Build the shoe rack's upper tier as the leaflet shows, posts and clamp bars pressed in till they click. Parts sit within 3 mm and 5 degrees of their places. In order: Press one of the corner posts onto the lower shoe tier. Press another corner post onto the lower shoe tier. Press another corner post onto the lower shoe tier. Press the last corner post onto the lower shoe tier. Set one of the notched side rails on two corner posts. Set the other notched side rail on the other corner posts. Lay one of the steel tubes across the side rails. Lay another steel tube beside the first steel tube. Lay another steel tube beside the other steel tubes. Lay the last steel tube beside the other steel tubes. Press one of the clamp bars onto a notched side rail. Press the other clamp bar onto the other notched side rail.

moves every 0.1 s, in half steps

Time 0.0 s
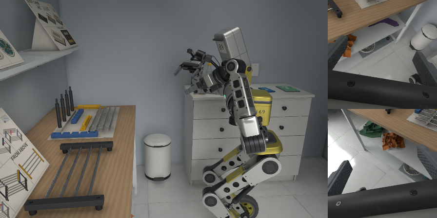C517 R530568632446548431420496560110e564603709 L532564524435554554564499577110e583600468

hold
R500496500 L500496500
R500486500e500486500 L500486500e500486500
R500474500e500472500 L500474500e500474500
R500460500e500462500 L500462500e500462500
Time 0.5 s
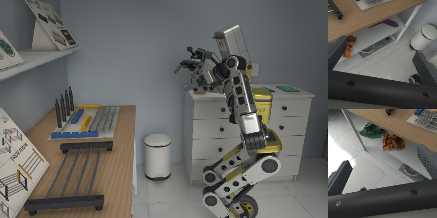C517 R530564632446548431420496560110e564600709 L532559524435554554564499577110e582596468

R500450500e497452499 L500452500e497452499
R500450500e497452499 L500450500e497450499
R500458500e497458499 L500456500e500456500
R500464500e500464500 L500462500e500462500
R500462500e500462500 L500462500e500462500
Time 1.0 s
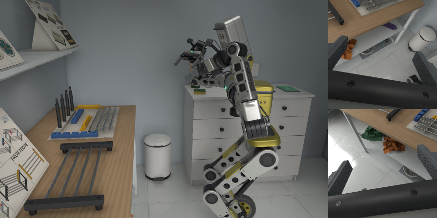C517 R530553632446548431420496560110e563588708 L532548524435554554564499577110e582584468

R500462500e500462500 L500464500e500464500
R500464500e500464500 L500464500e500464500
R500466500e502466499 L500466500e500466500
R500462500e502462499 L500460500e500460500
R500458500e503458501 L500458500e500458500
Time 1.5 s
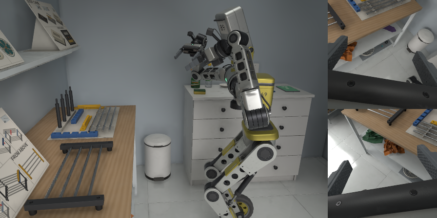C517 R530542632446548431420496560110e563578708 L532537524435554554564499577110e582574468

R500454500e500454500 L500454500e500454500
R500454500e500454500 L500456500e500456500
R500458500e503458501 L500460500e502460499
R500470500e505468502 L500470500e504470500
R500482500e506480504 L500482500
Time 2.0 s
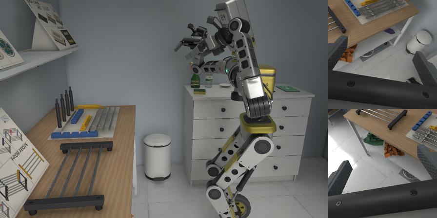C517 R530532632446548431420496560110e564567709 L532527524435554554564499577110e582563468

R500494500e503494503
Re500498500
hold
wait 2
B500500503
B500500512
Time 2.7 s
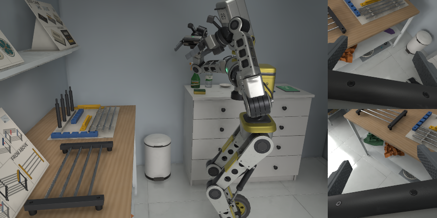C517 R530531632446548431420496559110e564566709 L532527524435554554564499577110e583563468

B500500526
B500500540
R499500498 L501500497 B500500553
B500500563
B500500570
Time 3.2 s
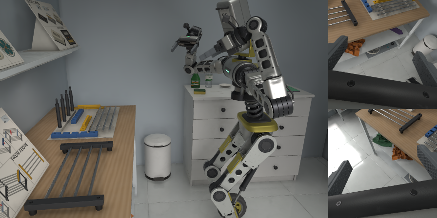C517 R525531618458548423411496546110e546566699 L545527512428554543551499586110e603563465

L502500499 B500500574
B500500575
B500500572
B500500567
B500500559
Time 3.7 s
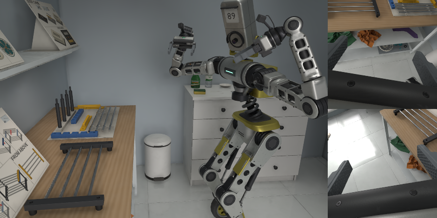C517 R522531593480548414402496521110e521566678 L569527496419554522526499597110e638563467

B500500549
B500500536
L498498501 B500500522
B501500508
R499500503 L496500502 B507500500
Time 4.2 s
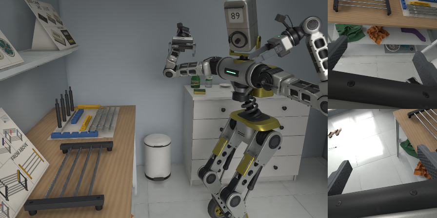C517 R523531582490548413401496509110e512566666 L581526492417554512514499599110e653563471

B518500498
B530500500
B540500501
B549500500
B557500500
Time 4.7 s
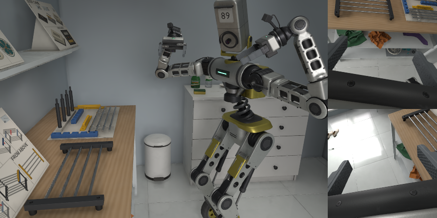C517 R510531577490548413401496509110e496566660 L568527487417554513514499599110e637563464

B562500500
B566500500
B567500500
B567500500
B565500500
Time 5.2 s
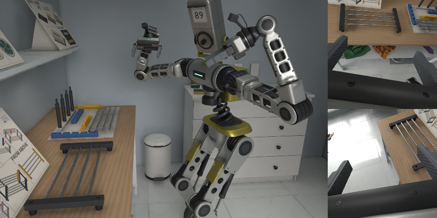C517 R478531564490548413401496509110e464566647 L536527474417554513514499599110e605563451

B561500500
B555500500
B547500500
B538500500
B527500500
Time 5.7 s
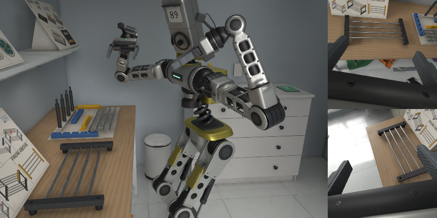C517 R448532552490548413401496509110e438566636 L506527462417554513515499599110e579563440

B516500500
B506500501
B500500507
B499500517
B500500529
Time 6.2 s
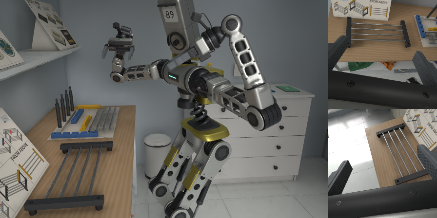C517 R446531549492548412400496507110e433566632 L506527460416554511512499599110e578563440

R499500498 B501500540
L502500499 B500500550
B500500558
R502500499 B500500565
R501500497 B501500571
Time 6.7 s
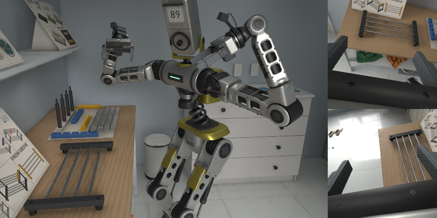C517 R450531532509548412401496488110e422566611 L526527456416554495493499600110e601563450

B500500576
L502500499 B500500579
B500500580
B500500579
B500500578
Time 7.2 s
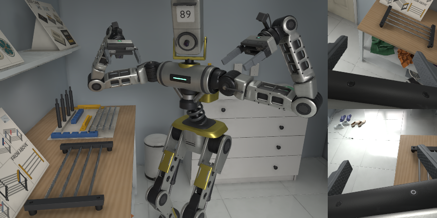C517 R463531508533548419408496460110e413566576 L558527457421554471465499594110e631563473

B500500574
B500500569
B500500563
B500500555
B500500546
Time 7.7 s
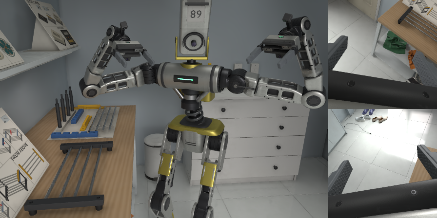C517 R479531491552548429421496439110e413566545 L583527465431554452443499582110e650563499

R498500501 L497500499 B500500536
B500500525
R498500501 B500500514
R498500501 L497500499
hold
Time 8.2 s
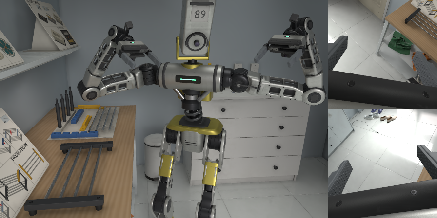C517 R484531487558548434426496432110e415566535 L591527469435554447436499577110e655563509

hold
hold
hold
R496486500500506500460
R488472498500514500460
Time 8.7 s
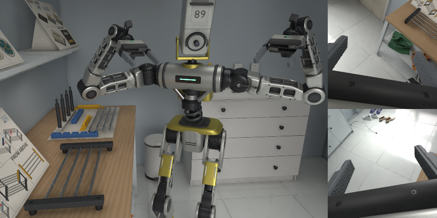C517 R484529487556547432424496435086e415564535 L590527469435554447436499577110e655563508

R470464499503524501460
R448462500503532501479
R428466503503536501500
R418474505503538501500
R411484510503538501500
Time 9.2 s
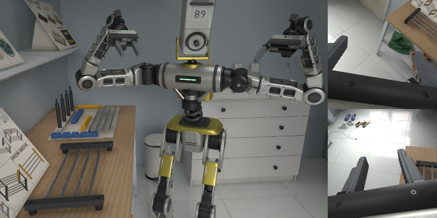C517 R467521487533550420408496461050e411554541 L590527469435554447436499577110e655563508

R408490513503538501500e478484563
R404494519503540501500e477486576
R404498524503540501500e481490577
R406502529504538500500
R408502533504538498500e491496573
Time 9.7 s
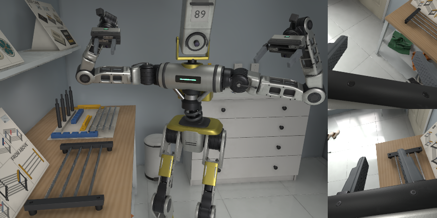C517 R442520494503552415400497495050e406552559 L590527469435554447436499577110e655563508

R411502541502538499500e494494587
R414506548503538501500e500492584
R418506553504538500500
R422506558504540498500
R425506565504540498500
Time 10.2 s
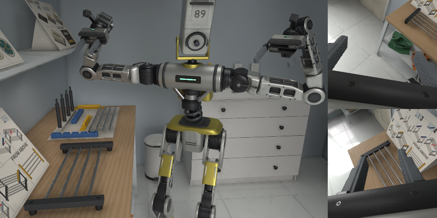C517 R419522507473555421405498530050e406551580 L590527469435554447436499577110e655563508

R430508572502538499500
R433512575502538499500
R439512579504538498500
R442516582503538497500e546492592
R443520583503538497500e551498587
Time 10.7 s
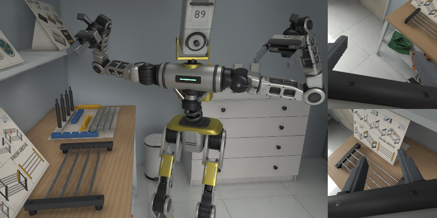C517 R404524526451557434419498559050e415548606 L590527469435554447436499577110e655563508

R447524586501538497500
R451526587502538499500
R453534586503540497500
R452540584503540497500
R453548582503538497500
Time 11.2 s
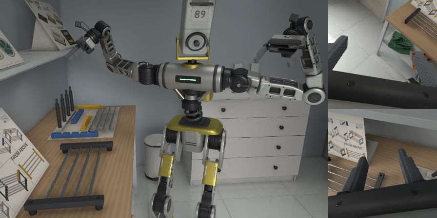C517 R390533548432559456445498583050e430549625 L590527469435554447436499577110e655563508

R457554580501538497500
R460562577501538497500e547524535
R458572573500538496500e537530526
R459582564500538496500e534524521 Le500500500
R459590560500538496500e534516519 Le500502500
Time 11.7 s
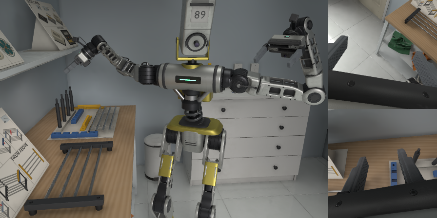C517 R377553570423562485480499598050e443556635 L590526469435554447436499577110e655563508

R463594552501538497500e528508515 Le500502500
R463598547501536497500e518506508
R463600543500536496500e505504502
R464600538500534496500e494498496
R464602534498534496500e484490492 Le499500498
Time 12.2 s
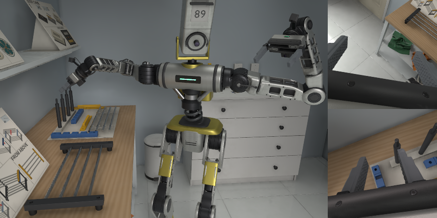C517 R368577581424564508510499600050e446557636 L590527469435554447436499577110e655563508

R465602531498534496500e475494486
R464598530498536496500e461502477
R465588525499534498500e456512472
R471562520499528498500e465512478
R481534512499518498500
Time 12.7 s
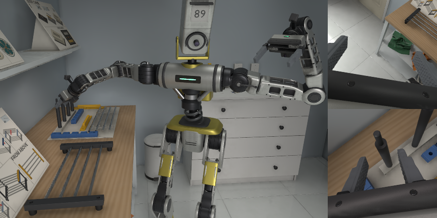C517 R359601588431566529539500592050e438558631 L590526469435554447436499577110e654562508

R491516506
R498504501500502500500
hold
hold
R491508504
R480520510
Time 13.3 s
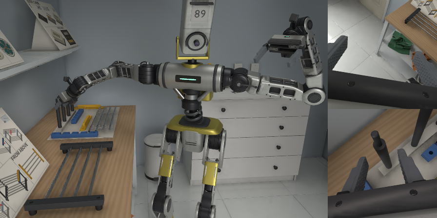C517 R357603589433567532543500590050e436558630 L590527469435554447436499577110e654563508

R469530515
R466532516
R469530515
R476524510
R487514505
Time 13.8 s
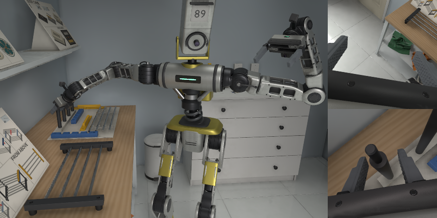C517 R349611593433567532543500590050e433559628 L590527469435554447436499577110e654563508

hold
hold
R500498500499500498460
R500500500499500498460
R500500500500500500467
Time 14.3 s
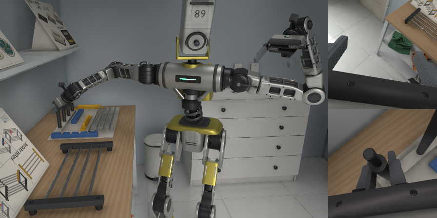C517 R349611593433567532543500590019e433559628 L590527469435554447436499577110e654563508

hold
R500498500
R500490500
R500478500
R500464500
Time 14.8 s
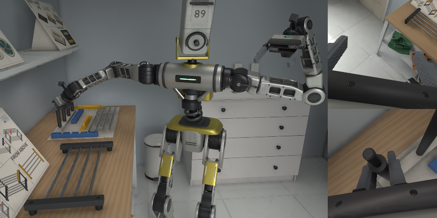C517 R349610593433567532543500590019e433558628 L590527469435554447436499577110e654563508

R500454500e507500506
R500458500
R500468500
R500484500
hold
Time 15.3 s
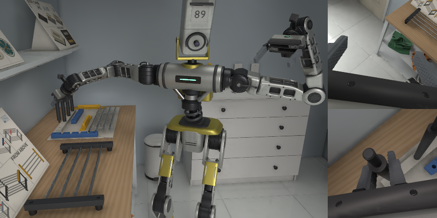C517 R349600593433567532543500590019e434558629 L590527469435554447436499577110e655563508

hold
R501498491501494502500
R504494477500488500500
R512494443500478500500
R520494410500470500500
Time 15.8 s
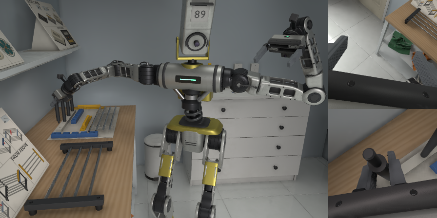C517 R351599584429567524532500595019e434557629 L590527469435554447436499577110e655563508

R525496391500468500500e477506481
R525496386500470500500
R525498386498470501500
R528498387499470498500
R528498387499472498500
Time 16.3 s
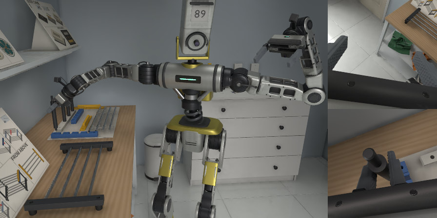C517 R357598557426567505507500600019e426557621 L590527469435554447436499577110e654563508

R527498385500472500500
R527498385500470500500e461500451
R527496385500468500500e463504446
R527496385498466501500
R527498385497466499500
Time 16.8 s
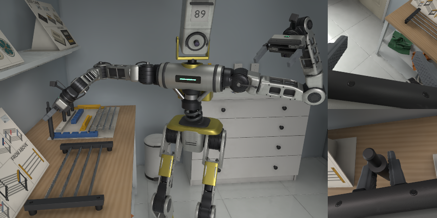C517 R365598527427567484479500598019e415556607 L590526469435554447436499577110e654563508

R527498385499464498500
R525496386500462500500
R525496386500462500500
R527496385500464500500
R527496385500466500500
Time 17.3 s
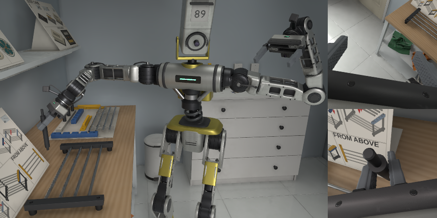C517 R372597493438567459445500584019e408554589 L590527469435554447436499577110e654563508

R528496387498468501500
R527496390498470501500
R527498390500474500500
R528498389500478500500e499490412 Le499500498
R528500389500480500500
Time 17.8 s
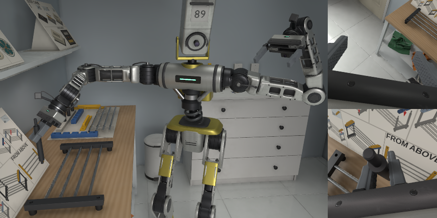C517 R380597463450567446426500568019e405553567 L590527469435554447436499577110e654563508

R527498390498482501500
R527502392499484498500
R527502392500484500500
R529502391498484501500
R528506394498484501500
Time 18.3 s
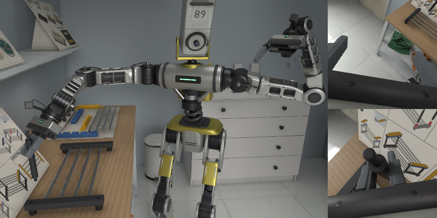C517 R388597434460567438417501555019e411553542 L590527469435554447436499577110e654563508

R526510399500484500500
R521510418500486500500e543504424
R516512439500488500500
R508512462498488501500
R506516478498490501500
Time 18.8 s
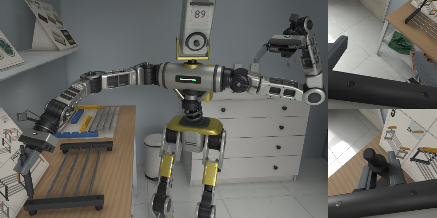C517 R392601416468567433410501544019e421556524 L590527469435554447436499577110e654563508

R500508489
R501504497500498500500
hold
hold
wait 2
R500502500
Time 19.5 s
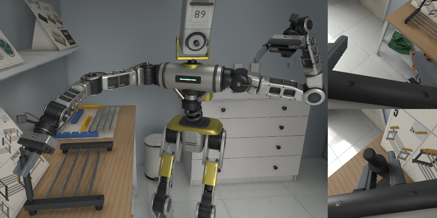C517 R393601416469567433410501543019e422557523 L590527469435554447436499577110e654563508

R500506500
R500510500502500499500
R500512500
R500512500
R500512500
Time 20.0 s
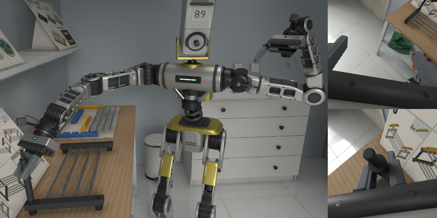C517 R392604416469568433410501543019e422558523 L590527469435554447436499577110e654563508

R500512500
R500512500
R500512500
R500512500
R500512500
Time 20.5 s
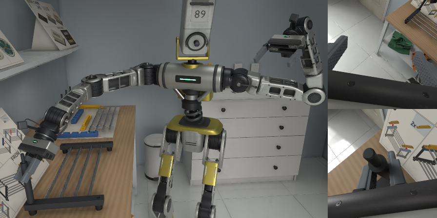C517 R392606415469568433410501543019e423559522 L590527469435554447436499577110e654563508

R500518500
R500522500
R500528500
R500532500
R499504498500500500500
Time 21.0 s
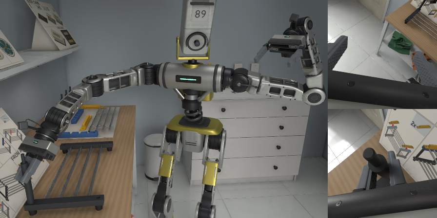C517 R392607416468567433410501543019e423560522 L591527470435554447436499577110e654563508

R499504498502500499500
hold
hold
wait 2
R500502500500500500500
hold
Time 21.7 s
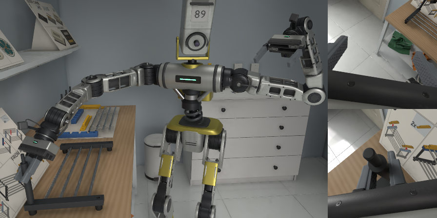C517 R392607415469567433410501543019e423559523 L590527469435554447436499577110e654563508

hold
hold
hold
R500500500
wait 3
R500500500500500500531
hold
hold
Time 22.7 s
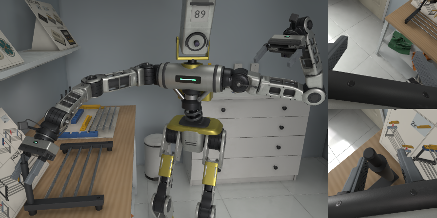C517 R393607415469567433410501543050e422559523 L590527469435554447436499577110e654563508

hold
R502496504
R506488515502500499500
R511478528
R517468536
R516464545500504500500
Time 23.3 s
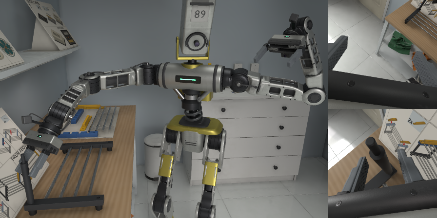C517 R394603420469568433410500543050e418556529 L590527469435554447436499577110e654563508

R510468556502512499500
R501474573502518499500
R490482593502524499500
R483488606501526497500
R478494610503526497500
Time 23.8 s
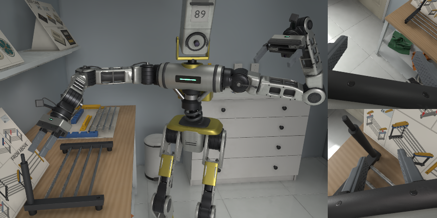C517 R395596439459568439417500556050e409553546 L590527469435554447436499577110e654563508

R476496611504524498500
R476496611504524498500e486494581
R474498612501524497500e490496586
R474500612501526497500
R475502614504526498500
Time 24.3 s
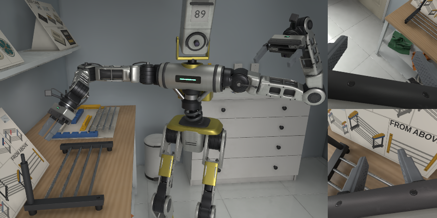C517 R388595471447570451433501574050e405552569 L590527469435554447436499577110e654563508

R475502614504526498500
R473502615503528497500
R473502615503530497500
R475502614503532497500
R475502614501534497500
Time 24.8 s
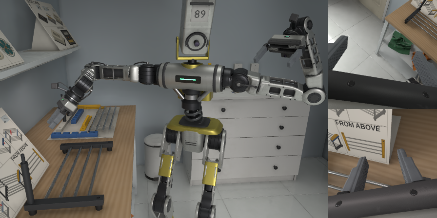C517 R381595502438572468455501589050e408554591 L590527469435554447436499577110e654563508

R475504614501536497500
R475504614503536497500e531510565
R476502616503538497500e533512564
R478502615501538497500e536514561
R479504614501536497500e539512560
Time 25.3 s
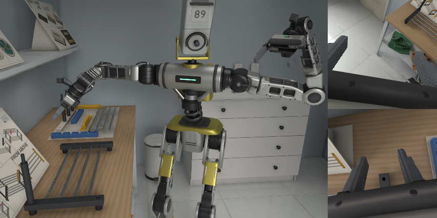C517 R375595529433573488483501599050e417557609 L590526469435554447436499577110e654563508

R477506613501534497500e541512554
R477504613501534497500
R479504612501532497500
R479506614501530497500
R479506614500528500500e554508547
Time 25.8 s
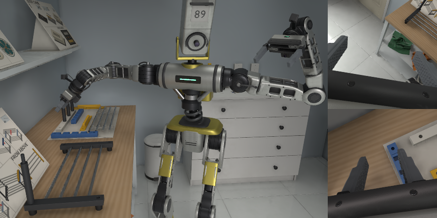C517 R369597562435575511517500599050e429559624 L590527469435554447436499577110e654563508

R479506612500526500500e551508540
R478508610499526498500e546506533
R476508611501526497500e542506528
R475510609500526500500e538504524
R475514607500526500500e531506518
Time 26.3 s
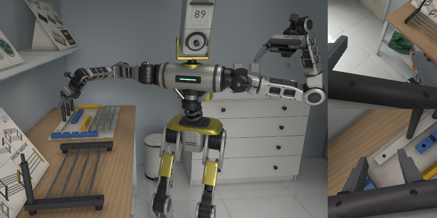C517 R362599592440576526540501592050e441561633 L590527469435554447436499577110e654563508

R474516606499526498500
R472518591499526498500
R478520563500520500500
R485514532500514500500
R492506512
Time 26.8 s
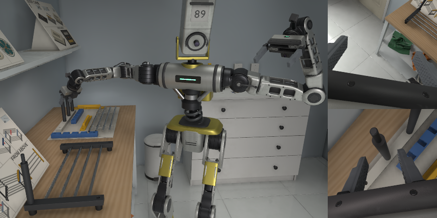C517 R356604612447577536557501582050e444561635 L590527469435554447436499577110e654563508

hold
hold
hold
hold
R491510506
R483520511
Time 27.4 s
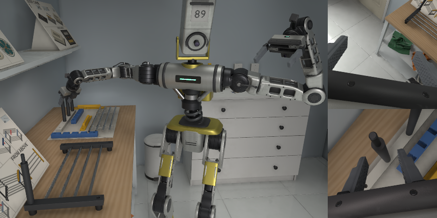C517 R355605614448577537558500581050e443561634 L590527469435554447436499577110e654563508

R473528519502500499500
R470532523e488510492
R471530520e487516490
R477524513e491510493
R488512507501500502500
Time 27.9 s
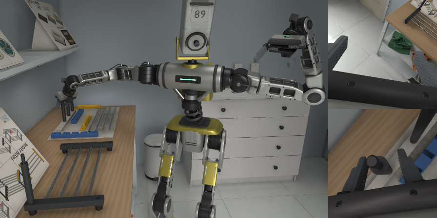C517 R348612618448577538558499581050e440564632 L590527469435554447436499577110e654563508

R497504503
hold
hold
R500500500500500500460
R500500500500500500460
R500500500500500500460
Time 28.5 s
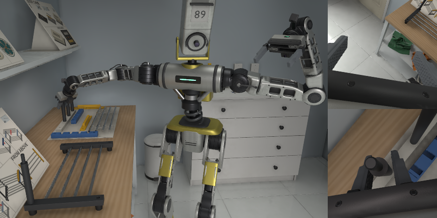C517 R348612618447576538558500581019e440564632 L590527469435554447436499577110e654563508

R500500500500500500481
R500498500
R500490500
R500478500
R500462500
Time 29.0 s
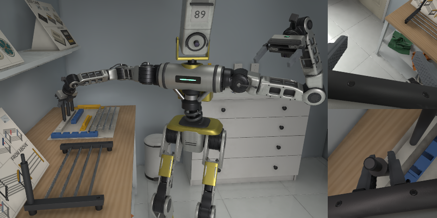C517 R348609618447576538558500582019e440563632 L590527469435554447436499577110e654563508

R500454500
R500458500
R500470500
R500484500498500501500
hold
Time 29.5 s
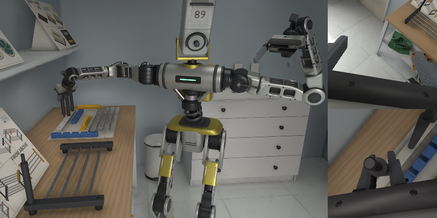C517 R348601618447576537558500581019e440560633 L590527469435554447436499577110e654563508

R500500500
hold
R501500497
R504498490500494500500
R510496477500488500500
R522494448500484500500e505504502
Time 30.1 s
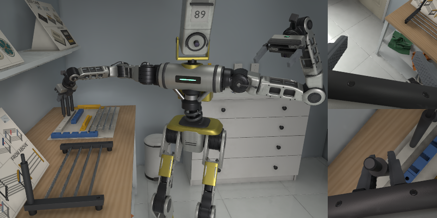C517 R348601617446576536556500583019e441560633 L590527469435554447436499577110e654563508

R536494418500480500500e505506502
R544496402500480500500e500502500
R547498399499482498500e489496494
R547496397499482498500e480498487
R547498397499482498500e477500486
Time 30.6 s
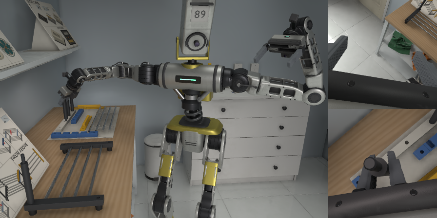C517 R360599591440576525539500592019e440561632 L590527469435554447436499577110e654563508

R547498397500482500500e467496477
R549498396500484500500e461496473
R549498396500484500500e456500466
R547498397499482498500
R547498397499482498500
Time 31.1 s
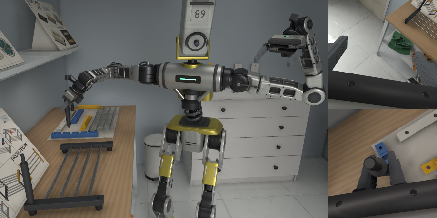C517 R373599564437576515524501597019e429560624 L590526469435554447436499577110e654563508

R549500396500482500500
R549498396500480500500
R549498396500478500500
R549496396500478500500
R549498396500476500500
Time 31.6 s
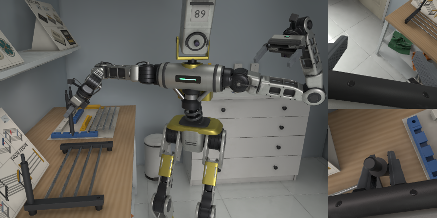C517 R386598536435576504506500600019e415556606 L590527469435554447436499577110e654563508

R548496394499474498500
R549496396499470498500
R549496396500468500500
R550496394500466500500
R550496394500464500500
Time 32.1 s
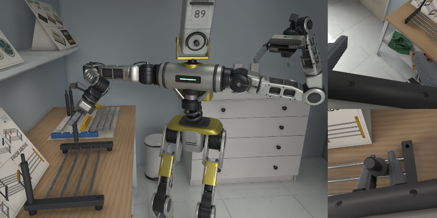C517 R399597508437576486478500598019e406553582 L590527469435554447436499577110e654563508

R550496394498462501500e494486421
R550496395498462501500
R552496395499464498500
R553500397499466498500
R552500395500468500500
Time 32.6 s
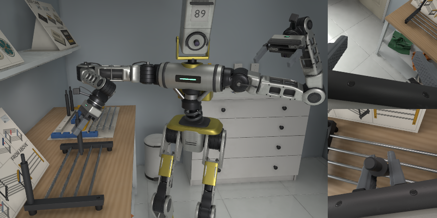C517 R413597480445577466448500585019e406551560 L590527469435554447436499577110e654563508

R553500397498470501500e518488417
R553502397498472501500
R551502397498474501500
R552504399499474498500
R552506399499474498500
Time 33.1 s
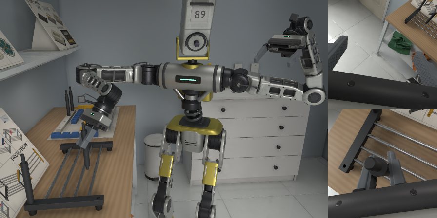C517 R426597455454576455430500571019e413549538 L590527469435554447436499577110e654563508

R554506398500474500500
R552510399498474501500
R550512404498476501500
R540512423498478501500
R531512442500480500500
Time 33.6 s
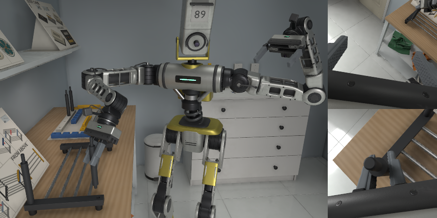C517 R440600429466577445415500553019e424552520 L590527469435554447436499577110e654563508

R518512465499484498500e518502480
R509512479497488499500
R503508492498492501500
hold
hold
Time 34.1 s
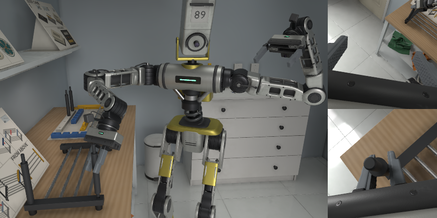C517 R444603422473576441410500543019e427553518 L590527469435554447436499577110e654563508

hold
R500502500
R500506500
R500510500
R500512500502502499500
R500512500
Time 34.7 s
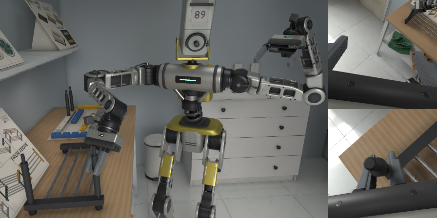C517 R444605422472576442410500543019e427554518 L590527469435554447436499577110e654563508

R500514500
R500512500
R500512500
R500512500
R500512500
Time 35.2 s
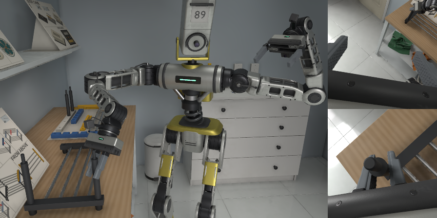C517 R444607421472576442410500544019e427555517 L590527469435554447436499577110e654563508

R501514502
R500520500
R500524500
R500530500
R499502498
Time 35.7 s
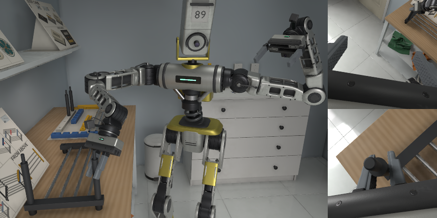C517 R444608422472576442410500544019e427555517 L591526470435554447436499577110e654563508

hold
hold
hold
hold
hold
R500502500500500500531
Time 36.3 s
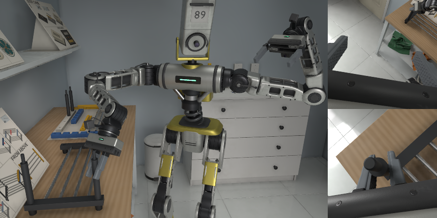C517 R444608421472576442410500544019e427555517 L590527469435554447436499577110e654563508

R501502502
hold
hold
hold
R503492507
R508482519
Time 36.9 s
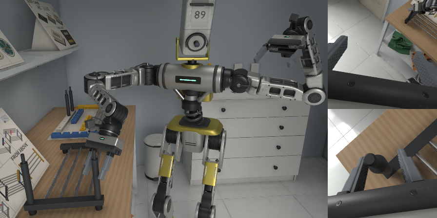C517 R444607423472576442410500544050e427555518 L590527469435554447436499577110e654563508

R515470531
R518462538
R513460553500506500500
R504462569502518499500
R487468585502528499500
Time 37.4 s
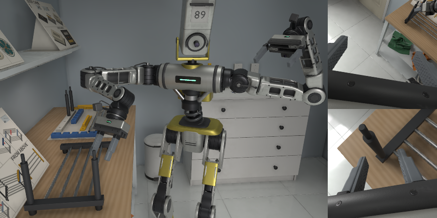C517 R447598435469576443413500549050e422550524 L590527469435554447436499577110e654563508

R470478596500530500500
R457488602500530500500e462486561
R451494602502530499500
R446498602502532499500
R444502601502530499500
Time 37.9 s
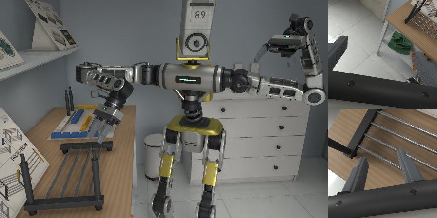C517 R435594464454576455431501572050e412548539 L590527469435554447436499577110e654563508

R441504599502530499500
R441504599503532501500
R442506601503534501500
R442506601500536500500
R440506602500536500500e490504586
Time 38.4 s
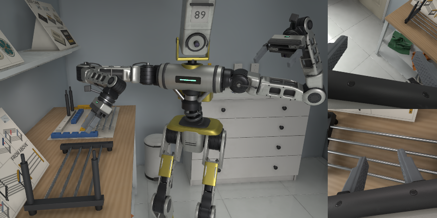C517 R420595490443577470455501589050e406551560 L590527469435554447436499577110e654563508

R442504601502536499500
R444502601502538499500
R444504602502538499500
R446504602503536501500
R449504603501536502500
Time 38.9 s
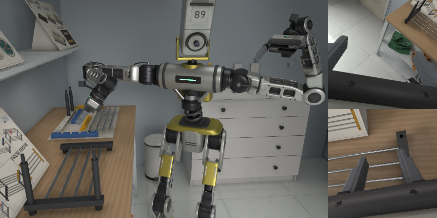C517 R405596517437577491487500599050e407553584 L590527469435554447436499577110e654563508

R449502603500536500500
R449502603500534500500
R451502604500532500500e541518591
R453502603500530500500e547522584
R455502602503528501500
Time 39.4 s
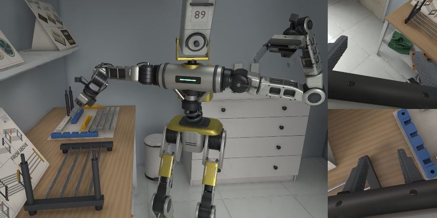C517 R393597542437577508514501599050e416558609 L590527469435554447436499577110e654563508

R453502603503528501500
R453502603500526500500
R455502602500526500500e557510561
R457502602501526502500e556514553
R458504603501524502500
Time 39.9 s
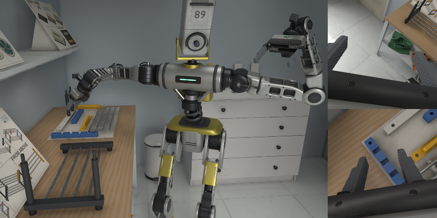C517 R379597572441577525540500592050e431561626 L590526469435554447436499577110e654563508

R458504603500524500500
R458504603500524500500
R457502602500524500500e535508522
R457504602501522502500
R457504602501522502500
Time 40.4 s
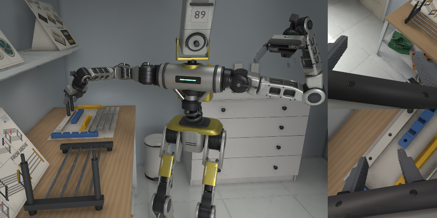C517 R369599597447577536557501582050e442563634 L590527469435554447436499577110e654563508

R458504603502524499500
R459506601500524500500e505502502
R459508601501524502500e503506501
R458512599501526502500e491504495
R459514596501526502500e484498492
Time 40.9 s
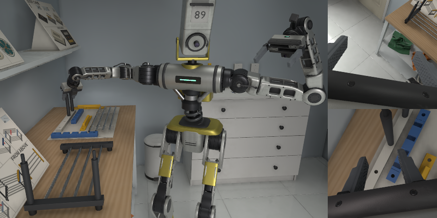C517 R358601625457577547574500567050e444563635 L590527469435554447436499577110e654563508

R467514574500522500500e480500489
R478514548500518500500
R489510520501510502500
R496504506
hold
hold
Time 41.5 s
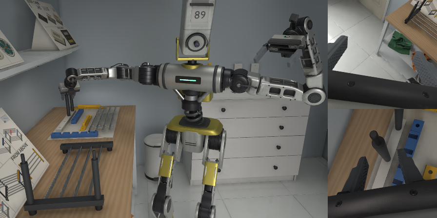C517 R352603636463576553582500557050e440563633 L590527469435554447436499577110e654563508

R492510507
R488520518
R483528526
R480532530499500498500
R479530528
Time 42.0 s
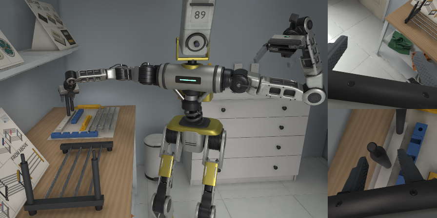C517 R349609641464577553582500557050e438564631 L590527469435554447436499577110e654563508

R483524522
R492514512
hold
hold
R500500500502500499460
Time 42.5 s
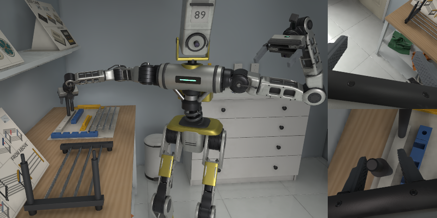C517 R347612644464577553582500557050e437564630 L590527469435554447436499577110e654563508

R500500500502500499460
R500500500500500500468
hold
R501498502
R500488500
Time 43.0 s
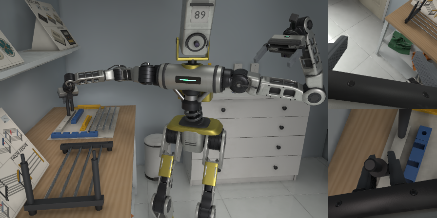C517 R347612644464577553582499557019e437564630 L590527469435554447436499577110e654563508

R500478500
R500462500e503498501
R500454500e503496501
R500458500e498490501
R500470500501500502500e499486503
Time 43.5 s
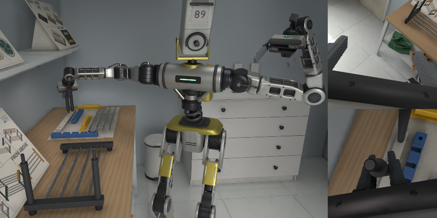C517 R347603645464577553582500557019e437562630 L590527469435554447436499577110e654563508

R499484498e501494502
hold
hold
hold
R500498496500494500500
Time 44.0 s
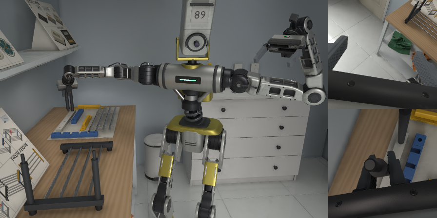C517 R347601644463576553582500557019e437562631 L590527469435554447436499577110e654563508

R503496486500488500500
R508494460500478500500
R514494434500468500500
R521496409500464500500
R525498397499464498500e519510510
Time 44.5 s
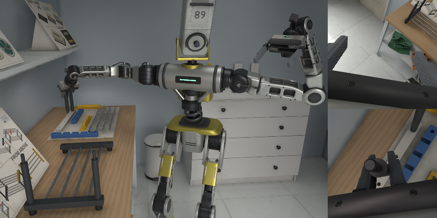C517 R350600628451576542565500576019e443561634 L590527469435554447436499577110e654563508

R527500390499464498500
R526502388499464498500
R528502389500462500500
R528500387498462501500e500504500
R527500390497462499500e491506495
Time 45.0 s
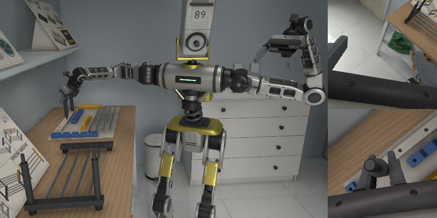C517 R358600599439576523535500593019e444562635 L590527469435554447436499577110e654563508

R527502390499462498500e483502490
R528502389500462500500e480498489
R530500387500462500500e474498485
R530498387500462500500e468496480
R530500388499462498500e464496476
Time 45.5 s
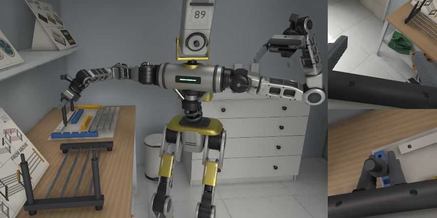C517 R365600572435576503505500600019e438562631 L590527469435554447436499577110e654563508

R531500390499462498500e463500474
R530498388498464501500
R530500388498464501500
R531502390500462500500
R532502392500462500500
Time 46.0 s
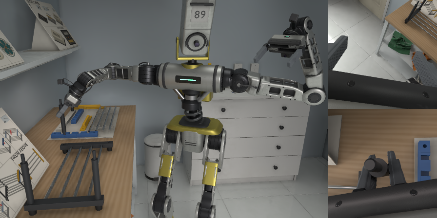C517 R374600539439577479467500594019e427560622 L590527469435554447436499577110e654563508

R530504399500464500500
R524506421499468498500e471500466
R518508443499474498500
R512508465498480501500
R507510480498486501500
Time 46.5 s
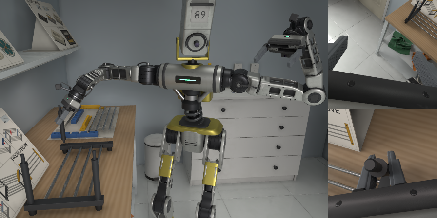C517 R380602523446577464445500584019e420559613 L590527469435554447436499577110e654563508

R501506493500492500500
hold
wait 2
R500502500
R502508499
R502512499
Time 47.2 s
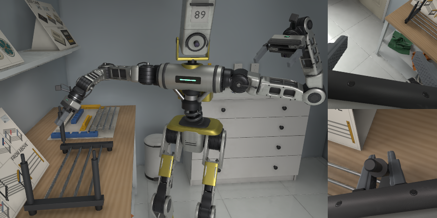C517 R380603522447577463443500582019e419559613 L590527469435554447436499577110e654563508

R502512499
R500510500
R500510500
R500512500
R500512500
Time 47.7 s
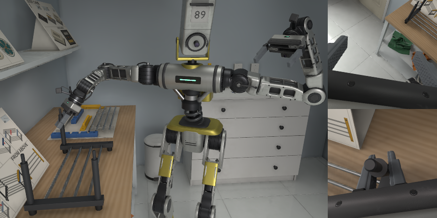C517 R380606522447577463443500582019e419558613 L590527469435554447436499577110e654563508

R500512500
R500512500
R500512500
R500518500
R500522500
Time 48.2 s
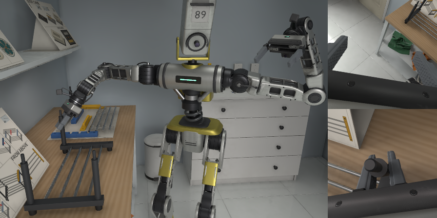C517 R380607522447576463443500582019e419558613 L591527469435554447436499577110e654563508

R500528500
R498502501
hold
hold
hold
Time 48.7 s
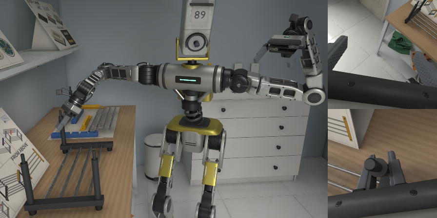C517 R380608522447576463443500582019e419558613 L590527469435554447436499577110e654563508

hold
hold
R500502500500500500531
hold
hold
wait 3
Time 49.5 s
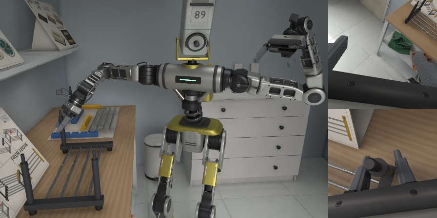C517 R380608522447577463443500582049e419558613 L590527469435554447436499577110e654563508

hold
hold
R505494502
R515484509
R524474516
R533466523
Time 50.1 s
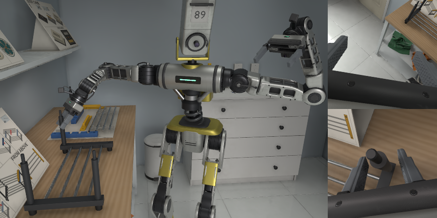C517 R383605524447576463443500582050e421558615 L590527469435554447436499577110e654563508

R535460533499504498500
R530458546500514500500
R517462564500522500500
R497470583500530500500e546514544
R478478600500536500500e553514545
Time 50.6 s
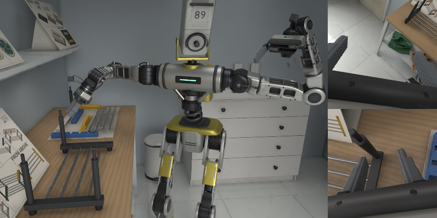C517 R388595539442576471456501590050e430560625 L590527469435554447436499577110e654563508

R463486606502538499500e553512539
R455494607502538499500
R451500604500538500500
R450502605500538500500
R449500603500538500500e532508520
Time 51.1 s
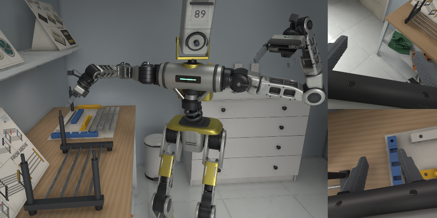C517 R376593567436577493489501599050e443561634 L590527469435554447436499577110e654563508

R450502605500536500500
R450502605501536502500
R451500604503538501500
R453502603503538501500e506498504
R456502604501538502500e503502501
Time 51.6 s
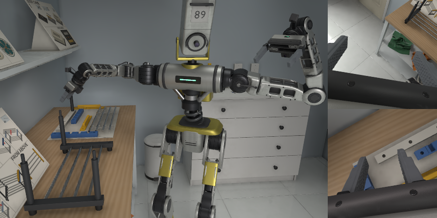C517 R363593594437576515524500597050e448562637 L590527469435554447436499577110e654563508

R461504606501538502500e503504501
R466504607501538502500e500500500
R470508607502536504500
R475508609503534503500
R480510612503532503500e500502500
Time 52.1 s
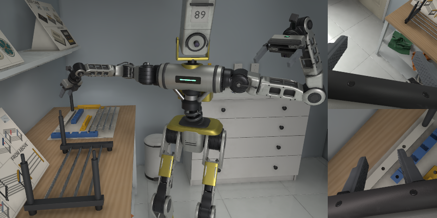C517 R354595623445575536555500584050e448561637 L590527469435554447436499577110e654563508

R487512611503530503500e502510499
R491516611503530503500
R493518611503530503500
R493524606503530503500
R493524589503526503500
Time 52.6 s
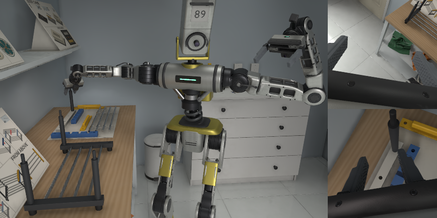C517 R351600653456573552576500565050e447563636 L590527469435554447436499577110e654563508

R494522559503520503500
R495516530503514501500
hold
R498502501
hold
hold
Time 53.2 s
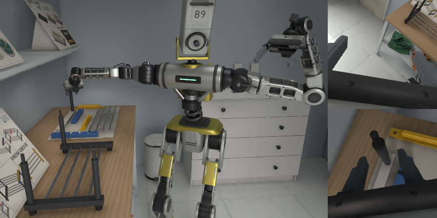C517 R350603662461572558582500557050e444563634 L590527469435554447436499577110e654563508

R492508507
R488518518e493516492
R483528526498500501500
R478534531
R479530528
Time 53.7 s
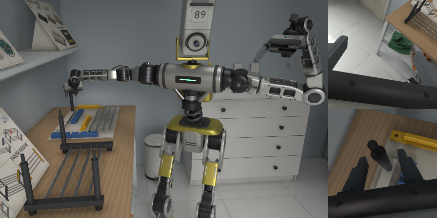C517 R346609667461572557582500557050e440566632 L590527469435554447436499577110e654563508

R485524521
R492512512
hold
R500500500
R500500500500498500460
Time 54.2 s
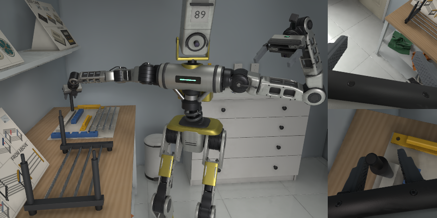C517 R344612670461572557582500557050e437567630 L590527469435554447436499577110e654563508

R500500500500500500460
R500500500500500500468
hold
R500498500
R500490500
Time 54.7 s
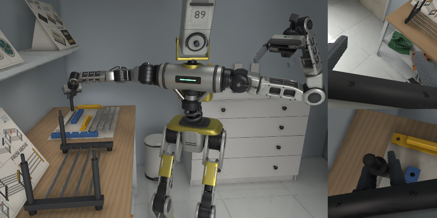C517 R344612670460572557582500557019e437567630 L590527469435554447436499577110e654563508

R500478500
R500462500
R501454502
R500458500
R500470500
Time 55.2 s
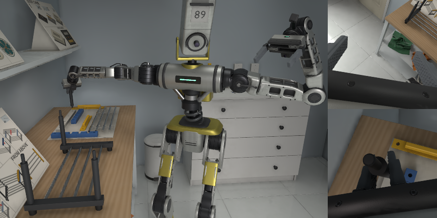C517 R344602670460572557582500557019e438563631 L590527469435554447436499577110e654563508

R500484500
hold
hold
hold
R499500498502496499500
R499498492500488500500
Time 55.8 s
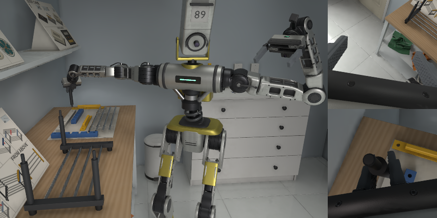C517 R344601669459572556581500559019e438562631 L590527469435554447436499577110e654563508

R496496474500478500500
R492496454500468500500e528510515
R489496431500464500500e529512514
R490498418498464501500e524512512
R492500406500462500500
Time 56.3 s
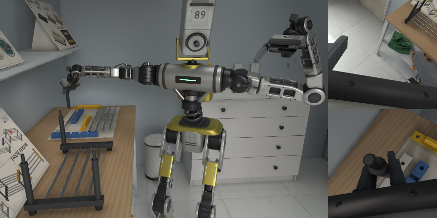C517 R342600653444572542560500580019e444564635 L590527469435554447436499577110e654563508

R494502401500462500500
R497502398500462500500
R498502395497462499500
R501502396497462499500e504510500
R504500397500464500500
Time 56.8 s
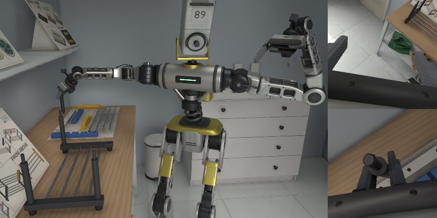C517 R342600628434572522532500595019e447565636 L590527469435554447436499577110e654563508

R507500400500464500500
R510500401500462500500
R512498407500462500500
R515498410500462500500e497502499
R519498413499462498500e500504500
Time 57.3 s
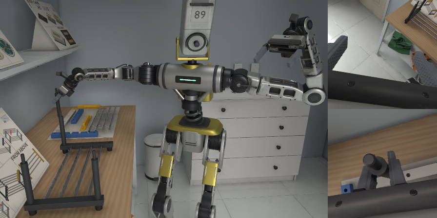C517 R346600600431572497495500600019e447565636 L590527469435554447436499577110e654563508

R522498416497462499500e497506497
R525496419498462501500
R530498421500464500500
R534498424500464500500
R536498425500462500500
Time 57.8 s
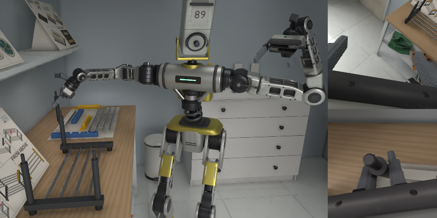C517 R353599579436572473461500592019e447565636 L590527469435554447436499577110e654563508

R541498430500462500500e500502500
R545498430499462498500e497506497
R548498433499462498500
R552498436500462500500
R558498440500462500500
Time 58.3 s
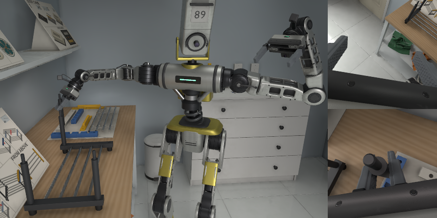C517 R365599562448572455434500576019e446565636 L590527469435554447436499577110e654563508

R561498443499464498500e505510502
R566498445499464498500
R569500446500462500500
R572500449500462500500
R576500452499462498500e503508501
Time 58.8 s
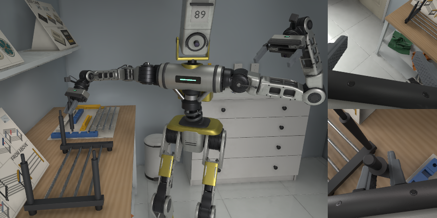C517 R385598547468572439411500546019e447566636 L590527469435554447436499577110e654563508

R581500454499462498500e502512499
R582500456500462500500e498510496
R582500458500462500500e497506497
R583502460500462500500e495504498
R585502464499464498500e494504496
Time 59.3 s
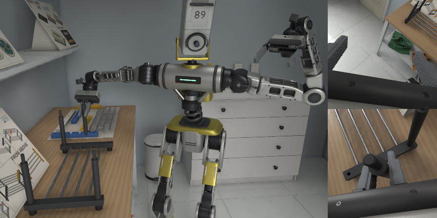C517 R407599535491572431401500513019e447568636 L590527469435554447436499577110e654563508

R585502465499464498500e491506495
R582504469500462500500
R581506471500462500500
R577506473500462500500
R571506478500464500500e476504484
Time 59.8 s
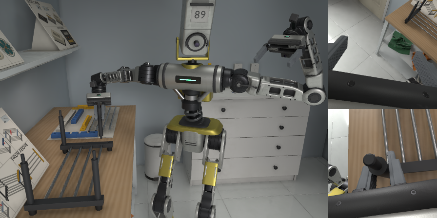C517 R428600528515572433402500478019e443567633 L590527469435554447436499577110e654563508

R558508483499468498500
R545508488499472498500
R527508493500478500500
R514506497500484500500
R504504500500492500500
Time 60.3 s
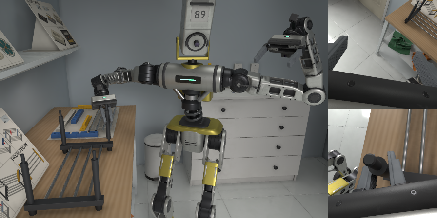C517 R437602525529572437409501459019e438568630 L590527469435554447436499577110e654563508

hold
R500500500
hold
R500500500
R500504500
R502510499502500499500
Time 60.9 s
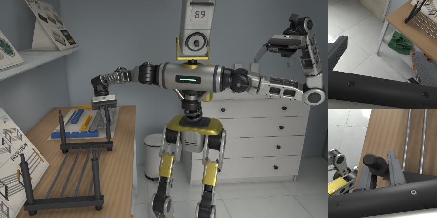C517 R437602525529572437409501459019e438568630 L590527469435554447436499577110e654563508

R502512499
R501512502
R501512502
R500512500
R500512500
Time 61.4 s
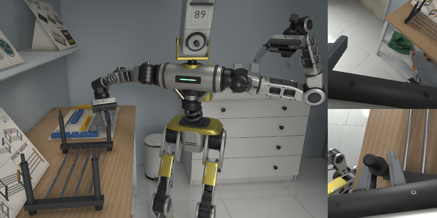C517 R438606525529572438409501459019e438567630 L590527469435554447436499577110e654563508

R500512500
R500512500
R500512500e500506500
R500516500
R500520500
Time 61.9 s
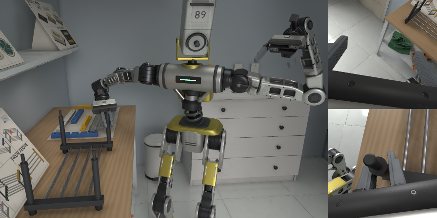C517 R437607525529572437409501459019e438568630 L591527469435554447436499577110e654563508

R500500500
hold
hold
hold
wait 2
R500500500502500499531
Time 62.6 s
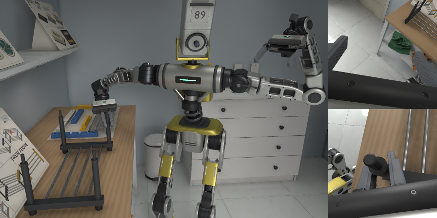C517 R437607525529572437409501458019e438568630 L590527469435554447436499577110e654563508

hold
hold
hold
R498496505
R493486516
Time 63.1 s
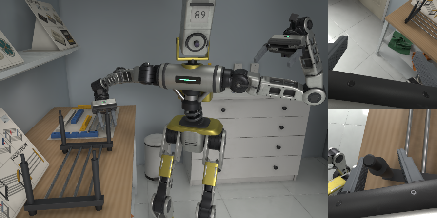C517 R437607526529573438409501458050e438567630 L590527469435554447436499577110e654563508

R488474529
R485466536
R482466535500502500500
R481474527500508500500
R475482519503518501500
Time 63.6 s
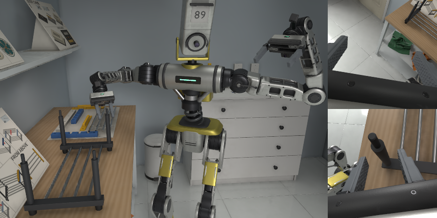C517 R433599534528573437408501461050e445568635 L590527469435554447436499577110e654563508

R461486516504528500500
R450490516505534502500e516494508
R441494515507536501500e509492507
R441496513507538501500e503488503
R441500513507538501500e502484504
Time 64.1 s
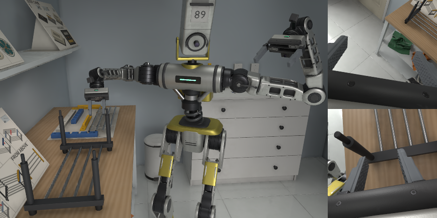C517 R420597538507576436400501490050e448565637 L590526469435554447436499577110e654563508

R443502514507538501500e498482501
R446506515506536500500e499484503
R448508517506536500500e499484503
R453512517506538500500e498486501
R460514518506538500497e501490502
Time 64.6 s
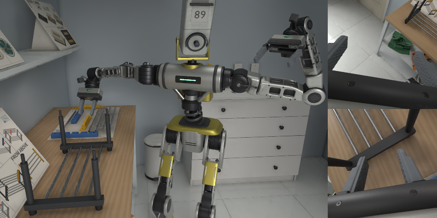C517 R406598542486580442403501525050e448561637 L590527469435554447436499577110e654563508

R463516519504538500500
R466518522504538498497
R469520524504538498500
R472522527504538498500
R475522528504538498500
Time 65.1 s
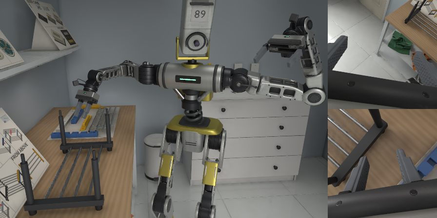C517 R397603548469583453418501557047e448558637 L590527469435554447436499577110e654563508

R477524529504538498500e499506498
R479526528502538499500
R478526531502538499500
R479526534501538497500 L500500500
R482526535501538497500
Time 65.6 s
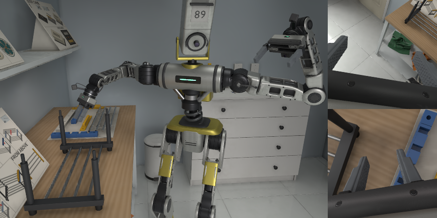C517 R391609555457584467439500580047e448560637 L590527469435554447436499577110e654563508

R483526537502538499500
R485528536500538500500
R485530536500538500500e502520499
R486530534502538499500e493522494
R486530529502536499500e491522495
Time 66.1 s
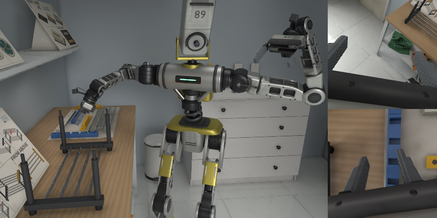C517 R386618566448584486474500597047e448564637 L590527469435554447436499577110e654563508

R488526524502532499500e489516494
R493520514500524500500
R496512506500514500500
hold
hold
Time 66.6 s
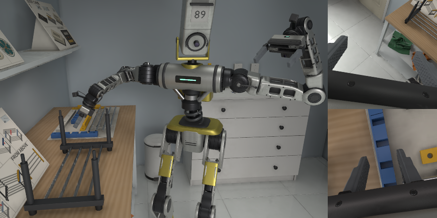C517 R384622569447584496492500600047e446566635 L590527469435554447436499577110e654563508

hold
R493516499
R487530499501500497500
R482544499
R484552498
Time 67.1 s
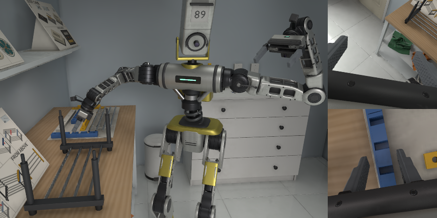C517 R382630569448585496492500600047e443567634 L590527469435554447436499577110e654563508

R490550497e480500487
R496538500e481488490
R500520500e487486494
R500506500e497498499
hold
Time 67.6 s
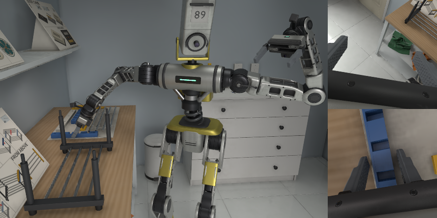C517 R381636569448585496492500600047e440566632 L590527469435554447436499577110e654563508

hold
hold
R500500500500500500460
R500500500500500500460
R500500500500500500460
R500500500500500500490
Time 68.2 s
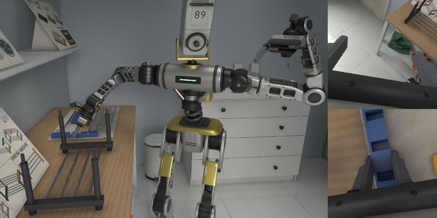C517 R381636569448585496492500600029e440566632 L590527469435554447436499577110e654563508

R500492500500500500490
R500476500500500500490
R500460500
R500450500
R500446494
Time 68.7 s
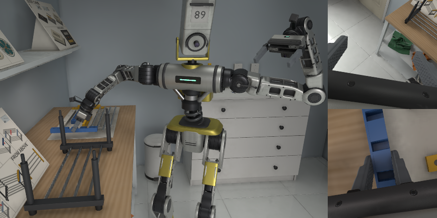C517 R381629569448585496492500600029e441564633 L590527469435554447436499577110e654563508

R501446480499502503500
R501440465
R501426450500502500500e465500478
R501414439e452502466
R502410435
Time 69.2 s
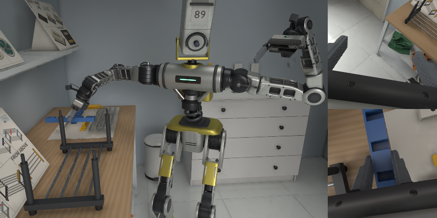C517 R381608557447585496494500600029e434562628 L590527469435554447436499577110e654563508

R503412434
R503412434500502500500
R502414435
R500416435
R501428444
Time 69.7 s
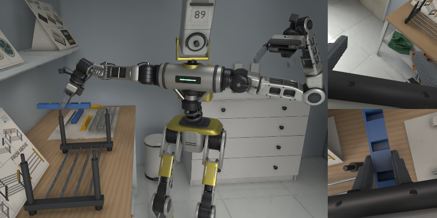C517 R382587541447585497495500600029e419558612 L590527469435554447436499577110e654563508

R501448461
R500470478
R499488492500502500500
hold
hold
R500500500
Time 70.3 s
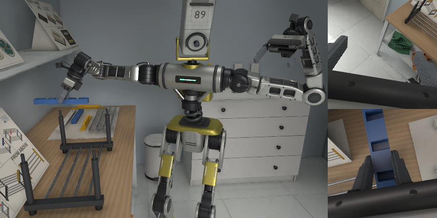C517 R382580535447585498495500600029e414556605 L590527469435554447436499577110e654563508

B500500505
B500500518
B500500536
R501500497 L503500501 B500500551
B500500559
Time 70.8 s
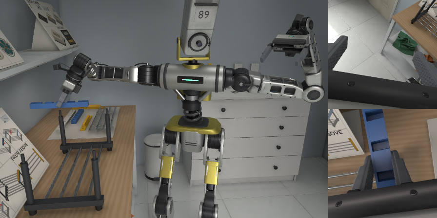C517 R386580517448585491484500599029e411556593 L601527476442554439428499569110e659563519

R501500497 B500500559
B500500552
B500500537
R499498503 B500500518
hold
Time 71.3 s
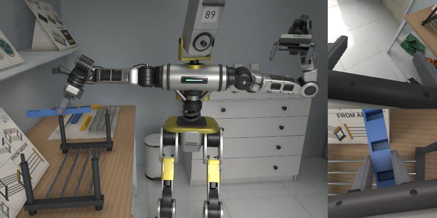C517 R394580497450585485470500596029e407556572 L613527486450554432419499558110e665563539

R499500503 L497500499
hold
hold
hold
R505496485
R511492468
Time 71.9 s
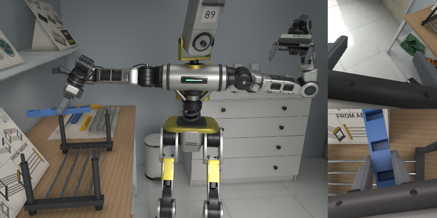C517 R394580497450585484471500596029e407556572 L612527486450554432419499559110e664563539

R518492439500498500500
R526496416500496500500
R531498401500496500500
R532500398500496500500
R532498398
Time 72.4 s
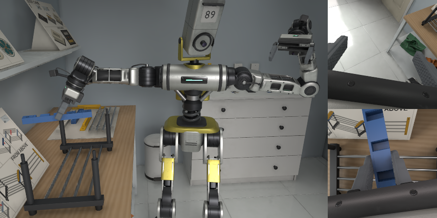C517 R401579475450585484468500595029e406552549 L612527486450554432419499559110e664563539

R530498399498502501500
R530500399498508501500e527484396
R533502400500514500500e537482394
R536502401498516501500e548480394
R538504403499514503500e556486399
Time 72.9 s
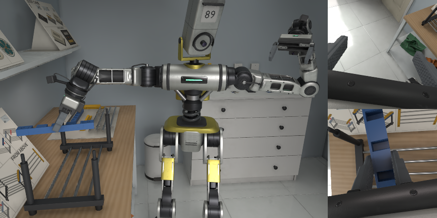C517 R410579448449585488477499597029e414548521 L612527486450554432419499559110e664563539

R537504405499514503500e564492403
R536506408498512501500
R529510423498510501500
R522512443498508501500
R515512462500506500500
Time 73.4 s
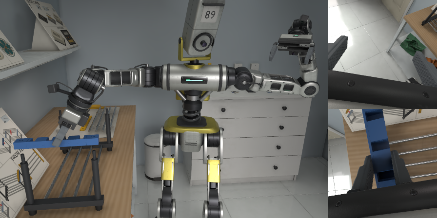C517 R418581426448585494487499599029e432546499 L612527486450554432419499559110e664563539

R507512475500504500500
R504508488
hold
hold
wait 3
R497498499
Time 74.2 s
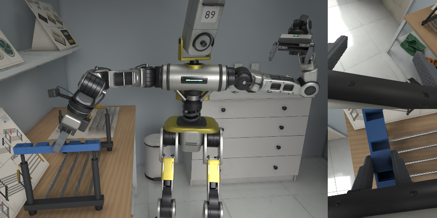C517 R420583423448585495489499599029e435547496 L612527486450554432419499559110e664563539

hold
hold
hold
R500502500
R500508500
R500512500
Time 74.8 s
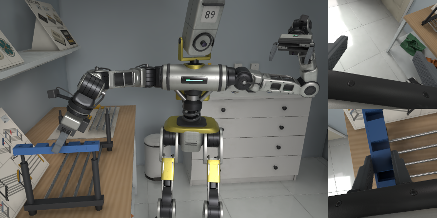C517 R419584423448585495489499599029e435547496 L612527486450554432419499559110e664563539

R500512500
R500510500
R501512502
R500512500499500498500
R500512500
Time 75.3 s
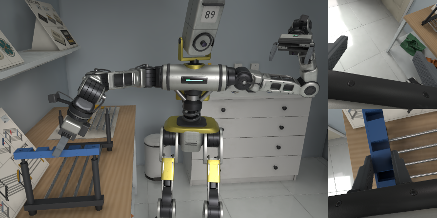C517 R419587423448585494489500599029e435549496 L612527486450554432419499559110e664563539

R500510500
R500510500
R500510500
R502512499
R502512499
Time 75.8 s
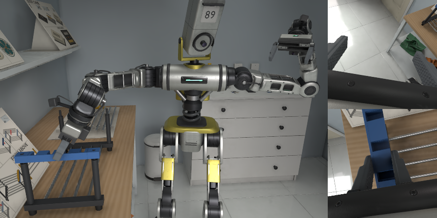C517 R419590423448585494489500599029e435550497 L612527486450554432419499559110e664563539

R500512500
R500510500
R500508500
hold
hold
R500502500500500500519
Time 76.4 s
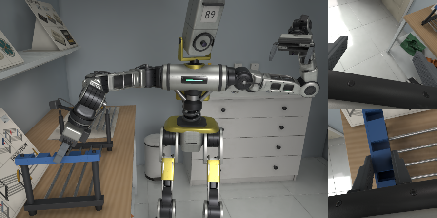C517 R419592423448585494489500599029e434551497 L612527486450554432419499559110e664563539

hold
hold
hold
hold
R500490500
R500476500
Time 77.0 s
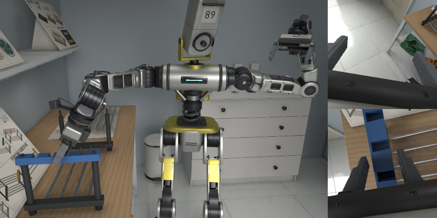C517 R419592423448585494489500599048e434551497 L612527486450554432419499559110e664563539

R500462500
R500456500
R494462507501504502500
R483474518500508504500
R463486537499510509500
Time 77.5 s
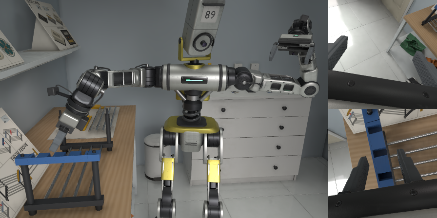C517 R417582425446584496493500600048e434547497 L612527486450554432419499559110e664563539

R444492559499512509500
R435502574501512508500
R435508580501510508500
R438516581500508506500
R441522584500508504497
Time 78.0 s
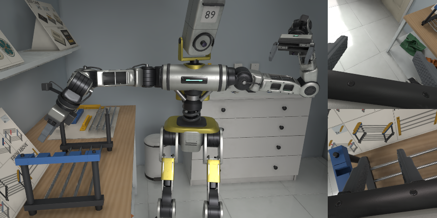C517 R400584446439580501502500600048e419549513 L612527486450554432419499559110e664563539

R447528582500508504500
R452530578502508506500
R463528563502506504500
R477520544501504502500
R487510522
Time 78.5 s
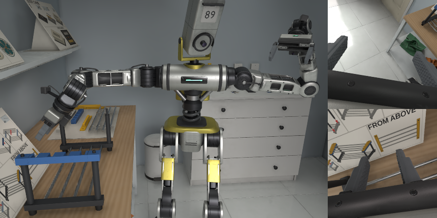C517 R390590462437577504507500600045e410552529 L612527486450554432419499559110e664563539

R497504508
hold
R500500500
hold
B500500496
B500500488
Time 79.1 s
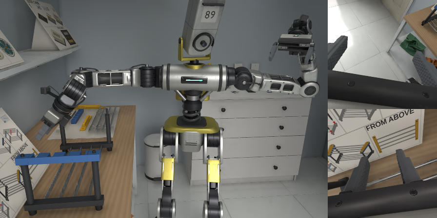C517 R390590463437577505507500600045e410553531 L612527485450554432419499559110e664563539

B500500477
R498500501 B500500467
L497500499 B500500457
R499500503 B500500447
B500500439
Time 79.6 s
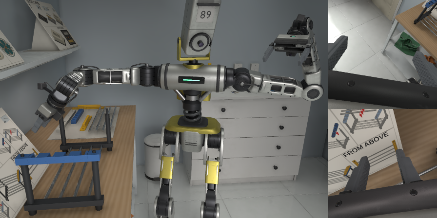C517 R378590484438577513520500598045e407553548 L601527476441554440428499569110e660563522

B500500433
B500500427
R499500503 B500500423
B500500420
B500500419
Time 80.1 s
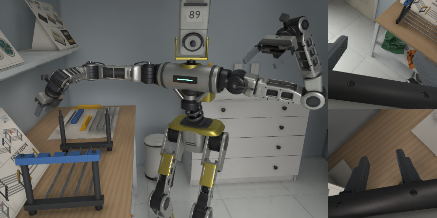C517 R362590530444578529546500589045e407553584 L575527462427554458449499586110e644563490

L500500500 B500500420
B500500422
B500500425
B500500430
B500500436
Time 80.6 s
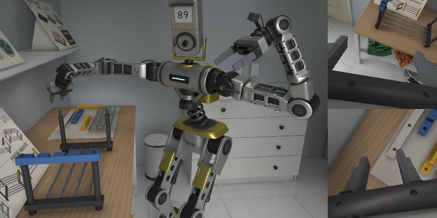C517 R360590581454578544569500572045e419553620 L544527455418554480476499597110e619563462

R499500498 B500500444
B500500453
R501500497 B500500462
R501500497 L502500499 B500500472
B500500483
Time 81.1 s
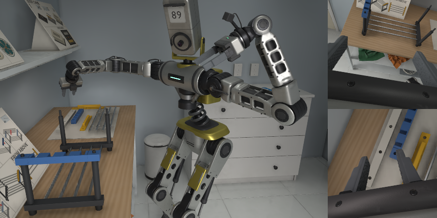C517 R365590609462578551580500560045e430553638 L527527455416554494492499600110e602563450

R498500496 L504500498
L502500499
hold
hold
hold
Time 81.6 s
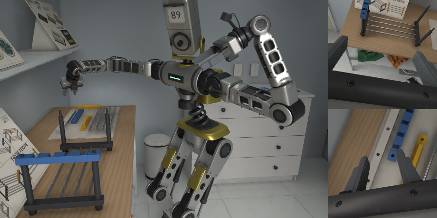C517 R365590610463578551581500559045e430553639 L526527455416554495493499600110e600563449

R500502506500504500500
R498506516500510500500
R493526537500520500500
R490546556503528501500
R491560568503532501500
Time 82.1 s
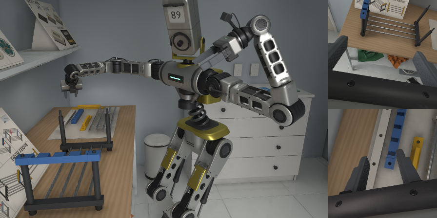C517 R364596618470577556588500547045e430554639 L526527455416554495493499600110e600563449

R492566570501534502500
R496568571500534500500
R497568568500534500500
R497568562500530500500
R497566555500526500500
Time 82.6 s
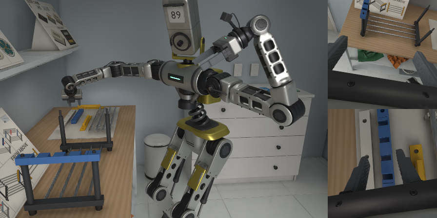C517 R363616637490577563599499516045e430560638 L526527455416554495493499600110e600563449

R497552540500518500500
R498536522501510502500
R499518509501504502500
R501506502500502500500
R500500500
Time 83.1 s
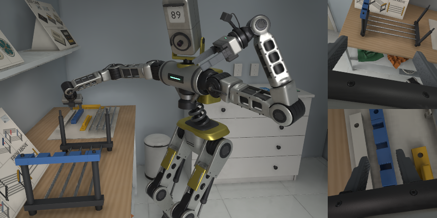C517 R362622642495577564600500508045e429563636 L526527455416554495493499600110e600563449

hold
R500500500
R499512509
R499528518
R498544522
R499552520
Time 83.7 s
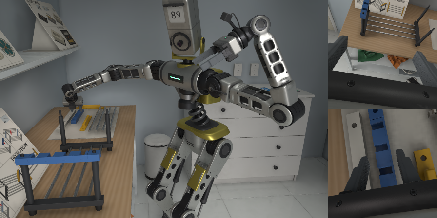C517 R362628645495577564600500508045e429565635 L526527455416554495493499600110e600563449

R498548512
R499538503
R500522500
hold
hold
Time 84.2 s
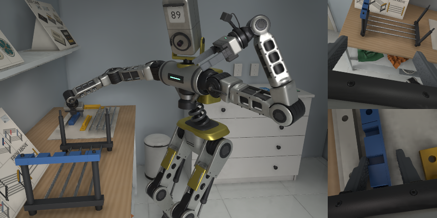C517 R362636646495576564600500508045e428568633 L526527455416554495493499600110e600563449

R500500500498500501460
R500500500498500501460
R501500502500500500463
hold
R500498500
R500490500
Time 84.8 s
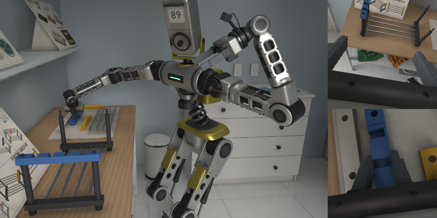C517 R362636646495577564600500509029e429568634 L526527455416554495493499600110e600563449

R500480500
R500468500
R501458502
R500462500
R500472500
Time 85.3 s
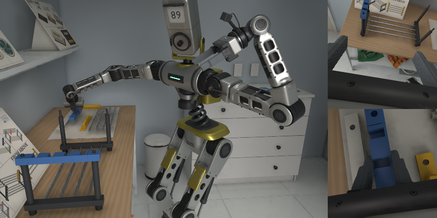C517 R362628647494577564600500509029e430565637 L526527455416554495493499600110e600563449

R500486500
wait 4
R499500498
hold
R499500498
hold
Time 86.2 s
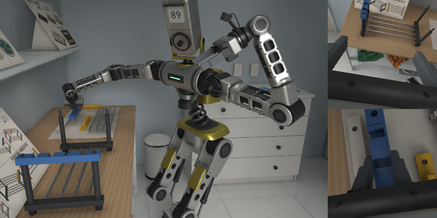C517 R362626646494577564600500509029e430564637 L526527455416554495493499600110e600563449

hold
hold
R502494495500494500500
R503486486500488500500
R507472463500478500500
R509462438500470500500
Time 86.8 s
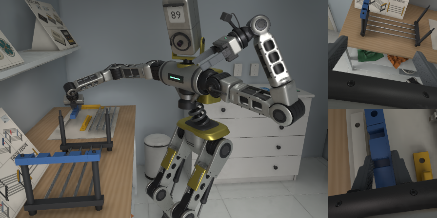C517 R363623643489577563598500518029e431562640 L526527455416554495493499600110e600563449

R514456419500464500500e509480518
R519456408500464500500e504480509
R522458405499464498500e497484499
R521458403501464497500
R520456401500464500500
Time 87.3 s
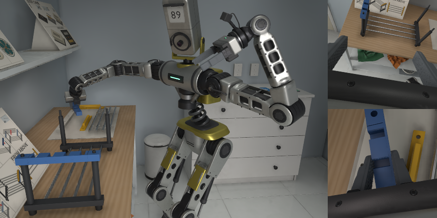C517 R367613621470577557589500546029e432558641 L526527455416554495493499600110e600563449

R522456400500464500500
R522456400500464500500
R522458400499464498500
R525458401499464498500
R526456403500464500500
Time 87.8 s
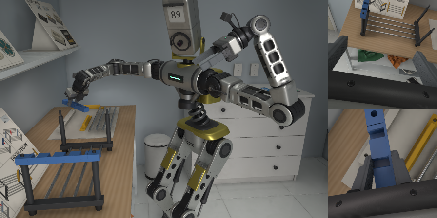C517 R373601595453577544568500573029e428556635 L526527455416554495493499600110e600563449

R527456403500464500500e483482464 Le500500500
R529458402500464500500e483482464
R534462402500464500500e483484459
R536464401500464500500e484486455
R537466401499464498500e485480446
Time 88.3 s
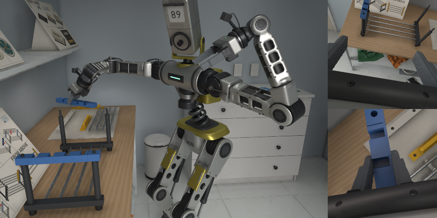C517 R382589566440577524537500593029e424552624 L526527455416554494493499600110e600563449

R541468399499466498500
R544472400500468500500
R548476401500470500500
R549482402500470500500
R547488410498472501500
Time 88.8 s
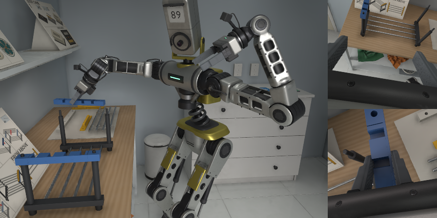C517 R395582539436577506508499600029e420548607 L526527455416554494493499600110e600563449

R538496429498474501500
R528502447499478498500
R517508467499482498500
R510510481500486500500
R504508494
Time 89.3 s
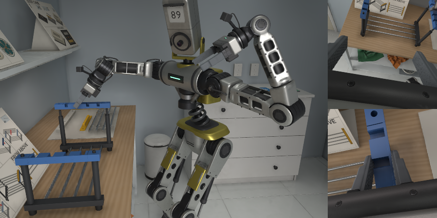C517 R402583526437577494489500599029e420548600 L526527455416554495493499600110e600563449

R500504500500498500500
hold
hold
R500498500
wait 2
R500498500
hold
R500498500
hold
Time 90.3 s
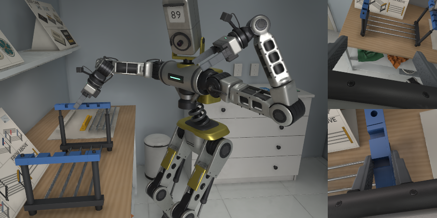C517 R401583526437577493489500599029e420549600 L526527455416554495493499600110e600563449

hold
R500502500
R501506502
R501510502
R501512502
R501512502
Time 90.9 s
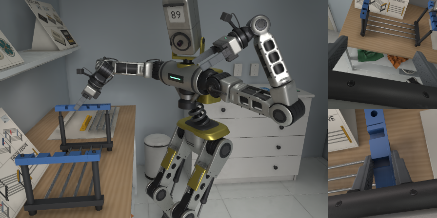C517 R402585527437577493488500599029e420549600 L526527455416554495493499600110e600563449

R500512500
R500512500
R500512500
R500512500
R500510500
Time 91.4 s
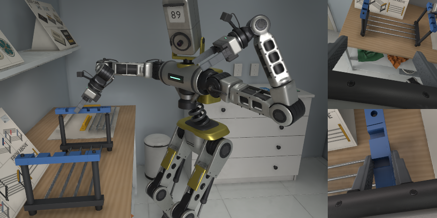C517 R401588527437577493489500599029e420551601 L526527455416554495493499600110e600563449

R500510500
R500512500
R500512500
R500512500
R500512500
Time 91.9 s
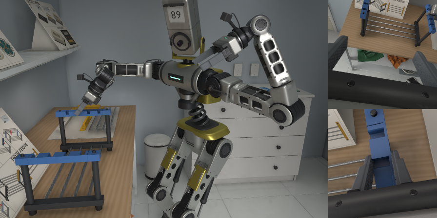C517 R401591527437577493489500599029e420553601 L526527455416554495493499600110e600563449

R500508500
hold
hold
R500500500
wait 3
R500500500500500500518
hold
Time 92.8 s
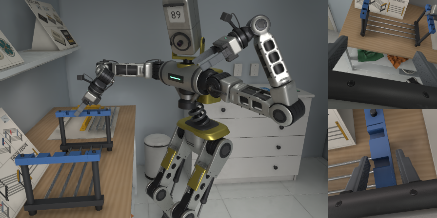C517 R401592527437577493489500599044e420553601 L526527455416554495493499600110e600563449

hold
hold
hold
R500488500
R500474500
R502462499500498500500
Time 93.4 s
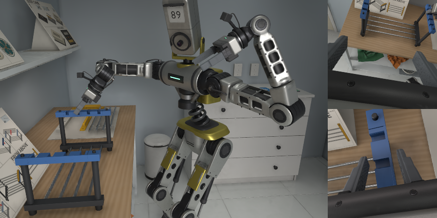C517 R401588527437577493488500599047e420552601 L526527455416554495493499600110e600563449

R500458500
R499466507502492499500
R498480516503482497500
R495488535505474496500
R491488553507468497500
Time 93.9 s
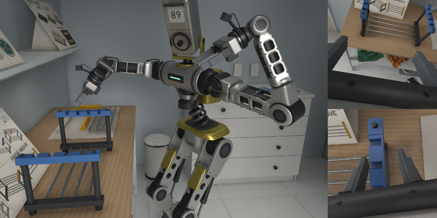C517 R401581532440579486474497596047e420549608 L526527455416554495493499600110e600563449

R490490567509464496500
R493492574509464496500
R494494576509464496500
R497498579510464498500
R502502579508464499500
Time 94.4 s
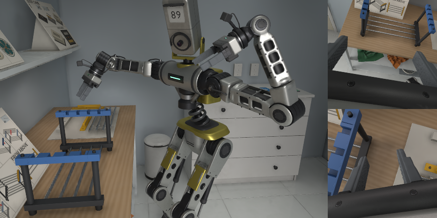C517 R399580552448582474443490582047e428550634 L526527455416554495493499600110e600563449

R506506578508464499478
R508510579509464501500
R513516581509464501500
R517522586509464501500
R520528591507464501500
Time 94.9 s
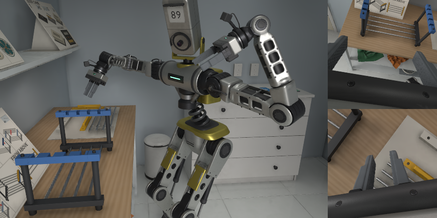C517 R402583571457583465422485560025e446553658 L526527455416554495493499600110e600563449

R522534592508466503500
R525540593508468503500e606512559 Le500500500
R525544593505470502500
R525546593505472502500
R525550593505472502500
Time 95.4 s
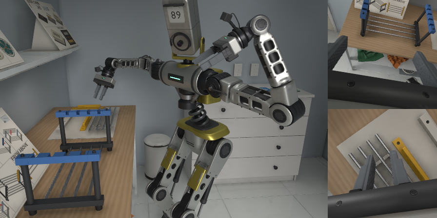C517 R409595599467585458408480532025e474555673 L526527455416554495493499600110e600563449

R526552591503474503500e591508517
R526554591503476503500e582512510
R525554589503476503500e569514505
R525556587503476503500e554516500
R525558587505476502500e547520498
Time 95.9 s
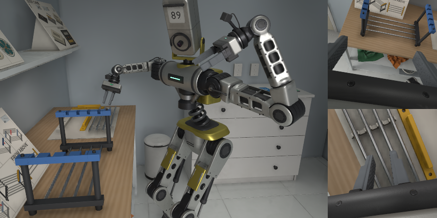C517 R416610623475585453403477511025e495558676 L526527455416554495493499600110e600563449

R524558585505474502500
R523558577504474505500
R517548553502478504500
R511530528502484504500
R504514509503490501500
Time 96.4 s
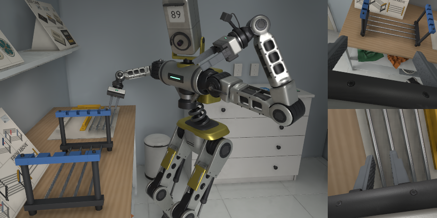C517 R420621637481585451404474492025e501562675 L526527455416554495493499600110e600563449

hold
R500500500
hold
R500500500
R500512494
R499526487
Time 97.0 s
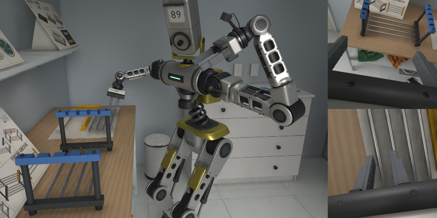C517 R420622637481585451404474491025e500562675 L526527455416554495493499600110e600563449

R500542485
R500552485e491514499
R501550491e493518499
R501540497
R500522500
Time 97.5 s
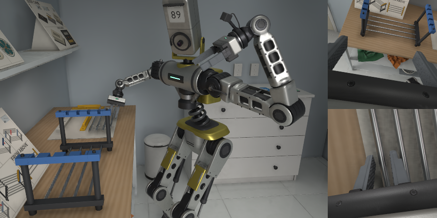C517 R420635634482585451404474491025e498565675 L526527455416554495493499600110e600563449

hold
hold
R500500500503500501474
hold
R500500500500500500500
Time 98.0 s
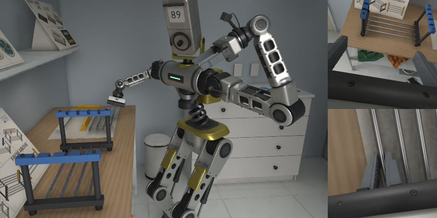C517 R420635634481586452404474491011e497565675 L526527455416554495493499600110e600563449

hold
hold
R500492500
R502482499
R502468499
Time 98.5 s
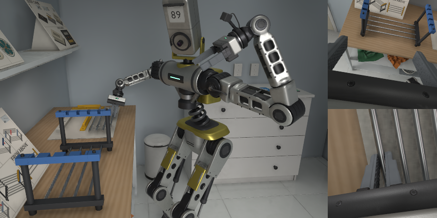C517 R421633634481586452404474491011e498565675 L526527455416554495493499600110e600563449

R500456500
R500460500
R500472500
R500486500
hold
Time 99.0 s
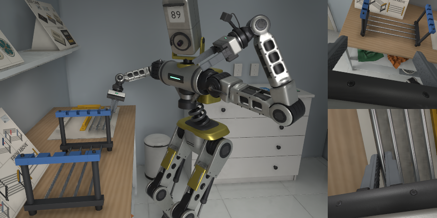C517 R420625634481586452404474491011e499562675 L526527455416554495493499600110e600563449

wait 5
R500502500
hold
hold
hold
R497486488498498501500e497508499
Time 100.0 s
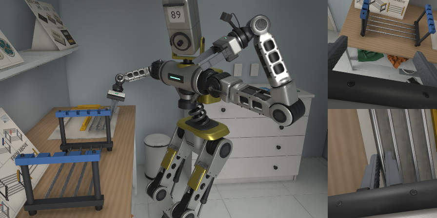C517 R421626634481585452404474491011e499562675 L526527455416554495493499600110e600563449

R492470475499496503500
R486450454501490502500
R483436436502486504500
R480428424500484504500
R478426420500484504500e444492499
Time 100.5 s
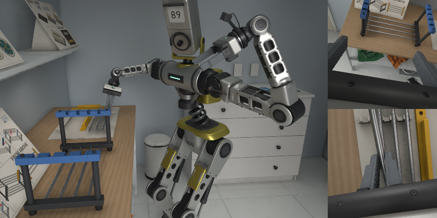C517 R417612621483585450406471482011e492560676 L526527455416554495493499600110e600563449

R478426420499484503500e436496496
R478426420499484503500e430494492
R478426418498484505500e426492487
R478428418498484505500e418494479
R478428418498486505500
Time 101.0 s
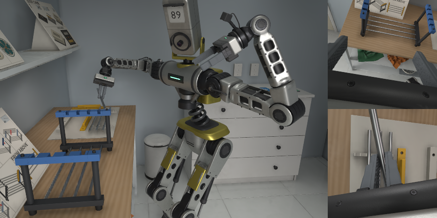C517 R412594601488584448410468470011e473559673 L526527455416554494493499600110e600563449

R477432417498488505500
R478444409498492505500
R479456401499496507500
R483472395
R486486391500504504500
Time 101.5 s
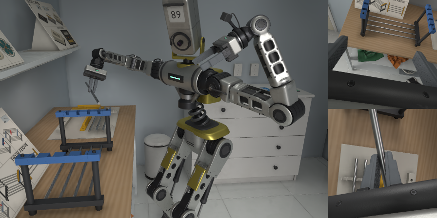C517 R406579574488583446414464463011e450553662 L526527455416554494493499600110e600563449

R488494390500508504500
R488498390498508505500
R489502392497508503500
R489504392499510503500
R491504392501510502500e445482412
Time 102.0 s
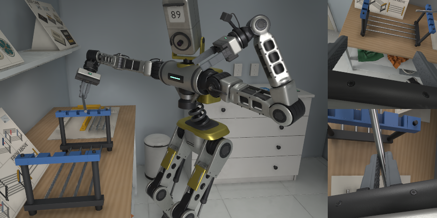C517 R403578548482583447413461469011e432549642 L526527455416554494493499600110e600563449

R490504390499510503500e453476405
R491506392499510503500
R491506392499510503500
R489508392498510501500
R489508392498510501500
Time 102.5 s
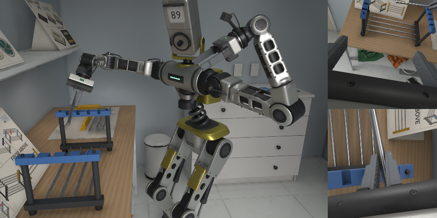C517 R401580518476582449411460477011e422545614 L526527455416554494493499600110e600563449

R489510392501510502500
R491510392502510504500
R489510392499510503500
R488510397499508503500
R490512411499508503500
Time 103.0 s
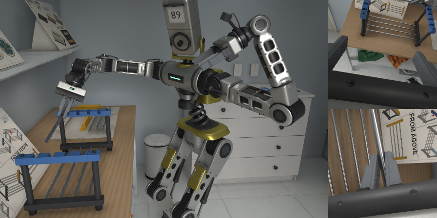C517 R399582489471582451410459485011e423544584 L526527455416554494493499600110e600563449

R493512429499506503500
R492512454499504503500
R492512471499504503500
hold
R498502496
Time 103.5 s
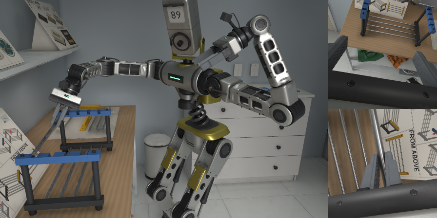C517 R398586474467582452410458489011e427546571 L526527455416554494493499600110e600563449

hold
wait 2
R498504501
R498508501503500501500
R498512501
R500512500
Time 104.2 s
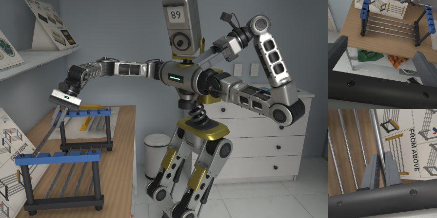C517 R397587474467582453410458489011e427546571 L526527455416554495493499600110e600563449

R501510497
R500504494
R501504491
R500506494497500499500
R501510497
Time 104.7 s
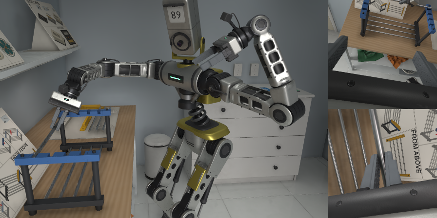C517 R397589473467582452410458489011e427548570 L526527456416554495493499600110e600563449

R499512498497500499500
R500512500498500501500
R501512502
R503508501500500500500
hold
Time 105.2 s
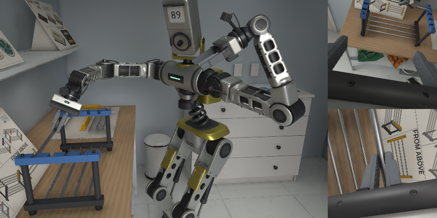C517 R397591473467580450410457490011e426549572 L526527455416554495493499600110e600563449

R500504500
hold
R500500500500500500500
hold
hold
hold
R500500500500500500515
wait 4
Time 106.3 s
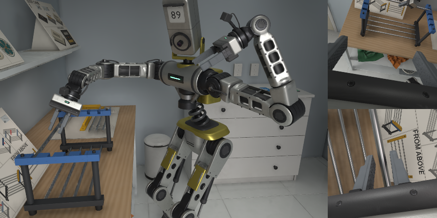C517 R397591473467580450410457490026e426549572 L526527455416554495493499600110e600563449

R506488500
R512476502502500499500
R514472507
R513476516
R509480544499502498500
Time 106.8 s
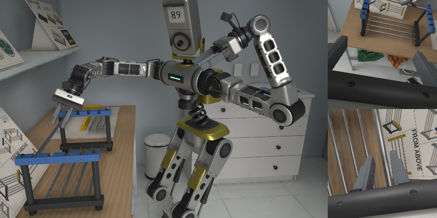C517 R400586476468581451410458490026e426546573 L526527455416554495493499600110e600563449

R507482575501506497500
R506486599500508496500
R507486607500508496500
R506486612501508497500
R505488614503506497500
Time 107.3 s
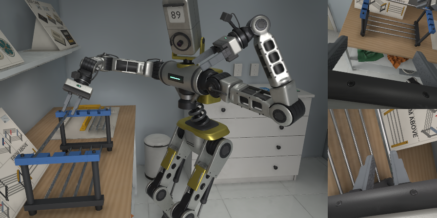C517 R402581503466581453409460496026e421544597 L526527455416554495493499600110e600563449

R505490614502506495500
R507492614502508495500
R509498613500508496500
R511506612501506493500
R511518612501502491500e537516608
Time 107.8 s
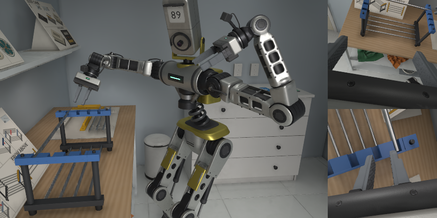C517 R404581532467583455407464501026e425546625 L526527455416554495493499600110e600563449

R510530610e547518606
R509538608500498496500
R511540606500496494500
R508540605
R508538605500496496500
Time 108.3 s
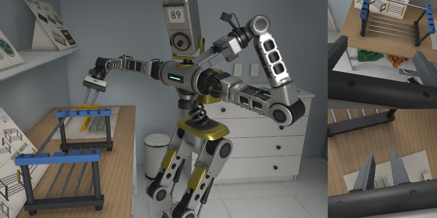C517 R406591561472584454405468500026e440552653 L526527455416554495493499600110e600563449

R508540605
R508540605501496497500
R506540605
R508540605501496497500e594516546
R508540605498496496500e588512536
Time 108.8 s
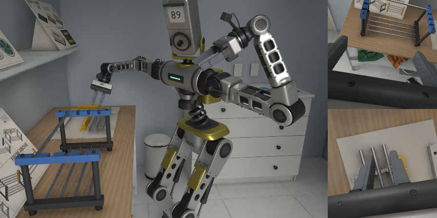C517 R408600586475585453405470497026e465556670 L526527455416554495493499600110e600563449

R505540604498496496500e582512527
R506540605
R507540603501496497500
R508542605
R505544604501496497500
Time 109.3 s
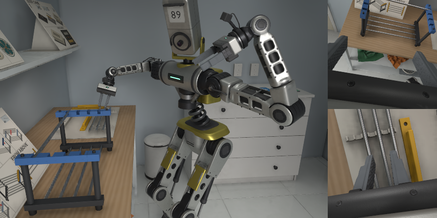C517 R410612617479585452404472494026e485558675 L526527455416554495493499600110e600563449

R506544601e540512503
R507544597499496498500e526518500
R506536573e517516500
R504528546501498497500
R502516521
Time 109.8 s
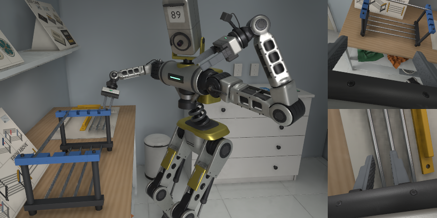C517 R411622636481585451404474491026e491562676 L526527455416554495493499600110e600563449

R500506506
hold
R500500500
hold
R500512494
R499526487
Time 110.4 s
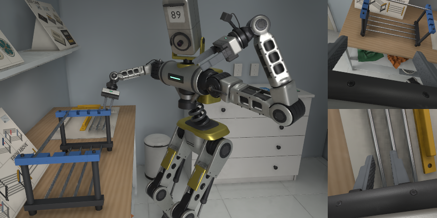C517 R411624636482585451404474491026e491562676 L526527455416554495493499600110e600563449

R500542485
R500552485
R501550491
R500538496
R500520500
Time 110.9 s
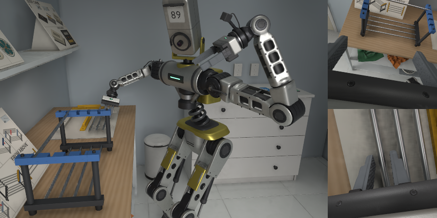C517 R411634633482585451404474491026e487563675 L526527455416554495493499600110e600563449

R500508500e502508499
hold
hold
hold
R500498500500500500474
hold
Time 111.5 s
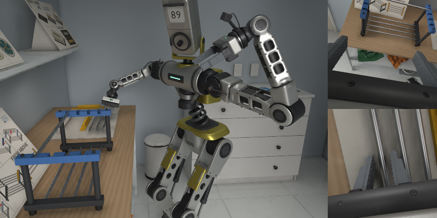C517 R411635633482585451404474491017e488564675 L526527455416554495493499600110e600563449

R500500500
hold
R500496500
R500488500
R500476500
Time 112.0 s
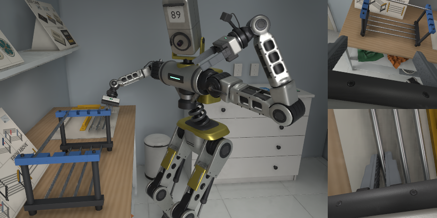C517 R411634633482585451404474491011e488563675 L526527455416554495493499600110e600563449

R502462499
R502458499
R500466500
R500480500
R500492500
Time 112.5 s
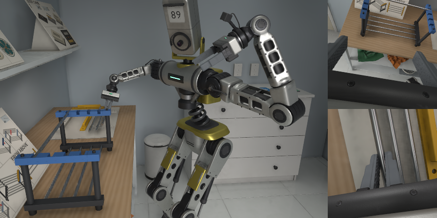C517 R412626633482585451404474491011e490561676 L526527455416554495493499600110e600563449

R500498500
hold
hold
R498488490501498502500
R497472476501496502500
R496452454501490502500e489496500
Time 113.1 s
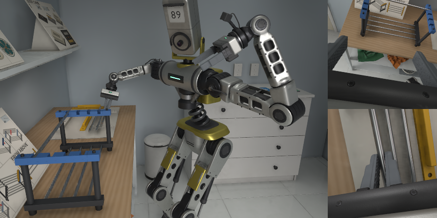C517 R411622630482585451404473489011e489560676 L526527455416554495493499600110e600563449

R495436435499486503500e478498498
R493428423500484504500e466496496
R493426419500484504500e459496495
R493426419499484503500
R493426419499484503500
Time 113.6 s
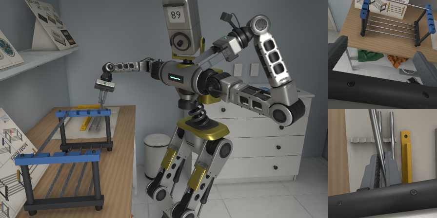C517 R410602609486585449408470475011e480559675 L526527455416554494493499600110e600563449

R493428419499482503500
R493428419498482505500
R492428417498484505500
R492428417498486505500
R492440411498490505500
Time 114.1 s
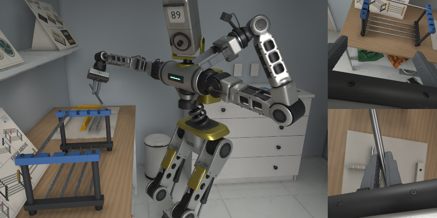C517 R408583587490584446414466463011e462556669 L526527455416554494493499600110e600563449

R493454403498494505500
R497472398498500505500
R500486394498506505500
R501496392498508505500
R499500392499510503500e434480434
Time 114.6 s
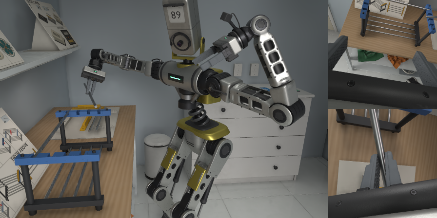C517 R407578559486583446414463465011e443552655 L526527455416554494493499600110e600563449

R499502392499510503500
R501502392499510503500
R502506393499510503500
R502506393499510503500
R500506394499510503500e458484403
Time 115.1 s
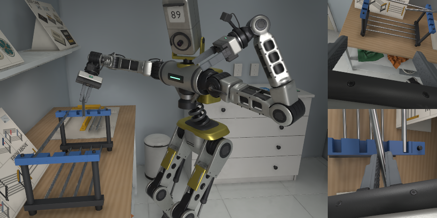C517 R408580530479583448412461474011e427547632 L526527455416554494493499600110e600563449

R499506392499510503500e466480395
R499504392499510503500
R502506393499510503500
R500508394499510503500
R500510394499510503500
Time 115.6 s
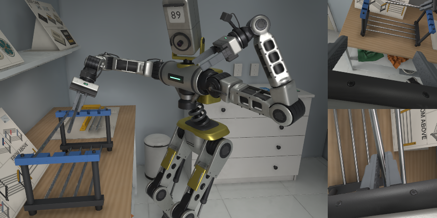C517 R408581501473582450410459482011e421544604 L526527455416554494493499600110e600563449

R500510394501510502500
R499510397501510502500
R499510412499508503500
R499512434499506503500
R497512456
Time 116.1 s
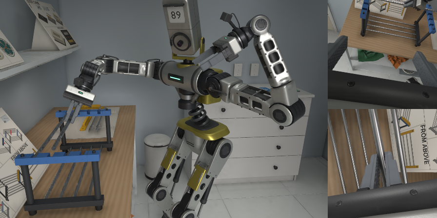C517 R409584478469582452410458488011e425544578 L526527455416554494493499600110e600563449

R497510471499504503500
R497506486
R498502496
hold
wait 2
R498504501
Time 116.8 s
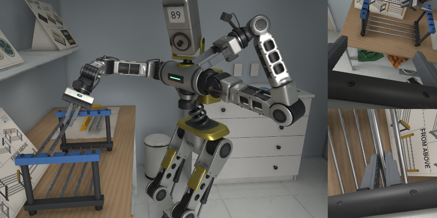C517 R409585475467581452410457490011e426545574 L526527455416554495493499600110e600563449

R498510501501498497500
R498512501
R500512500
R501510497
R501506493
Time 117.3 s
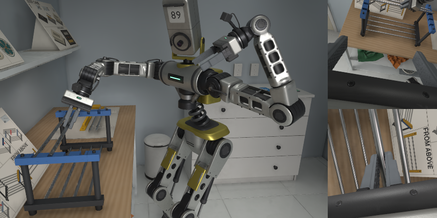C517 R409588475468582452410458489011e426546574 L526527455416554495493499600110e600563449

R501504491
R502506495
R501510497498500501500
R501512497498500501500
R500514500498500501500
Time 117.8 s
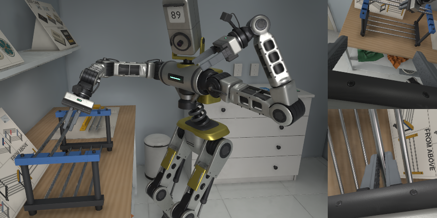C517 R409590474468581451410458490011e426547573 L526527456416554495493499600110e600563449

R501512502497500499500
R501510502
hold
hold
R500504500502500499515
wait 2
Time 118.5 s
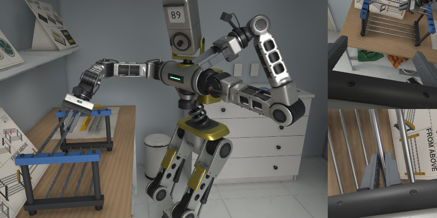C517 R409591474468580450410458490011e425548574 L526527456416554495493499600110e600563449

hold
hold
hold
R503492501
R509478501e502482504
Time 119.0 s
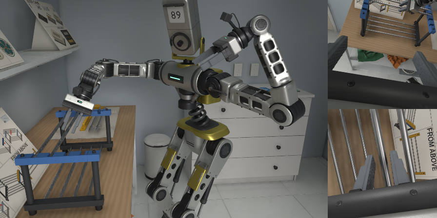C517 R409591474468581450410458490026e426548574 L526527455416554495493499600110e600563449

R512470504e502476504
R513472510
R509478529
R504482559499502498500
R502484585500504496500
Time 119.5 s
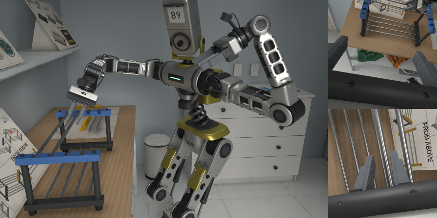C517 R412584483468581450409459491026e424544580 L526527455416554495493499600110e600563449

R500486601500504496500
R501488608500504496500
R500488612501504497500
R500488612503504497500
R500490612502506495500
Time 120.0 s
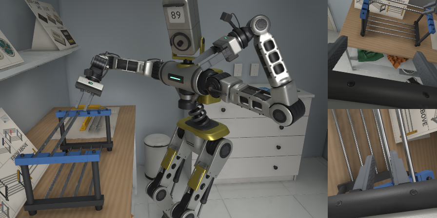C517 R412581512469582452408462494026e421543607 L526527455416554495493499600110e600563449

R500494612501504493500
R498498613501504493500e527508610
R498508611501504493500e535514609
R497520609501502493500e544520603
R494532608
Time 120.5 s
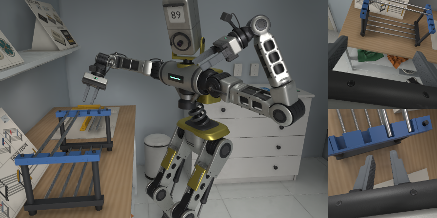C517 R411583542472584453406467497026e429547636 L526527455416554495493499600110e600563449

R491538605500498496500
R490542603500498496500
R490542603500498496500
R493540604
R493540604501498497500
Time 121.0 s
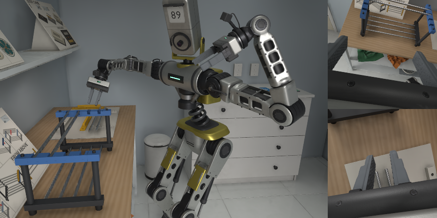C517 R409594570475584452405470496026e448554660 L526527455416554495493499600110e600563449

R490540603501498497500
R490540603501498497500
R490540603e580512537
R490540603499498498500e572514529
R490540603499498498500e565512521
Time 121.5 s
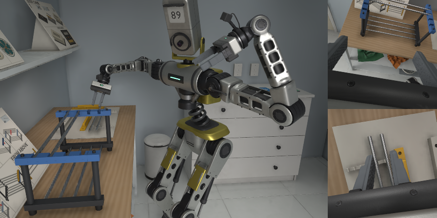C517 R406604597478585451404471494026e470557672 L526527455416554495493499600110e600563449

R490542603501498497500e557506518
R492542603e545510510
R492542603501498497500
R491542601
R490544599501496497500
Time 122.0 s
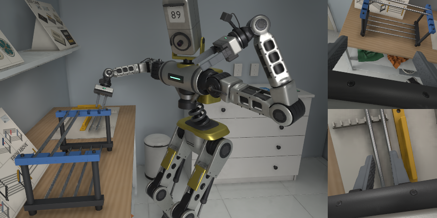C517 R404614622480585451404473493026e481559675 L526527455416554495493499600110e600563449

R493540585
R494532559
R496522534e502512499
R499510513e502510499
hold
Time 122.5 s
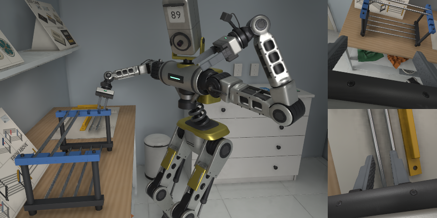C517 R402622636481585451404474491026e483561675 L526527455416554495493499600110e600563449

hold
hold
R499514492
R500530485
R501544482
R500552485
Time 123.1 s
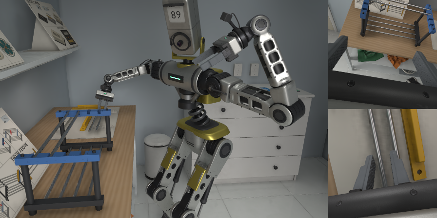C517 R403627633481585451404474491026e481561674 L526527455416554495493499600110e600563449

R501548491
R501538497
R500520500
hold
hold
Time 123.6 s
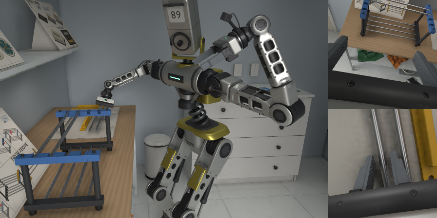C517 R403635632481585451404474491026e478562674 L526527455416554495493499600110e600563449

R500500500499500498474
hold
R500500500
hold
R500498500
R500492500
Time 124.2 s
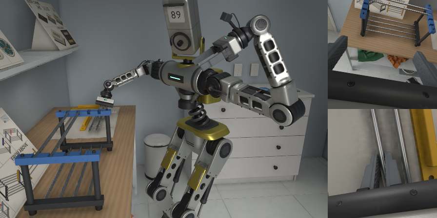C517 R402635632482585451404474492011e478562674 L526527455416554495493499600110e600563449

R500480500
R502466499
R503458501e514500503
R501462502e514500503
R499474498e507500501
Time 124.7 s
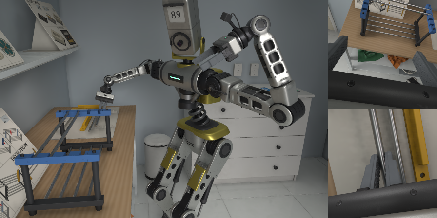C517 R403627632482585451404474492011e481561674 L526527455416554495493499600110e600563449

R500488500
hold
hold
hold
R500486489501498502500
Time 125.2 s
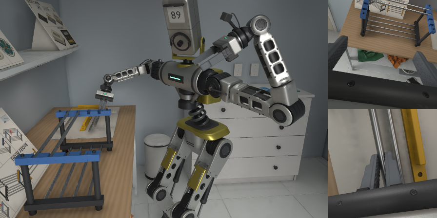C517 R403625632482585451404474491011e481561675 L526527455416554495493499600110e600563449

R498470475501496502500
R498452453501492502500
R498436436499488503500
R500426425499486503500
R500424420499484503500e467498492
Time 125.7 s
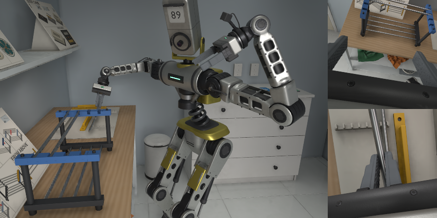C517 R402612619484585450405472484011e478559674 L526527455416554494493499600110e600563449

R500426420499484503500e459500489
R497426419499486503500e451496485
R497426419499486503500e445492481
R499426418499486503500e442490478
R499426418499486503500e437488474
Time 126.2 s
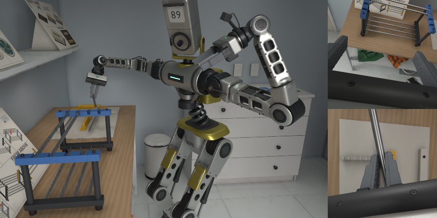C517 R402592598489585448409470471011e465557670 L526527455416554494493499600110e600563449

R503430417499486503500
R503438412497488503500
R507448406498492505500
R511466399498498505500
R514484395498504505500
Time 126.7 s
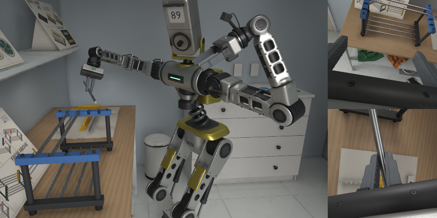C517 R404577573490584446413467464011e448553660 L526527455416554494493499600110e600563449

R517498394498506505500
R517502394498508505500e447478444
R517504394497508503500
R517504394499508503500
R519508393499510503500
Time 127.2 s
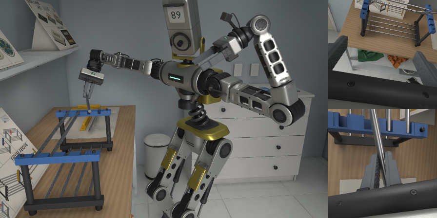C517 R409578542483583447412463471011e433548643 L526527455416554494493499600110e600563449

R517506394499510503500
R517506394499508503500
R517506394499508503500
R518508396499510503500
R518508396499510503500e481482395
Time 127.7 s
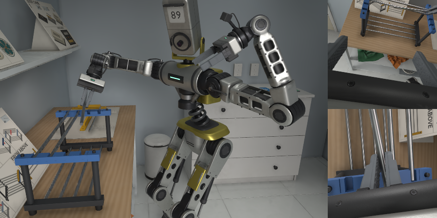C517 R414580514477582448410461479011e422544616 L526527455416554494493499600110e600563449

R518510396499510503500e491482392
R515508394499508503500
R515510394500508504500
R515512399500510504500
R513512415499508503500
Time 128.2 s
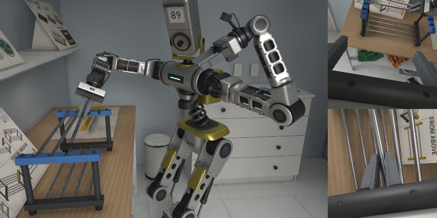C517 R419583486470582450410459487011e423541587 L526527455416554494493499600110e600563449

R510512433499506503500
R505512455
R503510471
R498506486498502501500
hold
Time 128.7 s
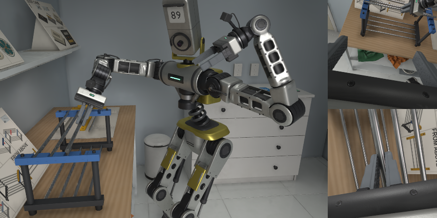C517 R420586476468581450410458489011e426542575 L526527455416554494493499600110e600563449

hold
hold
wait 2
R500504500503500501500
R500508500
R500512500
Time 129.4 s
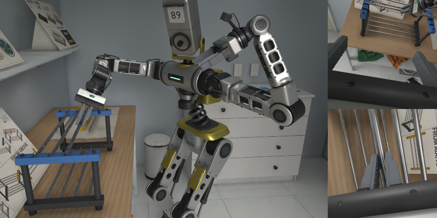C517 R420587476468581451410457489011e426543574 L526527455416554495493499600110e600563449

R498512501
R499510498
R500508496
R501506491
R501506493
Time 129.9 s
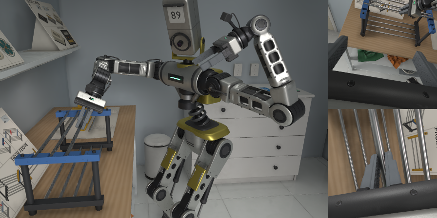C517 R420589476468581451410457489011e426544573 L526527455416554495493499600110e600563449

R503508497
R502512499497500499500
R500512500
R501510502497500499500
R501508502
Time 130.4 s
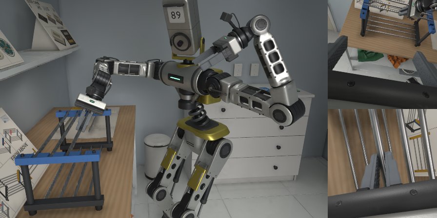C517 R420591475468580449410458490011e426546574 L526527455416554495493499600110e600563449

hold
hold
R501504502502500499515
hold
hold
hold
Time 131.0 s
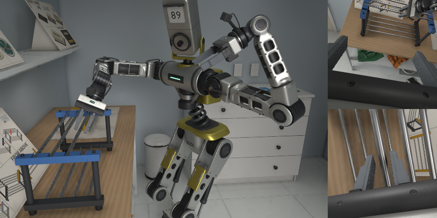C517 R420592476468580450410458490026e426546574 L526527455416554495493499600110e600563449

R502496499
R506484500
R512472502
R513470506
R509476518
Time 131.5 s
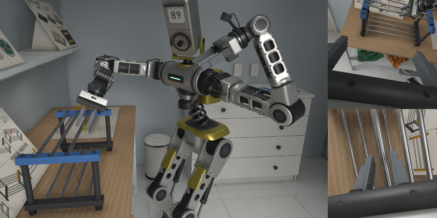C517 R422588476468580450410458490026e426543575 L526527455416554495493499600110e600563449

R503482544499498498500
R499482572497496497500e480486577
R496482590497496497500
R496484601498496496500
R495488604498496496500
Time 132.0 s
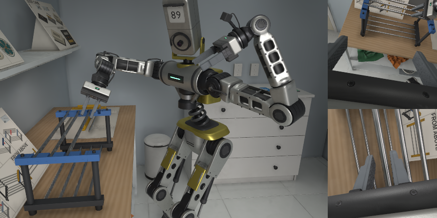C517 R422582495471580447409460489026e422541594 L526527455416554495493499600110e600563449

R493488606498496496500
R493490606500496496500
R491492605500494496500
R491496605498494496500
R489504606498496494500
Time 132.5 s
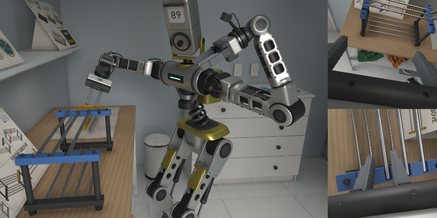C517 R420580523476580445409462485026e424545625 L526527455416554495493499600110e600563449

R486514603497498493500
R480524601497498493500
R478530600498500494500
R478534600498500496500
R477536598498500496500
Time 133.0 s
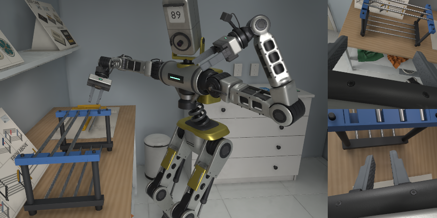C517 R415586550480579442407466485026e440552652 L526527455416554495493499600110e600563449

R476538596500502496500
R474538597500502496500
R476538596498502496500
R477538598e570514541 Le500502500
R474538597499502498500e562516531
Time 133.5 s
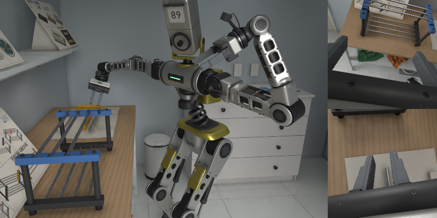C517 R409596576482579441406469487026e460556667 L526527455416554495493499600110e600563449

R474536597
R477538598499502498500
R477538598499502498500
R476538596501502497500
R474538597501502497500e521514504
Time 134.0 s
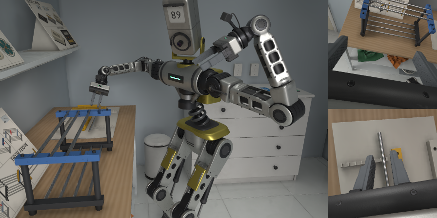C517 R402606602483579441405471489026e473557673 L526527455416554495493499600110e600563449

R476538596
R476540596499500498500
R477542593498502496500
R477540591
R479538582499502498500
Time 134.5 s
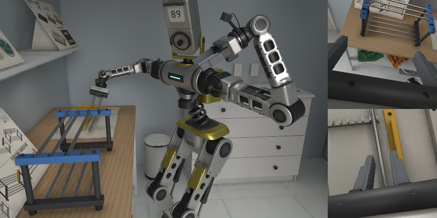C517 R396617627484578440404473491026e474560673 L526527455416554495493499600110e600563450

R485532558
R490522534
R494510513
R499504503
hold
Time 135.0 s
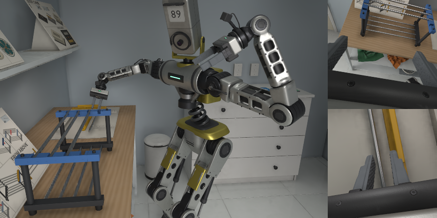C517 R393622636484578440404474491026e472560672 L526527455416554495493499600110e600563450

hold
R501512493499500498500e497508499
R500528485
R500544478
R501552480
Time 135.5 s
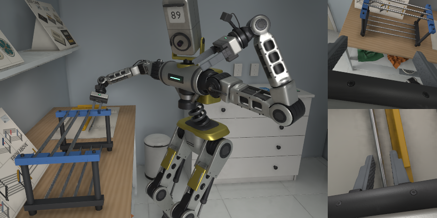C517 R394629633485578439404474491026e470561672 L526527455416554495493499600110e600563449

R501548487
R500538496
R500520500
R501506502
hold
R500500500502502499474
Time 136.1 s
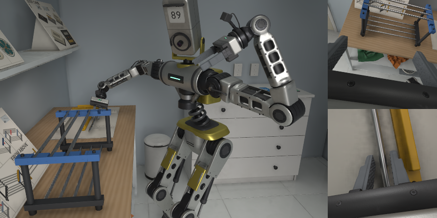C517 R394635632485578439404474491026e467561671 L526527455416554495493499600110e600563449

hold
R500500500500500500500
hold
hold
R502492499
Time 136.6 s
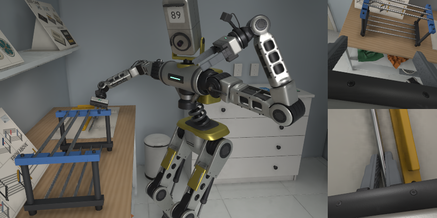C517 R394635632484578440404474492011e467561671 L526527455416554495493499600110e600563449

R502482499
R502466499
R500458500
R500462500
R500474500
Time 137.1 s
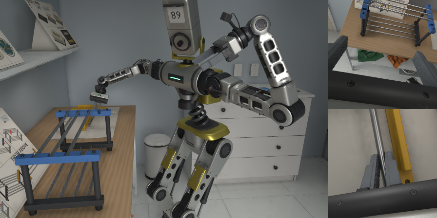C517 R394626632484578440404474492011e470560672 L526527455416554495493499600110e600563449

R500486500
hold
hold
hold
R502488488500496500500
R504472477501494502500e507506501
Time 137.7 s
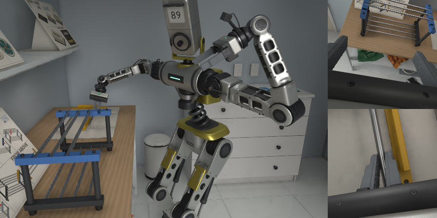C517 R394624631485578440404475491011e471560672 L526527456416554495493499600110e600563449

R510450455501492502500
R514434438498488501500
R518426428499486498500
R519424423500484500500
R518424422500484500500
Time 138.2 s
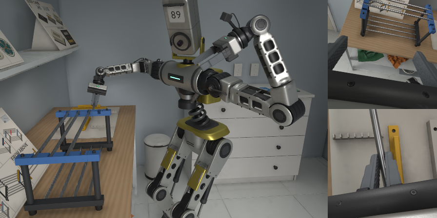C517 R398608615491578439405474480011e471559672 L526527455416554494493499600110e600563449

R518424422500486500500
R517426420499486498500
R517426420499486498500
R517428420500486500500
R518432417498488501500
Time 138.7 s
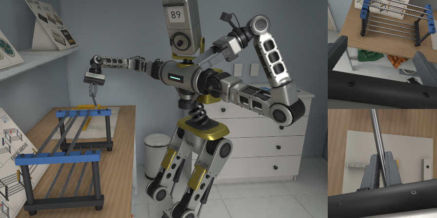C517 R403588594499579439409474468011e461556668 L526527455416554494493499600110e600563449

R520444410498492501500
R522458405
R524472400500502500500
R524484395500504500500
R526494394500506500500
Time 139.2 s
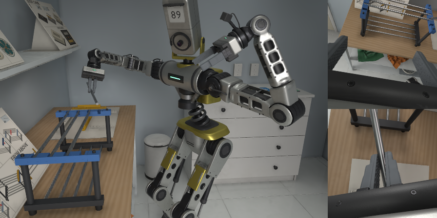C517 R409578568500579439409474467011e447553659 L526527455416554494493499600110e600563449

R526498394500508500500
R526500394500508500500e446478442
R526502394500508500500
R527502396499508503500
R527506396498508501500
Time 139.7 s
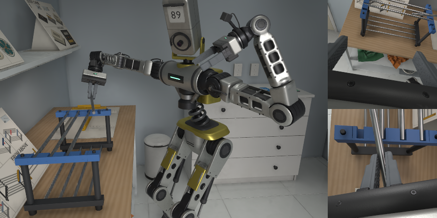C517 R416578540496579439407474473011e433548642 L526527455416554494493499600110e600563449

R525506397500508500500
R524506395500508500500e460474406
R526508394500508500500
R527508396500510500500
R525510397500510500500
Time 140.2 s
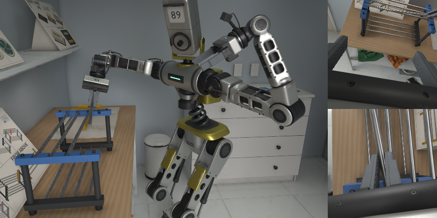C517 R423580512491580440405475480011e423542616 L526527455416554494493499600110e600563449

R525510397498508501500
R525510397498508501500
R524512400500508500500e507488394
R521512414500508500500
R515510431
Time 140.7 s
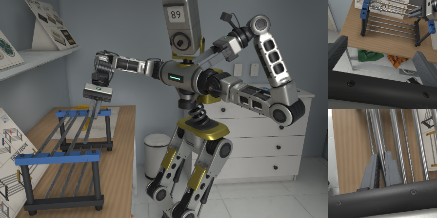C517 R430583485487580441404475487011e423539588 L526527455416554494493499600110e600563449

R509512453498504501500
R505512470500504500500
R503506486
hold
hold
hold
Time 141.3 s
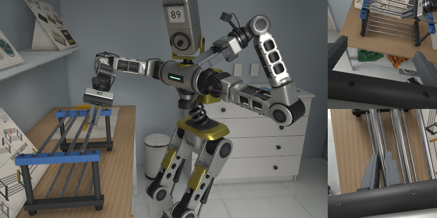C517 R432585478485580441404474489011e424540580 L526527455416554495493499600110e600563449

R498504501501500502500
R499510503
R499512503
R498512501
R499512498
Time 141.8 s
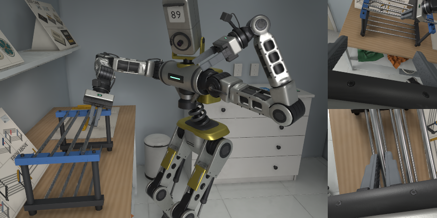C517 R432587478485580442404474489011e424541581 L526527455416554495493499600110e600563449

R501508493
R503504490
R501504493
R501508497498500501500
R500512500497500499500
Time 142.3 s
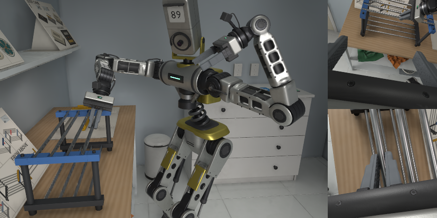C517 R432589477484579441404473490011e424542579 L526527456416554495493499600110e600563449

R500512500497500499500
R501512502
R501508502
R501504502500500500500
hold
hold
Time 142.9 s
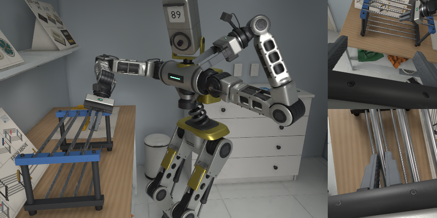C517 R432591477485578440404474490011e424544580 L526527455416554495493499600110e600563449

R500500500
hold
hold
hold
R500500500500500500515
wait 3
R500498500
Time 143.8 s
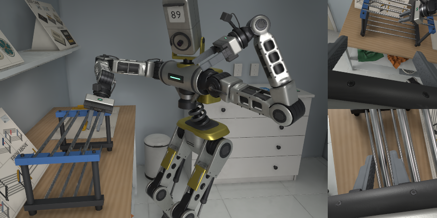C517 R432591477485578440404474490026e424544580 L526527455416554495493499600110e600563449

R503488501
R507476501
R507472506
R506474515
R500478543499502498500
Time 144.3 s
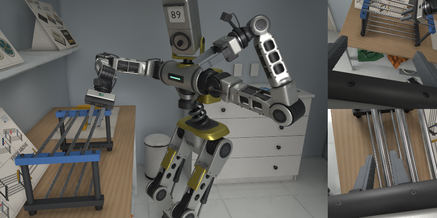C517 R433586478485578440404474490026e424541582 L526527455416554495493499600110e600563449

R494480571
R488482593501502497500
R488484604501502497500
R488486609501504497500e501496608
R486488609502504499510e508498611
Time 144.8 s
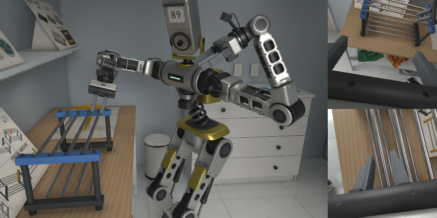C517 R431581502484578440403475493026e422540606 L526527455416554495493499600110e600563449

R484490610e517504612
R483492608501502497500
R483494608
R482496609501502497500
R480500610501504497500
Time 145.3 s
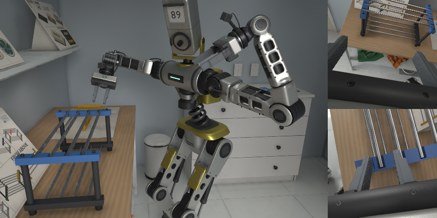C517 R426579531484578440403477495036e429544636 L526527455416554495493499600110e600563449

R477506609500502496500
R471516604500500494500
R465526600499500492500
R461536596499500492500
R458542593499500492500
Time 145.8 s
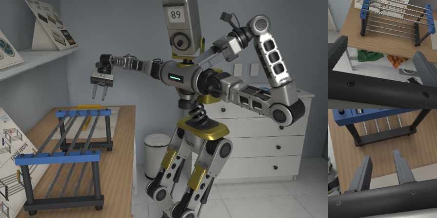C517 R418584559488579439402482496036e448553659 L526527455416554495493499600110e600563449

R454544590499500492500
R454546588499498492500
R453548586500498494500e537514522 Le500502500
R453548586500498494500e528512515
R452546584500498494500e519508510
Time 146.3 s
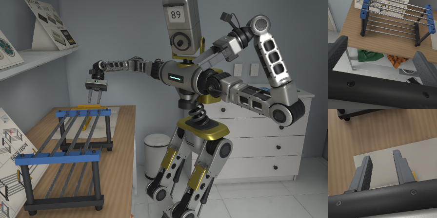C517 R407595580494578438401488495036e460557667 L526527455416554495493499600110e600563449

R453548586500498494500e508504503
R453548586500498494500
R453550586500498494500
R452550584500496496500
R453550582500496496500
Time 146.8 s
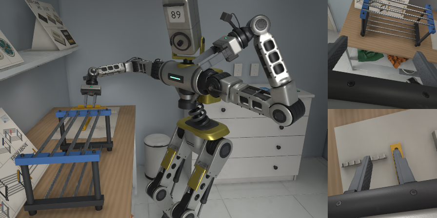C517 R393609605500578437400495493036e459557667 L526527455416554495493499600110e600563449

R455550581498498494500
R457550576498498494500
R466542555500500496500
R479530532501500497500
R491516515
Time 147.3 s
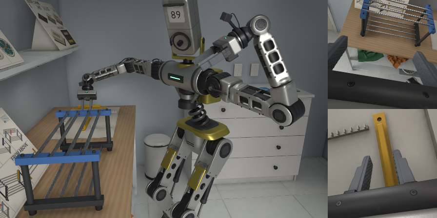C517 R383620621505576436400500491036e449556661 L526527455416554495493499600110e600563449

hold
hold
hold
R499512492
R500528483501500497500
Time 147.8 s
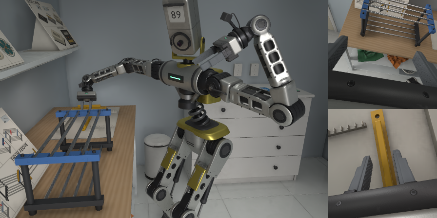C517 R383622621505577436400499492036e448556660 L526527455416554495493499600110e600563449

R502544478
R503552480
R501550487
R500540496
R500522500
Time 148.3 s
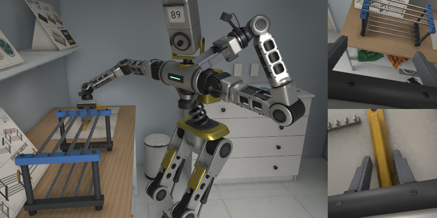C517 R383634617506577436400501491036e444558656 L526527455416554495493499600110e600563449

hold
hold
R499498498500500500464
hold
hold
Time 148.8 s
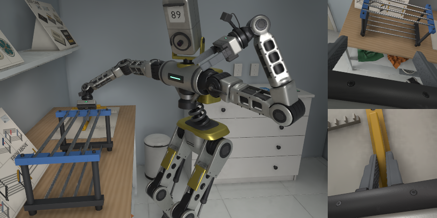C517 R383634617506577436400501491013e443558656 L526527455416554495493499600110e600563449

R500502500
hold
R500494500
R500482500
R500466500
R500458500
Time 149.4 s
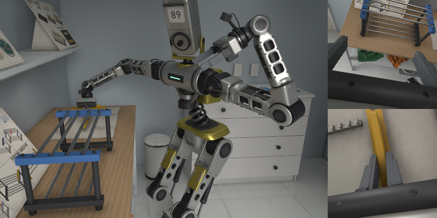C517 R383629617506577436400500492013e445557657 L526527455416554495493499600110e600563449

R500462500
R500474500498500501500
R502486499
hold
hold
hold
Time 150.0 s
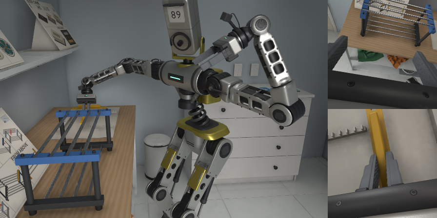C517 R384625617506576436400500491013e447557659 L526527455416554495493499600110e600563449

R499492498500506500500
R499482492500514500500
R502466473500522500500
R504456455500530500500
R506448441500536500500e545506527
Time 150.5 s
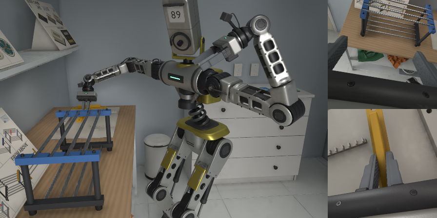C517 R384620613498577436400500504013e453556664 L526527455416554495493499600110e600563449

R510444433500538500500e539508521
R510444429498538501500e528508515
R509446427497538499500
R511446426497538499500
R510444425499538498500
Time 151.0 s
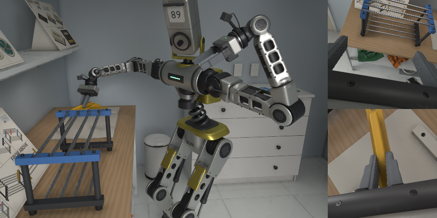C517 R386605595476577440407500537013e459557667 L526527455416554495493499600110e600563449

R512446424499538498500
R513448426500538500500
R515448425500538500500
R516450422497538499500
R519454419497538499500
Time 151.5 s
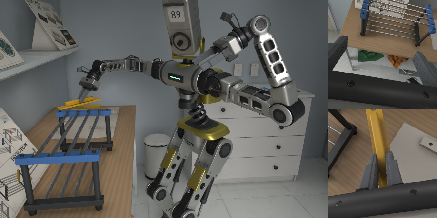C517 R390591575457577452425500566013e450554661 L526527455416554494493499600110e600563449

R523458417500538500500
R527462413500538500500
R532468409499538498500e420464399
R535476406499538498500e425456379
R540482406500538500500
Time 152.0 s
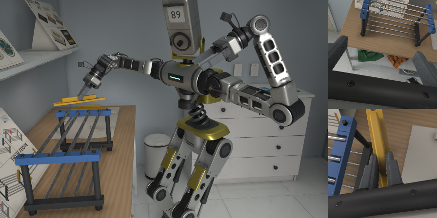C517 R398581549443577471455500589013e429546637 L526527455416554494493499600110e600563449

R542490407500536500500
R540494413498534501500
R532502431498530501500
R525508451500524500500
R515512472500518500500
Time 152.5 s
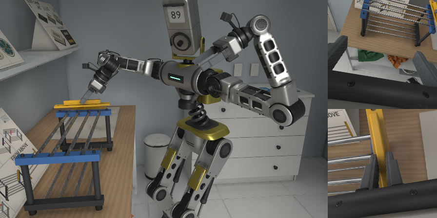C517 R407579530436576488481500598013e421540604 L526527455416554494493499600110e600563449

R507514486500514500500
R502508495
R501502497
hold
hold
R500502500499502498500
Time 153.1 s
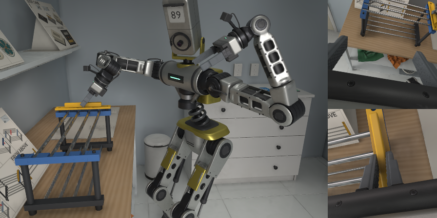C517 R408582527436576493489500599013e421541600 L526527455416554495493499600110e600563449

R500508500
R500512500
R501512502
R501510502
R500512500
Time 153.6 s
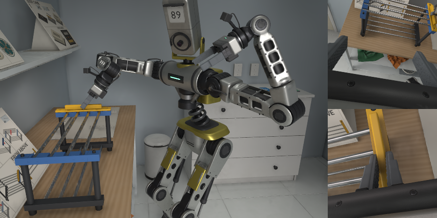C517 R408584528436576493490501600013e421542600 L526527455416554495493499600110e600563449

R500512500
R500518500499502498500
R500522500e499504498
R500526500e499504498
R500532500
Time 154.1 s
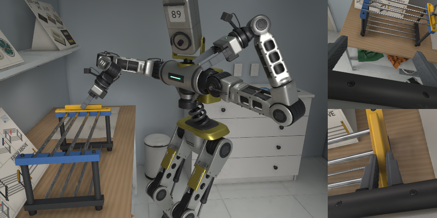C517 R408584528435576493491502600013e421542600 L526527456416554494493499600110e600563449

R497500499500500500500
R500500500501500497500
hold
hold
R500500500
hold
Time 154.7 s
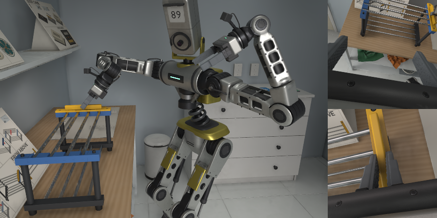C517 R408584527435576493491501600013e421542600 L526527455416554495493499600110e600563449

R500500500501500497523
hold
hold
hold
hold
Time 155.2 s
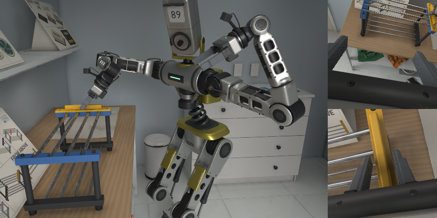C517 R408584527436577493491501600036e421542600 L526527455416554495493499600110e600563449

R500488500
R501470502
R501454502
R500448504
R495462524500498500500
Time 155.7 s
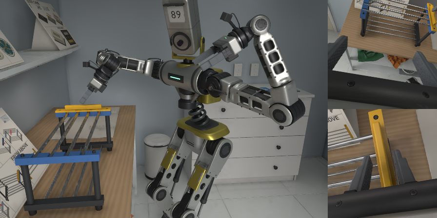C517 R408576528436577493491501600036e422538600 L526527455416554495493499600110e600563449

R489482548501494502500
R483506574499492503500
R479526591499490503500
R478540600501488502500
R480546599501488502500
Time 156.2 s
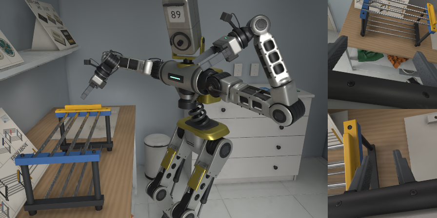C517 R404578548436576488483501598036e425543625 L526527455416554495493499600110e600563449

R479550597499488503500
R478550595499488503500
R478550595502490504500
R480552594501490502500
R480554594499490503500
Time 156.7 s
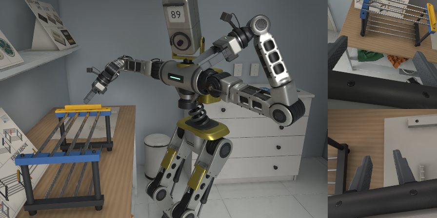C517 R398592573436574481472501596036e443553655 L526527455416554495493499600110e600563449

R478554595499490503500
R478552595501492502500
R478552595501492502500e592510547
R480552594499494503500e587508538
R479548597498496501500e574502528
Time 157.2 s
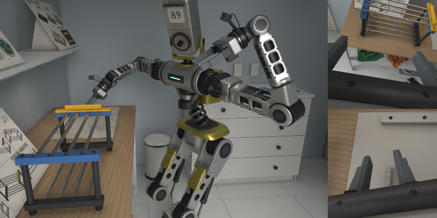C517 R392606598436572475465500594036e468556671 L526527455416554495493499600110e600563449

R478544600e562498520
R477540604e552492516
R476530607500504500500
R477522609502508499500
R477518609502510499500
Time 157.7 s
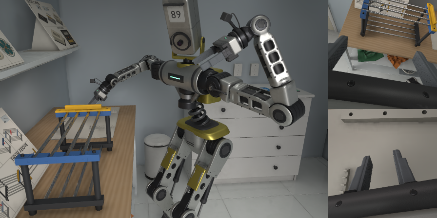C517 R386615626436573477466501594036e480553675 L526527455416554495493499600110e600563449

R478514610501510497500e519488503
R479508612501512497500e509494501
R479506612501512497500e504500500
R478504610501512497500e500506500
R478504610501512497500e498516501
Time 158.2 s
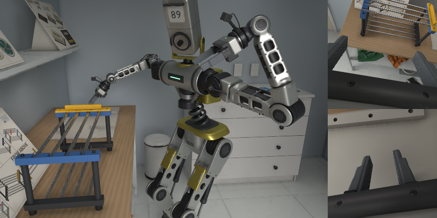C517 R380618656435574484477501597036e483552675 L526527455416554495493499600110e600563449

R478502610503512497500e490522497
R479504612503514497500
R478506610501514497500
R478506606501512497500
R480508584502510499500
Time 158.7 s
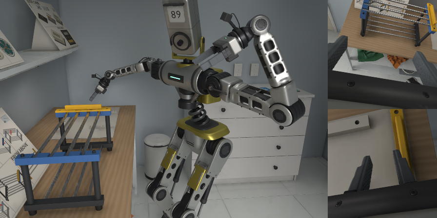C517 R375619682436576491487501599036e477558674 L526527455416554495493499600110e600563449

R486510555502508499500
R492506529
hold
hold
hold
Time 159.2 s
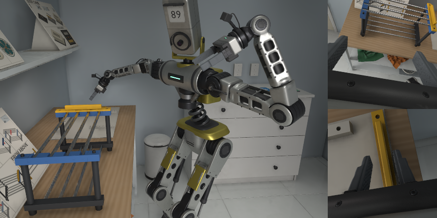C517 R372620693436577494491500600036e473559673 L526527455416554495493499600110e600563449

R491516499
R482530499
R475544497
R478552498
R485548500e470524484
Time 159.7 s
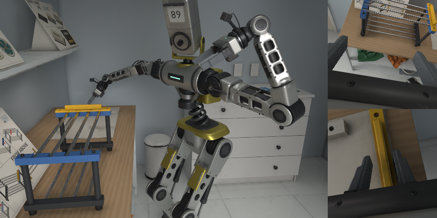C517 R368629692436577494491500600036e465562670 L526527455416554495493499600110e600563449

R494538502
R501522502
hold
hold
R499500498500502500464
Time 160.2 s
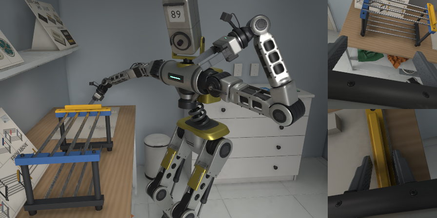C517 R367634693436577494491500600036e463565668 L526527455416554495493499600110e600563449

hold
hold
hold
R501496502
R500484500
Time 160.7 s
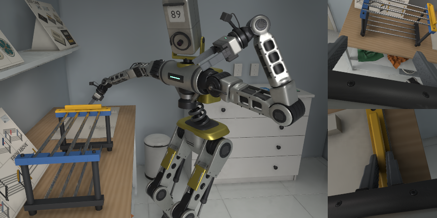C517 R367634692436577495492500600013e463565668 L526527455416554495493499600110e600563449

R502470499
R502458499500498500500
R501452497
R499458487
R496468474500498500500
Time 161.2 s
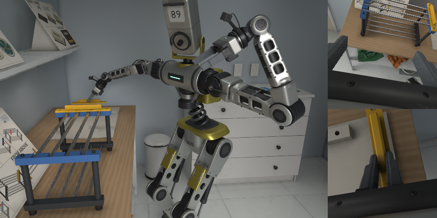C517 R367623691436577494491500600013e467561670 L526527455416554494493499600110e600563449

R495466450
R494456427
R494450412500498500500e518478508
R495450407
R497450408
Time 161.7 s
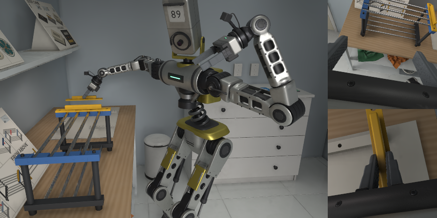C517 R366611670436577494490499599013e471555672 L526527455416554494493499600110e600563449

R501450407
R501450407498498501500
R503452406e490498497
R505454405e488504496
R507452405
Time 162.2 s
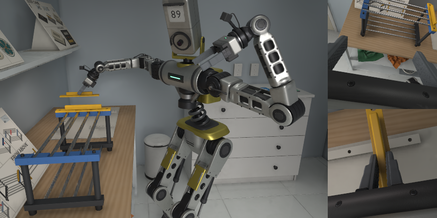C517 R367599647436576493489500599013e471552672 L526527455416554494493499600110e600563449

R509452406
R512454407
R512454407500498500500
R514456406
R516456405
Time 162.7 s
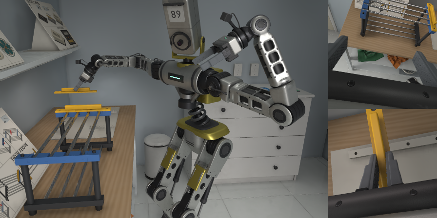C517 R370586620436576493488500599013e463552669 L526527455416554494493499600110e600563449

R518454406
R521454407499498498500
R523456407
R525460408
R524462415
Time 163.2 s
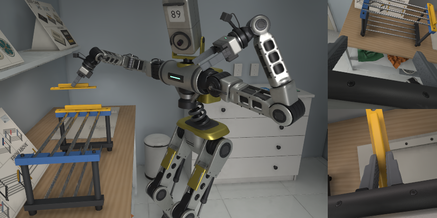C517 R376574595436577492488500599013e448552660 L526527455416554494493499600110e600563449

R519470436
R514482460
R506492483
R501496493
hold
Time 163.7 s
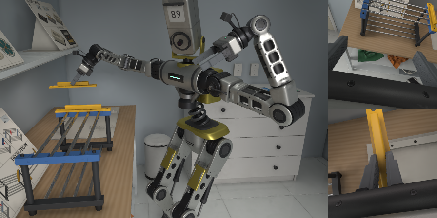C517 R379571588437577492488500599013e442552654 L526527455416554495493499600110e600563449

R500500500
hold
B500500506
B500500516
B500500528
R501500497501498502500 L502500499 B500500539
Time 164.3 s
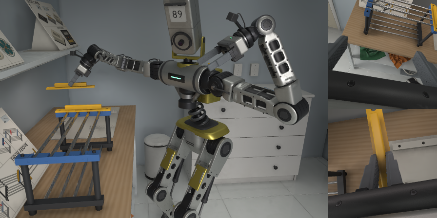C517 R378571579437577488482500598013e438552650 L532527455416554490487499599110e605563452

B500500550
R499500498500500500500 B500500559
L502500499 B500500566
B500500572
R502498499 B500500577
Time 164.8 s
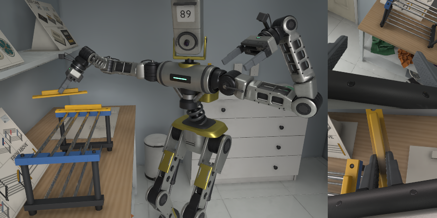C517 R378571540442577473459500591013e421552626 L558527457421554470464499593110e628563470

B500500579
B500500579
L501500502 B500500578
R500500500 B500500576
L500500500 B500500571
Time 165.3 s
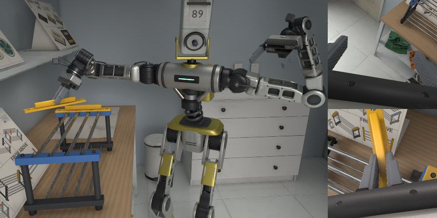C517 R392571496452577458434500575013e408552589 L588527468433554449439499579110e651563501

B500500564
B500500556
B500500547
R499500503 B500500537
L497500499 B500500526
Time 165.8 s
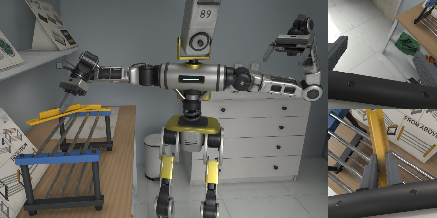C517 R406571471460577450422500562013e405552564 L604527478443554438426499567110e661563524

B500500514
R499500503 L497500499
hold
hold
hold
hold
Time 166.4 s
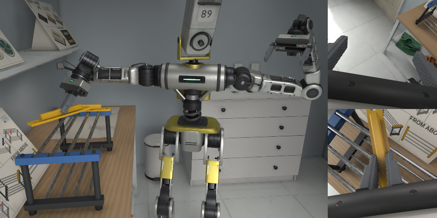C517 R407571469461577449421500561013e405552561 L604527479444554437425499566110e662563527

R500494494500506500500
R501490482500512500500
R504490455500520500500
R506492429500528500500
R509496410500532500500
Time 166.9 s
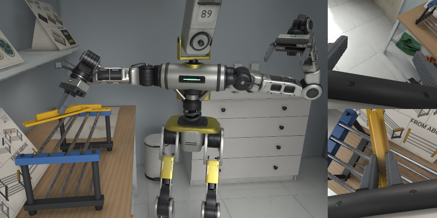C517 R408569461454577455430500572013e406552547 L604527479444554437425499566110e662563527

R513500404499534503500
R514504408499536503500
R517506413498536501500
R520512421498534501500
R523516428499534503500
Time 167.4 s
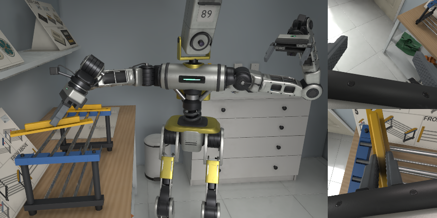C517 R412570437442577472457500590013e420551516 L605527479444554437425499566110e662563527

R528524435499536503500
R531530442500534500500e579488425
R526532457500528500500e568486444
R519530473498524501500e553492461
R511528485498518501500
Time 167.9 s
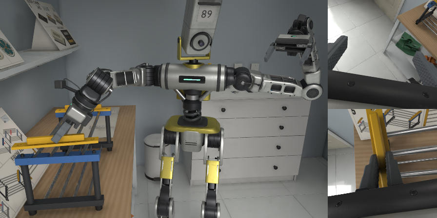C517 R419578424436576490484500599013e438549499 L605527479444554437425499566110e662563527

R506524493500512500500
R501514497500506500500
R500504500
hold
hold
R500500500
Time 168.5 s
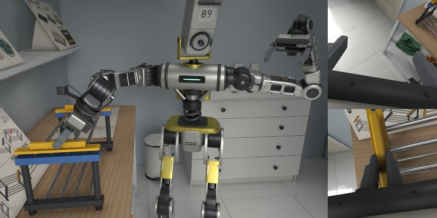C517 R419581423436576493490500599013e442550497 L605527479444554437425499566110e662563527

R500504500
R500510500
R498512501
R498512501
R500512500
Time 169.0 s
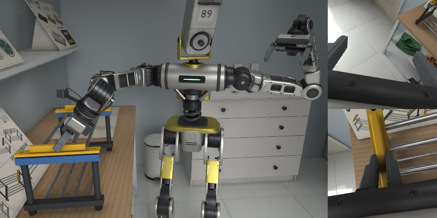C517 R419584423436576493490500599013e441551497 L605527479444554437425499566110e662563527

R500512500
R500512500
R500516500
R500520500
R500526500
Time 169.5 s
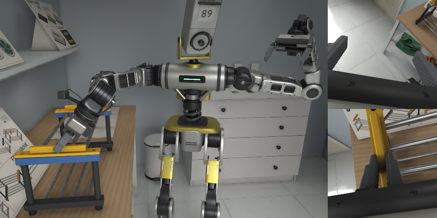C517 R419584423435576493490501599013e441552497 L605527480444554437425499566110e662563527

R500530500
R500534500502500499500
R499502498
hold
hold
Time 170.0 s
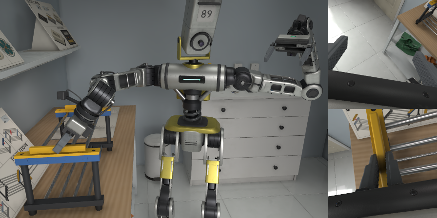C517 R419584423436576493490500599013e441551497 L605527479444554437425499566110e662563527

hold
hold
hold
R500502500500500500523
hold
hold
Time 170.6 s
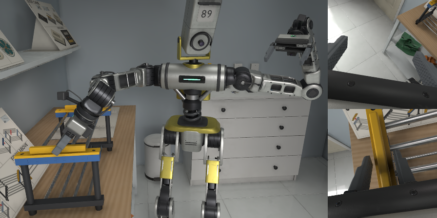C517 R419585423436576493490500599036e441552497 L605527479444554437425499566110e662563527

hold
R500490500
R500476500
R501460502
R502448504
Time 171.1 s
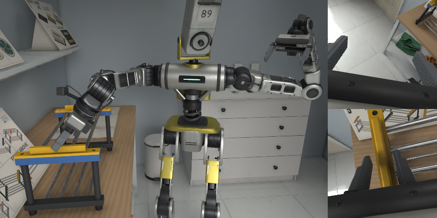C517 R419581423436576493490500599036e441549497 L605527479444554437425499566110e662563527

R506444515
R515448537e469472525
R526456563e451464539
R533462582e445458550
R537466591e449454555
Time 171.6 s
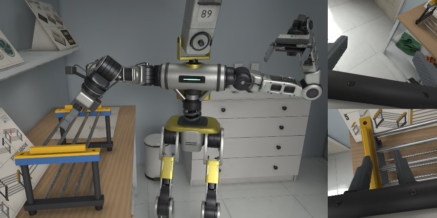C517 R424567435435576492489501599036e433541504 L605527479444554437425499566110e662563527

R538466593e459440558
R533472582e474440552
R522482560e485454538
R512492534e494474522
R505496513
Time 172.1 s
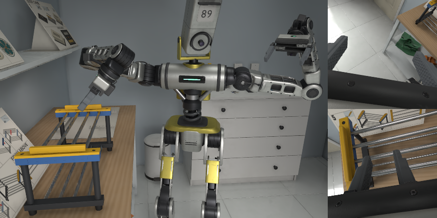C517 R431561453435576493490501599036e426528516 L605527479444554437425499566110e662563527

hold
hold
hold
hold
hold
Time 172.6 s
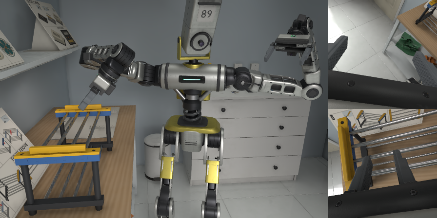C517 R431561453436576493490500599036e426528516 L605527479444554437425499566110e662563527

hold
hold
hold
hold
hold
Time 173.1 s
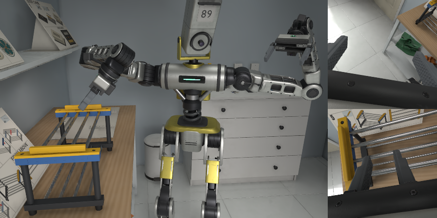C517 R431561453436576493490500599036e426528516 L605527479444554437425499566110e662563527

done
